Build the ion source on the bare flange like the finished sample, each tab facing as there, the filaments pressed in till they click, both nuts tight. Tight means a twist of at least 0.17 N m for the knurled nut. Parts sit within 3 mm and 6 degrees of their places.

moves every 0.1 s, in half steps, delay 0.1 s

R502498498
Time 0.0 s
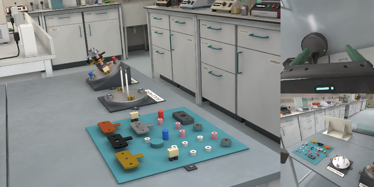C517 R606529609500600500478500597110e678433564

B503500500
B511502500
B521503500
B531505500
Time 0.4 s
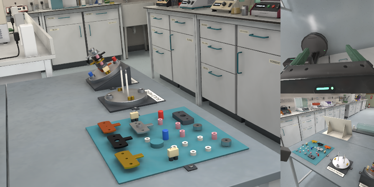C517 R602529607500600500478500597110e673433562

B540506501
B548507501
B555508500
B560509500
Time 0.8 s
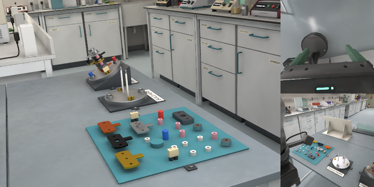C517 R582529599500600500477500597110e654433554

B563510501
B564510501
B564509500
R502500500 B562509500
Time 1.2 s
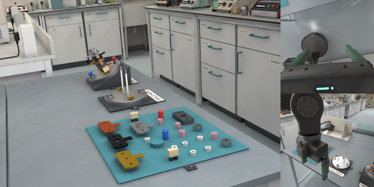C517 R555529588500600500477500597110e627433544

B559509501
B554508501
B547507500
B538506500
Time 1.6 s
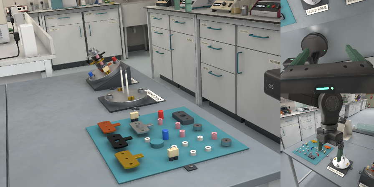C517 R532529579500600500477500597110e604433535

B529504500
B520503501
B510502500
hold
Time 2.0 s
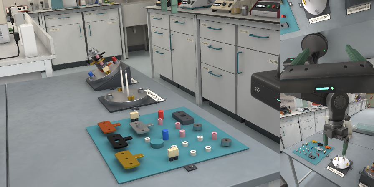C517 R523529575500600500477500597110e595433531

hold
hold
hold
hold
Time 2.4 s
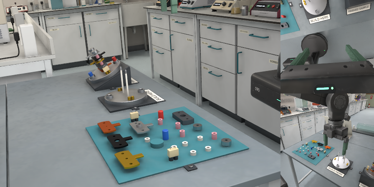C517 R523529575500600500477500597110e595433531

hold
R490506500500500502460
R474514501500498502460
R456522503498496502460
R442530503499494504500
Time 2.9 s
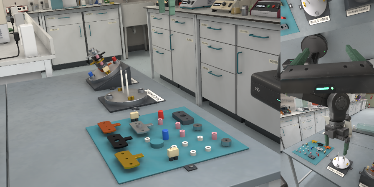C517 R519531576499600500476500597100e590434533

R427538504499494506460
R419542504499494506460
R416544506499494506477
R416544506499494506500
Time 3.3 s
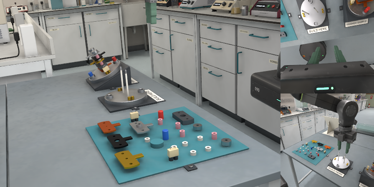C517 R502540577496600499472500596027e574441537

R418542506498494509500
R421540503498494509500
R433534503499494506500
R445528503499494506500
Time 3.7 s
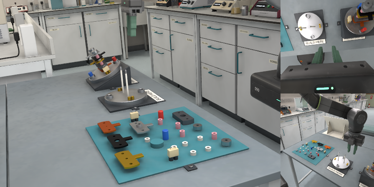C517 R486549578492600497468500595027e563448540

R464518501
R480510500499498504500
R492502500
hold
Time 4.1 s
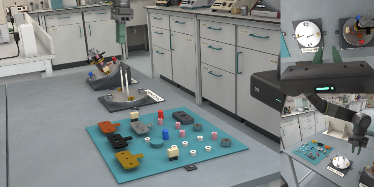C517 R476554578489599495465500594027e556454542

hold
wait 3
R504496497
hold
hold
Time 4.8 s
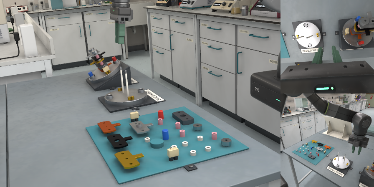C517 R476554578488599495465500594027e556454541

R504498497
hold
R504496497
R507492486502500500500
R513490473502500498500
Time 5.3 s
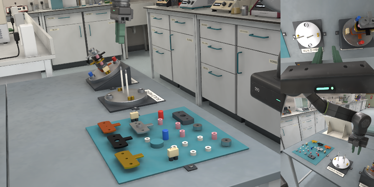C517 R477553577489599496465500594027e557453541

R521494453
R526500436502500498500
R533506420
R536510411502500498500
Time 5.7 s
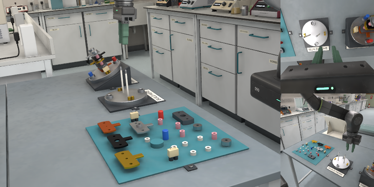C517 R482553564490599497465499594027e561448534

R537514409501500496500
R537518407
R537522409500500498500
R540524411499500496500
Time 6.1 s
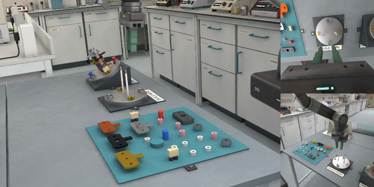C517 R490558544492600498465499594027e566444524

R538526411501500496500
R536530411
R536532413500500498500
R536534415499500496500
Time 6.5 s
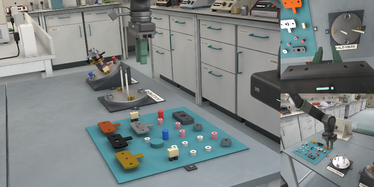C517 R498565524495600499465499594027e568443516

R535540418501500496500
R533546420
R532554424500500498500
R530558433499500496500
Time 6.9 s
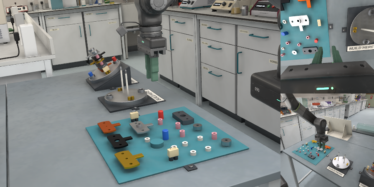C517 R505575506497600500465499594027e566446506

R521558451
R514552469500500498500
R509540484
R505526495500500498500
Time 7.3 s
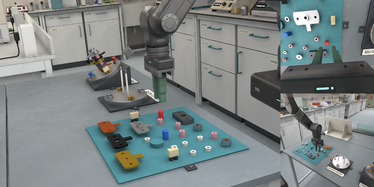C517 R509587498500600500465500594027e560451499

R502512500
hold
hold
hold
hold
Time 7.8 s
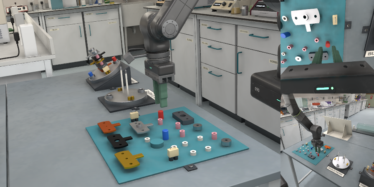C517 R509589498500600500465500594027e559452499

R502498502
hold
R500500502
R500500502
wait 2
R500510500
R500520500
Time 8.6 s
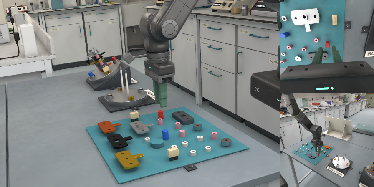C517 R508590498500600500465500594027e558453499

R498528500
R500528502
R500520502
R502510500
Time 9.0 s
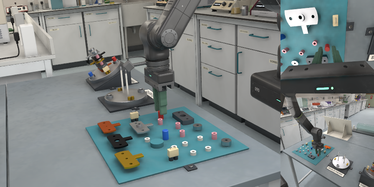C517 R508595498500600500465500594027e554456497

R502504500
hold
hold
R502498502500498500473
hold
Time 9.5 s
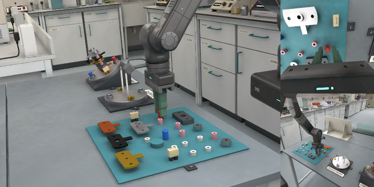C517 R508596498500600500465500594027e553457497

hold
hold
hold
hold
hold
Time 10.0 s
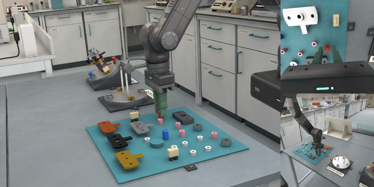C517 R508596498500600500464500593015e553457497

hold
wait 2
R500484502
R500470508
R495464527
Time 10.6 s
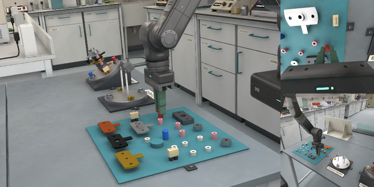C517 R508593499500600500464500593015e555455498

R489464549
R483466571
R480470585
R477476592
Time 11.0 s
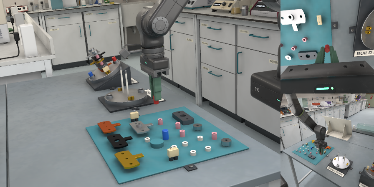C517 R504586514500600500464500593015e557451508

R478482594
R478488596
R478490596
R480494594
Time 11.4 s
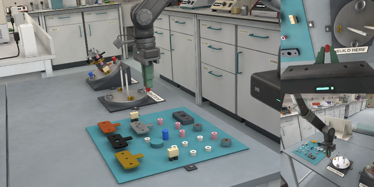C517 R498583535501600500464501593015e555452520

R479500588
R482506577
R488512562
R493514538
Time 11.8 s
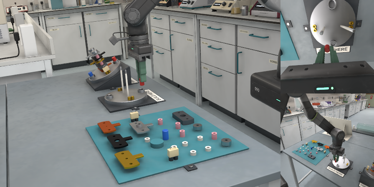C517 R494584552501600500464500593015e551456529

R497514517500502502500
R499506506
hold
hold
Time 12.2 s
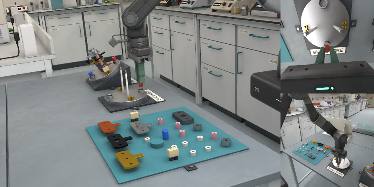C517 R493586555500600500465500594015e549457531

hold
hold
R502498498
R501498496
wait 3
R504506499
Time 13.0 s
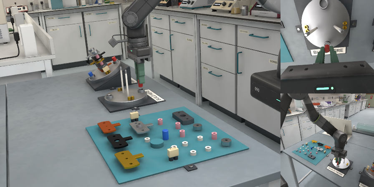C517 R493586555500600500465500594015e549457531

R504512499
R502516500
R502516500
R502514500
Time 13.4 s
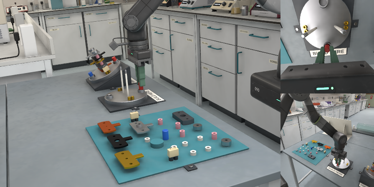C517 R493590555500600500465500594015e547459531

R502510500500500500512
hold
hold
hold
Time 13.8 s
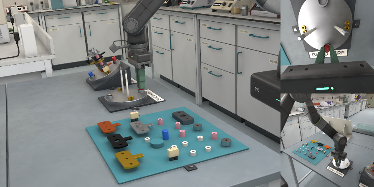C517 R493591555500600500465500594015e546460531

hold
R502500498
hold
hold
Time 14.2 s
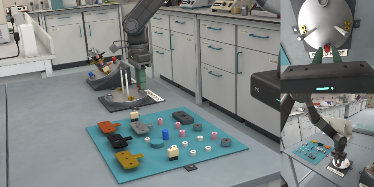C517 R493592555500600500465500594027e546460531

hold
R502484500
R504470497
R505470483
R507476464
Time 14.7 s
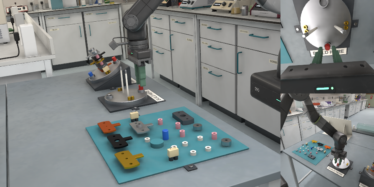C517 R494587553500600500465500594027e549457530

R510482439
R515484420
R518488405
R519490398
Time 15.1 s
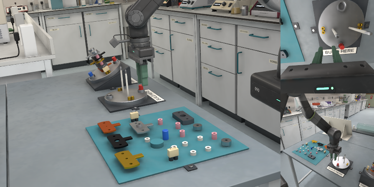C517 R497584536500600500465500594027e553453521

R518492397
R519494398
R519496398
R518498397
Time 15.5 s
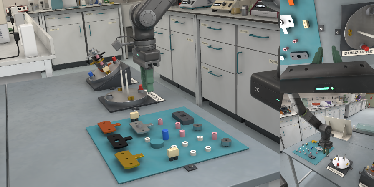C517 R500583514500600500465500594027e557451508

R518498397
R519500398
R519502398
R517504399
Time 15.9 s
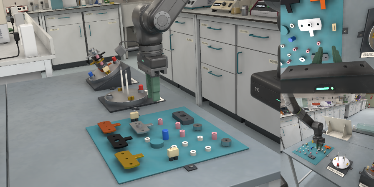C517 R504583490500600500465500594027e561451496

R517506399
R518510403
R516512415
R513514432
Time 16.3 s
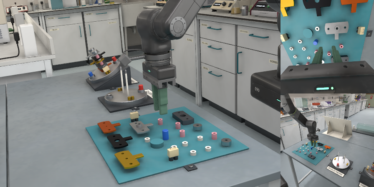C517 R508585469500600500465500594027e563454484

R508516456
R506514478
R503508493
hold
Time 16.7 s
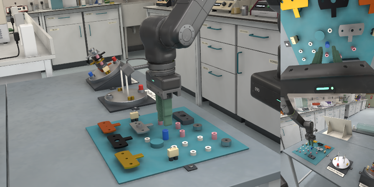C517 R509589462500600500465500594027e563456480

hold
hold
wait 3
R501498504
hold
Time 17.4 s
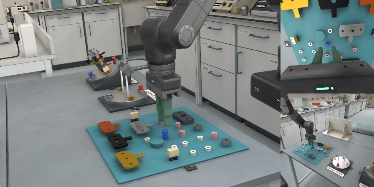C517 R509589463500600500465500594027e563456480

hold
hold
R502510502
R502522502
R502530500
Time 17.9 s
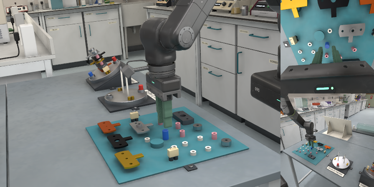C517 R509591463500600500465500594027e561458479

R502530502
R502522502
R502510502
R502504502
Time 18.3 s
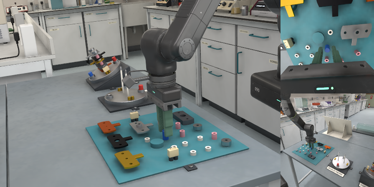C517 R509596463500600500465500594027e559461478

hold
hold
R500498502500500500473
hold
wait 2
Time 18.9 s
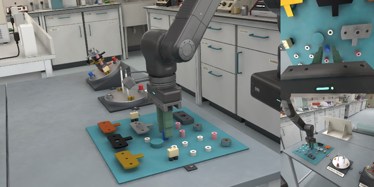C517 R509596463500600500465500594027e559461477

hold
hold
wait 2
R500486502
R498472509
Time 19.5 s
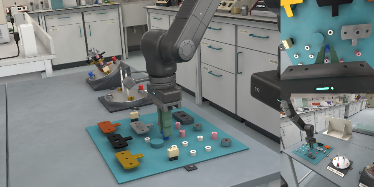C517 R509595463500600500465500594015e559460478

R489468527
R478468545
R468472565
R461476579
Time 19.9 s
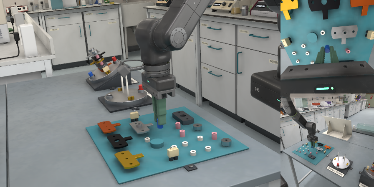C517 R504589472500600500465500594015e559457485

R456478586
R456482588
R456486588
R456488588
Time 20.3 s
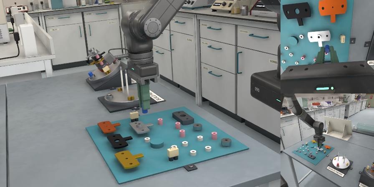C517 R494585491500600500465501594015e554456496

R456490588
R456490588
R456492588
R456494588
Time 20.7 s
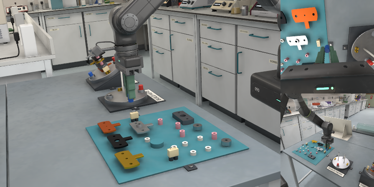C517 R484583511500600500465501594015e549459507

R456496588
R454498588
R456502588
R459504583
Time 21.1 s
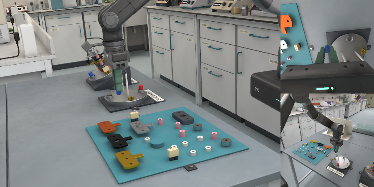C517 R474583528500600500465501594015e544462515

R465506572
R472510556
R481512536
R491512518
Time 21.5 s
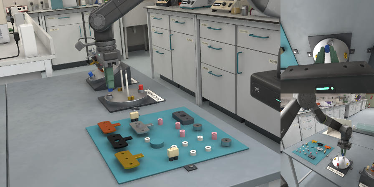C517 R466586544500600500465501594015e537470525

R497506507
hold
hold
hold
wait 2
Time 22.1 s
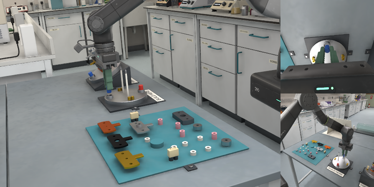C517 R466587544500600500465500594015e536471525

R504496497
hold
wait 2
R502506498
R502512498
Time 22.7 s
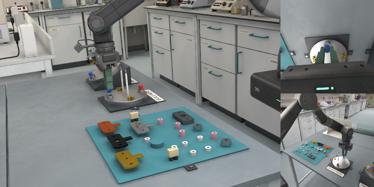C517 R466587544500600500465500594015e536471525

R502516498
R502514500
R502512500
R502512500500500500512
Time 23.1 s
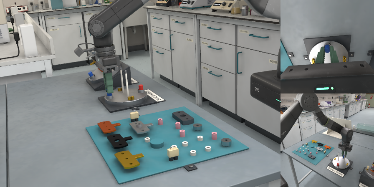C517 R466590544500600500465500594015e535473525

hold
hold
hold
hold
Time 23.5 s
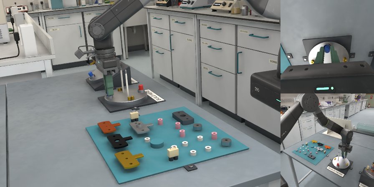C517 R466592544500600500465500594027e534473525

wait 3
R502484500
R504470497
R507470484502504500500
R512476469502508498497
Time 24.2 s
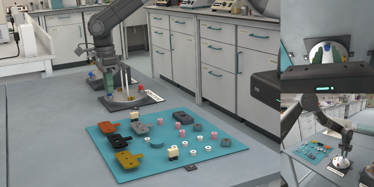C517 R466588544500600500465500594027e536471524

R522480447501516494500
R531484429502524491500
R535488418504530489500
R538490411502532487500
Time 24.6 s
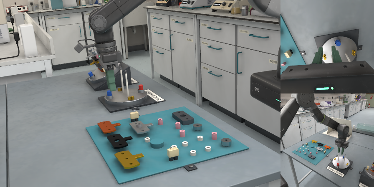C517 R470584533504600501477500597024e539468518

R537492407500532488500
R539494407500532488500
R539496407500532488500
R537496407498532488500
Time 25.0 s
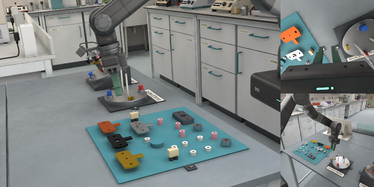C517 R479583510515599500505499600024e542465505

R537498407496532489500
R537500407496532489500
R537502407496532489500
R536504405496532489500
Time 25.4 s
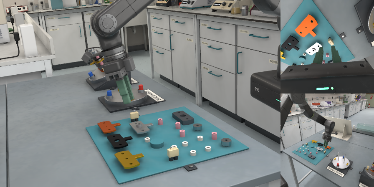C517 R487583489523597493529500596024e545465497

R536506405494532489500
R535508410494532489500
R531512420494530491500
R524514434492528491500
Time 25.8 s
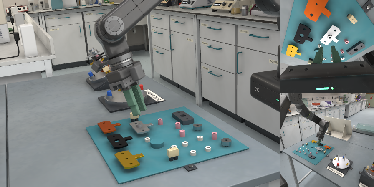C517 R495585469528595484552499585024e547466489

R516516458493520493500
R508514480495512497500
R505508493
R502502500500502500500
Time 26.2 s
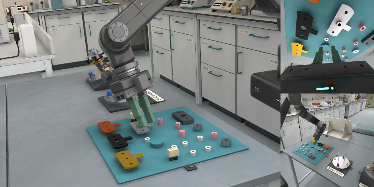C517 R498588460529593477563500578024e546468487

hold
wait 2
R500498502
R501498504
hold
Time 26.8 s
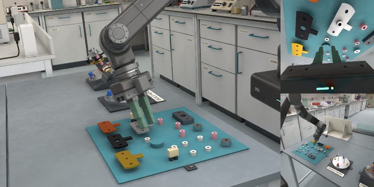C517 R498589460529593477563500577024e546468487

hold
hold
R500514502
R500530502
R500538500
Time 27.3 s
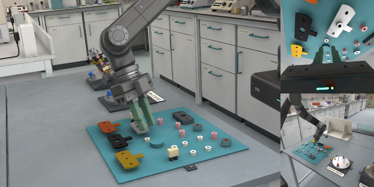C517 R498592461529593477563499577024e544470486

R502538500
R502530502
R502516502
hold
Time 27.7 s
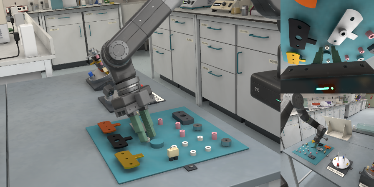C517 R498599461529593477563499578024e542474485

hold
R500498502500500500476
hold
hold
R502498500
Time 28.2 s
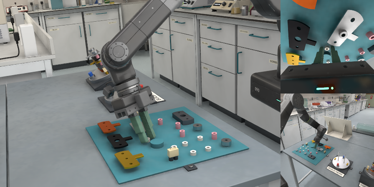C517 R498599461529593477563499578013e541474485

hold
hold
hold
R501482504
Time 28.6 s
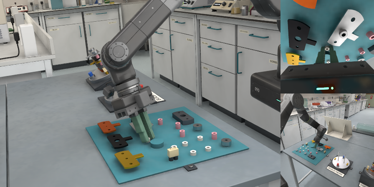C517 R498599461529593477563499578013e542474485

R502464508498498500500
R499448525498490500500
R493440546500484500500
R487440570502478500500
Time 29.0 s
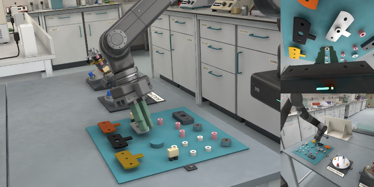C517 R497589466530593478558500582013e545468490

R484446587500472500500
R484454595500468500500
R483458599502468500500
R483462601502470500500
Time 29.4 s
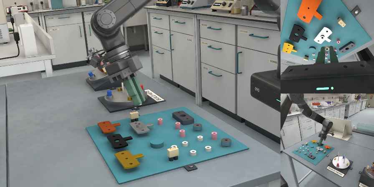C517 R493578487534593486538500593013e545464499

R483466601500470500500
R481472602500470500500
R479474602502470500500
R482476603502470500500
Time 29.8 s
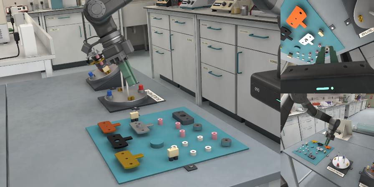C517 R488571509537593494515500599013e543464509

R482478603500468500500
R482480603500468500500
R480482604502470500500
R482486603502470500500
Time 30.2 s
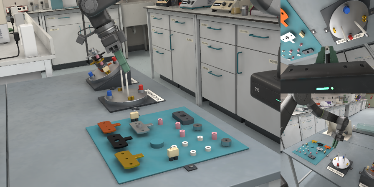C517 R483567533537593503491500600013e540466518

R481492602502470502500
R483496589502472502500
R486500572500474500500
R491508549500480500500
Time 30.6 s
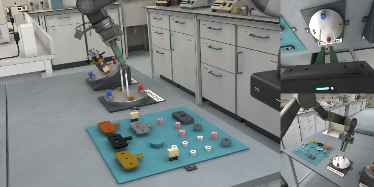C517 R479566551536593510472500596013e538468524

R497510527502488502500
R500506510502494502500
R502502500500498500500
hold
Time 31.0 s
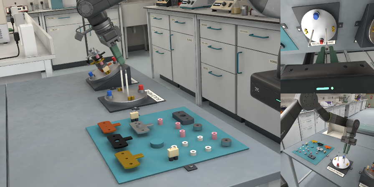C517 R478568557535593514464500593013e537470527

R502498498
hold
R502498500
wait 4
R502502498
R502508498
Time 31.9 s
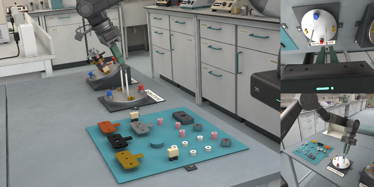C517 R478568557535593513464500593013e536471527

R502512498
R502516500
R502522500
R502530500
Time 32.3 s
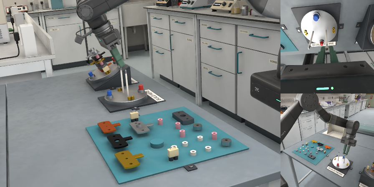C517 R478571556535593513464500593013e535473527

R502546500
R502560500
R502564500
R502560500
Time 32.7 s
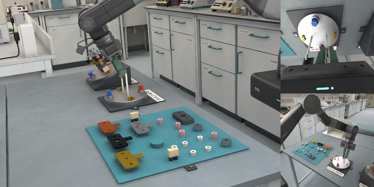C517 R478583556535593514464500593013e531478527

R502548500
R502536500
R502524500500500502500
R502512500500500502511
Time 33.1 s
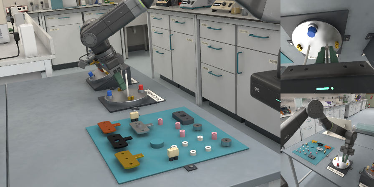C517 R478593556535593513464500593013e528483528

R502502500
hold
hold
hold
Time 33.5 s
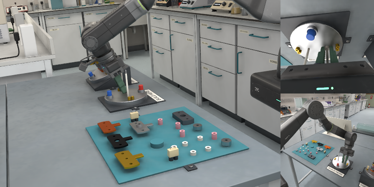C517 R478594556535593513464500593023e528483528

R502498500
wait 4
R503498495
hold
R502498498
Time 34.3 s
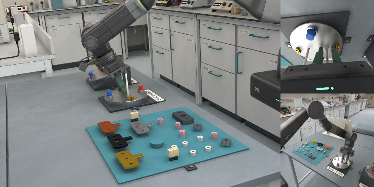C517 R478594556535593513464500593024e528483527

hold
hold
R502482500
R502462500
R504440499
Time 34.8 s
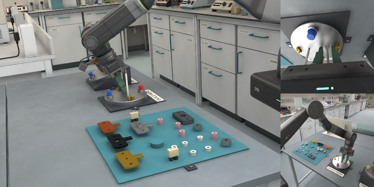C517 R478592556535593513464500593024e529481527

R504424497
R502410498
R503406495
R511416484
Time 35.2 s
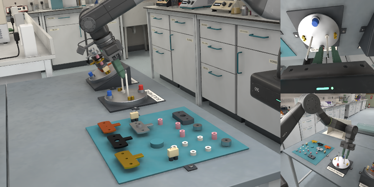C517 R478574556534593513464500593024e536472527

R522432465
R535452440
R545468420
R550482411
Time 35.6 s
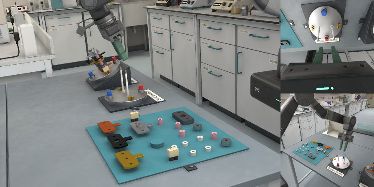C517 R483561546534593513464500593024e545461520

R551492408
R551500408
R551506408
R549510409
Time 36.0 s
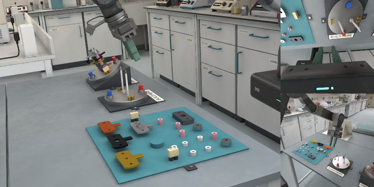C517 R495560526534593514464499593024e553454511

R550512411
R552516410
R552520410
R550522411
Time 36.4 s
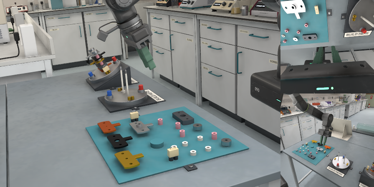C517 R506564506534593514464499593024e559451501

R548524413
R548526413
R550530413
R549532415
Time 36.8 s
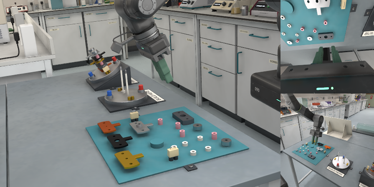C517 R517570486534593514464499593024e563452491

R547536417
R545542420
R544544424
R537546438
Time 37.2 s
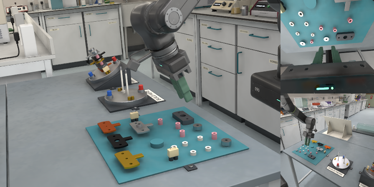C517 R527579467535593514464499593024e565455479

R528544454
R515536475
R506524491
R502512498
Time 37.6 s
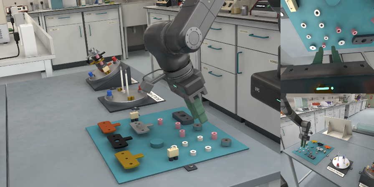C517 R532588458535593514464499593024e564460473

hold
R502498502
hold
hold
hold
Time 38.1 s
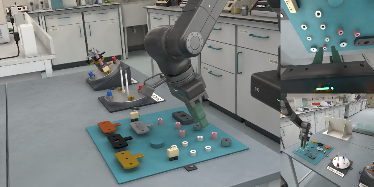C517 R532589458535593514464500593024e564460472

R501498504
hold
R501500504
hold
hold
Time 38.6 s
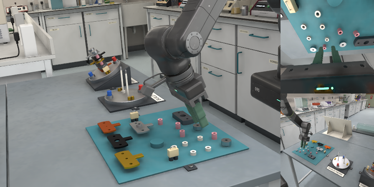C517 R532589458535593514464500593024e563460473

hold
R500512502
R500528502
R500538502
R502538502
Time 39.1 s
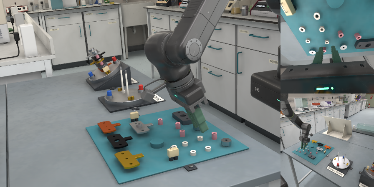C517 R532594458535593514464500593024e561463471

R502528502
R502516502
hold
R500500502
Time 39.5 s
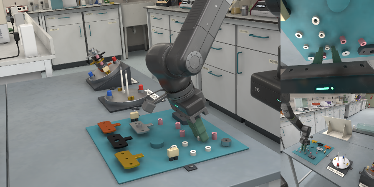C517 R532599458535593514464500593024e559466469

R500498502500500500476
hold
hold
hold
hold
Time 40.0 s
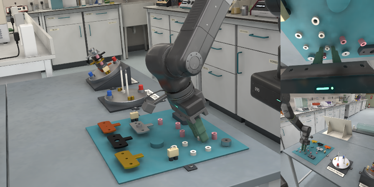C517 R532599458535593514464500593013e559466469

hold
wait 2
R501482504
R498462509
R489448525
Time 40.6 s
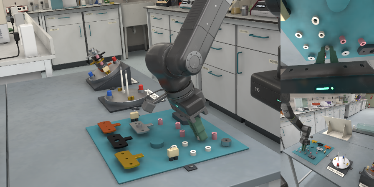C517 R532596459535593514464500593013e560464471

R476440543
R466440564
R459446579
R454452587
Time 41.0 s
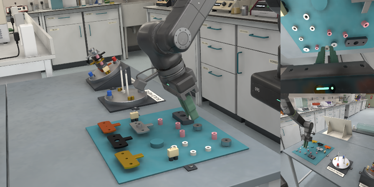C517 R525584470535593513465500594013e561457482

R452458587
R452464589
R451468591
R451470591
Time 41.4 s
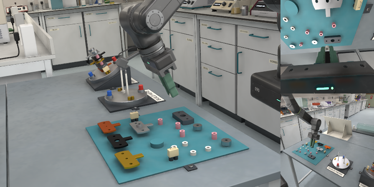C517 R514575489535593513465500594013e557454494

R451474591
R451476591
R449478592
R449480592
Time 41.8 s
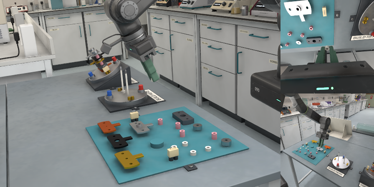C517 R502569509535593513465500594013e552456505

R451484593
R451488591
R450490589
R457496580
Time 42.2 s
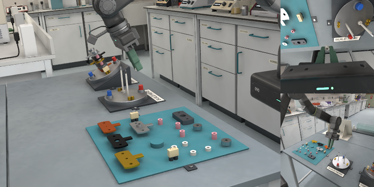C517 R491566530535593513465500593013e545461515

R464502566
R476506543
R488510523
R498506509
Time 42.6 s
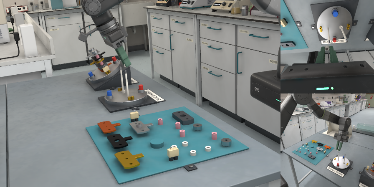C517 R483567543535593513464500593013e541465520

hold
hold
R502498500
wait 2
R504498497
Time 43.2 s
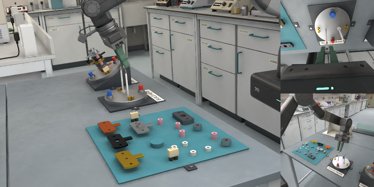C517 R483568544535593514464500593013e540466520

hold
hold
hold
R502504498
R502510498
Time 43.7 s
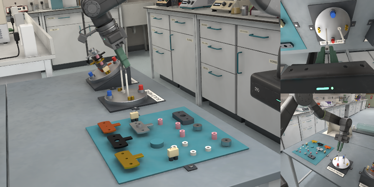C517 R483568543535593514464500593013e540466520

R502514500
R502516500
R502520500
R502530500
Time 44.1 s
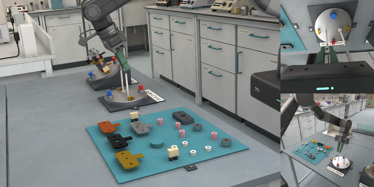C517 R483571543535593514464500593013e539467520

R502546500
R502558500
R502562500
R502560500
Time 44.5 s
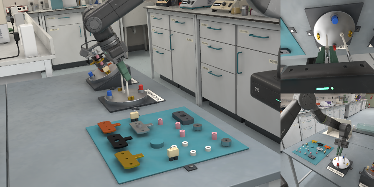C517 R483583543535593514464500593013e534473520

R502550500
R502538500
R502524500
R502510500500500500511
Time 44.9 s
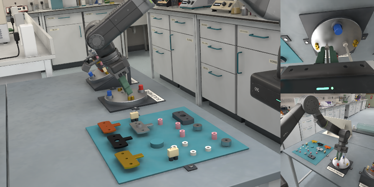C517 R483593543535593514464500593013e531478520

R502502500
R502500500
hold
hold
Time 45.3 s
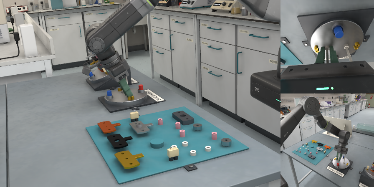C517 R483594543535593514464500593024e530479520

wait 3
R502482500
R502462500
R502440498
R502424498
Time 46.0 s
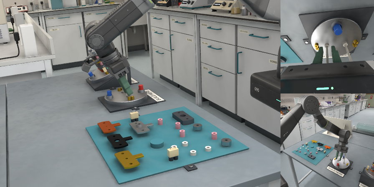C517 R483589543535593514464500593024e533475520

R502416500
R502420498
R500436488
R497454474
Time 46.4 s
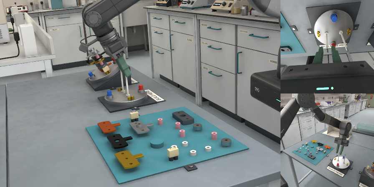C517 R483571543535593514464500593024e539467520

R490472449
R483484424500500500540
R480498408500500500540
R481508402500500500540
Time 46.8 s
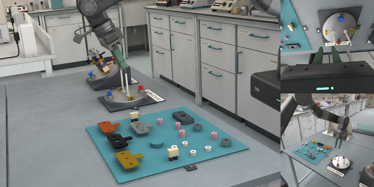C517 R480566529535593514464500593024e539467512

R478516400500500500540
R478522400500500500540
R479528402498500500530
R479532404
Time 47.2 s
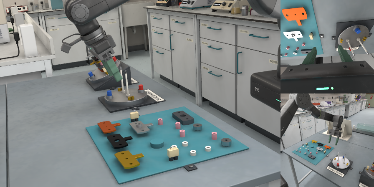C517 R475570507535593514464499593064e536475500

R480540408
R481548416
R487552433
R491550453
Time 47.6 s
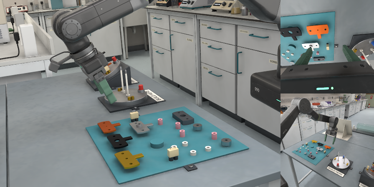C517 R470580487535593514464500593092e532486490

R495538474
R498526490
R502512498
hold
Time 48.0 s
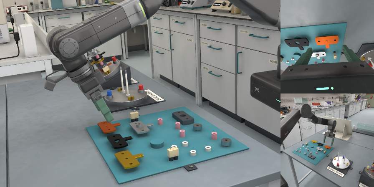C517 R469588482535593514464500593092e530491487

hold
hold
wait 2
R500512502
R500526502
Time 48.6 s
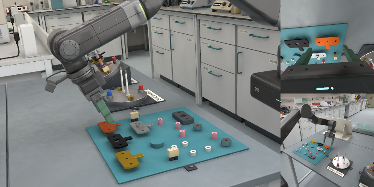C517 R469589482535593513464500593092e530491487

R502534502
R502532502
R502524502
R502512502
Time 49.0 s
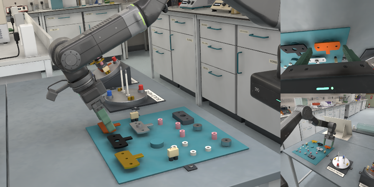C517 R469596483535593513464500593092e528495487

hold
R500500500
R500500500500502500460
R502498500500502500460
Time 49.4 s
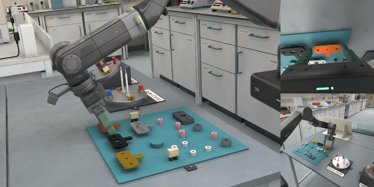C517 R469597482535593513464500593092e528496487

R502498502500500500460
hold
hold
R502498500500500502490
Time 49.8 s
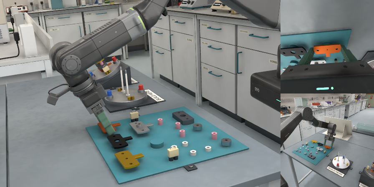C517 R469597483535593513465500594079e528496487

R502498500500500502490
R502498502500500500490
hold
hold
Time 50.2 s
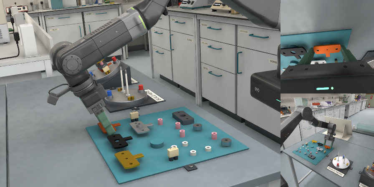C517 R469597483535593513465500594079e528496487

hold
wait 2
R500482502
R501464506
R506448519500500502500
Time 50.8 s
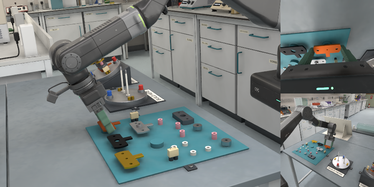C517 R469593483535593513465500594079e529493487

R510440539
R512436561503500504500
R513440579503500504500
R517446586503500504500
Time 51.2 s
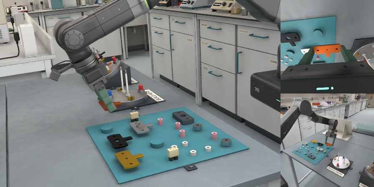C517 R471582493533593514465498594079e532484492

R518454592
R519460594503500504500
R517466597
R519470596503500504500
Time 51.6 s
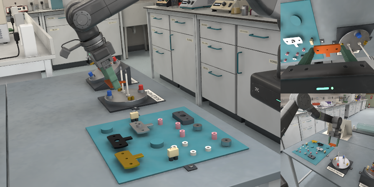C517 R475572517530594516465496594079e537471506

R519474596503500504500
R519478598503500504500
R519484596503500504500
R516492582
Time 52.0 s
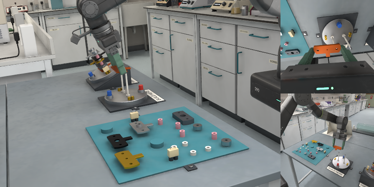C517 R478567539527595517465493594079e541465517

R513500567503500504500
R508506543
R507508523
R504506509500498502500
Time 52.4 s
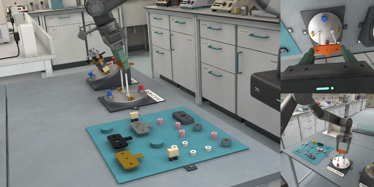C517 R480569549526595518465492593079e542464522

hold
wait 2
R502498498
R502502498
R500504498
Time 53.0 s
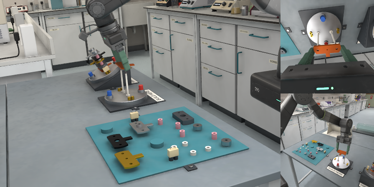C517 R480569550525595518465492593079e542464522

R500506498
R502508500
R504510499
R504510499
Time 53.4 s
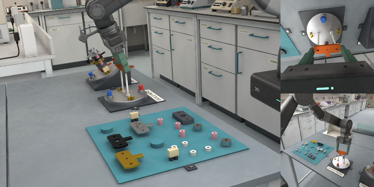C517 R480571549525595518465492593079e541465522

R504508499
R504506497
R504506497
R502504498
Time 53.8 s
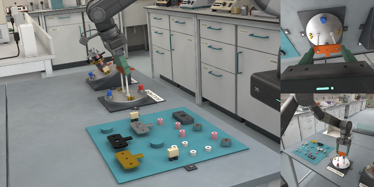C517 R480573550525595518465492593079e540466522

R500502500
R500502500496500499500
R502502498489500496500
R504502499492500489500
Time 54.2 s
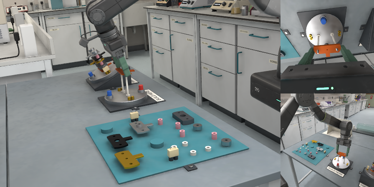C517 R480575549526595516465494593079e539467523

R504504499498500482500
R502502500501500485500
hold
hold
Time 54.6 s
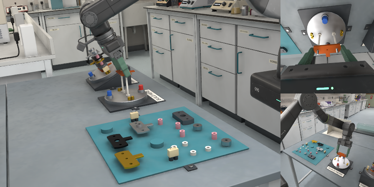C517 R480575549535593514465500594079e536472523

hold
R502512498
R502530498
R502552500
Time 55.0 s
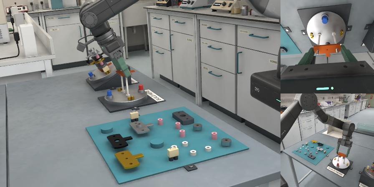C517 R480577549535593514465500594079e534473523

R502564500
R502558500
R502544500
R502528500
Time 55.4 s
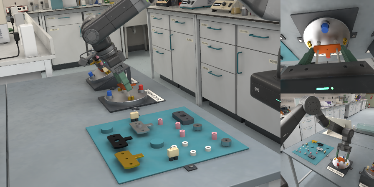C517 R480590550535593514465500594079e530480524

R502514498500500500510
R502504498500500500505
hold
hold
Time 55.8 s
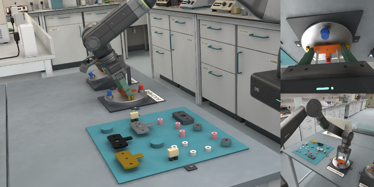C517 R480594549535593514464500593086e529481524

hold
hold
hold
hold
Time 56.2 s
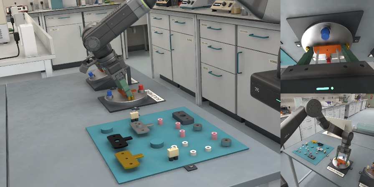C517 R480594549535593514465500593084e529481524

R502480500
R502460500
R502438500
R502422500
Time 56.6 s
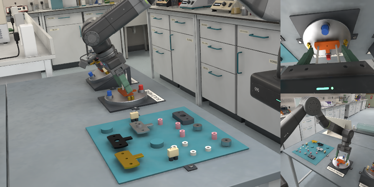C517 R480588549535593514465500594084e530479524

R504412497
R506412491500500502500
R514424467498500502500
R525440440499500504500
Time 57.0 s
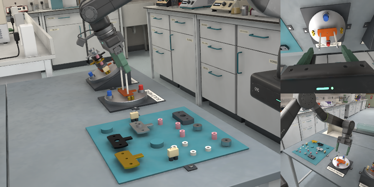C517 R481568546534593513465500594084e540466522

R533458420497500507500
R539472407497500507460
R540486402497500507460
R540494400496500509460
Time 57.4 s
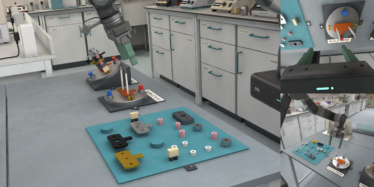C517 R489561527529595512464499593079e550456513

R542498402496500509460
R542502402496500509467
R540506400496502509500
R540510402495500507500
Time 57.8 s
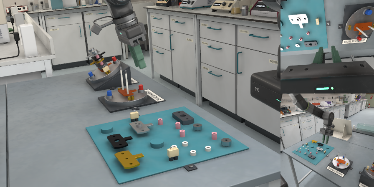C517 R498562504522597509465499594024e560450504

R540514402495500507500
R540516402496500509500
R540518402496500509500
R538520405496500509500
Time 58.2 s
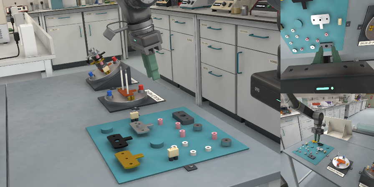C517 R507566482516599507464499593024e567448494

R539522407496500509500
R539526407496500509500
R537530407496500509500
R537534409495500507500
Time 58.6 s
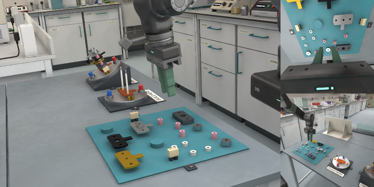C517 R515572461509600504465499593024e571449484

R538540411495500507500
R534546416496500509500
R527548431496500509500
R521546451495500507500
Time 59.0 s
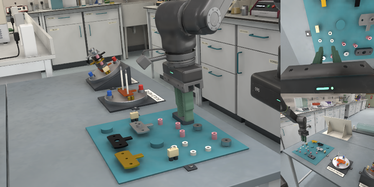C517 R523582443503600502465499593024e573453472

R511538473497500505500
R504526491499500504500
R504512499498500502500
R502502502
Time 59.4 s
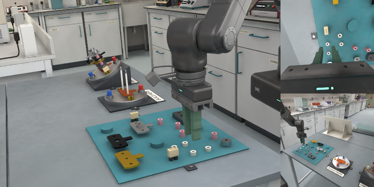C517 R524589439500600501465499594024e573457468

hold
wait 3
R501498504
R501498506
hold
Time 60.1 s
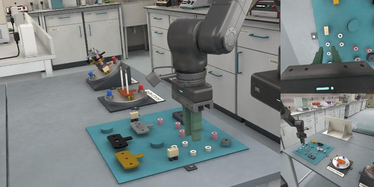C517 R524589439500600500465500593024e573457468

hold
hold
R500514502
R500530502
R502540502
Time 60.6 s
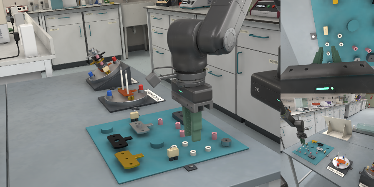C517 R524591439500600500465500593024e571459466

R502542502
R500530502
R500516502
hold
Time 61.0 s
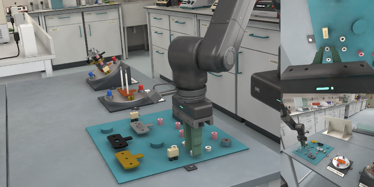C517 R524599439500600500465500593024e568463463

R503500504
R503498504500500500476
hold
hold
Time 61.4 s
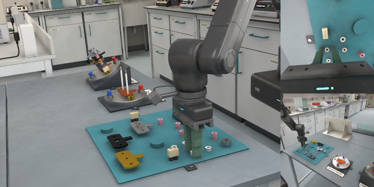C517 R524599439500600500465500594024e568463463

hold
hold
hold
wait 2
R500484502
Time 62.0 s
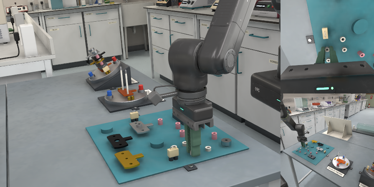C517 R524599439500600500465500593012e568463463

R499466506
R493452526
R485446546
R474448566
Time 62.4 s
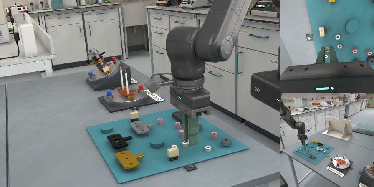C517 R522590444500600500464500593012e570457470

R471454579
R468458588
R467462590
R467468592
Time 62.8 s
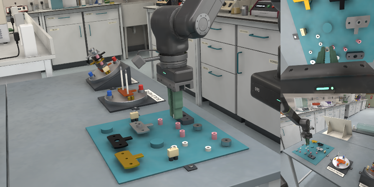C517 R514581463500600500464500593012e569450483

R465472592
R465472592
R465474592
R467476592
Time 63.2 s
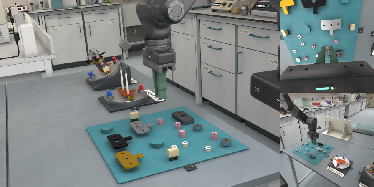C517 R507576481500600500464500593012e568448492

R465480592
R465482592
R465482592
R466482594
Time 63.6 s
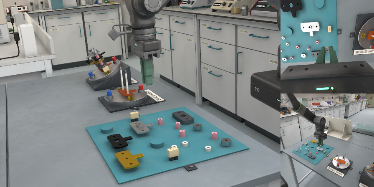C517 R498571504500600500465500593012e564447505

R466484594
R465486592
R465486592
R466488594
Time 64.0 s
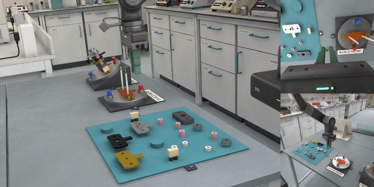C517 R489568525500600500464500593012e559449515

R466490594
R465492592
R466494588
R472500577
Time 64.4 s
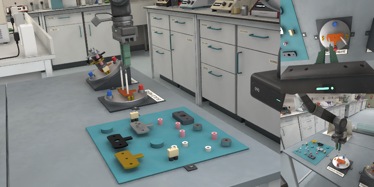C517 R481566546500600500464500593012e553453525

R478504563
R486506542
R492508522
R498506509
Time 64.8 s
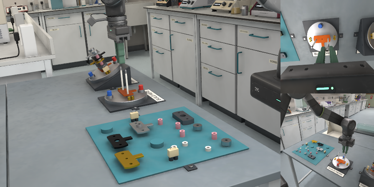C517 R477568556500600500464500593012e549457530

hold
hold
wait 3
R503498495
R503498493
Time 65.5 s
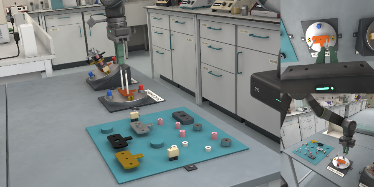C517 R477568556500600500465500593012e549457530

hold
hold
hold
R502502500
R502508500
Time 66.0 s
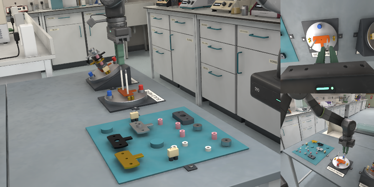C517 R477568556500600500465500593012e549457530

R502514500
R504518499
R504526499
R502538500
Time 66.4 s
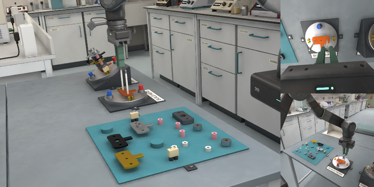C517 R477572556500600500465499593012e547459530

R502556500
R502572500
R502564498
R502548498
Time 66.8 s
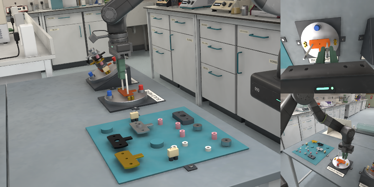C517 R477586556500600500465500593012e541466531

R504530499
R504514499500500500512
R502504500
hold
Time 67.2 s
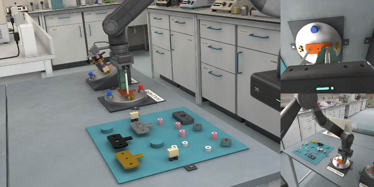C517 R477592556500600500465500593014e539468532

hold
R502498498
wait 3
R502482500
R502462500
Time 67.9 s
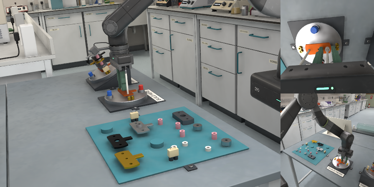C517 R477590556500600500465500593024e539468531

R504440499
R502424500
R502420498
R503426495
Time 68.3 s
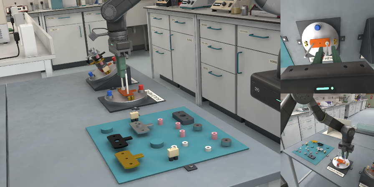C517 R477575556500600500465500594024e546460531

R511438482
R521454461
R532468437
R541478419
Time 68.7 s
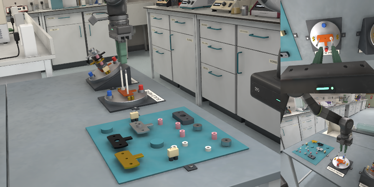C517 R481565548500600500465500594024e554453526

R545488410
R549494407
R549500407
R547502405
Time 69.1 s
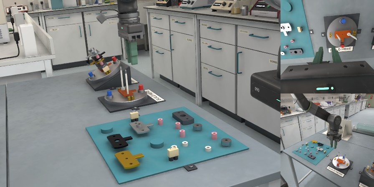C517 R491563527500600501465499594024e563446516

R547506405
R549508407
R547510407
R547510407
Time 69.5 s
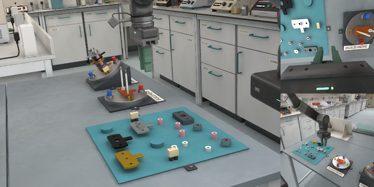C517 R502565506500600501465499594024e569443507

R547512407498500500500
R547514409
R547516409
R545518410
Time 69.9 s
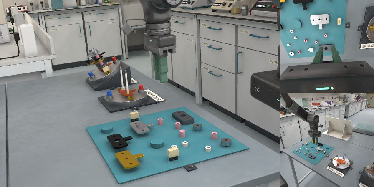C517 R512569485500600500465499594024e574443498

R547522409
R545524410
R546526412
R546528412
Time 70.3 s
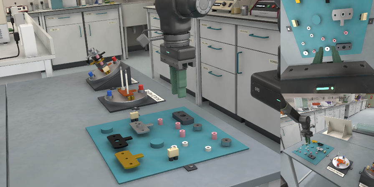C517 R522574465500600501465499594024e577445487

R544532414
R541536419
R536540432
R527540450
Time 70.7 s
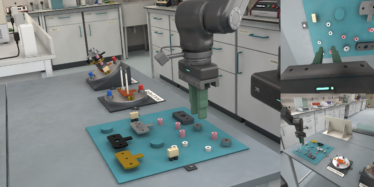C517 R531583447500600501465499594024e579449475

R517532470
R508524488
R504512499
hold
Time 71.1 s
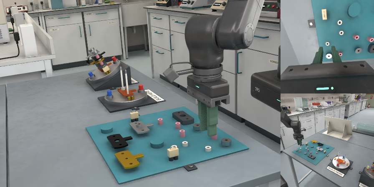C517 R534589443500600500465500594024e578453470

R500498502
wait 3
R501498504
R501498506
R501498504
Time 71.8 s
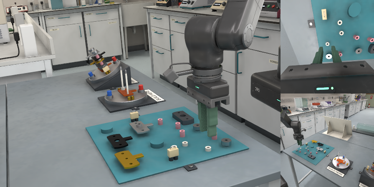C517 R534589443500600500465500594024e578453470

hold
hold
hold
R500514502
R500532502
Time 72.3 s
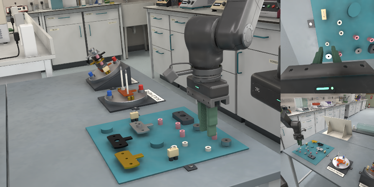C517 R533589443500600500465500594024e578453470

R503542504
R502542502
R502530502
R500516502
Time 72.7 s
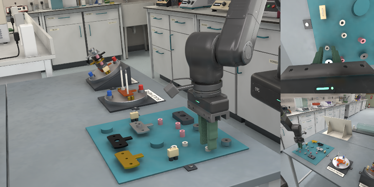C517 R534599443500600500465500594024e573459464

hold
R500500502
R500498502500500500476
hold
hold
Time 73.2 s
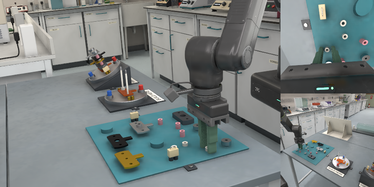C517 R533599443500600500465500594024e573460464

hold
hold
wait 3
R501482504
R500462508
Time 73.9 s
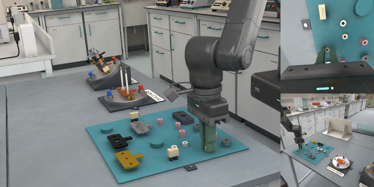C517 R533599443500600500465500594013e573459465

R489448529
R477442549
R467444570
R459450583
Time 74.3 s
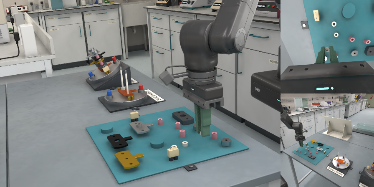C517 R529588451500600500464500593013e575451476

R457456590
R455460592
R455464594
R453470595
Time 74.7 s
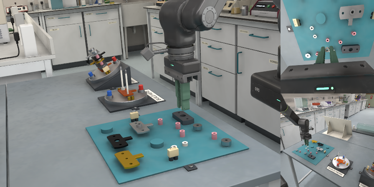C517 R519578470500600500465501593013e573446490

R453472595
R453474595
R454476597
R454478597
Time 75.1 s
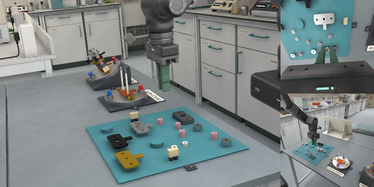C517 R508572492500600500465500593013e569445501

R453480595
R453482595
R454484597
R454486597
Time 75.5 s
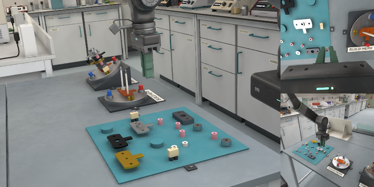C517 R497568513500600500464500593013e564446511

R454490597
R453492593
R459498583
R467502570
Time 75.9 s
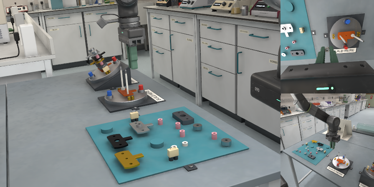C517 R486566534500600500465500593013e557451521

R478506545
R489510525
R496506509
hold
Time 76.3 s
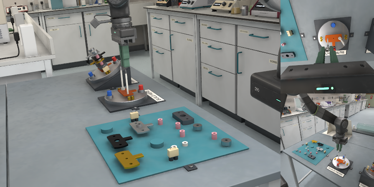C517 R482568543500600500465500593013e553454524

hold
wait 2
R504498497
hold
R504498497
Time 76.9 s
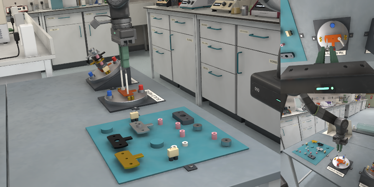C517 R482568543500600500465500594013e553453524

hold
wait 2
R502504500
R502510500
R502514500
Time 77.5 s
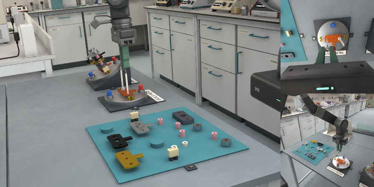C517 R482569543500600500465500594013e553454524

R502516500
R502524500
R502538500
R502558500
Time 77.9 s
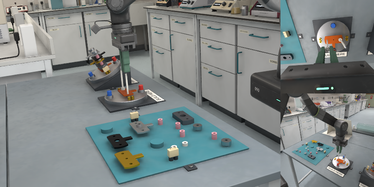C517 R482573543500600500465500594013e551455524

R502570498
R502564498
R502548500
R502530500
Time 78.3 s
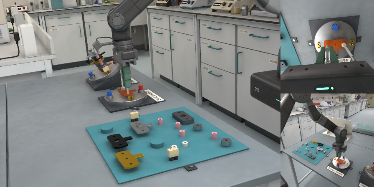C517 R482588543500600500465500594013e542463524

R502516500500500502511
hold
R502500500500500500500
hold
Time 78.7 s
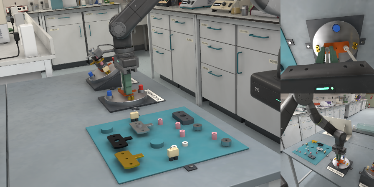C517 R482592543500600500465500593014e541465524

R502498500
hold
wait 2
R502482500
R502462500
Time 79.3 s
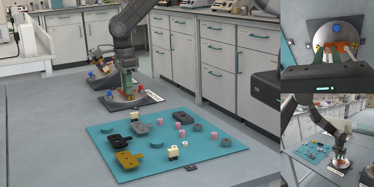C517 R482591543500600500465500594024e542464524

R502440500
R502424500
R502420498
R506428497
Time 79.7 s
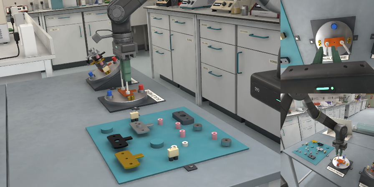C517 R482575543500600500465500594024e550456524

R513446485
R525462471
R541478451
R556490434500500500540
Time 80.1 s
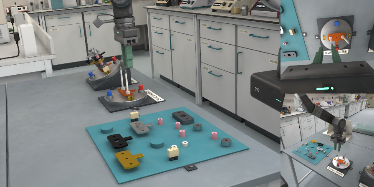C517 R487567536500600500465500593024e558450521

R564500422500500500540
R568508419500502500540
R568516421500502500540
R568522421500500500540
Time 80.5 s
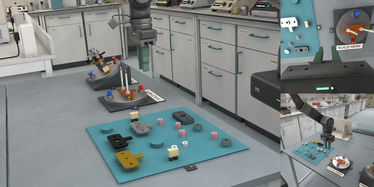C517 R502568519500600501465499594044e567444513

R566526422498500498540
R565532424498500498528
R563540428
R558546434
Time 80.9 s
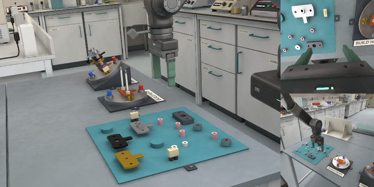C517 R516576502500600500465500594092e571443504

R546550446
R533550463
R520540480
R511526492
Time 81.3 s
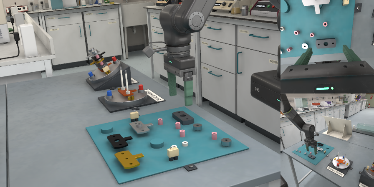C517 R523586494500600500465500594092e569446497

R504512497
hold
hold
hold
hold
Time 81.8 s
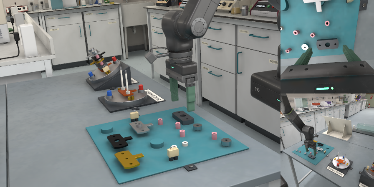C517 R524588493500600500465500594092e567448495

hold
R500498502
hold
R500500502
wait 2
R502514502
R502530502
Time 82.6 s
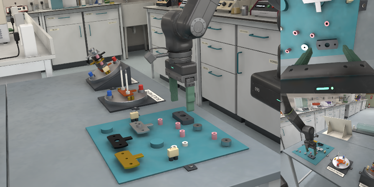C517 R524589493500600500465500594092e565449495

R502540502
R502540502
R502528500
R502516500
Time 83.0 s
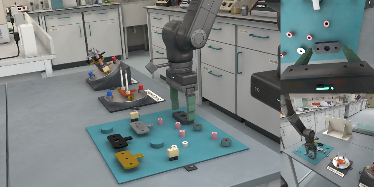C517 R524598493500600500465500594092e559454492

R502506502
hold
hold
R500498500500502500460
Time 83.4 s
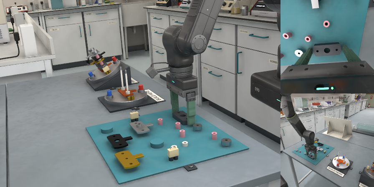C517 R524599493500600500465500594092e558454492

R500498500500502500460
R502500502500500502460
hold
R502498500500500500460
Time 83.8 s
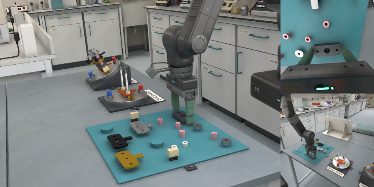C517 R524599493500600500466500594079e558454492

R502498500500500500490
R502498502500500500490
R502498502500500500490
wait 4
R500482502
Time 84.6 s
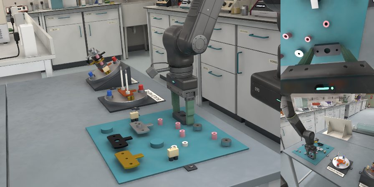C517 R524599493500600500466500594079e558454492

R499462504
R489444518
R474432534
R459430553500500502500
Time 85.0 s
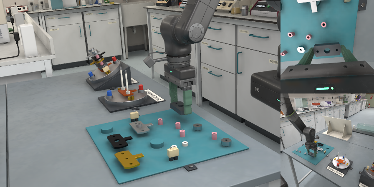C517 R521588497500600500466500594079e565448498

R452436567
R445444574
R442452577502498502500
R440458577
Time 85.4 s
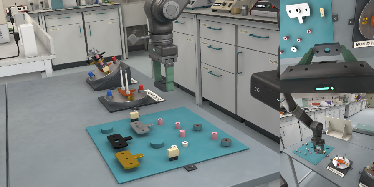C517 R508576513499600500465499594079e567445509

R440462579
R439466581
R439470583500500502500
R439476581
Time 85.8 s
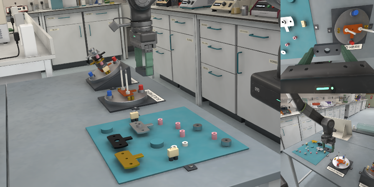C517 R494568531498600500465499594079e562447518

R438480579503500504500
R445488572
R457496559
R473504538
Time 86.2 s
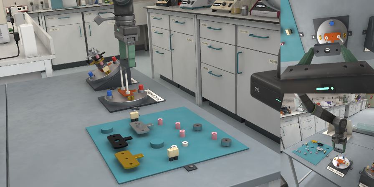C517 R482566547497600501465498594079e555452525

R485510519500500502500
R495506507
hold
hold
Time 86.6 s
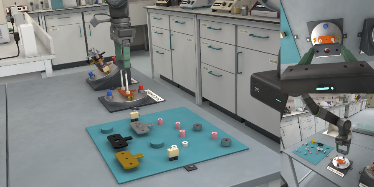C517 R479568550497600501465498594079e553454527

hold
R502496500
hold
R502496498
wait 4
R504500499
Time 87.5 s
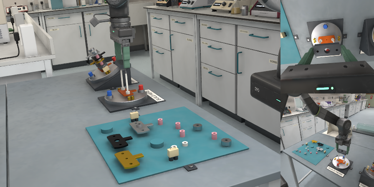C517 R479568549497600501465498594079e553454527

R502504500
R502508500
R502508498
R504508497
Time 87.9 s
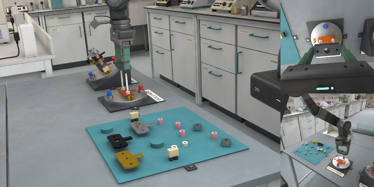C517 R479570549497600501465498594079e552455527

R504508499
R504506499
R504506499
R504506499
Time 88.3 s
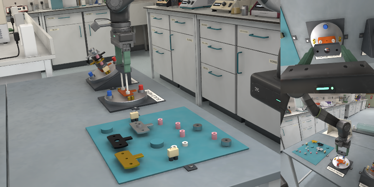C517 R479572549496600501465497594079e551456527

R502504500
hold
R502500500
hold
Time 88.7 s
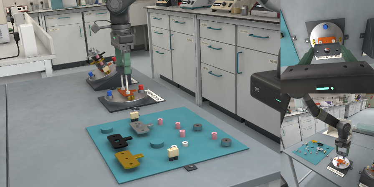C517 R479573549497600501465498594079e550456527

R502498500499500496500
R502500500497500494500
R502500500497500496500
hold
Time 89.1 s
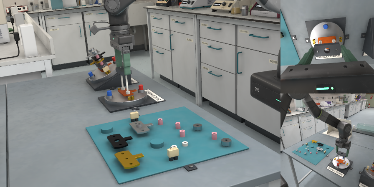C517 R479574549500600500465500594079e549457527

hold
R502510498
R502524498
R502542500
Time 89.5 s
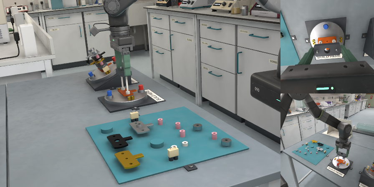C517 R479577549500600500465500594079e547459527

R504550499
R502546500
R502534500
R502522500
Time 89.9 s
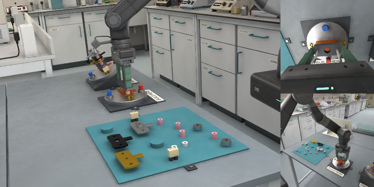C517 R479588549500600500465500594079e542464528

R502512498500500500510
R504502497500500500507
hold
R502498500
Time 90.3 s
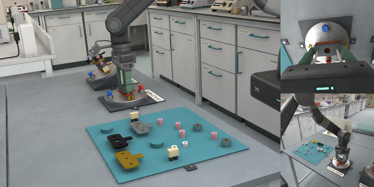C517 R479589549500600500465500594089e541465528

hold
hold
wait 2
R502484498
R502466498
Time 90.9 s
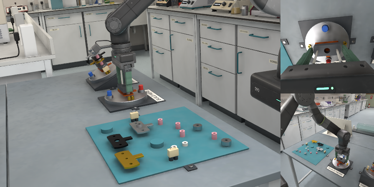C517 R479589549500600500465500594086e542464528

R502444500
R502428500
R505426495
R507432486
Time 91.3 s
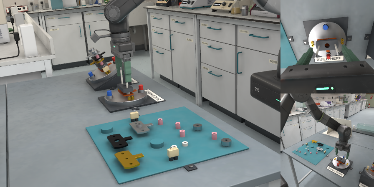C517 R479576549500600500465500594086e549457527

R516446466
R528462444500500500460
R536480422500500500460
R541494410500500500460
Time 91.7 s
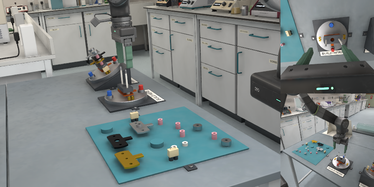C517 R484566540499600500465500594086e557450521

R543506408
R541514410
R541520410500500498460
R542524412500498498477
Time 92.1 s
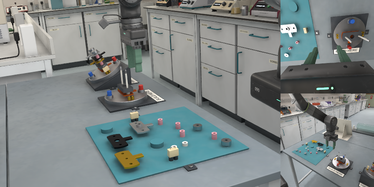C517 R493568520500600500465500594037e562447511

R540530415
R538534415
R537540419
R534546426
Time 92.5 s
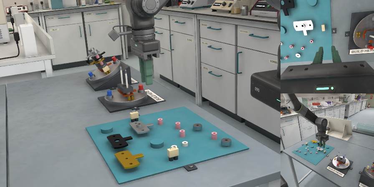C517 R501575500500600501464499593024e563448501

R529548441
R521546459
R512536477
R506524491
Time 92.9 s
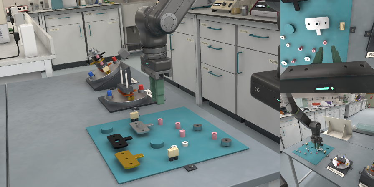C517 R507586489500600501464500593024e560452494

R504510497
hold
hold
hold
R500500502
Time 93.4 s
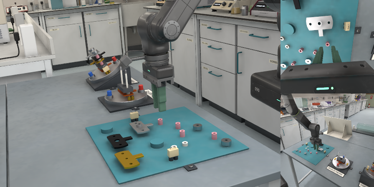C517 R507588488500600500464500593024e559453493

hold
R500500502
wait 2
R502514502
R502530502
R500538500
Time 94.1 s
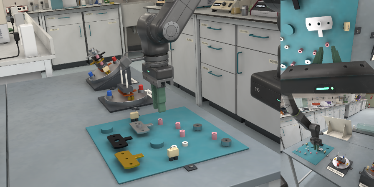C517 R507591488500600500464500593024e557455493

R500538500
R502528502
R502516502
hold
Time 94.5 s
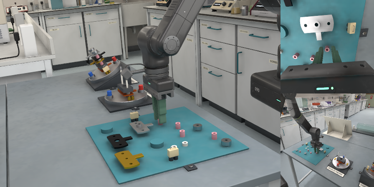C517 R507598488501600500464500593024e553459491

hold
R502498500500500502476
hold
hold
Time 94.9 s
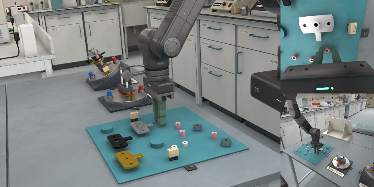C517 R507599488500600500464500593024e553459491

hold
hold
hold
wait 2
R500484502
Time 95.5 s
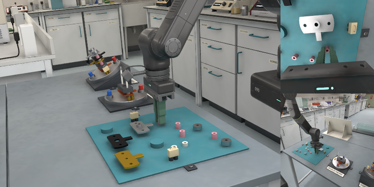C517 R507599488500600500464499593013e553459491

R501468506
R495450517
R488442531
R479438551
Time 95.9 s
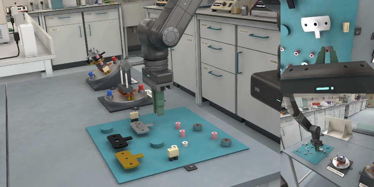C517 R505589492500600500464500593013e558454495

R472440567
R468446578
R467454582
R465460582
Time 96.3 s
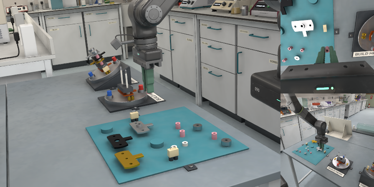C517 R498577508500600500464500593013e560449506

R466464584
R466468586
R464470587
R464474587
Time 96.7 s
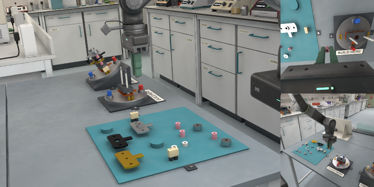C517 R490570527500600500464500593013e559449516

R464478587
R464482587
R466486584
R470494573
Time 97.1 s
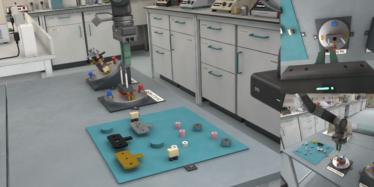C517 R481566546500600500464500593013e554453526

R475498558
R485506538
R494510520
R499506506
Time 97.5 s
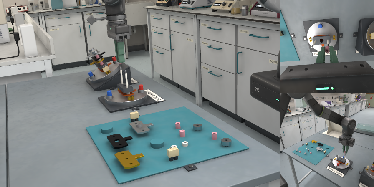C517 R477567556500600500464500593013e550457530

hold
R502498500
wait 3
R504498497
R503498495
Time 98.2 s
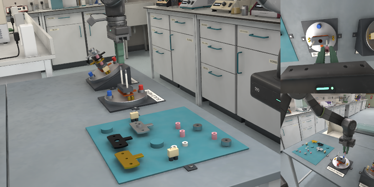C517 R477567556500600500464500593013e550457530

hold
hold
hold
R502502500
R502508500
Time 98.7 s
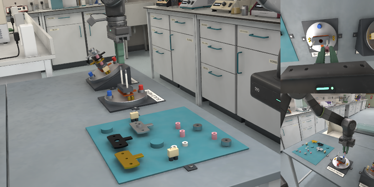C517 R477568556500600500464500593013e550457530

R502512500
R502516500
R504522499
R504528497
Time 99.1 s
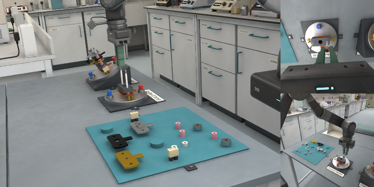C517 R477572556500600500464500593013e548458530

R502540498
R502550500
R502548500
R502536500
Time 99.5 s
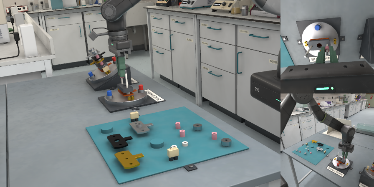C517 R477581556500600500464500593013e544462531

R502522500
R502510498500500500511
hold
hold
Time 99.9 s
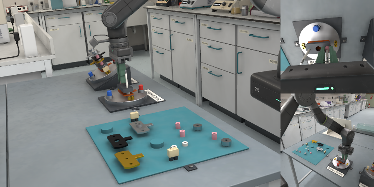C517 R477585556500600500464500593012e542465531

hold
hold
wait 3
R502482500
R502466500
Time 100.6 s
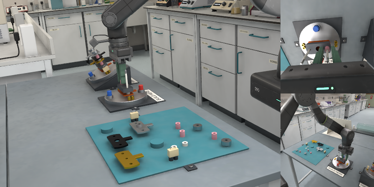C517 R477585556500600500464500593023e542464531

R504448499
R504436499
R504442497
R504456491
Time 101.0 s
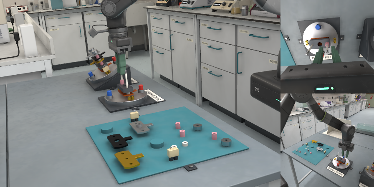C517 R477573556500600500464500593023e548458530

R513470475
R526482454
R536488436
R544492422
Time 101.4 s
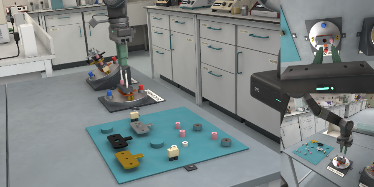C517 R481568549500600500464500593023e554453525

R546496413
R550500411
R550502411
R550504411
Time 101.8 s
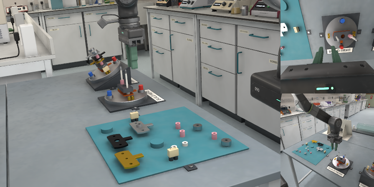C517 R491568530500600501464499593023e561447516

R548508411
R548512411
R548514413
R548516413
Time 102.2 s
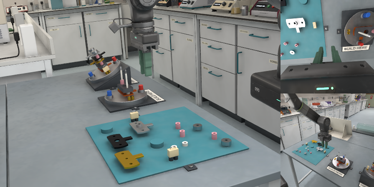C517 R502570510500600501464499593023e567445507

R548520413
R547526415
R545534420
R543542426
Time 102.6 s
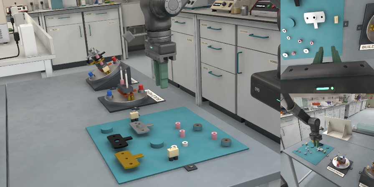C517 R512575491500600501464499593023e570445497

R532546443
R523546461
R512538479
R507526493
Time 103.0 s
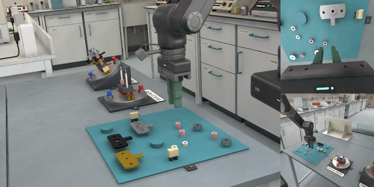C517 R519586479500600501464499593023e567450489

R504512499
hold
hold
hold
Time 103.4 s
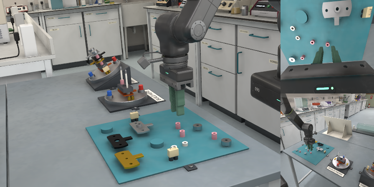C517 R519588478500600500464500593023e566450488

hold
R501498504
hold
hold
R502500502
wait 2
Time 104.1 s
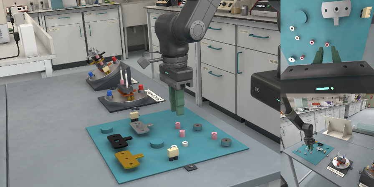C517 R519588479500600500464500593023e566450488

R502514502
R502530502
R500538500
R500538500
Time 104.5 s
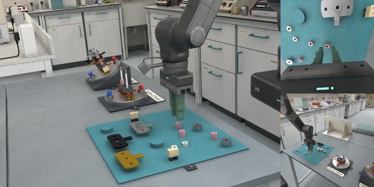C517 R519594479500600500464500593023e562454486

R502528502
R502516502
hold
hold
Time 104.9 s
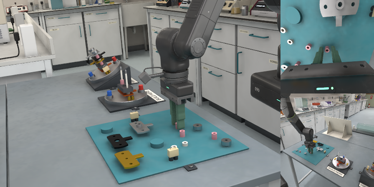C517 R519599479500600500464500593023e559457484

R502498502500500500476
hold
hold
hold
hold
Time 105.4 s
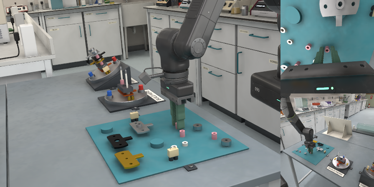C517 R519599479500600500464500593013e559457484

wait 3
R500484502
R499466504
R493452516
R485442529
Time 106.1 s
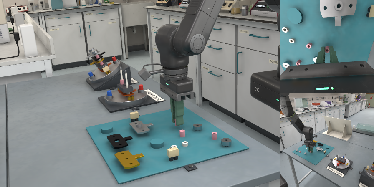C517 R519594480500600500464500593013e563453487

R475438550
R466440564
R459448573
R460454577
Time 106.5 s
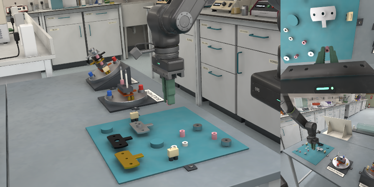C517 R512581491500600500464500593013e566447499

R459458579
R457462580
R455468580
R455472582
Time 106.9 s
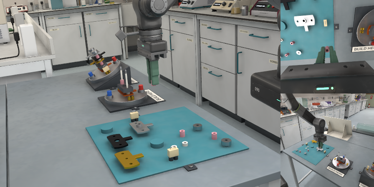C517 R502572509500600500464500593013e565446509

R455474582
R455476582
R455482584
R457488582
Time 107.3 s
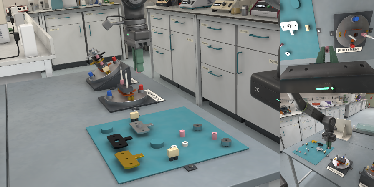C517 R491566527500600500464500593013e560448518

R463494569
R470500555
R481506536
R491510518
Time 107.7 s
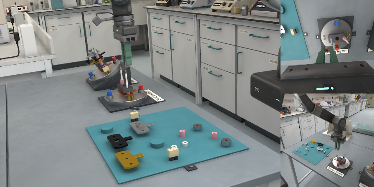C517 R483566542500600500464500593013e554452523

R499506506
R502500502
hold
hold
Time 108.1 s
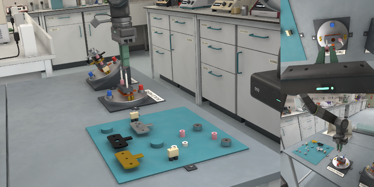C517 R482567543500600500464500593013e554453524

hold
hold
R502498498
R504498497
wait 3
R502504498
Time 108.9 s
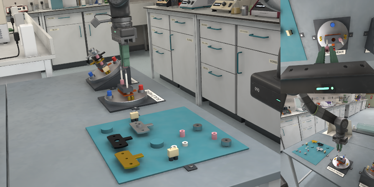C517 R482567543500600500464500593013e554453524

R502510498
R502514500
R502516500
R502520500
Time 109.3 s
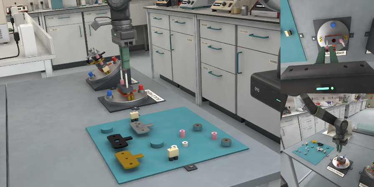C517 R482570543500600500464500593013e552454524

R502528500
R502540500
R502550500
R502546500
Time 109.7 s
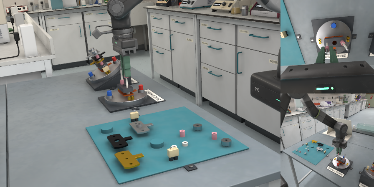C517 R482579543500600500464500593012e548458524

R502536500
R504522499
R502512500500500500511
hold
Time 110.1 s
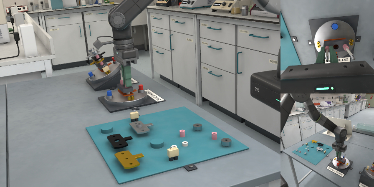C517 R482585543500600500464500593012e545461524

hold
hold
hold
hold
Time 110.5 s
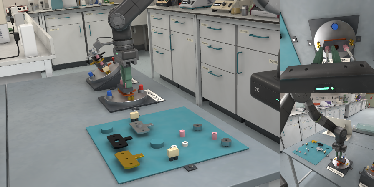C517 R482586543500600500464500593023e545461524

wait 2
R504482499
R504462499
R502442498
R502432498
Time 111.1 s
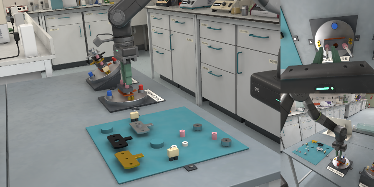C517 R482580543500600500464500593023e549457524

R503440493
R501454484
R500468459
R503478434500500500540
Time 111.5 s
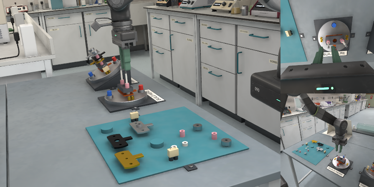C517 R482568540500600500464500593023e554453521

R503488412500500500540
R504494397500500500540
R503500393498498500540
R503502393498498500533
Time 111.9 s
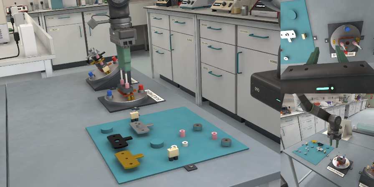C517 R483566520500600501464500593070e556451511

R504504395
R504508395
R504510395
R503510393
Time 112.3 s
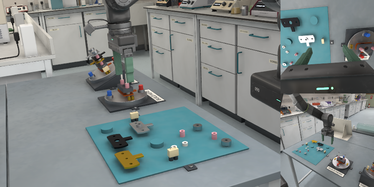C517 R483567499500600500463500593092e557453503

R504512395
R504516395
R504518395500498502500
R504520397
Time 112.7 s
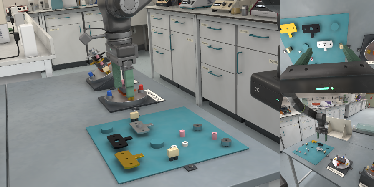C517 R484571472500600500463500593092e556458488

R505522399
R503526400
R503532402
R502536406498498500500
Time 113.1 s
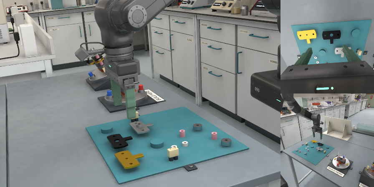C517 R485577449500600501463499593092e555466475

R503538422
R503538442
R502532467
R501524485
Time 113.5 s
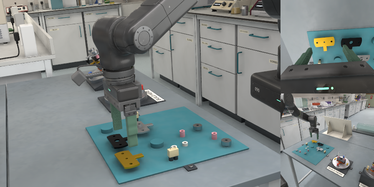C517 R485586433500600501462499593092e553474466

R502512498
hold
R502498502
hold
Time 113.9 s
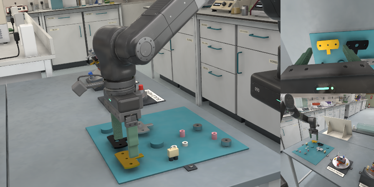C517 R485588432500600500462500592092e553475465

hold
hold
R499498504
R499498506
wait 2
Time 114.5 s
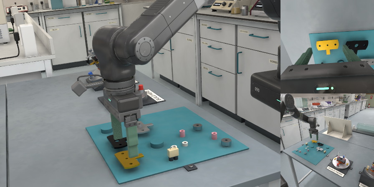C517 R485588432500600500462500592092e552475466

hold
R500512502
R501526504
R503534504
R503534504
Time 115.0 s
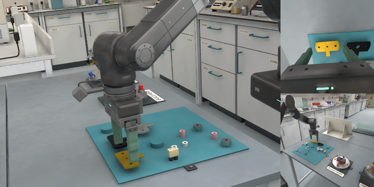C517 R485594433500600500462500592092e551478465

R502524502
R500514502
hold
hold
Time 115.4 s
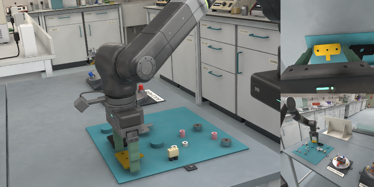C517 R485598433500600500462500592092e550480464

R502498502500500500460
R502498502500500500460
R500498502500500500460
hold
hold
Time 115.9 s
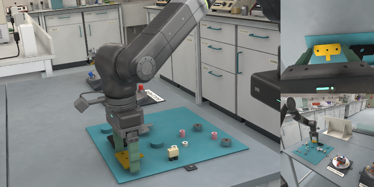C517 R485598433500600501462499592079e550480464

R502498502498500500490
R502498502498500500490
R500498502500500500490
hold
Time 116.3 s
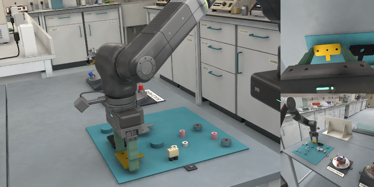C517 R485598433500600500462500592079e550480464

hold
R502498502
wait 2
R501482504
R502464508500506500500
R501448524500520500500
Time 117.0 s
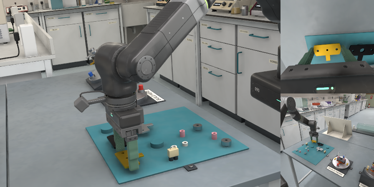C517 R485596433500600500462500592079e550479464

R501442545500534498500
R500442563498550498500
R499450578498564498500
R498458584498568498500
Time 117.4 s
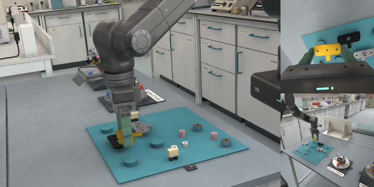C517 R485583444500600499493501600079e553468474

R499464586498568498500
R499468588498568498500
R497472590498570498500
R498474592498570498500
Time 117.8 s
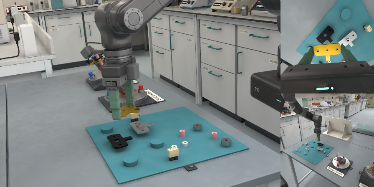C517 R484576463501600497546503589079e554460486

R498476592498568498500
R498478592498568500500
R497482590500568500500
R497484590500568500500
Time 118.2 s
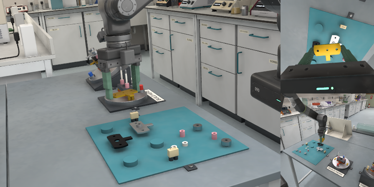C517 R483571483499600495585504553079e556455498

R498484592498568502500
R498484594498568502500
R498486592498568502500
R496490593498568502500
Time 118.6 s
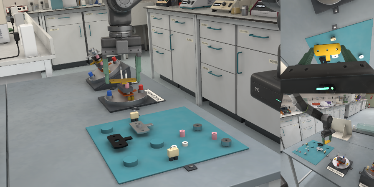C517 R482568504495600495600505502079e557451508

R496490595500570502500
R498492594500570502500
R498494592500568502500
R498496594500568502500
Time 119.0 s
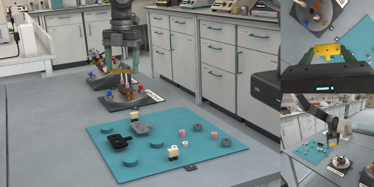C517 R480567525492600497586506450079e557451517

R498498592501568504500
R500502582501564504500
R499506569500558502500
R499508547502544502500
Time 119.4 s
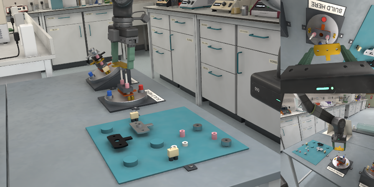C517 R479567544490599502551507414079e555452525

R501510526502526502500
R502506510500512502500
R502500502
hold
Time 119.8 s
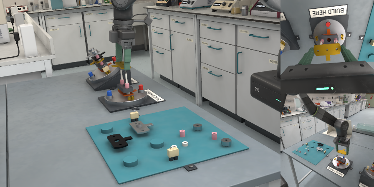C517 R479569550489599504534508406079e554453526

hold
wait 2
R504498497
R503498495
hold
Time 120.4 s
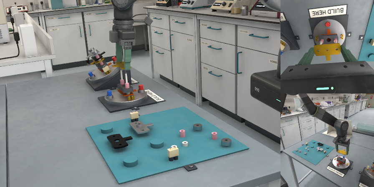C517 R479569549489599504535508407079e554453526

hold
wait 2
R500502500
R500506498
R500508498
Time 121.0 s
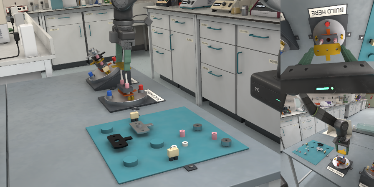C517 R479570549489599504535508407079e554453526

R502510500
R504510499
R504510499
R504508499
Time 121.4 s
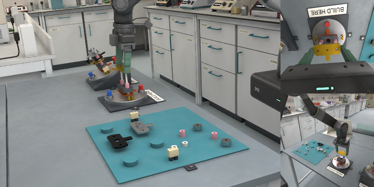C517 R479573549489599504535508407079e553454526

R504506499
R502504498
R500502498
R500502500498500498500
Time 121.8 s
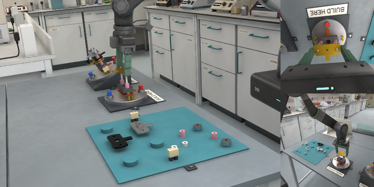C517 R479574549489599505535508407079e552455526

R502502500491500496500
R502502500488500492500
R502502500495500487500
R502502498501500484500
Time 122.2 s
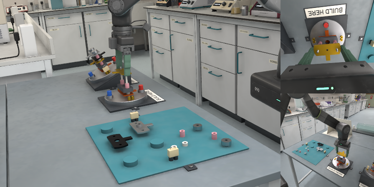C517 R479575549496600499535500406079e549457528

hold
hold
hold
R502510500
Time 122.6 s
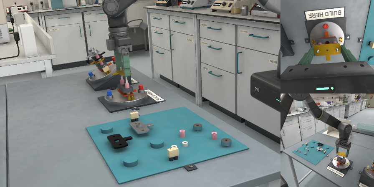C517 R479576549500600500535499406079e548459527

R502522500
R502528500
R502528498
R502522498
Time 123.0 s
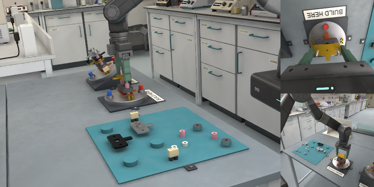C517 R479582549500600500535500406079e545461528

R502512500500500500510
R502502500500500500507
hold
hold
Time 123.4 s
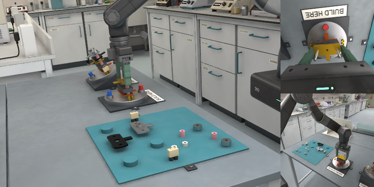C517 R479583549500600500535499406089e544462528

hold
hold
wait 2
R502482500
R502462498
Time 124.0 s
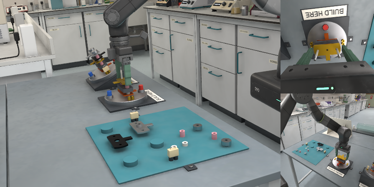C517 R479582549500600500535499406086e545461528

R504442497
R505430493500498500500
R513430473500494500500
R523438449500490500500
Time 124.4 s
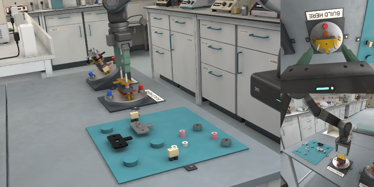C517 R480568547500600499537499407086e552455526

R532456424500486500500
R539474409500482500460
R542488404500480500460
R544498402500480500460
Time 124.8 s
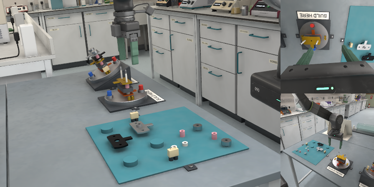C517 R488562528500600500549500413085e561447517

R544504402500480500500
R542508402500478500461
R542512404498478500500
R542516404498480500500
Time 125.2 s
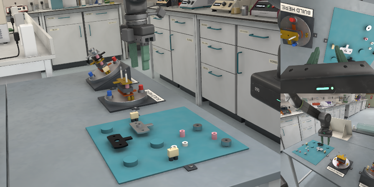C517 R497564506500600500563500422036e568444507

R540518404500480500500
R540522404500480498500
R541526406498480498500
R541528408498478500500
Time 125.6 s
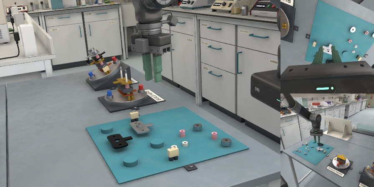C517 R506569485500600500574500433024e571445497

R541530408498478500500
R541534410500480500500
R540540413500480500500
R536544415498480500500
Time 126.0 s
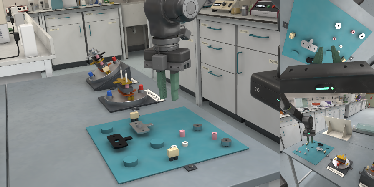C517 R515577464500600501584500446024e572448485

R529546431498480500500
R523542449498482500500
R515534471498486500500
R508524488498492500500
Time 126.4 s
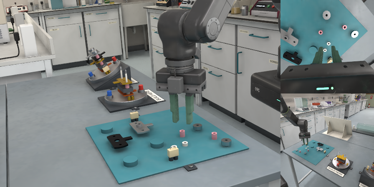C517 R520587452500600500591500458024e571453475

R504512497
hold
R502498502500500500500
hold
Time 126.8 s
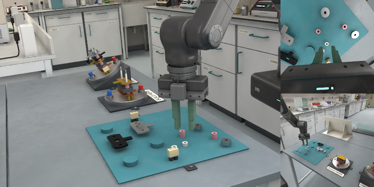C517 R521588451500600500591500459024e570454474

R500502502
R498516502
R500530502
R500540502
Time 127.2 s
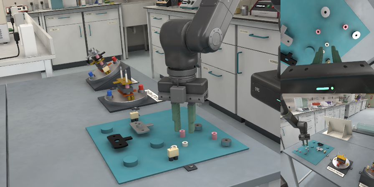C517 R521592451500600500591500459024e568457473

R500542502
R500530502
R502516502
hold
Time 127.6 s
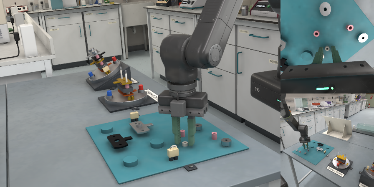C517 R520599451500600500591500459024e565461470

hold
R500498502500500500476
hold
hold
hold
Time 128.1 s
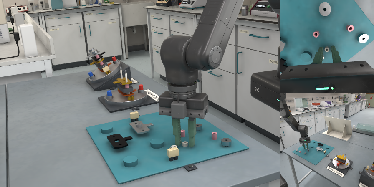C517 R520599451500600500591500459013e565461469

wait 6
R501498504
hold
hold
hold
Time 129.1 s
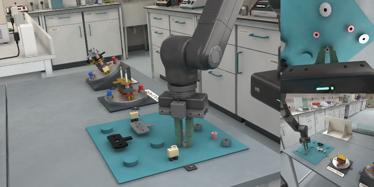C517 R520599452500600500591500459013e564461470

R501484504
R500466508500498500500
R492452524500494500500
R484446542500490500500
R475448562500486500500
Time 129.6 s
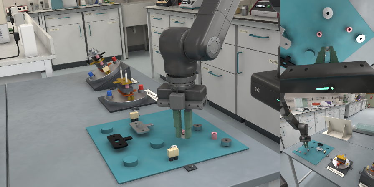C517 R519591455500600500592500462013e567455476

R470452577500484500500
R468456586500482500500
R466460588500482500500
R466466588500482500500
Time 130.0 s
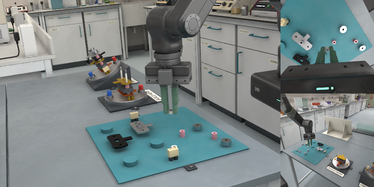C517 R512581472500600500597500474013e567449489

R467470590502480500500
R465472590502480500500
R463472591500482502500
R465476592500482502500
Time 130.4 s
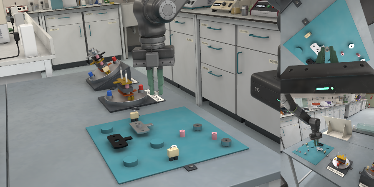C517 R503575492500600500599500489013e565447501

R465478592502482500500
R463480591502482500500
R463482591500482500500
R465484590500482500500
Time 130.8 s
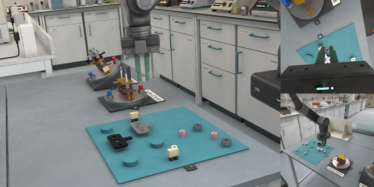C517 R496571510500600500600500501013e562448508

R465484592502482502500
R463486593502482502500
R463488591500480500500
R465492590500480500500
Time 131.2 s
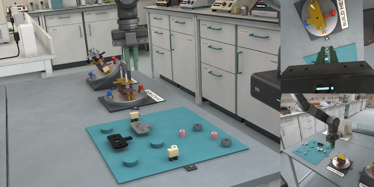C517 R486567533500600500598500517013e556451520

R466494588502482500500
R470498577502484502500
R475502562500484502500
R485506540500488500500
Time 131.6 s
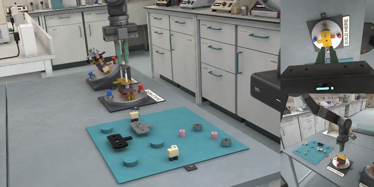C517 R478567552500600500595500531013e551456529

R492510522500494500500
hold
hold
hold
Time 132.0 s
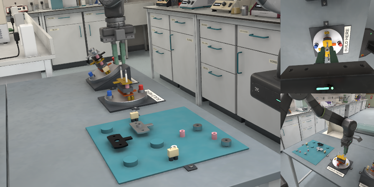C517 R476568556500600500594500535013e549457530

R502498500
hold
R504498497
hold
R502498498
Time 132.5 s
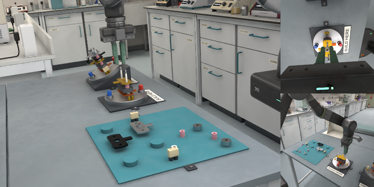C517 R476568556500600500594500535013e549457530

hold
hold
R504504497
R503508495
R504512497
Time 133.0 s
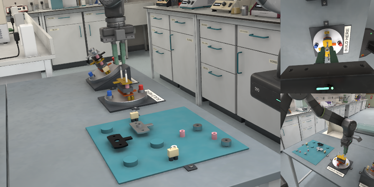C517 R477569556500600500594500535013e549458530

R504516499
R502524500
R502532498
R502536498
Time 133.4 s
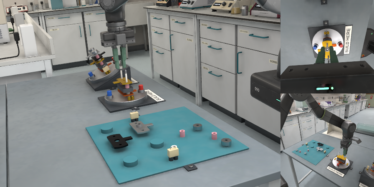C517 R477574556500600500594500535013e546460531

R502538500
R502526500
R502512500502500500511
R502504498
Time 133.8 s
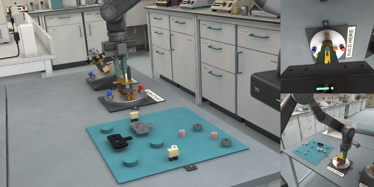C517 R477581556500600500594500535013e544463531

hold
hold
hold
hold
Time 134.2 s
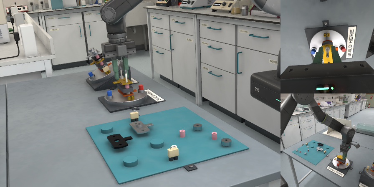C517 R477581555500600500594500535024e543463531

R502482500
R502464500
R502450500
R504446497
R507458484500498500500
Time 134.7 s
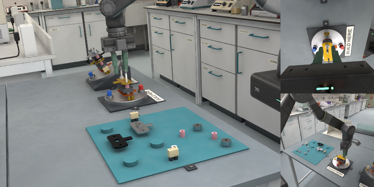C517 R476573555500600500594500535024e548459530

R512474467
R521486443500496500500
R528492423500494500500
R531496408500494500500
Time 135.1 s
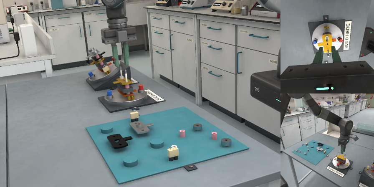C517 R480568546500600500593500538024e552454524

R534500402500494500500
R535502399498494500500
R535502399498494500500
R535506399500494500500
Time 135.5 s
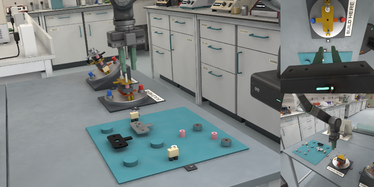C517 R487569524500600500591500542024e558450514

R533508400500494500500
R534508402500492500500
R536508401498492500500
R536510401498494500500
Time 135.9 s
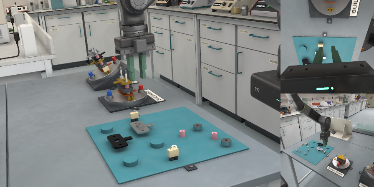C517 R495571502500600501588500547024e563448503

R534512402500494500500
R534514402500494500500
R534518404498494500500
R534520404498494500500
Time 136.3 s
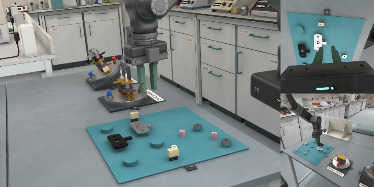C517 R502574480500600501586500551024e566449492

R534522404498494498500
R532526406500492498500
R531532410500492500500
R526536426498494500500
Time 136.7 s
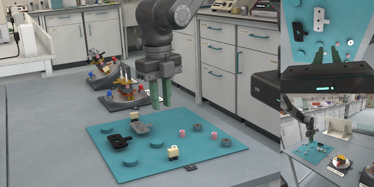C517 R510580458500600501583499555024e568453479

R519536443498494500500
R512532467
R507524486498498500500
R504510497
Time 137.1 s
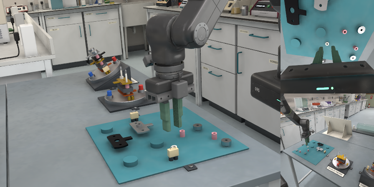C517 R513588447500600501581500558024e567458472

R502502502
hold
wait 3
R501498504
hold
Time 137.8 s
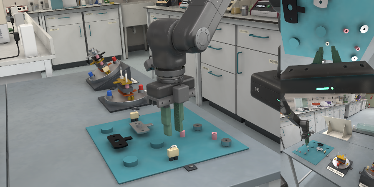C517 R513589447500600500581500558024e566458472

hold
hold
R500514502
R500532502
R502542502
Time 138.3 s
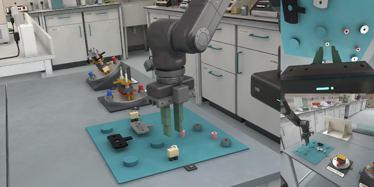C517 R513591447500600500581500558024e565460471

R503542504
R503530504
R502516502
hold
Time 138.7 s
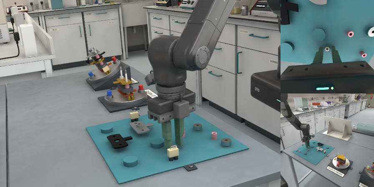C517 R513599447500600500581500558024e562464468

R500500502
R500498502500500500476
hold
hold
hold
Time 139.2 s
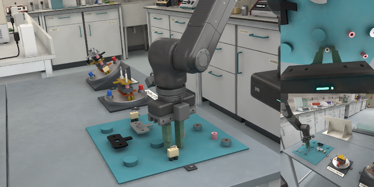C517 R513599447500600500581500558013e562464468

hold
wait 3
R501482504
R500464508500496500500
R495450525500490500500
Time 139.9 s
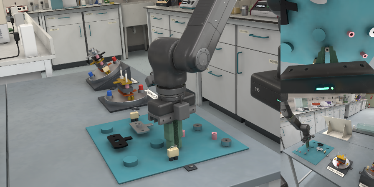C517 R513597448500600500581500559012e563462470

R488444545500484500500
R480444563500474500500
R476448576500468500500
R474454585500466500500
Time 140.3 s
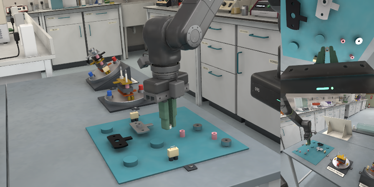C517 R510585458500600500570500571012e565454481

R475460589500466500500
R473466589502466500500
R473468591502466500500
R471470591500466500500
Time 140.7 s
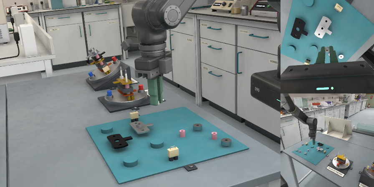C517 R503577478500600500549500587012e565450493

R471474591500466500500
R473476591502466502500
R473478593502466502500
R471480593500466500500
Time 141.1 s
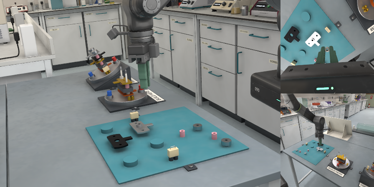C517 R497571498500600500524500597012e563448504

R471482591500466500500
R473484591502466500500
R471484593502466500500
R471488593500466502500
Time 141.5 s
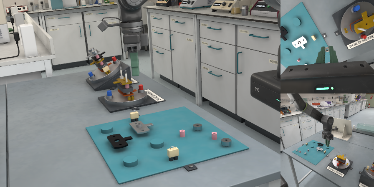C517 R490567519500600500498500600012e559449514

R473492591500466502500
R477498580502468500500
R481502567502470500500
R487506545500478502500
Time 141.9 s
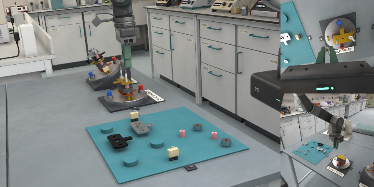C517 R483566538500600500473500596012e555452522

R494510524500488502500
R500506508502494500500
hold
hold
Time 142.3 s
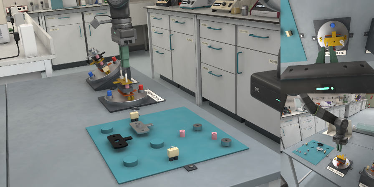C517 R482568543500600500464500593012e553453524

hold
hold
R502498498
hold
R504498497
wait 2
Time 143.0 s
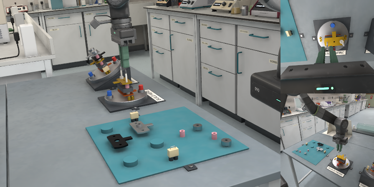C517 R482568543500600500464500593012e553453524

hold
R502504500
R502510500
R502514500
R502516500
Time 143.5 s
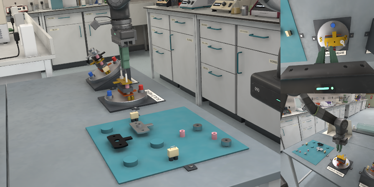C517 R482570543500600500464500593012e552454524

R502524500
R502530500
R502536500
R502536500
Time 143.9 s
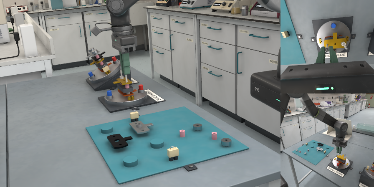C517 R482576543500600501464500593012e549457524

R502526500
R502514500498500500512
hold
R502500500
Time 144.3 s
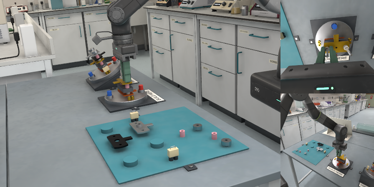C517 R482581543500600500464500593012e547459524

hold
hold
hold
R502482498
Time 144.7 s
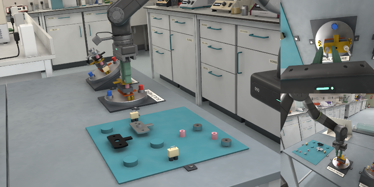C517 R482581543500600500464500593024e547459524

R502464498
R502450500
R504446497
R501452485
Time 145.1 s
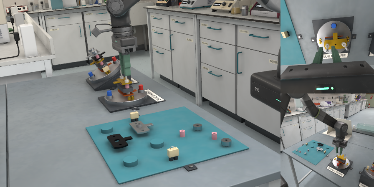C517 R482573543500600500464500593024e550456524

R500464467
R499476441
R496486419500500500540
R498494407500500500540
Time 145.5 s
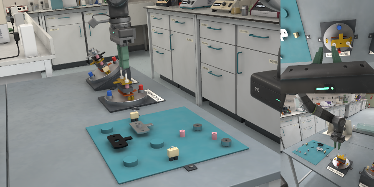C517 R481566530500600500464500593024e555452518

R497500401500500500540
R496506399500500500540
R496510399500500500540
R497512401500500500540
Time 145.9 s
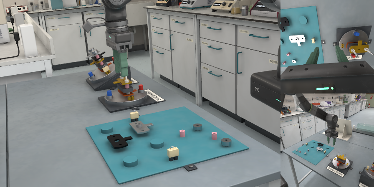C517 R480568508500600500464500593064e554453507

R497516401498500500528
R497520401
R497522403
R495524403500500502500
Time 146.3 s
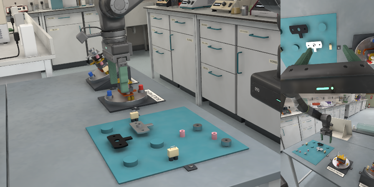C517 R479572486500600500464500593092e553458496

R496528405
R496534409
R498540415
R497544431
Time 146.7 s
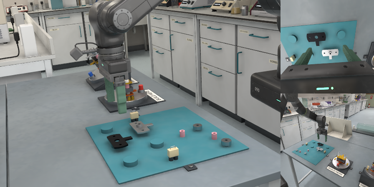C517 R478580465500600501465499593092e550465484

R499542451
R499534474
R502524489
R502512498
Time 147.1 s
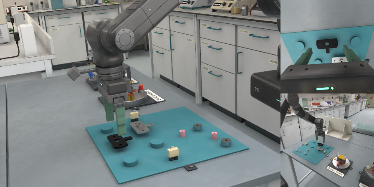C517 R478588458500600501465499593092e547471478

hold
hold
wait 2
R501498504
hold
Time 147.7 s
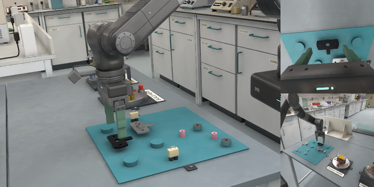C517 R478589457500600500464500593092e547471478

R501498504
hold
hold
hold
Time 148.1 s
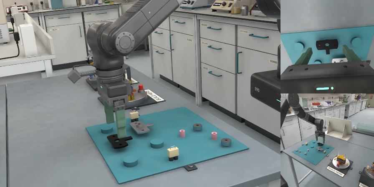C517 R478589458500600500464500593092e547471479

R500512502
R500526502
R500534502
R502534502
R502526502
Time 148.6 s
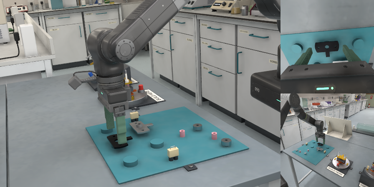C517 R477595458500600500464500593092e544475477

R502514500
hold
hold
R500498502500500500460
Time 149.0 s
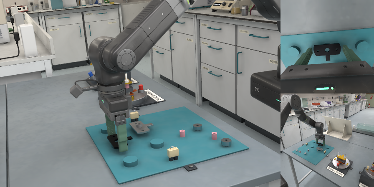C517 R477598458500600500464499593092e544476477

R500498502500500500460
R502498502500500500460
R502498502
hold
R500498502500500500460
R500498502500500500490
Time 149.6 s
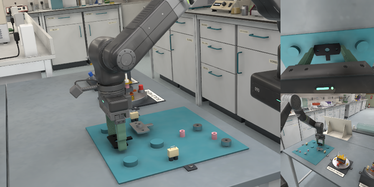C517 R478598458500600501464499593079e544477477

R502498502498500500490
R502498502498500500490
R502498502500500500500
hold
hold
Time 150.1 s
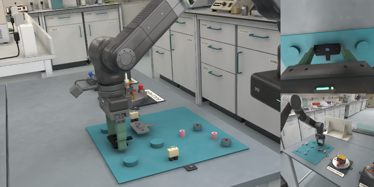C517 R478598458500600500464500593079e544476477

hold
hold
R500484502
R501466506
R503450524500500502500
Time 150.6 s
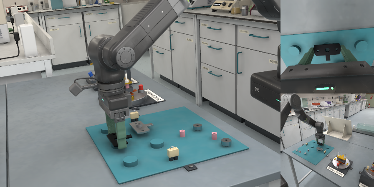C517 R478594458500600500464500593079e545474478

R503442546
R503444569500500502500
R502448585502500502500
R504454591503500504500
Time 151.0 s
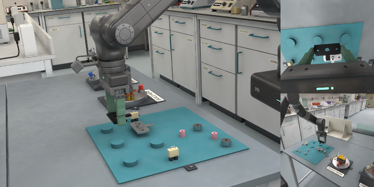C517 R478582472498600501464499593079e549465487

R504460595
R505466597502500502500
R503468597503500504500
R503472597
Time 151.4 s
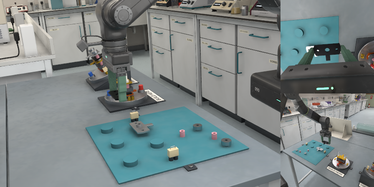C517 R478575494496600502464497593079e552457499

R505474599502500502500
R505478599503500504500
R505480599
R506480601503500504500
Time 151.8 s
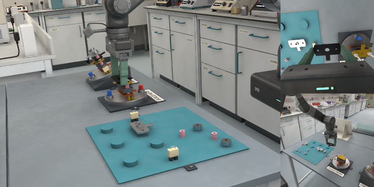C517 R479570516494600503464495593079e554453510

R504484601
R503488599503500504500
R505490597
R504496585
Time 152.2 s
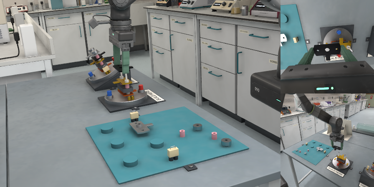C517 R479567538491600504464493593079e555452521

R503502567503502504500
R503508544
R503508524
R502506508500500502500
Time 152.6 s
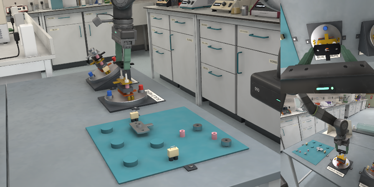C517 R479569549490599505465492593079e554453526

hold
hold
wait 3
R504498497
hold
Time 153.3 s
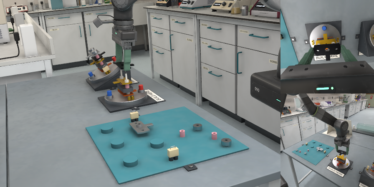C517 R479570549489599505465492593079e554453526

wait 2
R502500498
R502502498
R502504500
R502508500
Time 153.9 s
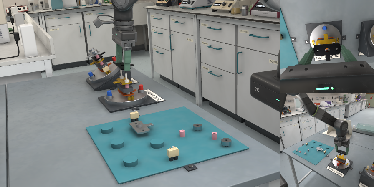C517 R479570549489599505465492593079e554453526

R504510499
R504510499
R504508497
R504508497
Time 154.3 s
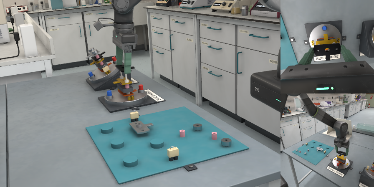C517 R479573549489599505465492593079e553454526

R504506497
R504504497
R502504498
R502504498498500498500
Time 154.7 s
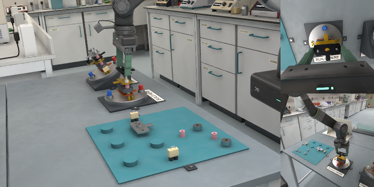C517 R479574549489599505465491593079e552455526

R502502498491500496500
R504502497490500492500
R504502499495500487500
R504502497499500486500
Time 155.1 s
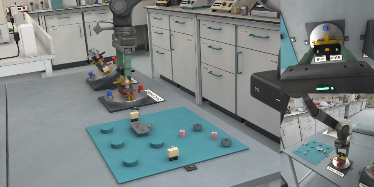C517 R479575549494600500465498594079e549457527

R502500498500500492500
hold
hold
R504512497
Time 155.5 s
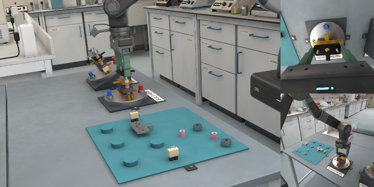C517 R479576549500600500465500594079e548458527

R504524497
R502522498
R502514498500500500510
R504506497500500500507
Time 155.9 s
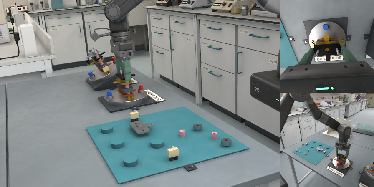C517 R479580549500600500465500594079e546460527

hold
hold
R502498500
hold
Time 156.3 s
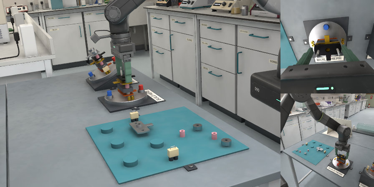C517 R479581549500600500465500594086e546460527

hold
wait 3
R502482500
R502464498
R503444495
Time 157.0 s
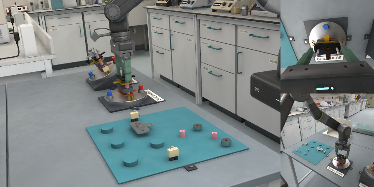C517 R479577549500600500465500594086e547459527

R507432486
R519436464
R531450439500500500460
R539468421500500500460
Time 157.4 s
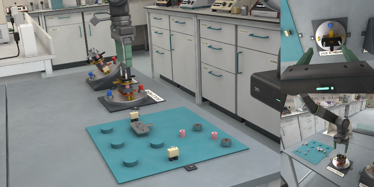C517 R483564541499600500465500594086e556451523

R546482412500500498460
R547494407
R545504406500500500460
R545510406500500500467
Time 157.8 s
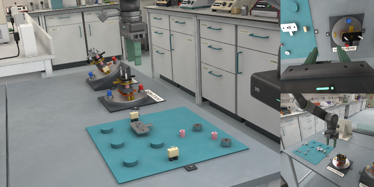C517 R492562524500600501465499594047e563446516

R547514407
R545518410
R545522410
R545526410
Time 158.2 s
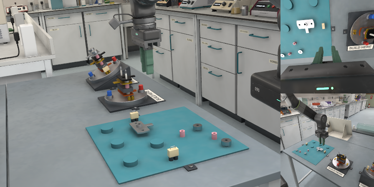C517 R503567500500600501465499594024e570444504

R544530412
R544534414
R542536414
R541540417
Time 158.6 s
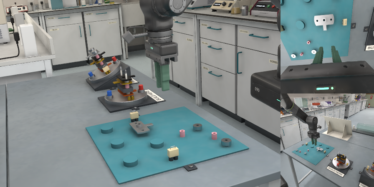C517 R512574481500600501465499594024e571445494

R540546423
R532548437
R524546455
R515536475
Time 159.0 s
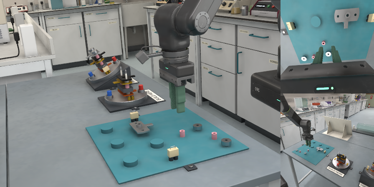C517 R520585466500600501465499594024e570450483

R508524488
R504512497
hold
hold
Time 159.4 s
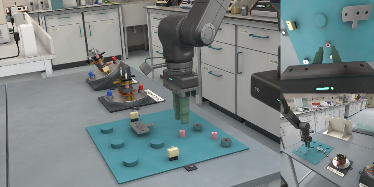C517 R520589464500600501465499594024e568452480

hold
hold
R501498504
hold
R501498504
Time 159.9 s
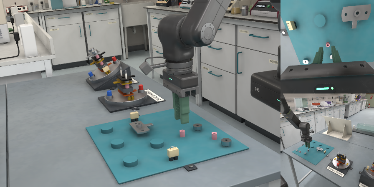C517 R520589465500600501465500594024e568452481

hold
hold
R502498502
R502506502
R502520502
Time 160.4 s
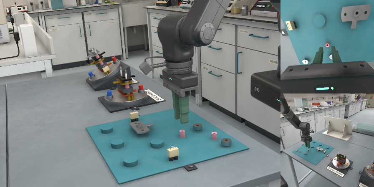C517 R520589465500600501465500594024e568453480

R503534504
R503540504
R503534504
R502522502
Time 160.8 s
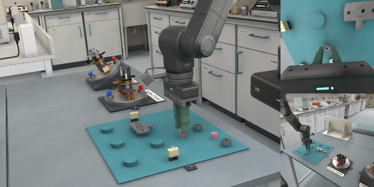C517 R521597465500600501465499594024e563457477

R500510502
hold
hold
R502498500498500500476
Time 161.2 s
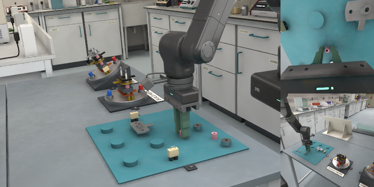C517 R520599465500600501465499594024e562458477

hold
hold
hold
hold
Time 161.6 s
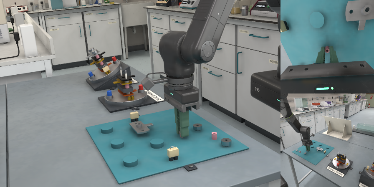C517 R520599465500600500465500594013e563458477

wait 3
R501484504
R499466506
R492452522
R483444540
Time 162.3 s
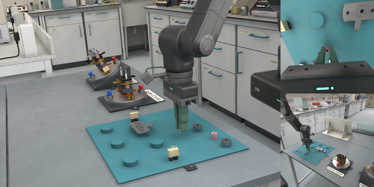C517 R520592467500600500465500594013e565454481

R475444558
R467448572
R463454581
R462460585
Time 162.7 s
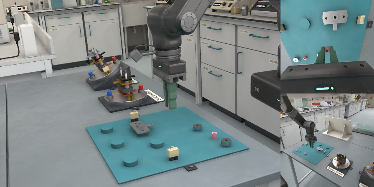C517 R512581482500600499465501594013e567448493

R462464587
R462468587
R460470587
R460472587
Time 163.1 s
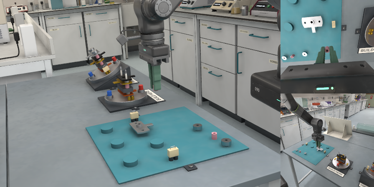C517 R503574501500600499465501594013e565446504

R460476589
R460478589
R460480589
R460482589
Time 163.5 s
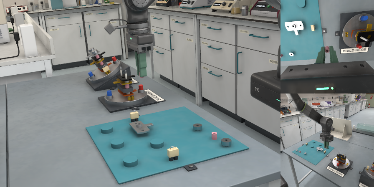C517 R493569521500600499465501594013e561448514

R460484589
R460484589
R460488589
R462492585
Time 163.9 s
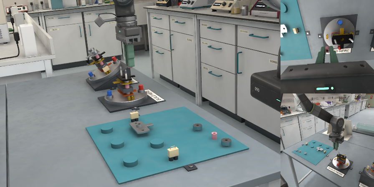C517 R484566541500600499465501594013e556451523

R466498574
R473502560
R483506538
R492508520
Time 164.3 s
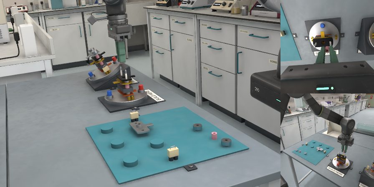C517 R477566555500600499465501594013e550456530

R497506507
hold
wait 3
R504498497
R503498495
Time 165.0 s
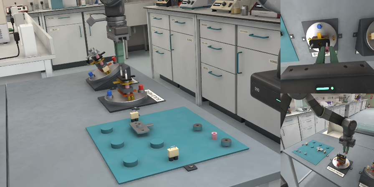C517 R477567556500600500465500594013e550457530

hold
hold
hold
R504504499
R504508499
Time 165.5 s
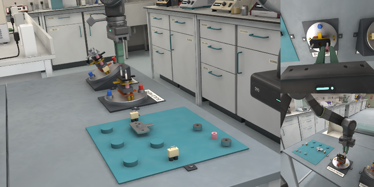C517 R477568556500600500465500594013e549457530

R502512500
R502516500
R504520499
R504522499
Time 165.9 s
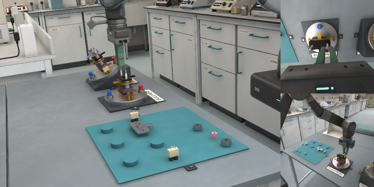C517 R477571556500600500465500594013e548459531

R502526498
R502526498
R504518497
R504510499500500500511
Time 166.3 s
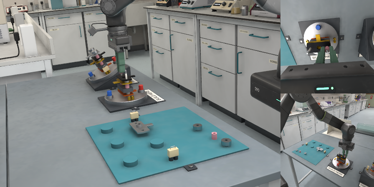C517 R477577556500600500465500594013e546461531

hold
hold
hold
hold
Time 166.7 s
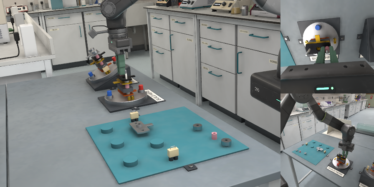C517 R477578556500600500465500594024e545461531

hold
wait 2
R502482498
R502466498
R503458495
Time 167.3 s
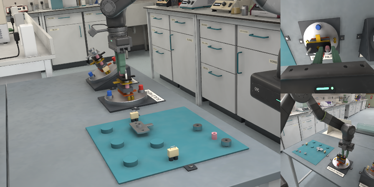C517 R477575556500600500465500594024e546460531

R508458490
R519466472
R533476451
R544484432
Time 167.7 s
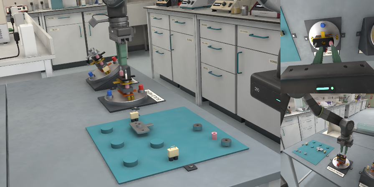C517 R481567550500600500465500594024e553454527

R552490421
R556496413
R558500413
R558504413
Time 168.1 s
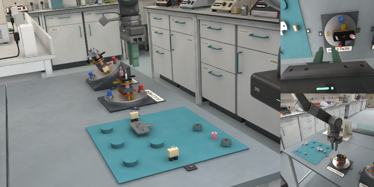C517 R493566531500600500465500594024e562447518

R556506413
R556506413
R556508413
R556510413
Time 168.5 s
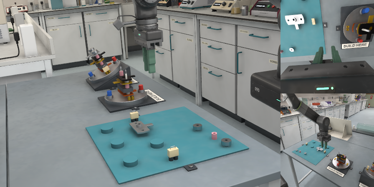C517 R505568512500600500465500594024e570443510

R556512413
R557514415
R555516416
R555518416
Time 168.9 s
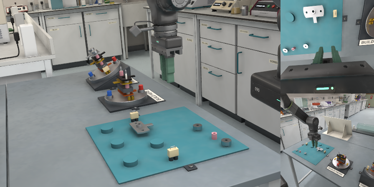C517 R518571493500600500465500594024e576441501

R557520415
R555522416
R553524416
R554530420
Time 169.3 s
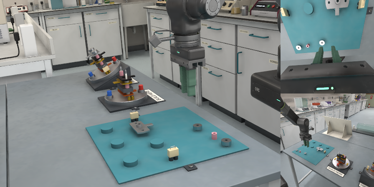C517 R530577474500600500465499594024e580442491

R550534425
R541538437
R532540453
R519534472
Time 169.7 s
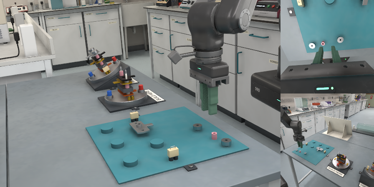C517 R539585459500600500465500594024e581446479

R508524488
R504510499
R502502502
hold
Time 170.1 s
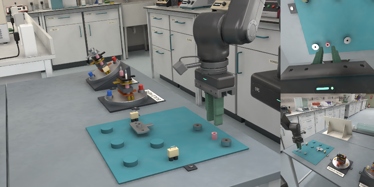C517 R540588458500600500465500594024e580448476

hold
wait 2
R499498504
hold
R501500504
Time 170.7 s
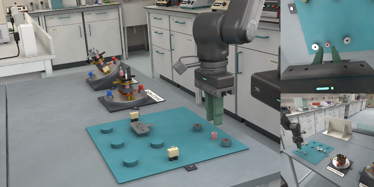C517 R540588458500600500465500594024e580448477

hold
hold
R502514502
R502530502
R500538500
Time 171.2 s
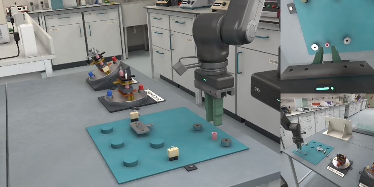C517 R540591458500600500465500594024e578450474

R500538502
R500528502
R502516502
hold
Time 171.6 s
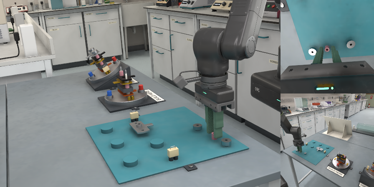C517 R540598458500600500465500594024e574454470

hold
R500498502500500500476
hold
hold
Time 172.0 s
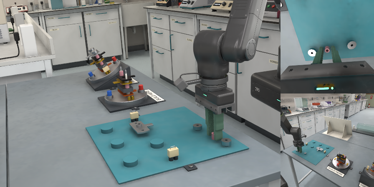C517 R540599458500600500465500594024e574455470

hold
hold
hold
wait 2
R500482502
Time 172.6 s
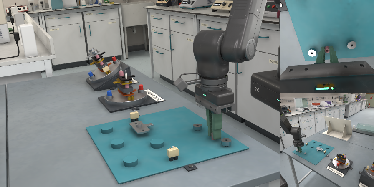C517 R540599458500600500465500594013e574455470

R497466507
R488452523
R477444539
R464444556
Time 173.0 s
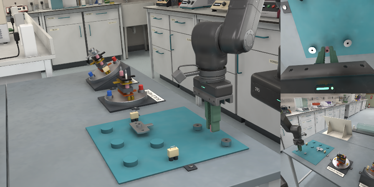C517 R538591461500600500465500594013e577448479

R454448568
R450454577
R448460579
R448466579
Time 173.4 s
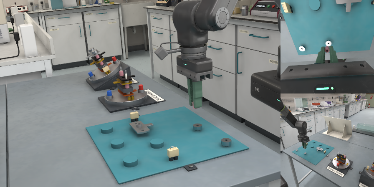C517 R528580476501600499465501594013e576443492

R447470582
R445470582
R445472582
R447476582
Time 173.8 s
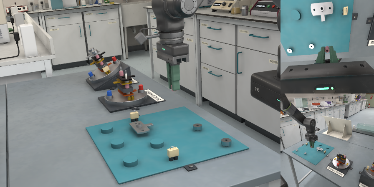C517 R515573494501600499465501594013e573443502

R447480582
R445480584
R445482584
R445484584
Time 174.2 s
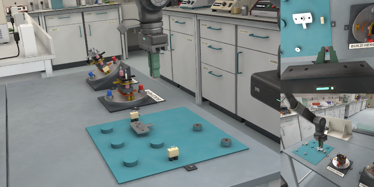C517 R502568513500600500465501594013e567444511

R445486582
R445488582
R448492579
R457498570
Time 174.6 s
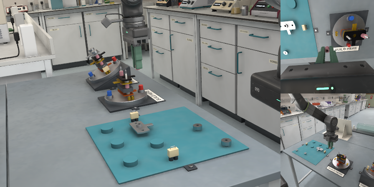C517 R490566531501600500465501594013e559449519

R464502556
R475506538
R488510521
R497506507
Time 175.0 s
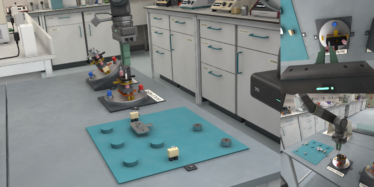C517 R482567542501600500465500594013e554453524

R500500502
R502498500
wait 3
R504498497
hold
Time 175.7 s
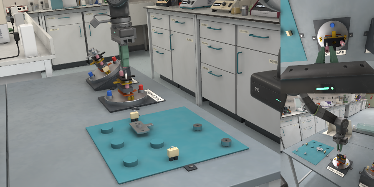C517 R482567543500600500465500594013e553453524

R504498497
hold
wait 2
R502504500
R502508500
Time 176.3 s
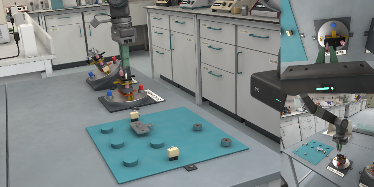C517 R482568543500600500465500594013e553453524

R502514500
R502516500
R502520500
R502522500
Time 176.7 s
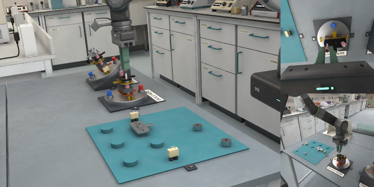C517 R482571543500600500465500594013e551455524

R502524500
R502524500
R502518500
R502508498500500502511
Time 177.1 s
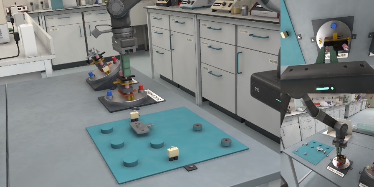C517 R482577543500600500465500594013e549457524

R502502498
hold
hold
hold
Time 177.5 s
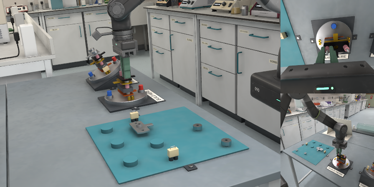C517 R482578543500600500465500594024e549457524

hold
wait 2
R504482499
R504468499
R504460497
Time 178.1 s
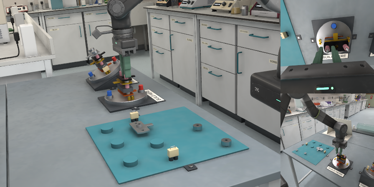C517 R482574543500600500465500594024e551456524

R502462491
R505472473
R509484451500500500540
R512494428500500500540
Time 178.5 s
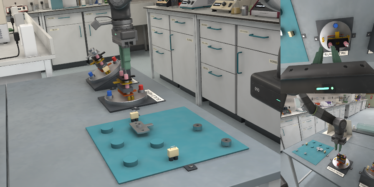C517 R483568537500600500465500594024e554452521

R515500411500500500540
R516504403500500500540
R515510401500500500540
R515514401500500500539
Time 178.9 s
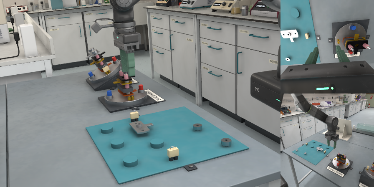C517 R486570516500600501465499594071e557451511

R517518401
R518522403
R516528405
R515534409498500500500
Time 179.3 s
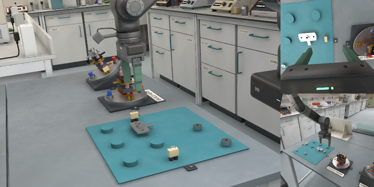C517 R490575494500600501465499594092e557453499

R514540416
R511544433
R507544452
R505536475
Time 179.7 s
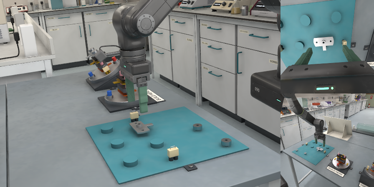C517 R492585479500600501465499594092e554458490

R504524491
R502510498
hold
R502500502
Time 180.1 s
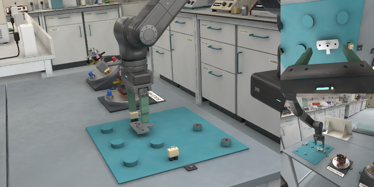C517 R492588477500600500465500594092e553460488

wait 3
R500498502
hold
R500498502
hold
hold
R502514502
R500528502
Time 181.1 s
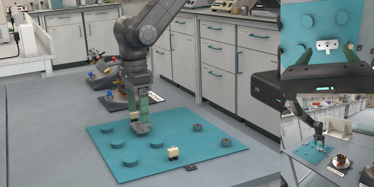C517 R492588477500600500465500594092e553460488

R500534502
R500534502
R502526502500502500500
R500514500
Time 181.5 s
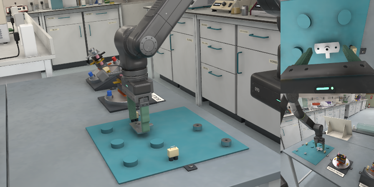C517 R492597478500600500465500594092e549465487

hold
hold
R502498502500500500460
R502498502500500500460
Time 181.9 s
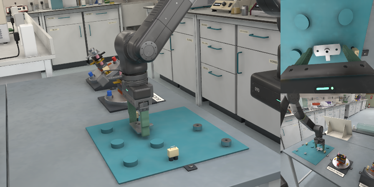C517 R492598478500600500466500594092e548466486

R502498502500500500460
hold
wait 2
R502500500500500500460
R502500500500500500490
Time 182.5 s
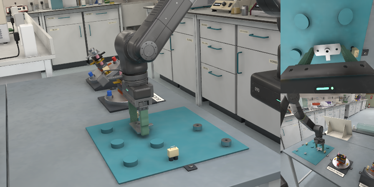C517 R492598478500600500466500594079e548466486

R500500500500500500490
R500500502500500500490
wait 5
R502484502
R501466504500504500500
R499454515498518500500
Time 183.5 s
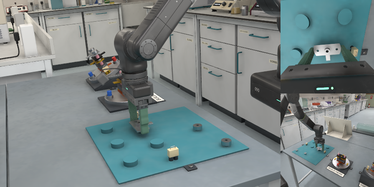C517 R492594478500600500467500594079e550464487

R497452527498534500500
R497454537500550498500
R494458542500562498500
R493464546498568498500
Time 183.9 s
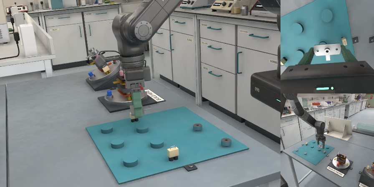C517 R490585485501600499503501600079e553458494

R493468548498568498500
R494472550498568498500
R494472550498568498500
R494474552498568500500
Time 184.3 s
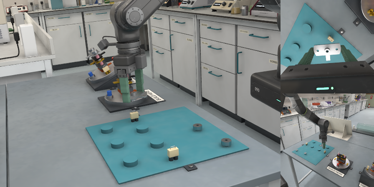C517 R489578496501600496554502584079e554455501

R492476554498568500500
R492478554498568500500
R492480554498568500500
R492482554498568500500
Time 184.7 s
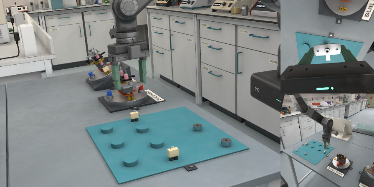C517 R486574508499600495589504545079e556452508

R492482554498568502500
R492484554498566502500
R492484554498566502500
R491486557498568502500
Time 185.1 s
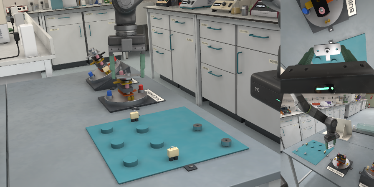C517 R484570521495600495600505494079e557451515

R491486557498568502500
R491488557500568502500
R491488557501568504500
R491490559501568504500
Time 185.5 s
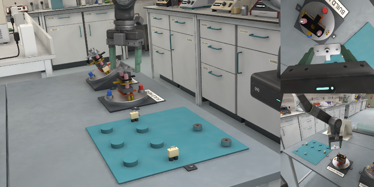C517 R481568534491600498583506444079e557450520

R493492558501568504500
R493498556500564502500
R492502553500558502500
R496508540500542502500
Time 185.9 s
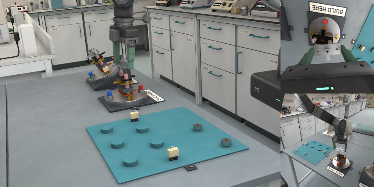C517 R479568546489599503546507412079e555452525

R500510522500526502500
R502504508502512502500
R502500502
R502498500500500500500
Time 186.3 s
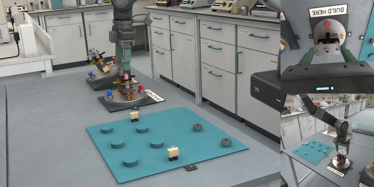C517 R479569550489599505535509407079e554453526

hold
hold
R502500498
R502504498
R502508498
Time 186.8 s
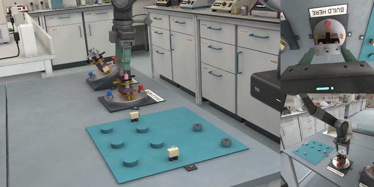C517 R479570549489599505535508407079e554453526

R502508500
R502508500
R502510500
R504510499
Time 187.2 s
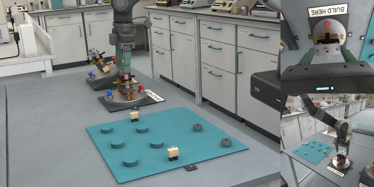C517 R479572549489599505535508407079e552454526

R504506499
R504504499
R502502500
R498502500
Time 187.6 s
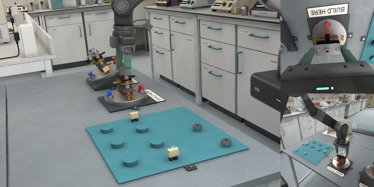C517 R479574549489599505535508407079e552455526

R500502500495500497500
R502502500489500496500
R502502500492502489500
R502502500499500484500
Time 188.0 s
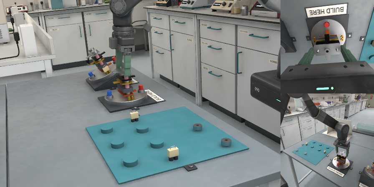C517 R479575549492600499535502406079e550457528

R500502500502500487500
hold
R502498500
hold
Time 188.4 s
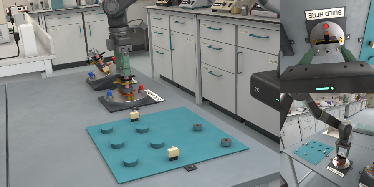C517 R479575549500600500535500406079e548458527

R502500500500500500510
R502500500500500500507
hold
hold
hold
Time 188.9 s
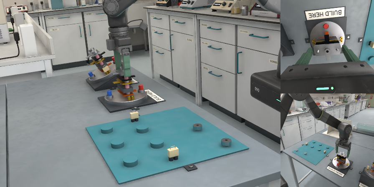C517 R479576549500600500535500406089e548459528

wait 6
R502498498
hold
hold
R504482497
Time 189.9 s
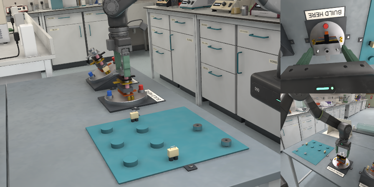C517 R479576549500600500535500406086e548458527

R503464493500496500500
R506456476500484500500
R510458457500470500500
R515472432500452500500
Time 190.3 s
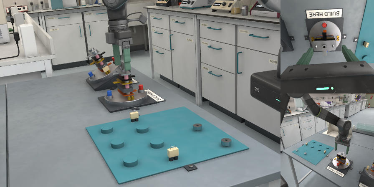C517 R480567544500600500546500411086e552454525

R517490411500436500460
R518508403500430500460
R520520404500430500460
R518528407500430500500
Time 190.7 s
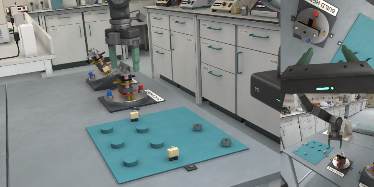C517 R483569524500600500584500446085e555452515

R517536409500430500500
R518544413500428500472
R515550420498430500500
R512554436498434500500
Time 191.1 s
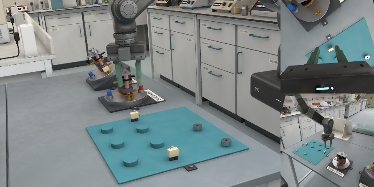C517 R487578504500600500600500498046e553455504

R510552455500438500500
R507542474500454500500
R504528489498472500500
R502512498498486500500
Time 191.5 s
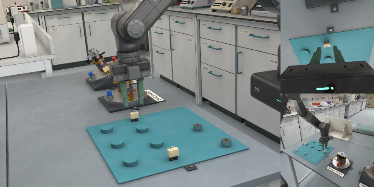C517 R488588497500600500594500534035e549460499

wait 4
R502498502
hold
hold
R500500502
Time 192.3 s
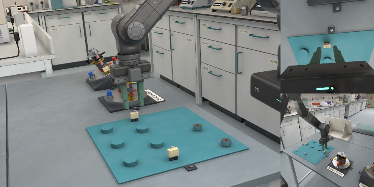C517 R488588498500600500593500536035e549460499

hold
hold
R502508500
R502520500
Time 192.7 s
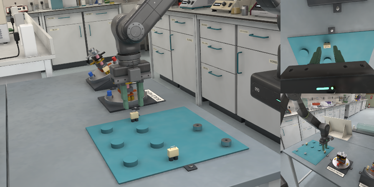C517 R488589498500600500593500536035e549460499

R502528500500502500500
R502528500
R502518500
R500510500
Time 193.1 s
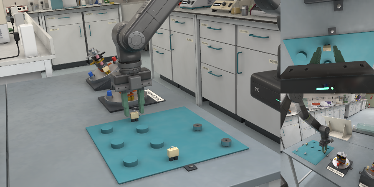C517 R488595498500600500594500535035e546464498

hold
hold
R502498502500500500464
hold
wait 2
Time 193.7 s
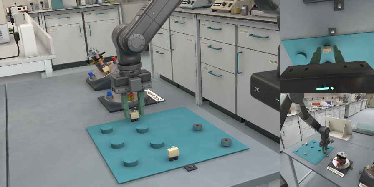C517 R488596498500600500594500535030e545464498

hold
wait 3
R502482500
R502466502
R501460516
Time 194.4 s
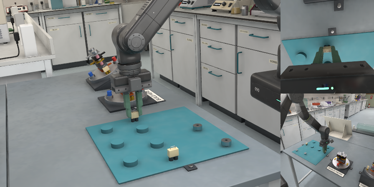C517 R488593498500600500594500535023e547462499

R499464537
R494468564
R493474589
R493482601
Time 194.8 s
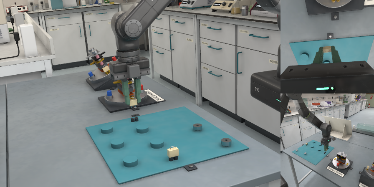C517 R487586508500600500594500535023e549458507

R494490603
R494498593
R495504576
R496510552
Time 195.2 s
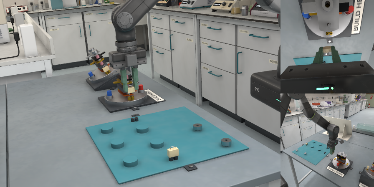C517 R485584530500600499594500535023e547459518

R500512529
hold
R502500502
hold
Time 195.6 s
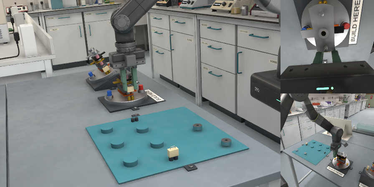C517 R484586535500600500594500535023e546460520

R502500500500498500500
hold
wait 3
R502498498
hold
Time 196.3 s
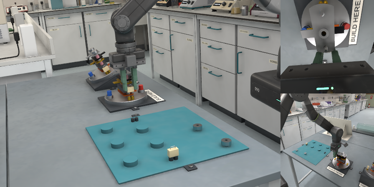C517 R484587535500600500593500536023e546460520

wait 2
R502500500
R502504500
R504508499
R504510499
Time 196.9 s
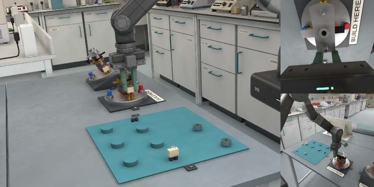C517 R484587535500600500593500536023e545461520

R502510500
R500510500
R502510500
R502510498
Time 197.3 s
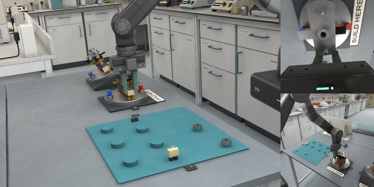C517 R484590535500600500593500536023e544462520

R502510498
R502512500
R502516500
R502520500
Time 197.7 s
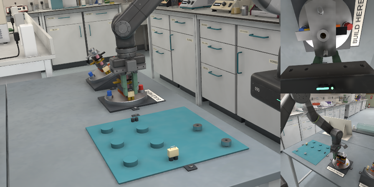C517 R484591535500600500593500536023e543463520

hold
hold
R504514497
R504510497
R504504497500500500500
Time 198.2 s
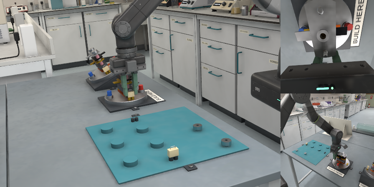C517 R484591535500600500593500536023e543463520

R504500497
R504496497
R504494497
hold
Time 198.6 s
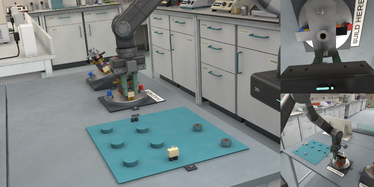C517 R484591535500600500593500536023e544462520

hold
R502498500
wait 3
R504498497500500500513
hold
hold
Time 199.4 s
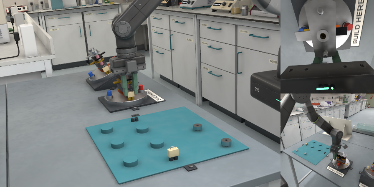C517 R484591535500600500593500536026e544462520

hold
hold
hold
R500480500
R502464498
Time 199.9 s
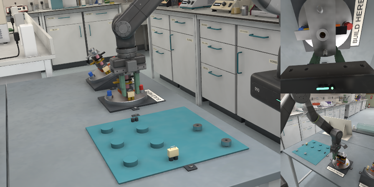C517 R484589535500600500593500536036e544461520

R506464489500494500500
R509472474500484500500
R513480453500466500500
R519486433500448500500
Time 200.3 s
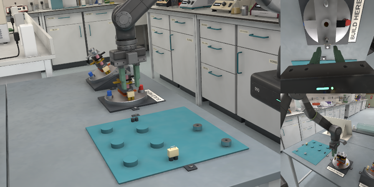C517 R486583529500600500587500549036e549457517

R522488424500436500500
R523490422500430500500
R523494420500428500500
R523496420500428500500
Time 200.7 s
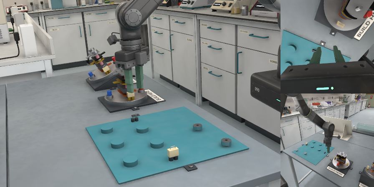C517 R491581512500600500551500586036e554454508

R521496420500430500500
R523496420500430500500
R523498420498428500500
R523498420498428498500
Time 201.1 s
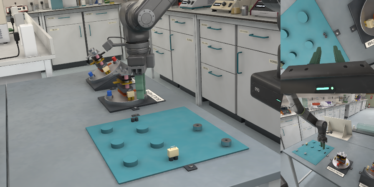C517 R496581494499600500498500600036e558453498

R523500420500430498500
R523500420500430500500
R521500422500428500500
R521502422500428500500
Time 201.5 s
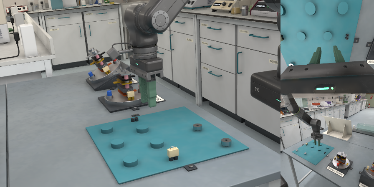C517 R501581476500600501445499584036e561453489

R523504420498428500500
R523504420498428500500
R523504422500430500500
R521504422500430500500
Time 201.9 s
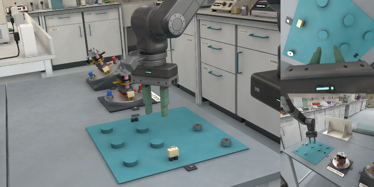C517 R506582458500600501409499542036e564455480

R521508422500428500500
R522512424500428498500
R521514429498432498500
R518516437498438500500
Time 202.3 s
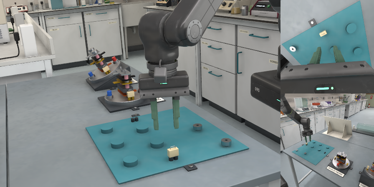C517 R510585441500600501401500488036e567459470

R514518458498454500500
R508516478500472500500
R503508493500488500500
hold
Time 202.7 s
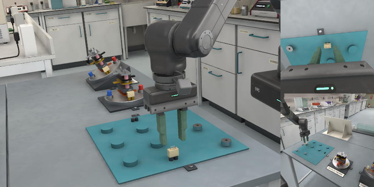C517 R512588434500600501407500464036e567462466

hold
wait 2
R501498504
hold
R501498504
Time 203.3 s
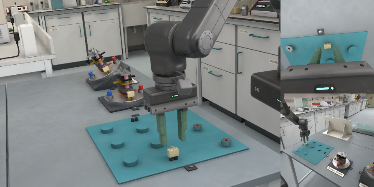C517 R512588434500600500407500465036e567462466

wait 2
R501510504
R501522504
R500528502
R500526502498502500500
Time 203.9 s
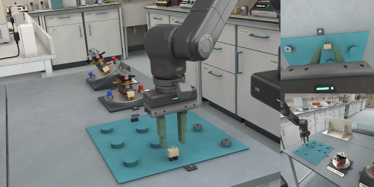C517 R512592435500600501406500465036e565464465

R501518504
R501510504
hold
hold
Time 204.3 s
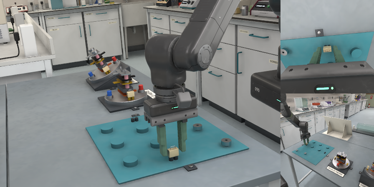C517 R512596435500600500406500465036e564466464

R502498502500500500464
hold
hold
hold
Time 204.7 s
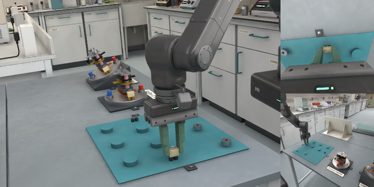C517 R512596435500600500406500465023e564466464

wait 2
R500482502
R499464504
R496452519
R491448538
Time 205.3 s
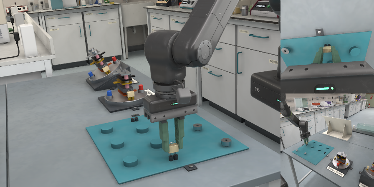C517 R512591435500600500406500465023e566462467

R484448562
R479452582
R475458592
R474464597
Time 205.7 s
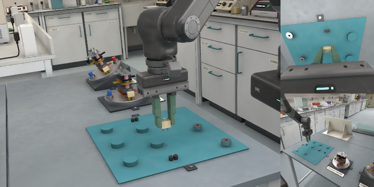C517 R507580450500600499406500465023e566454479

R475468599
R473470599
R473474599
R475476601
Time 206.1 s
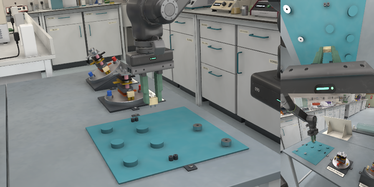C517 R501573472500600499406500465023e565450491

R473476601
R473478601
R473482599
R473482599
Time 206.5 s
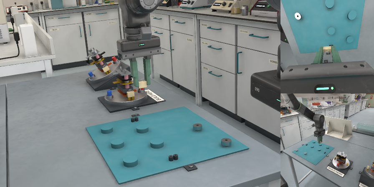C517 R494568494500600499406500465023e563448503

R473484601
R473484601
R475486601
R473488599
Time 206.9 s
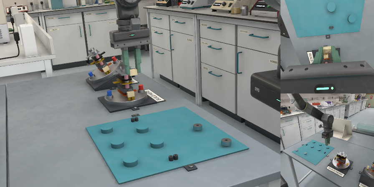C517 R488565517500600499406500465023e560449513

R473490601
R473492601
R473494601
R475498599502498502500
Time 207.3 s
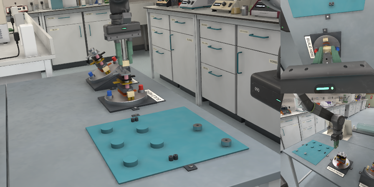C517 R481563540500600499406500465023e554452524

R476504594
R478510586
R482518565
R490526541
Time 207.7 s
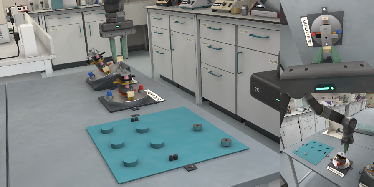C517 R475565560500600500407500464023e548458533

R497542517
R501558504
R502568500500500500500
R502566500
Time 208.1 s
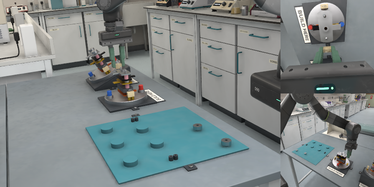C517 R474576564500600500407500464023e543464535

R502550498
R504530497
R504512497
hold
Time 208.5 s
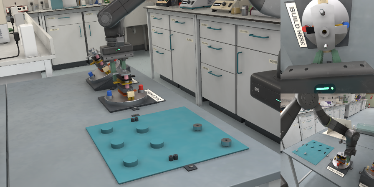C517 R474586564500600500407500464023e540468536

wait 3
R502498498
R501496496
hold
hold
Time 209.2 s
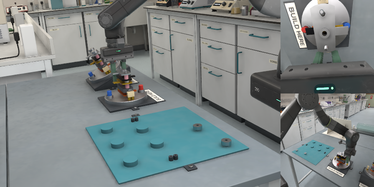C517 R474586563500600500407500464023e540468535

hold
R502502500500502500500
R502506500500504500500
R502508500500504500500
R504508499
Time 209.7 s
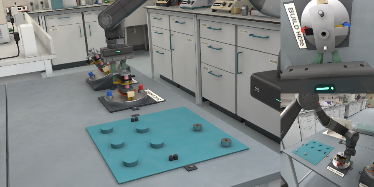C517 R474587563500600500406500466023e539469536

R504510499
R502510500
R502508498
R502510498
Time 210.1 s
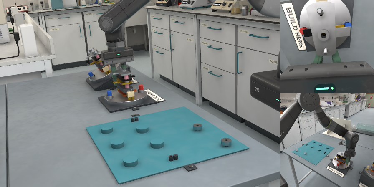C517 R474589563500600500406500467023e538470536

R502514500
R502510500
R502514500
R502518500
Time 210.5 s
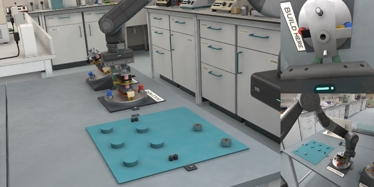C517 R474591563500600500406500467023e537471536

R502518500
hold
R502512500
R502508500
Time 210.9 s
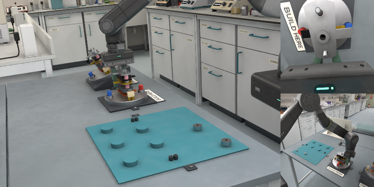C517 R474591563500600500406500467023e537471536

R502502500
R502498500
R502494500
hold
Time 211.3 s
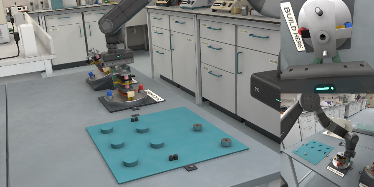C517 R474591563500600500406500467023e538471536

R502492500
hold
hold
R502498500
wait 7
R502498500500500500513
hold
hold
hold
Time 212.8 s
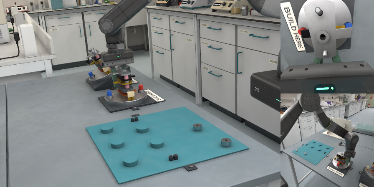C517 R474591563500600500406500467023e538471536

hold
hold
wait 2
R502480498
R502458500
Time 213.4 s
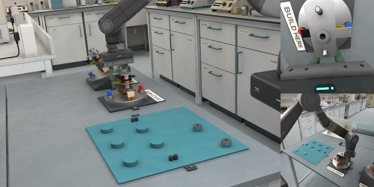C517 R474591563500600500406500467036e538470536

R504438499
R504426499
R502432498
R505444493
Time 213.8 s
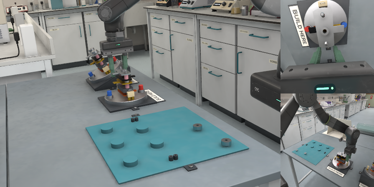C517 R474577563500600500406500467036e544463535

R515460475
R530472455
R544482434
R553488418
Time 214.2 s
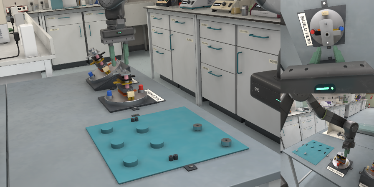C517 R478569556500600500406500467036e551456529

R556494412
R558498411
R558502411500498500500
R558506409
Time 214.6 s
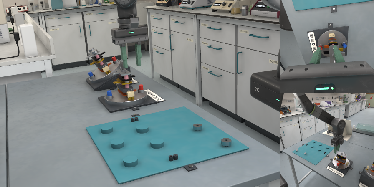C517 R491568537500600500406500466036e560448520

R558508409
R558510411
R558510413
R558512413
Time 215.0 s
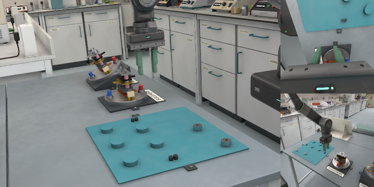C517 R504571517500600501406500466036e568444510

R556516413
R556518413
R556520413
R556524413
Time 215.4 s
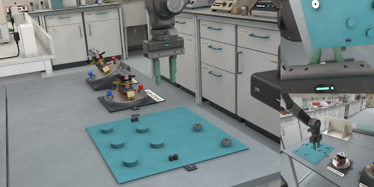C517 R516575498500600501406500466036e573443501

R555528416498498500500
R552532421
R544536434
R535538448
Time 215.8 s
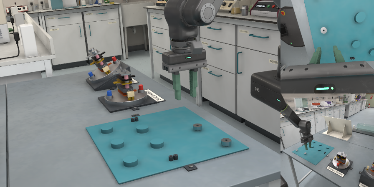C517 R528581479499600500406500465036e576445490

R520534469
R510524488
R504512497
hold
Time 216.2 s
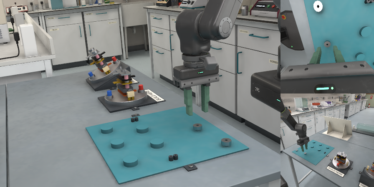C517 R532588473500600500406500465036e573447484

hold
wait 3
R500500502
R501500504
hold
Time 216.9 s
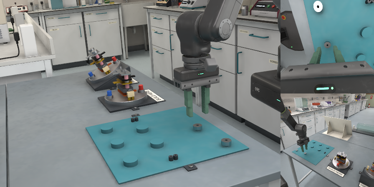C517 R532588473500600500406500465036e573448485

hold
hold
R500514500
R500528500
R500536502
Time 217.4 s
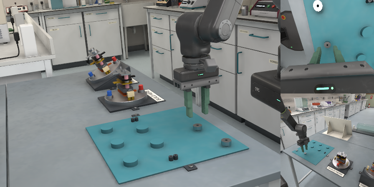C517 R532591474500600500406500465036e571450483

R500538502
R500528502
R500514502
R502504502
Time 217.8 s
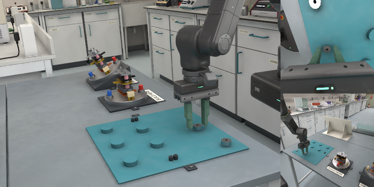C517 R531598474500600500406500465036e567453480

hold
hold
R502498502500500500464
hold
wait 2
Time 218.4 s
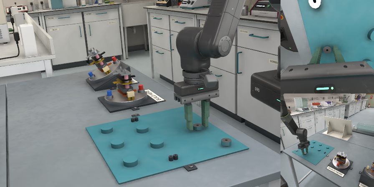C517 R532598474500600500406500465031e566454480

hold
hold
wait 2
R500482502500498500500
R497462507500496500500
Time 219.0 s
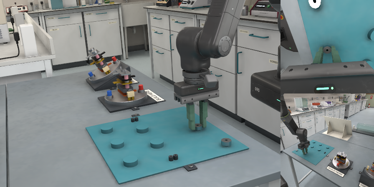C517 R531597474500600500407500464023e567453480

R487446525500492500500
R474440544500488500500
R459442563500482500500
R452446577500476500500
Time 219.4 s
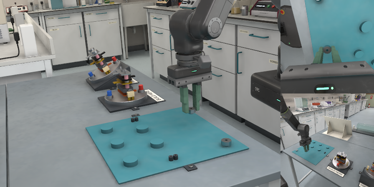C517 R526585482500600500410500455023e572446491

R449452583500476500500
R445458584502476500500
R444464587502474502500
R444468587502474502500
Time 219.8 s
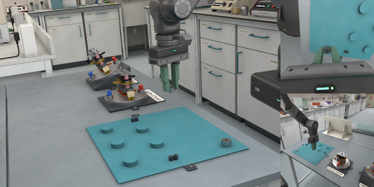C517 R513575501500600500421500439023e570444504

R446472588500476500500
R446474588500476500500
R444476588502474502500
R442478589502474502500
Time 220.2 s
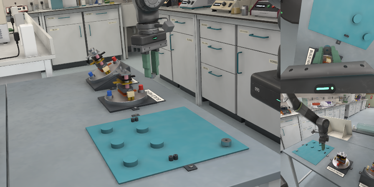C517 R500569521500600500434500425023e565445513

R444480588500476500500
R444482588500476500500
R444486588500476500500
R446490586502476502500
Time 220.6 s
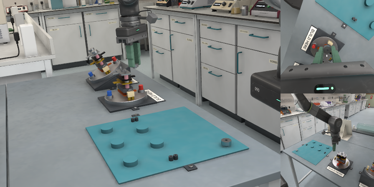C517 R487566541501600499450500414023e557450523

R450496577502476502500
R459500563500478500500
R474506544500484500500
R486510523500490502500
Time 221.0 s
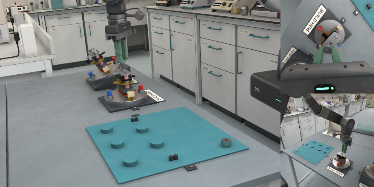C517 R477566555501600500464500407023e550456530

R495506507
hold
hold
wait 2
R504498497
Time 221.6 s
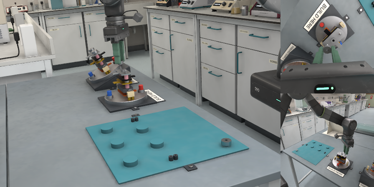C517 R476567556500600500466500406023e549457530

hold
R504496497
hold
R502498498
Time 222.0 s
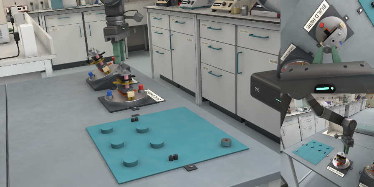C517 R477567556500600500466500406023e550457530

hold
R502500500
R502506500
R502510500
R502514500
R502514500
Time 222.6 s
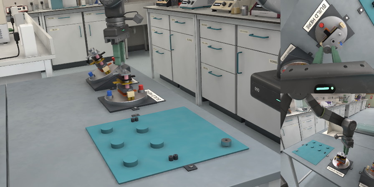C517 R476569556500600500466500406023e549458530

R502512498
R502506498500524500500
R502500498500568500500
R502500498500598500500
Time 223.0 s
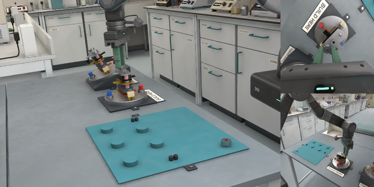C517 R476571556500600500452500412023e548459531

R502500498500608500500
R502500498500610500500
R502500498500608500500
R502500498500608500500
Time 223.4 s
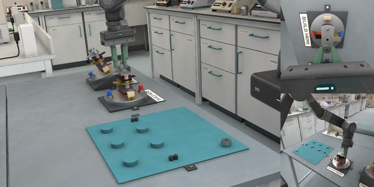C517 R477571556500600500403500475022e548459531

R502500498500608500500
R501500496500608500500
R499500496500610500500
R499500496500610500500
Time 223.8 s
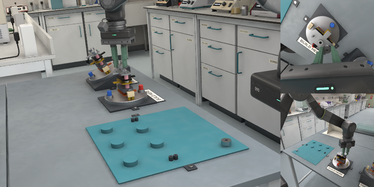C517 R477571556500600500417500555022e548459531

R500500498500608500500
R500500498500608502500
R500500498500608502500
R500500498500608502500
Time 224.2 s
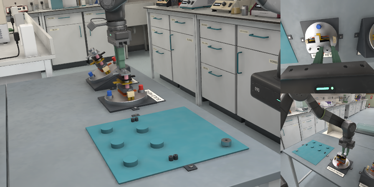C517 R477571556500600500485500599022e548459530

R498500498500610502500
R498500498500610502500
R498500498500608502500
R500500500500608502500
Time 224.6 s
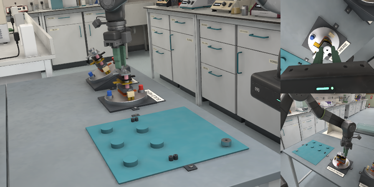C517 R477571556500600500564500577022e548459530

R500498500500608502500
R500498500500608500500
R500498500500608500500
R500498500500610502500
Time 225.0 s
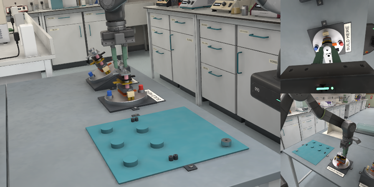C517 R477571556501600500600499504022e548459530

R500498500502610502500
R502498500502608500500
R502498500500608502500
R502498500500608502500
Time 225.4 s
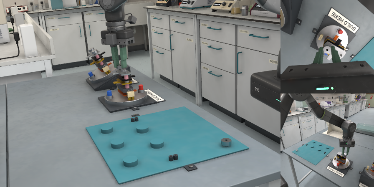C517 R476571556500600500570500428022e548459530

R502498500500608500500
R502498500500582500500
R502498500500538500500
hold
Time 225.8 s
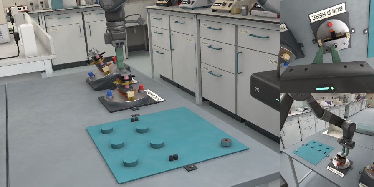C517 R476571556500600500509500400022e548459531

hold
R502498500500500500510
R502498500500500500509
hold
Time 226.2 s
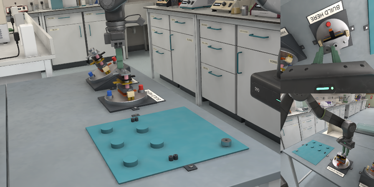C517 R476571556500600500508500400033e548459531

hold
R504498497500492500500
R504498497500454500500
R502498500500414500500
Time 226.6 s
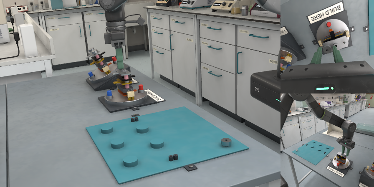C517 R477571556500600500523500403031e548459530

R502498500500396500500
R502500500500392500500
R502498498500392500500
R502498498500392500500
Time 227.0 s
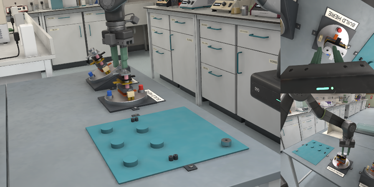C517 R476571556500600500587500450031e548459530

R502498500500390500500
R502498500500392500500
R502498500500392500500
R502498498500392500500
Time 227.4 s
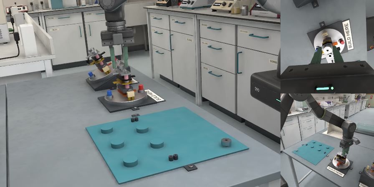C517 R476571556500600500595500532031e548459530

R502498498500392500500
R504498499500392500500
R504498499500392500500
R502498500500392500500
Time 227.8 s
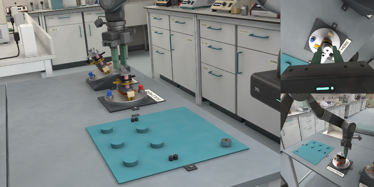C517 R477571556500600500540500592031e548459530

R502498500500392500500
R502498500500392500500
R502498498500392500500
R502500498500392500500
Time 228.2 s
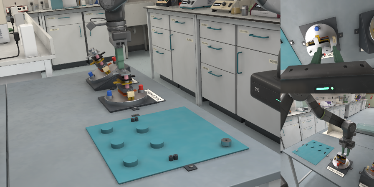C517 R476571556500600500459500591031e548459530

R502500500500392500500
R502498500500392500500
R502496500500392500500
R502498498500392500500
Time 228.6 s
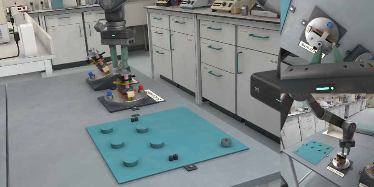C517 R476571556500600500405500530031e548459531

R502498498500392500500
R502498500500392502500
R504498499500392502500
R504498499500392500500
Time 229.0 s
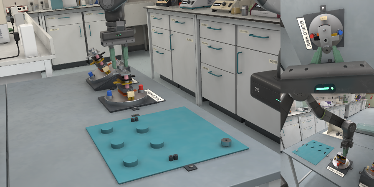C517 R476571556500600500414500450031e548459530

R502498498500390500500
R502498500500398500500
R502498500500438500500
hold
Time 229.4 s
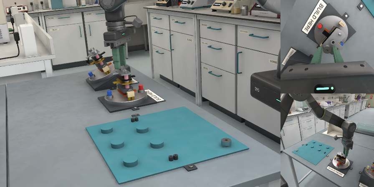C517 R476571556500600500466500406031e548459530

hold
R502498500500500500469
hold
hold
hold
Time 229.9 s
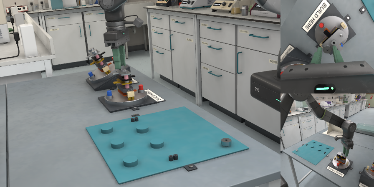C517 R476571556500600500467500406025e547459531

hold
hold
R502498498500508502500
R502498498500546502500
R502498498500588500500
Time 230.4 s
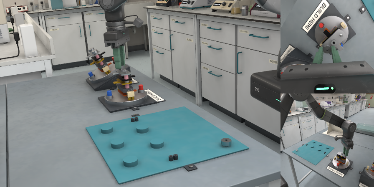C517 R476571556500600500460500409024e548459530

R502498498500606500500
R502498498500608500500
R502498498500608500500
R502498498500608500500
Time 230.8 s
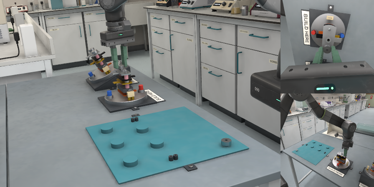C517 R477571556500600500406500465024e548459531

R502498498500608500500
R502498498500608500500
R502498498500608500500
R499498496500608500500
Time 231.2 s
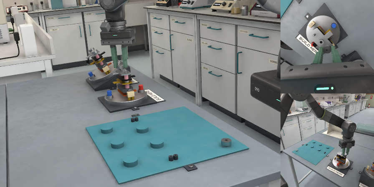C517 R477571556500600500411500546024e548459531

R499498496500608500500
R500498498500608502500
R500498498500608502500
R500498498500610502500
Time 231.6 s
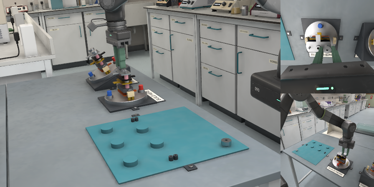C517 R477571556500600500475500597024e548459530

R500498498500610502500
R500498498500608502500
R498498498500608502500
R500498500500608500500
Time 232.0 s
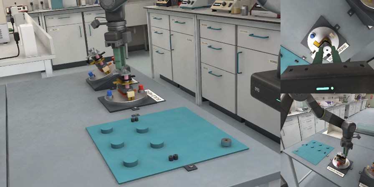C517 R477572556500600500556500583024e548459530

R500498500500608500500
R500498500500608502500
R500498500502608502500
R500498500502608500500
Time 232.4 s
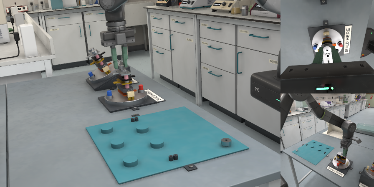C517 R477572556500600500599500514024e548459530

R500496500500608500500
R500496500500608502500
R502496500500608502500
R502496500500608502500
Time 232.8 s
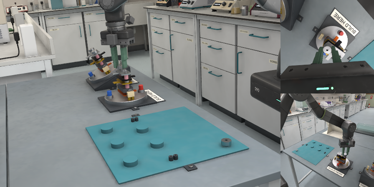C517 R476572556500600500577500436024e548459530

R502496500500610500500
R502496500502602500500
R502496500502562500500
hold
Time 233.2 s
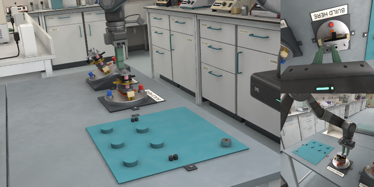C517 R476572556500600500511500401024e547459530

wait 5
R502494500
hold
hold
R504494499500500502510
R504494499500500502507
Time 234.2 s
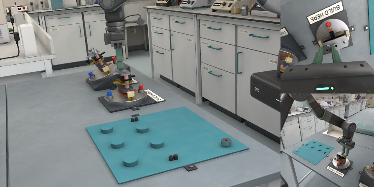C517 R476572556500600500508500400024e548459530

hold
hold
hold
hold
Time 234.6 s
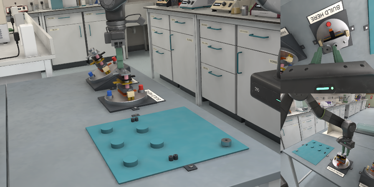C517 R477571556499600500508500400031e548458530

R502500500500476498500
R502500500500432500500
R502500498500402500500
R502498498500392500500
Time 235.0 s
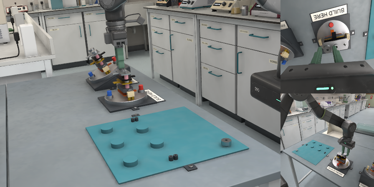C517 R477571556500600500541500409031e548459530

R502498500500392500500
R502498500500392500500
R502498500500392500500
R502498498500392500500
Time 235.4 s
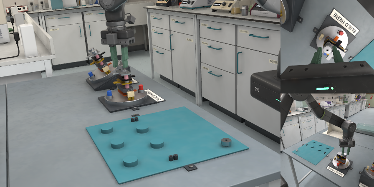C517 R477571556500600500595500470031e548459530

R502498500500392500500
R502498500500392500500
R502498500500392500500
R502498498500392500500
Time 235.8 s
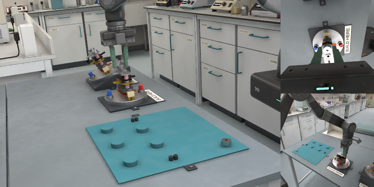C517 R476571556500600500586500551031e548459531

R502498498500392500500
R504498499500392500500
R504498499500392500500
R502498500500392500500
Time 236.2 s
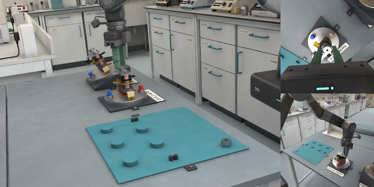C517 R477571556500600500520500598031e548459531

R502498498500390500500
R502498500500390500500
R502498500500392500500
R502498500500392500500
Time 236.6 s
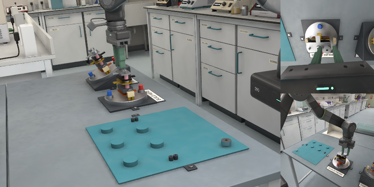C517 R477571556500600500440500580031e548459531

R502498498500392500500
R502498498500392500500
R502498500500392502500
R502498500500392502500
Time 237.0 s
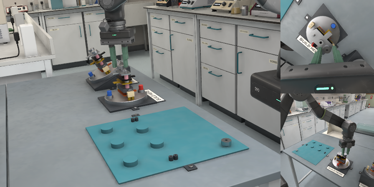C517 R476571556500600500400500509031e548459531

R504498499500392500500
R502498498500392500500
R502498500500392500500
R502498500500392500500
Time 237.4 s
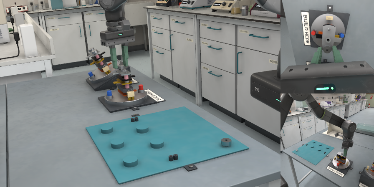C517 R476571556500600500426500432031e548459531

R502498500500418500500
R502498498500462502500
R502498498500490502500
hold
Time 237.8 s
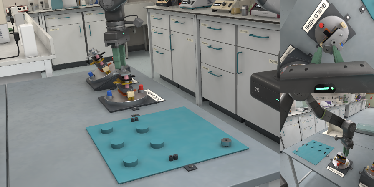C517 R476571556500600500467500406031e548459530

R504498499500502500469
hold
R502498500500500500500
hold
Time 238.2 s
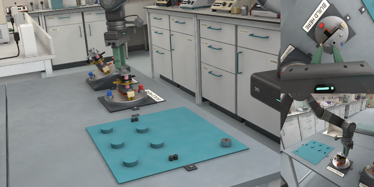C517 R477571556500600500466500406031e548458530

hold
hold
R502500500500526500500
R502500500500570500500
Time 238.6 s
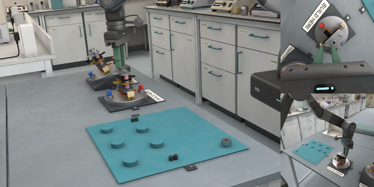C517 R476571556500600500464500407022e548459531

R502500500500598500500
R502500500500606500500
R502500500500608500500
R502498498500608500500
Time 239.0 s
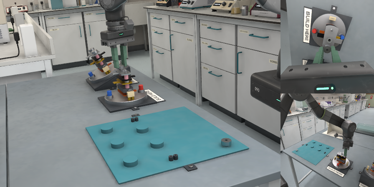C517 R477571556500600500410500456022e548459531

R502498498500608500500
R502498498500608500500
R502498498500608500500
R502498500500610500500
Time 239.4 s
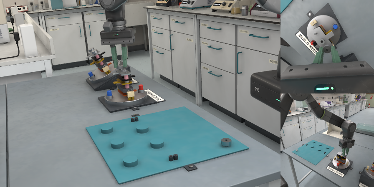C517 R477571556500600500407500537022e548458531

R500498500500610500500
R500498500500608500500
R500498498500608500500
R500498498500608500500
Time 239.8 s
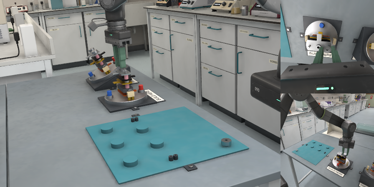C517 R477571556500600500465500594022e548459531

R500498500500608502500
R500498500500608502500
R500498500500608500500
R500498500500608500500
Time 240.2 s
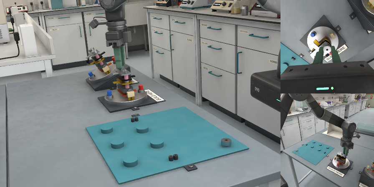C517 R477571556500600500546500589022e548459531

R500498500500608502500
R500498500502608502500
R500498500502608500500
R500498500500608500500
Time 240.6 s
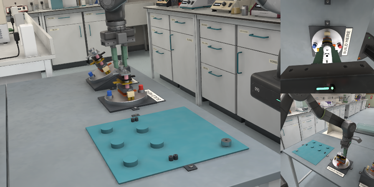C517 R477571556500600500597500525022e548459530

R500498500500610502500
R502498500500610502500
R502498500500608502500
R502498500500608500500
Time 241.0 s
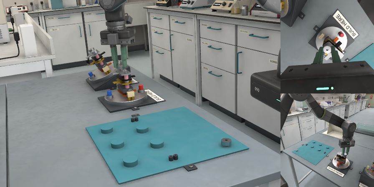C517 R477571556500600500583500444022e548459531

R502498500500608500500
R502498500502608500500
R502498500502584500500
R502498500500538502500
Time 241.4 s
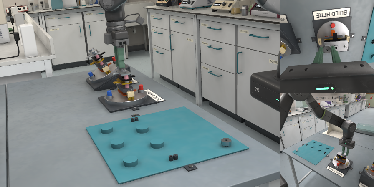C517 R477571556500600500517500401022e548459531

R502498500500508502500
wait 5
R502500500
hold
hold
R502500500500500500510
R502500500500500500509
hold
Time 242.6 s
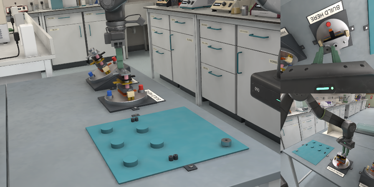C517 R476571556500600500508500400022e548459531

hold
hold
hold
R502496500500476500500
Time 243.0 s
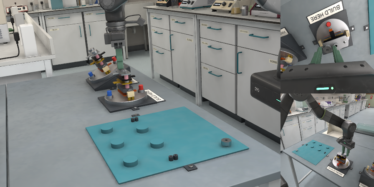C517 R476572556500600500508500400031e548459531

R502496500500432500500
R502498500500402500500
R502498498500392500500
R502498498500392500500
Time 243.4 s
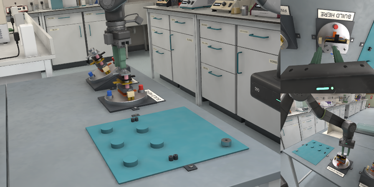C517 R476571556500600500568500426031e548459531

R502498500500392500500
R502498500500392500500
R502498500500392500500
R502498498500392500500
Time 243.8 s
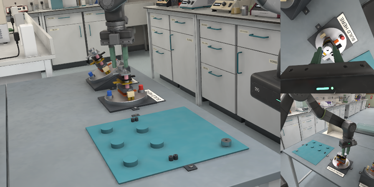C517 R476571556500600500600500501031e547459531

R504498497500392500500
R504498499500392500500
R502498500500390500500
R502498500500390500500
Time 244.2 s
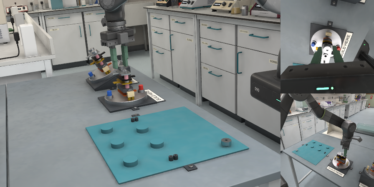C517 R477571556500600500566500575031e548459530

R502500498500392500500
R502498500500392500500
R502498500500392500500
R502498500500392500500
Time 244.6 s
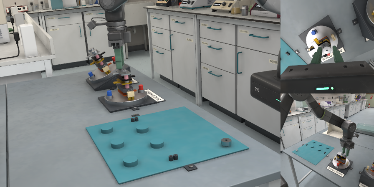C517 R476571556500600500488500599031e548459531

R502498498500392500500
R502498498500392500500
R502498500500392500500
R504498499500392500500
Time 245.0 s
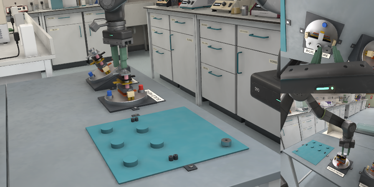C517 R476571556500600500418500558031e548459531

R504498499500392500500
R502498500500392500500
R502498500500392500500
R502498498500392500500
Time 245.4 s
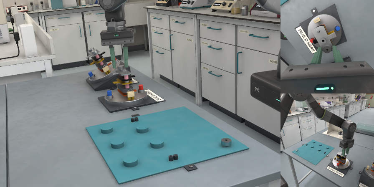C517 R477571556501600500402501478031e548459531

R502498498500392502500
R502498500500392502500
R502498500500392500500
R502498500500416500500
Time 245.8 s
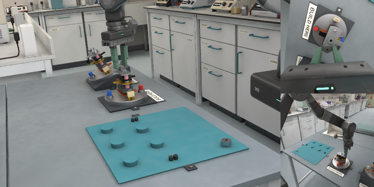C517 R476571556500600500451500413031e548459531

R502500498500462500500
R502498498500492500500
R502498500
R502498500500500500469
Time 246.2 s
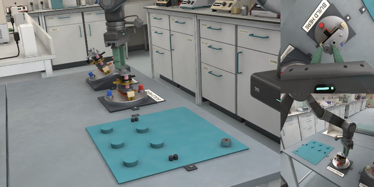C517 R476571556500600500467500406031e548459531

hold
hold
hold
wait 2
R504498499500526500500
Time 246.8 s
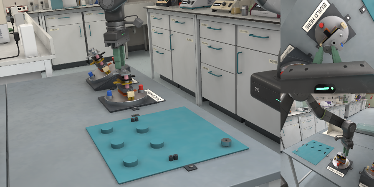C517 R476571556500600500467500406024e547459530

R504498499500570502500
R504498499500598502500
R504498499500606500500
R502498498500608500500
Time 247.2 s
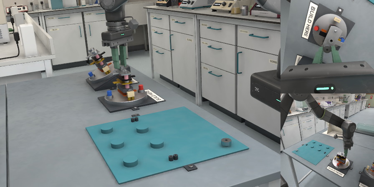C517 R476571556500600500422500438024e548459531

R502498498500610500500
R502498498500608500500
R502498498500608500500
R502498498500608500500
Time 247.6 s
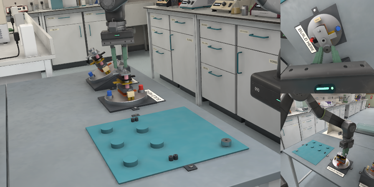C517 R477572556500600500401500517024e548459530

R500498498500608500500
R500498498500608500500
R500498498500608502500
R500498498500608502500
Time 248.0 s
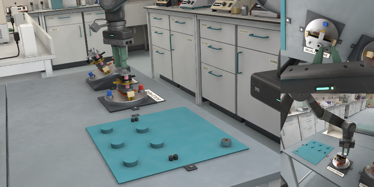C517 R477572556501600500446500584024e548459530

R498498498500608502500
R498498500500608502500
R498496500500608502500
R498496500500610502500
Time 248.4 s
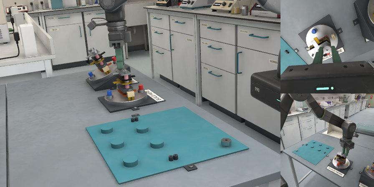C517 R477572556501600500527500596024e547459531

R498496500500610502500
R498496500502608502500
R498496502502608502500
R500496502500608502500
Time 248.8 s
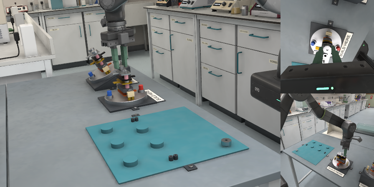C517 R477572556501600500590499544024e548459530

R500496502500608502500
R500496502502608502500
R500496502502608500500
R500496502500608500500
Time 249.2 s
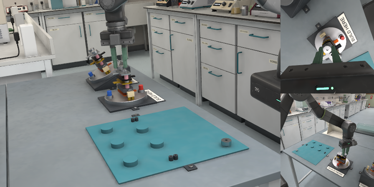C517 R477572556500600500593500463024e547459530

R502496502500608502500
R502496502502608502500
R502496502502610500500
R502496502500584500500
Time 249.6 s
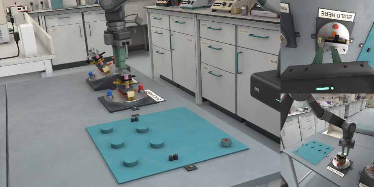C517 R476572556500600500535500406024e548459531

R502496502500538500500
hold
hold
R502496500500500500510
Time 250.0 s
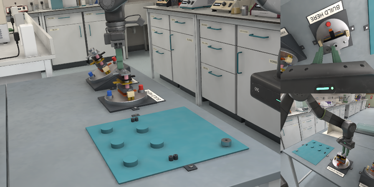C517 R476572556500600500508500400024e548459531

R502496500500500500507
hold
hold
R502498500500492500500
R502500500500454500500
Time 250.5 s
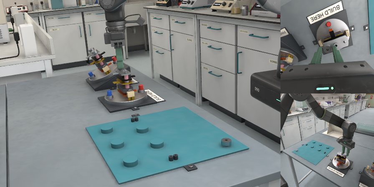C517 R476571556500600500508500400031e548459531

R502498500500412500500
R502498498500394500500
R504498497500392500500
R504498499500392500500
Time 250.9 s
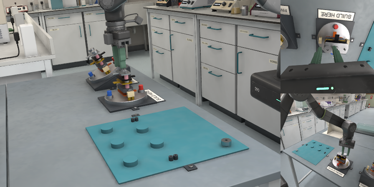C517 R476571556500600500568500426031e548459531

R502498500500392502500
R502498500500392500500
R502498498500392500500
R502498498500392500500
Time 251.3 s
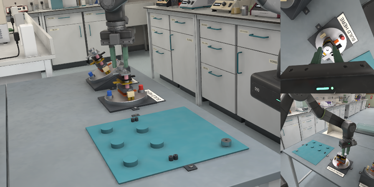C517 R477571556500600500600500490031e548459530

R502498500500392500500
R502498500500392500500
R502498500500392500500
R504498499500392500500
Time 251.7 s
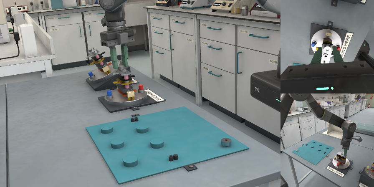C517 R476571556500600500566500575031e548459531

R504498499500392500500
R502498498500392500500
R502498498500392500500
R502500500500392500500
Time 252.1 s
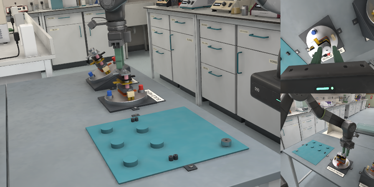C517 R476571556500600500489500599031e548459531

R502498500500392500500
R502498500500392500500
R502498498500392500500
R502498500500392502500
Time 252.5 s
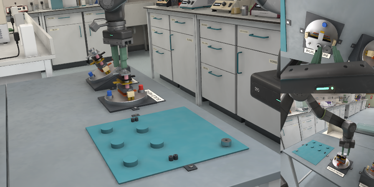C517 R476571556500600500419501558031e547459531

R502498500500392502500
R502498500500392500500
R502498498500390500500
R502498498500392500500
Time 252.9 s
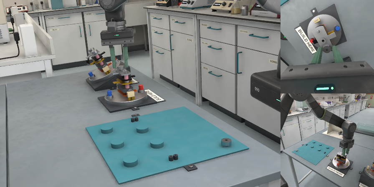C517 R476571556500600500402500478031e547459531

R504498499500392502500
R502498500500392502500
R502498500500400500500
R502498498500438500500
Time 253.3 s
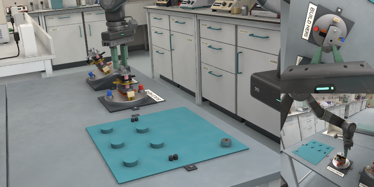C517 R476571556500600500450500413031e548459531

hold
R504498499500498500500
R504498499500500500469
R502498500
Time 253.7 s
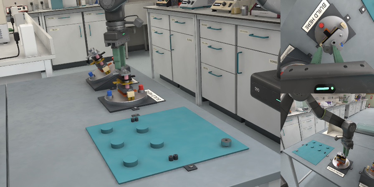C517 R477571556500600500466500406031e548459531

hold
hold
hold
hold
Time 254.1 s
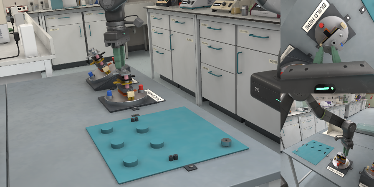C517 R476571556500600500466500406022e548459531

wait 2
R502498500500546500500
R502498500500592500500
R502498500502606500500
R502498500502608500500
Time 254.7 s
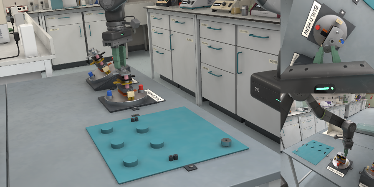C517 R476571556500600500429500430022e548459531

R502498500500610500500
R502498498500608500500
R502498498500608500500
R502498498500606500500
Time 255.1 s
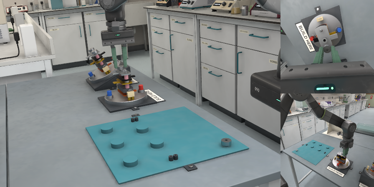C517 R477571556500600500400500506022e548459531

R500498498500596500500
R500498498500584500500
R500498498500578500500
R500498500500578502500
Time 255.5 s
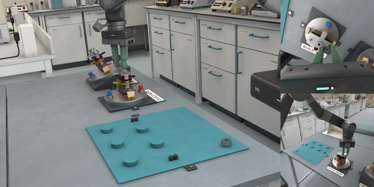C517 R477571556501600500428500570022e548459531

R500498500500578502500
R500498500500578500500
R500498500500580500500
R500498500500576502500
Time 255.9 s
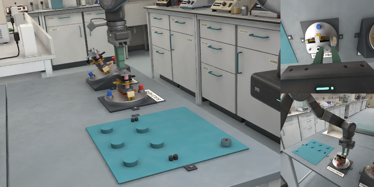C517 R477571556501600500479500598023e547459531

R500498500500558502500
R502498500500538500500
R504498499500482500500
hold
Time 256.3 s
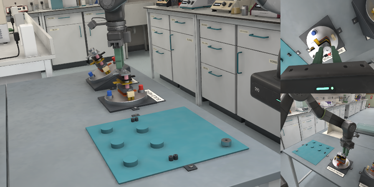C517 R476571556500600500513500599024e548459531

R502498500
hold
hold
R502498500500514500500
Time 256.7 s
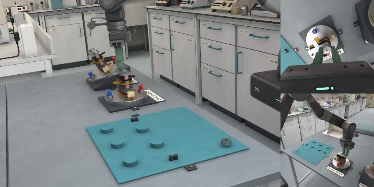C517 R477571556500600500502500600024e548459531

R502498500500530500500
R502498500500536500500
R502498500500536500500
R502498500500536500500
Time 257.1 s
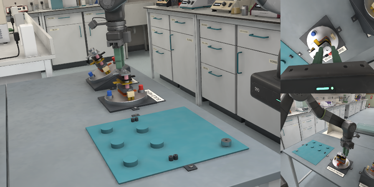C517 R476571556500600499526501596024e548459531

R502498500500532500513
R502498500502520500500
hold
R502498500500500502500
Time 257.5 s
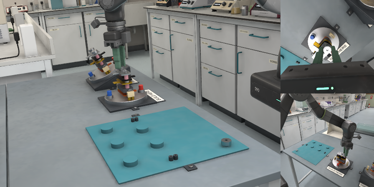C517 R476571556501600500541500591033e547459531

hold
hold
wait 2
R505488495
R510478488500498500500
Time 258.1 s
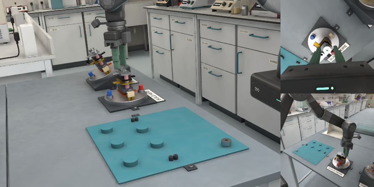C517 R476571556500600500541500591037e548458530

R519480472500496500500
R530488453500492500500
R542490435500486500500
R552494421500484500500
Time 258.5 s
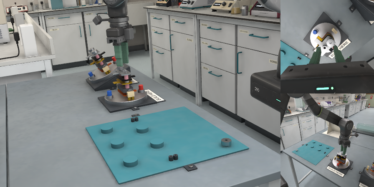C517 R481568548500600500536500593037e554453525

R554498414500484500500
R556500413500484500500
R556502413500482498500
R556504413500482498500
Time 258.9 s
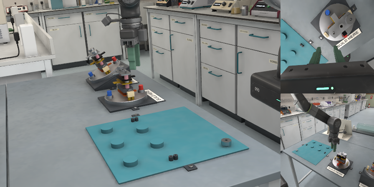C517 R493568529500600500524500597037e563447516

R556506412500484500500
R558506411498484500500
R558506413498482500500
R556508413500482500500
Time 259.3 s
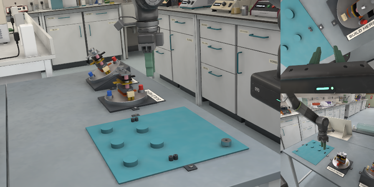C517 R506569510500600500511500599037e571443507

R554508414500484500500
R556510413500484498500
R557512415498482498500
R555514416498482500500
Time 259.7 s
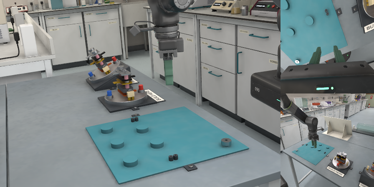C517 R518572490500600501497499600037e577441499

R554514414498484500500
R556516413500484498500
R555518416500482498500
R555522418498482500500
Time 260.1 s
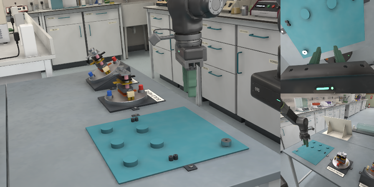C517 R531575471500600501484499599037e582442489

R553528418498484500500
R550532421500484498500
R540534433498484498500
R531536451498486500500
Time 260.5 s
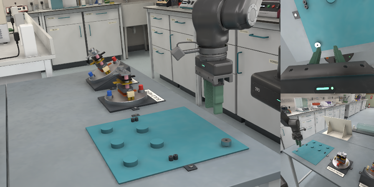C517 R542582453500600501471499596037e585446477

R519530474498490500500
R510522488500494500500
R504512497500496500500
hold
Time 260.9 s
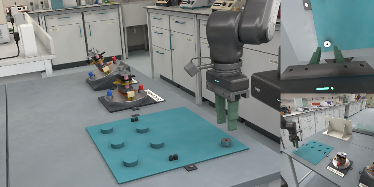C517 R546588447500600501465499594037e584449471

hold
hold
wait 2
R501500504
hold
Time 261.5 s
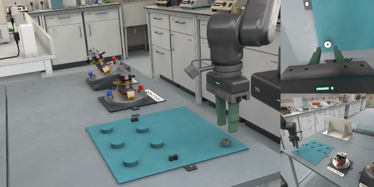C517 R546588447500600501464499593037e584449471

hold
R500498502
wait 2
R500514502
R500528502
R498536502
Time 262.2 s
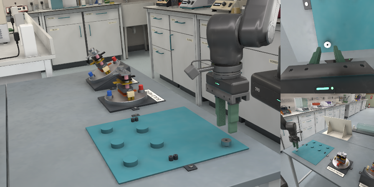C517 R546591448500600501464499593037e582451469

R501536504
R500528502
R500514502
R500504502
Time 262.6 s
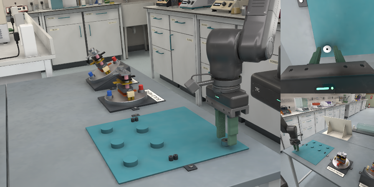C517 R545598448500600501464499593037e579455465

hold
hold
R502498502498500500463
hold
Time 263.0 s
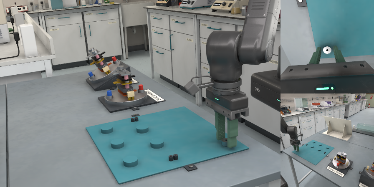C517 R545598448500600500464500593037e579455465

hold
hold
hold
hold
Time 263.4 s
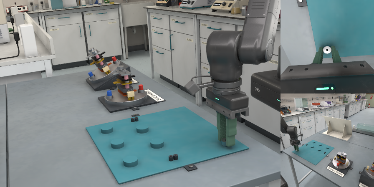C517 R546598448500600500464500593024e579455465

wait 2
R501484504
R497466507500496500500
R488452523500484500500
R475446540500470500500
R463446558500456500500
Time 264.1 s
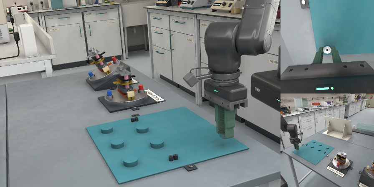C517 R543590451500600500456500590024e581449474

R455450572502446500500
R450456579502440500500
R449462581500440500500
R447466582500440500500
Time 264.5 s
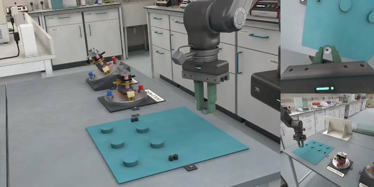C517 R533580467500600500423501564024e580443487

R447470582502438502500
R447472584502440502500
R447474584500440502500
R445478584500440500500
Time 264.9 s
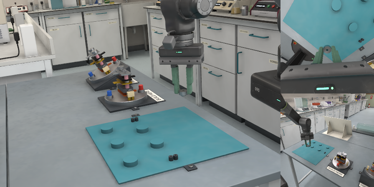C517 R521573485500600500403500523024e576442498

R445480584502440500500
R445480584502438502500
R447482584500438502500
R448484586500440500500
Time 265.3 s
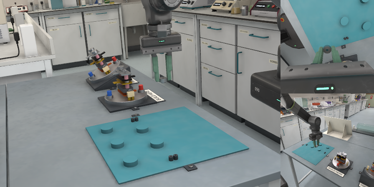C517 R508569503500600500403500476024e571443507

R446484586502440500500
R445486584502440502500
R447488584500440502500
R447490584500440500500
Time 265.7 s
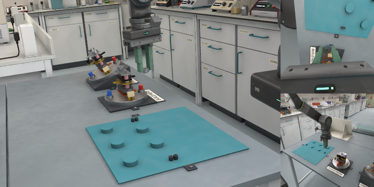C517 R495566522500600500424500435024e563446515

R449494581500440500500
R455500570500442502500
R464502556500448502500
R477506537500462502500
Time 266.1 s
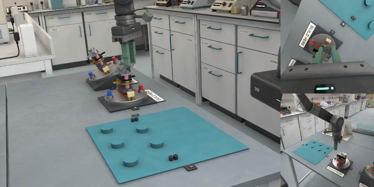C517 R484565539500600500460500408024e556451523

R488510521500476500500
hold
hold
R502498500
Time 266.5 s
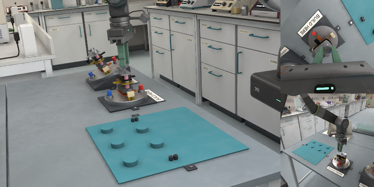C517 R481567543500600500475500403024e553453524

hold
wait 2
R504498497
R505498495
hold
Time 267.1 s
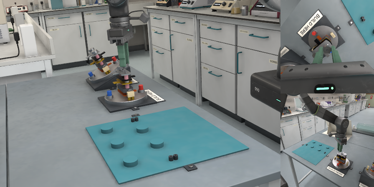C517 R481567543500600500474500403024e554453524

hold
hold
R500502500
R500508500
R502514500
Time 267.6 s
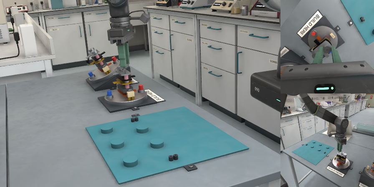C517 R481568543500600500474500403024e553454524

R502514500
R502512500
R502508500500506502500
R502504500500546502500
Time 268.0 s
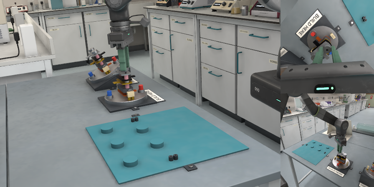C517 R481571543500600500474500404024e552455524

R502500500500588500500
R502500500500604500500
R502500498500608500500
R502500498500608500500
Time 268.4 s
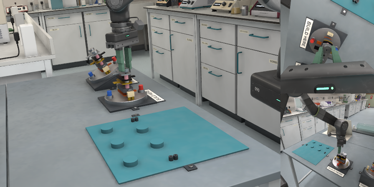C517 R481571543500600500420500439024e552455524

R502500498500608500500
R500500498500608500500
R500500498500608500500
R500500498500608500500
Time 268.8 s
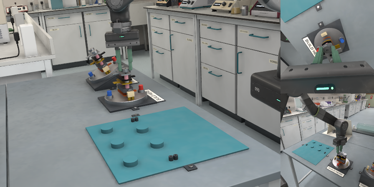C517 R482571543500600500402500518024e552455524

R500500498500608500500
R500500498500608500500
R500500498500608502500
R500500498500608502500
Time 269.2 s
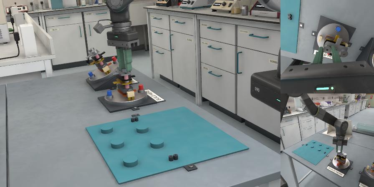C517 R482571543501600500448500585024e552455524

R498500498500608500500
R498500498500610500500
R498500500500610502500
R498500500500608502500
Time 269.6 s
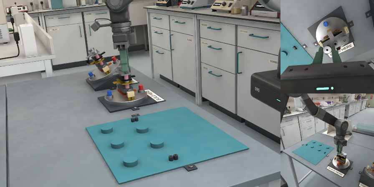C517 R482571543501600500529500596024e551455524

R498500500500608502500
R498498500502608502500
R498498500502608502500
R500498500500608502500
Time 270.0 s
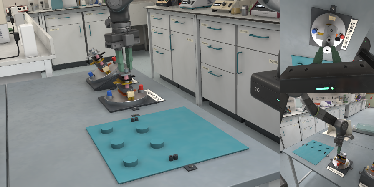C517 R482571543501600500590499543024e551455524

R500498500500608502500
R500498500500608502500
R500498500500608502500
R500498500500608502500
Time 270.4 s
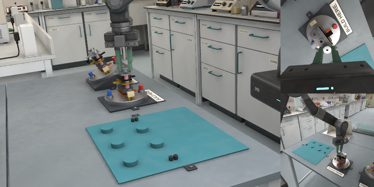C517 R482571543501600500592499462024e551455524

R500498500502608502500
R500498500502608502500
R500498500500602502500
R502498500500562502500
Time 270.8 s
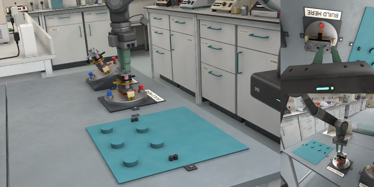C517 R481571543500600500534500406024e551455524

R502498500500520500500
hold
hold
R502498500500500500510
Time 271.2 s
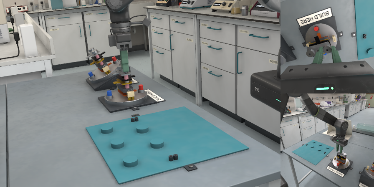C517 R481571543500600500516500401024e551455524

R502498500500500500507
hold
hold
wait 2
R502498500500492500500
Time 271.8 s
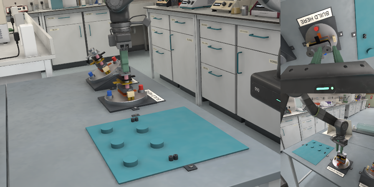C517 R481571543500600500516500401031e551455524

R502498500500454500500
R502500500500412500500
R502500500500396500500
R502498500500392500500
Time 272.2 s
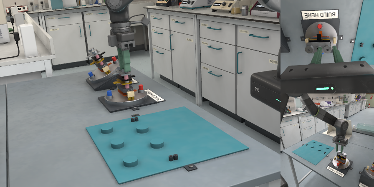C517 R481571543501600500558500419031e551455524

R502498500500392500500
R502498498500392500500
R502498498500392500500
R502498500500392500500
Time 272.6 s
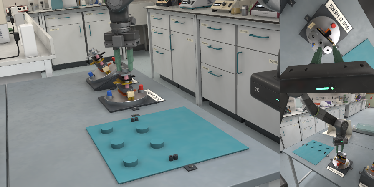C517 R481571543500600500599500489031e551455524

R502498500498392500500
R502498500498392500500
R502498500500392500500
R504500499500392500500
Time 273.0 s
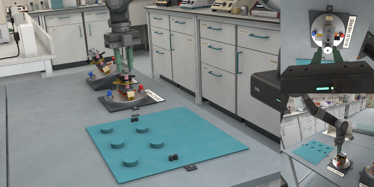C517 R481571543500600500575500566031e551455524

R504500499500392500500
R502498500500392500500
R502498500500392500500
R502498500500392500500
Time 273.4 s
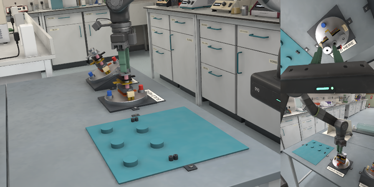C517 R481571543500600500501500600031e551455524

R502498500500392500500
R502498500500392500500
R502498500500392500500
R502498500500390500500
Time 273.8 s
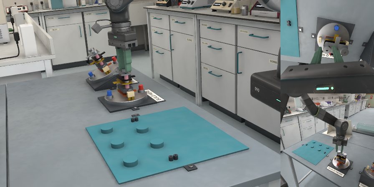C517 R481571543500600500426500568031e551455524

R502498500500390502500
R502498498500392502500
R502498498500392500500
R502500500500392500500
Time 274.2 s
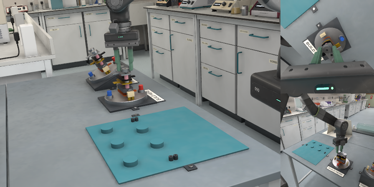C517 R481571543500600500400500490031e551455524

R502500500500392500500
R502498500500392500500
R502498500500392500500
R502498500500400500500
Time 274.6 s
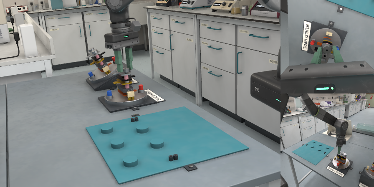C517 R481571543500600500441500419031e551455524

R502498500500438500500
hold
hold
R504498499500500500469
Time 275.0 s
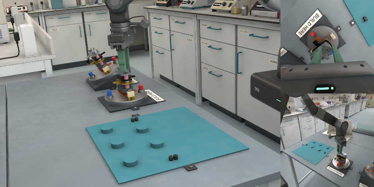C517 R481571543500600500475500403031e551455524

hold
hold
hold
hold
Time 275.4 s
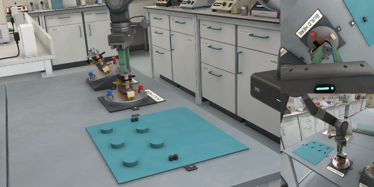C517 R481571543501600500475500403022e551455524

hold
R502498500500508502500
R502498500500546502500
R502498500500588500500
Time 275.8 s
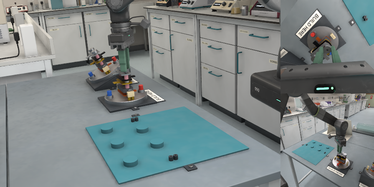C517 R481571543500600500460500408022e552455524

R502498500500606500500
R502498500500608500500
R500498498500608500500
R500498498500608500500
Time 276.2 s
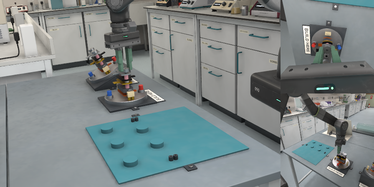C517 R482571543500600500406500467022e551455524

R500498498500608500500
R500498498500608500500
R500498498500608502500
R500498498500608502500
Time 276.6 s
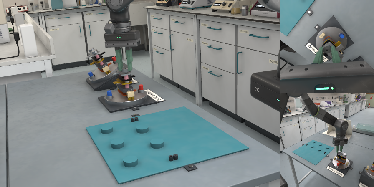C517 R482571543500600500412500548022e551455524

R500498498500608500500
R500498498500608500500
R500498498500608502500
R500498500500610502500
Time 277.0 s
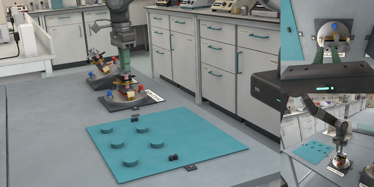C517 R482571543500600500477500597022e551455524

R500498500500610502500
R500498500500608500500
R498498500500608500500
R500498500502608502500
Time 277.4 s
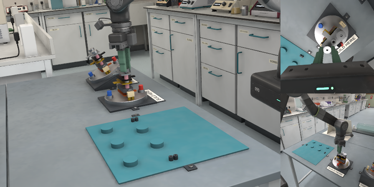C517 R482571543501600500557500582022e551455524

R500498500502608502500
R500498500500608502500
R500498500500608500500
R500498500500608500500
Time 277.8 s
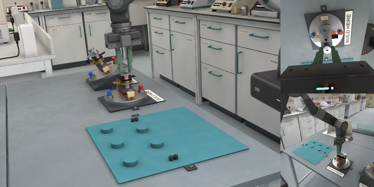C517 R482571543501600500599500513022e551455524

R500498500500608502500
R500498500500608502500
R500498500500608502500
R500498500502608500500
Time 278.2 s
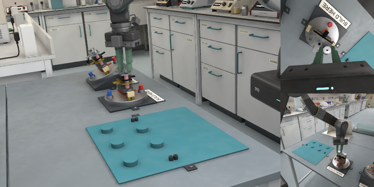C517 R481571543500600500576500435022e551455524

R500498500502610500500
R500498500500602502500
R500496500500562502500
hold
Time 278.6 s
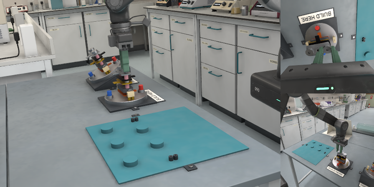C517 R481571543501600500517500402022e551455524

hold
hold
R502496500500500502510
R502496500500500502509
hold
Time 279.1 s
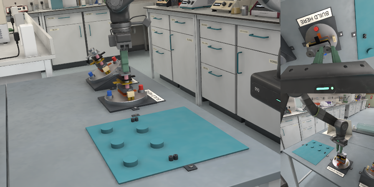C517 R481571543500600500516500401022e551455524

hold
R502498500
hold
R502500500500474500500
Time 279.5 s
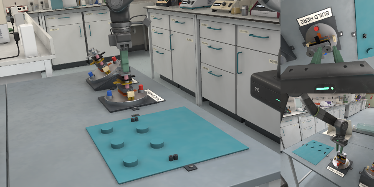C517 R481571543500600500516500401031e552455524

R502498500500430500500
R502498500500402500500
R502498500500394500500
R502498500500392500500
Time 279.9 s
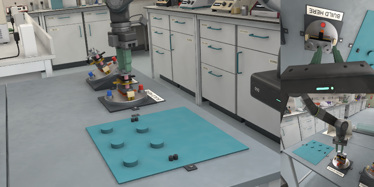C517 R481571543500600500574500432031e551455524

R502498498500392500500
R502500498500392500500
R502500500500392500500
R504498499500392500500
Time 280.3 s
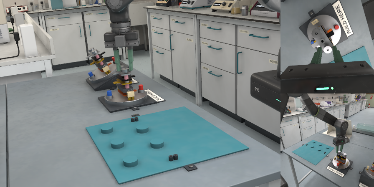C517 R481571543500600500600500509031e551455524

R504498499500390500500
R502498500500390500500
R502498500500392500500
R502498500500392500500
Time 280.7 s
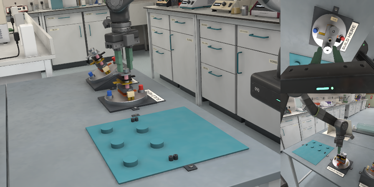C517 R481571543500600500559500581031e551455524

R502498500500392500500
R502498500500392500500
R502498500500392500500
R502498500500392500500
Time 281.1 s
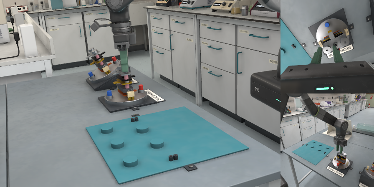C517 R481571543500600500480500598031e551455524

R502498500500392500500
R502500500500392500500
R502500500500392500500
R502498500500392500500
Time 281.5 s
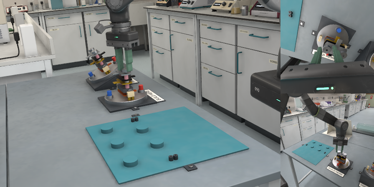C517 R481571543500600500414500550031e551455524

R502498498500392500500
R502498498500392500500
R502498500500392500500
R502498500500392500500
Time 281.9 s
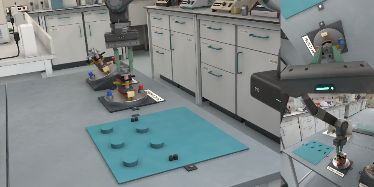C517 R481571543501600500405501470031e551455524

R504498499500392502500
R504498499500392500500
R502498500500392500500
R500500500498416500500
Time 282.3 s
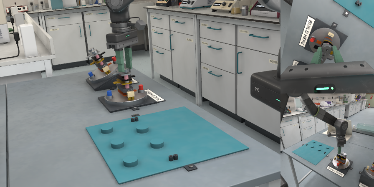C517 R481571543500600500459501409031e551455524

R502498500500462500500
R502498500500492500500
hold
R502498500500500500469
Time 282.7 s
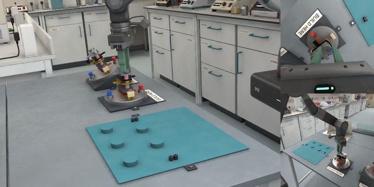C517 R481571543500600500475500403031e551455524

hold
hold
hold
hold
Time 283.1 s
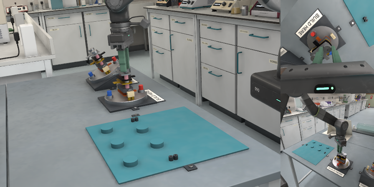C517 R481571543500600500475500403024e551455524

hold
R502498500500526502500
R502498500500570502500
R502498500500598500500
R502498498500606500500
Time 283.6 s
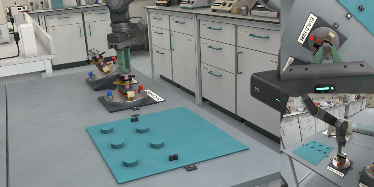C517 R481571543500600500435500424024e551455524

R502498498500608500500
R502498498500610500500
R502498498500608500500
R502498498500608500500
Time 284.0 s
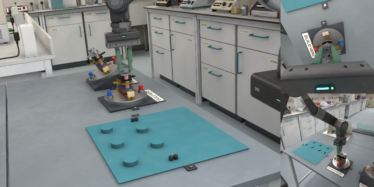C517 R482571543500600500400500498024e551455524

R500498498500608500500
R500498498500608500500
R500498498500608502500
R500498498500608502500
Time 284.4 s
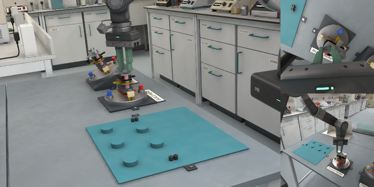C517 R482571543500600500431500573024e551455524

R498498498500608502500
R498498498500608502500
R498498498500610502500
R498498498500610502500
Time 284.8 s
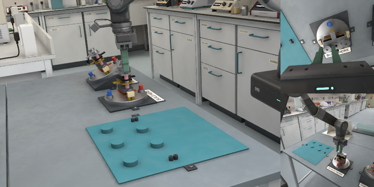C517 R482571543501600500498500600024e551455524

R498498500500608502500
R498498500500608502500
R498498500500608502500
R498498500502608502500
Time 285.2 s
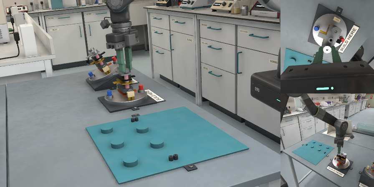C517 R482571542500600500580500561024e551455524

R498498500502608502500
R498498502500608502500
R500498502500608502500
R500498502500608502500
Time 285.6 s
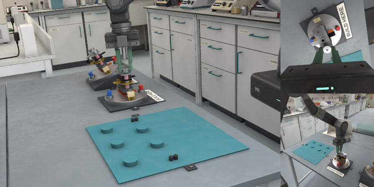C517 R482571542500600500598500481024e551455524

R500498502500608502500
R500498502500608500500
R500496502502608500500
R502496502502608500500
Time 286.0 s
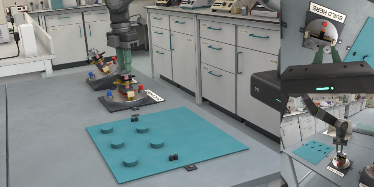C517 R481571543501600500552500415024e551455524

R502496500500584502500
R502496500500540502500
hold
hold
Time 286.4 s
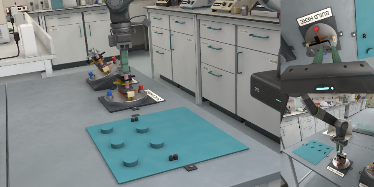C517 R481571543500600500516500401024e551455524

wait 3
R502494500
hold
hold
R502494500502500500510
R502494500502500500507
R502494500500500500500
hold
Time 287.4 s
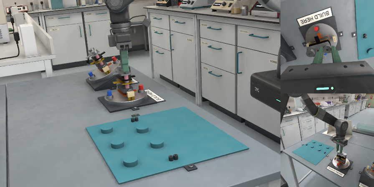C517 R481571543500600500516500401029e552455524

hold
hold
R502500500500474500500
R504500499500430500500
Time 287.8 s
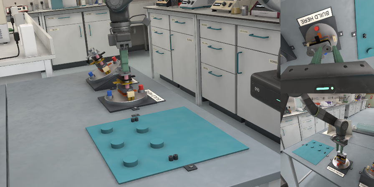C517 R481571543500600500519500402031e552455524

R504500499500402500500
R502498500500394500500
R502498500500392500500
R502498500500392500500
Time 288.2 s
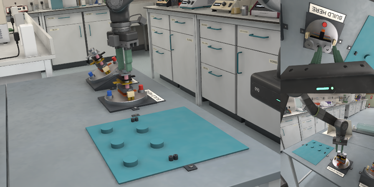C517 R481571543500600500580500440031e552455524

R502498500500392500500
R502498500500392500500
R502498500500392500500
R502498500500392500500
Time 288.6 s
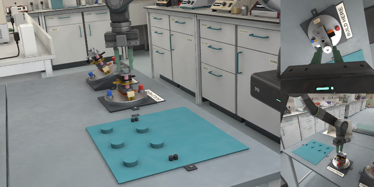C517 R481571543500600500598500520031e552455524

R502498500500392500500
R502498500500392500500
R502498498500392500500
R502498498500392500500
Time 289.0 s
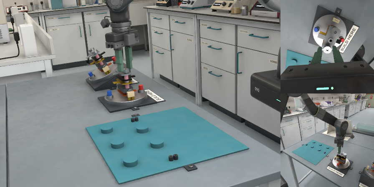C517 R481571543500600500551500586031e552455524

R502498500500390500500
R502498500500392500500
R502500500500392500500
R502500500500392500500
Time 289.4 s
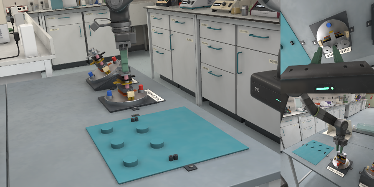C517 R481571543500600500470500595031e552455524

R502498500500392500500
R504498499502392500500
R504498499502392500500
R502498500500392500500
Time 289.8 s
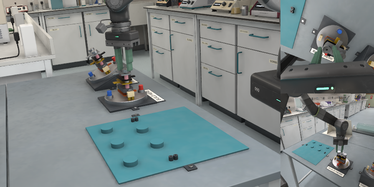C517 R481571543500600500409500541031e552455524

R502498500500392500500
R502498500500392500500
R502498498500392500500
R502498500500392500500
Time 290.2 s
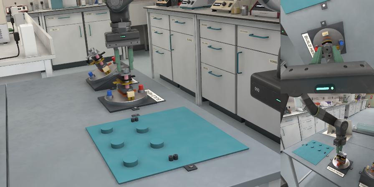C517 R481571543500600500408500460031e552455524

R502498500500392500500
R502498500500392500500
R502498500500416500500
R502498500500460500500
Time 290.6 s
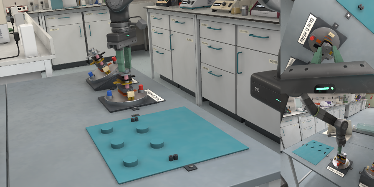C517 R481571543500600501466501406031e552455524

hold
hold
R502500500500502500469
hold
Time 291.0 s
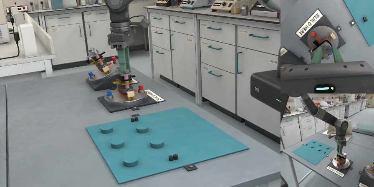C517 R481571543500600501475501403031e552455524

hold
hold
hold
hold
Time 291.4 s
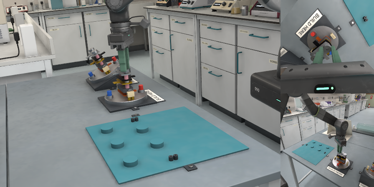C517 R481571543500600500475500403023e551455524

R502498500500524500500
R502498500500568500500
R502498500500598502500
R502498498500608502500
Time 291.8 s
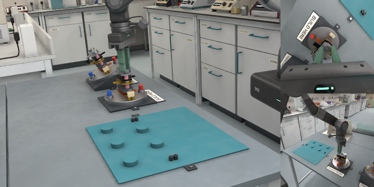C517 R481571543500600500443500418022e552455524

R502498498500608500500
R502498498500608500500
R502498498500608500500
R502498498500608500500
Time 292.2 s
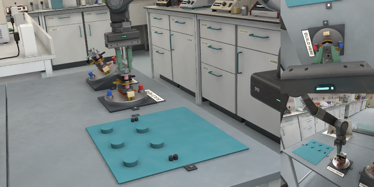C517 R482571543500600500401500487022e551455524

R500498498500610502500
R500498498500610502500
R500498498500608502500
R498498498500608502500
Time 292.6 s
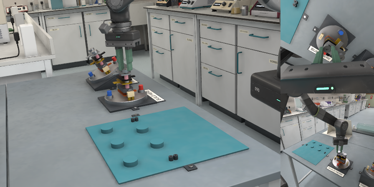C517 R482571543501600500424500565022e552455524

R498496498500608502500
R498496498500608502500
R498496498500608502500
R498496498500608502500
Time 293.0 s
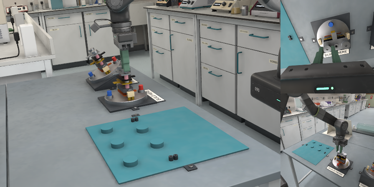C517 R482571543501600500498500600022e551455524

R498496500500608502500
R498496500500608502500
R498496500502608502500
R498496500502608502500
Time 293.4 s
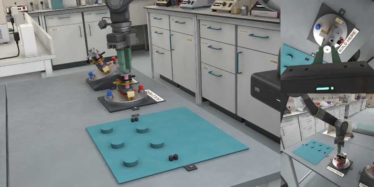C517 R482571542501600500573500569022e551455524

R498496502500608502500
R498496502500608502500
R498496502502608502500
R500496502502610502500
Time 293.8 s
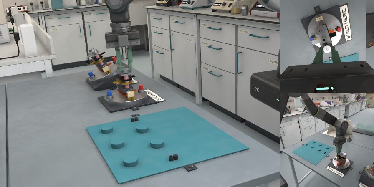C517 R482571542501600500600499492022e551455524

R500496502502610502500
R500496502500608502500
R502496502500608502500
R502496502502608500500
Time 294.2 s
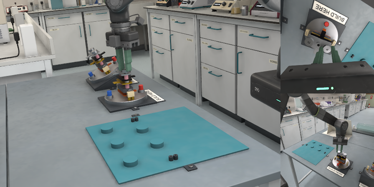C517 R481571543500600500561500420022e552455524

R502496502502582500500
R502496502500538500500
R502496500500510500500
hold
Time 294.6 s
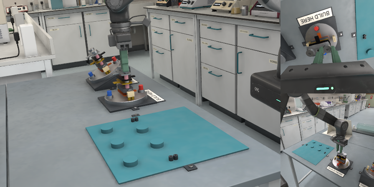C517 R481571543500600500516500401022e551455524

hold
R502496500500500500510
R502496502500500500509
hold
hold
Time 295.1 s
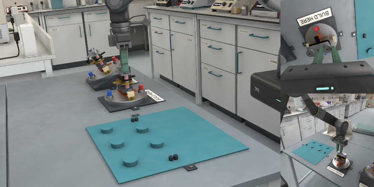C517 R481571543500600500516500401032e552455524

R502500498500474500500
R502500498500430500500
R504498499500402502500
R504498499500392502500
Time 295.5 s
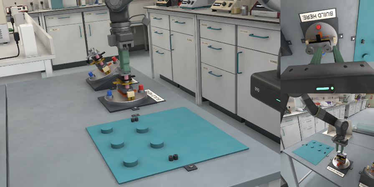C517 R481571543500600500549500413032e552455524

R502498500500392500500
R500498498500392500500
R502498500500392500500
R504498499500392500500
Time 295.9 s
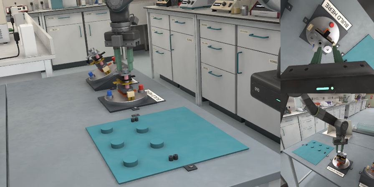C517 R481571543500600500598500478031e552455524

R502498500500392500500
R502498500500392500500
R502498500500392500500
R502498500500392500500
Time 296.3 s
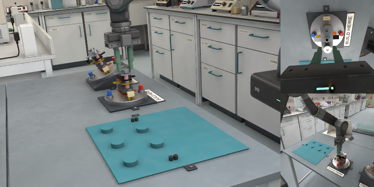C517 R481571543500600500581500558031e552455524

R502498500500392500500
R502500500500392500500
R502500500500392500500
R502498500500392500500
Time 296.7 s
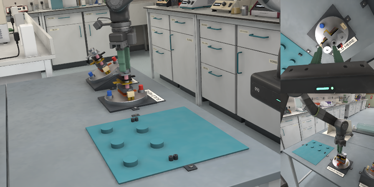C517 R481571543500600500511500599031e551455524

R502498500500392500500
R502498498500392500500
R502498498500392500500
R504498499500392500500
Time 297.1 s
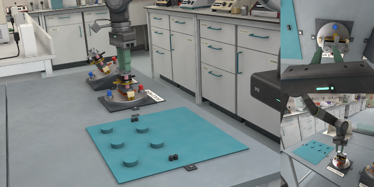C517 R481571543500600500434500575031e551455524

R504498499500392502500
R502498500500390502500
R502498500500390500500
R502498500500392500500
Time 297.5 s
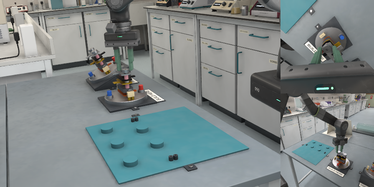C517 R481571543500600500400500500031e552455524

R502498500500392500500
R502498500500392500500
R502500500500392500500
R502500500500392500500
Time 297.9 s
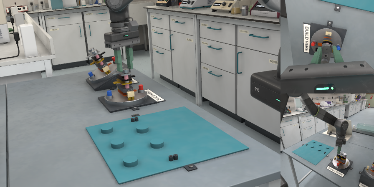C517 R481571543500600500433500426031e551455524

R502498500500418500500
R502498498500462502500
hold
R502498500500500500500
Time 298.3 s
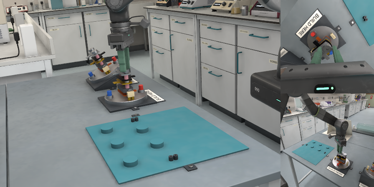C517 R481571543500600500475500403031e552455524

R502498500500500500469
R502498500
hold
hold
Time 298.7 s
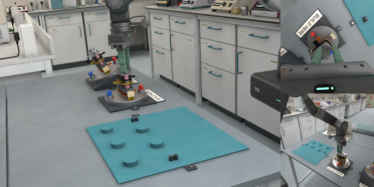C517 R481571543500600500475500403025e552455524

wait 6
R502500500
hold
hold
R502500500500546500500
R502500500500594500500
R502500500500608500500
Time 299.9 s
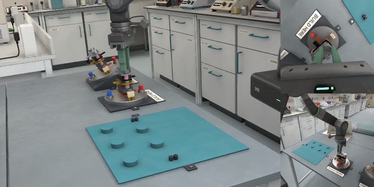C517 R481571543500600500461500408024e552455524

R502500498500608500500
R502500498500608500500
R500500498500608500500
R500500498500608500500
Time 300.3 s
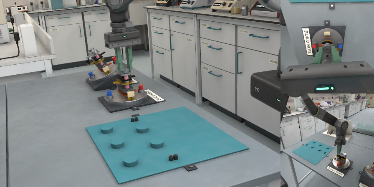C517 R482571543500600500403500477024e551455524

R500500498500606500500
R500500498500596502500
R500500498500584502500
R500500498500578500500
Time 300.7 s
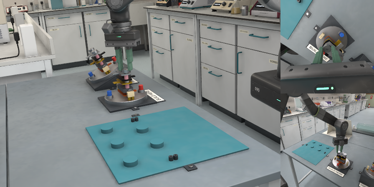C517 R482571543500600500414500551024e552455524

R500500498500574500500
R500500500500556500500
R500498502500534500500
R502498500500526502500
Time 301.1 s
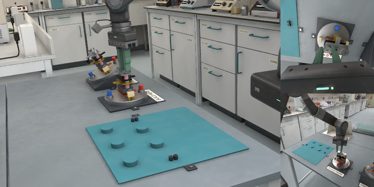C517 R481571543501600500447500585023e551455524

R502498500500494500500
hold
R502498500500494500500
hold
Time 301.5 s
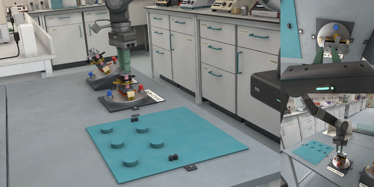C517 R481571543501600500448501585022e551455524

hold
R502498500500526500500
R502498500500550500500
R502498500500558500500
R502498500500560500500
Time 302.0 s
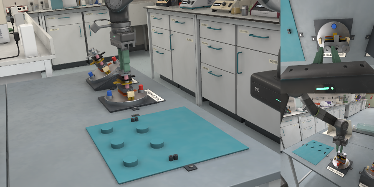C517 R481571543501600500469501595022e551455524

R502498500500562500500
R502498500502558500514
R504498499502536500500
hold
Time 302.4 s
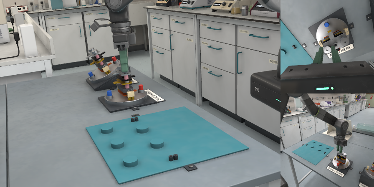C517 R481571543501600500511500599023e551455524

hold
hold
hold
R502484500
R502468502
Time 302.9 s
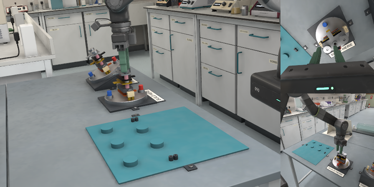C517 R482571543501600500514500599036e552454524

R506450509
R512438520
R519432535498500502500
R526436548
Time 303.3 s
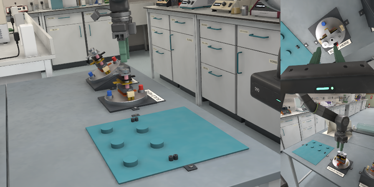C517 R483559546501600500513500599036e559449526

R526448550
R523462544
R516480531
R512492520
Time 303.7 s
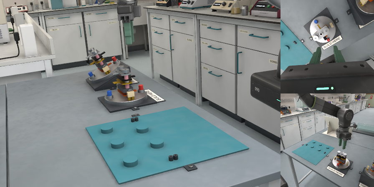C517 R488549557500600499513501599036e565446530

R508498509
hold
hold
hold
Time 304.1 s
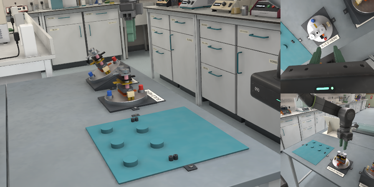C517 R489549558500600499513501599036e565445530

hold
hold
hold
hold
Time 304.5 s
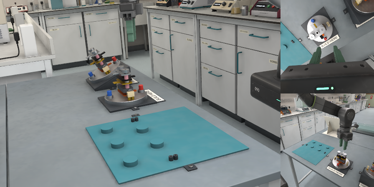C517 R489549558500600500513500599036e565445530

hold
hold
hold
hold
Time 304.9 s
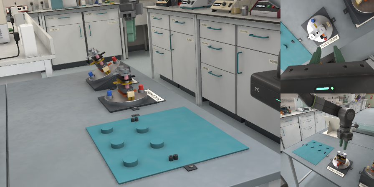C517 R489549558500600500513500599036e565445530

done
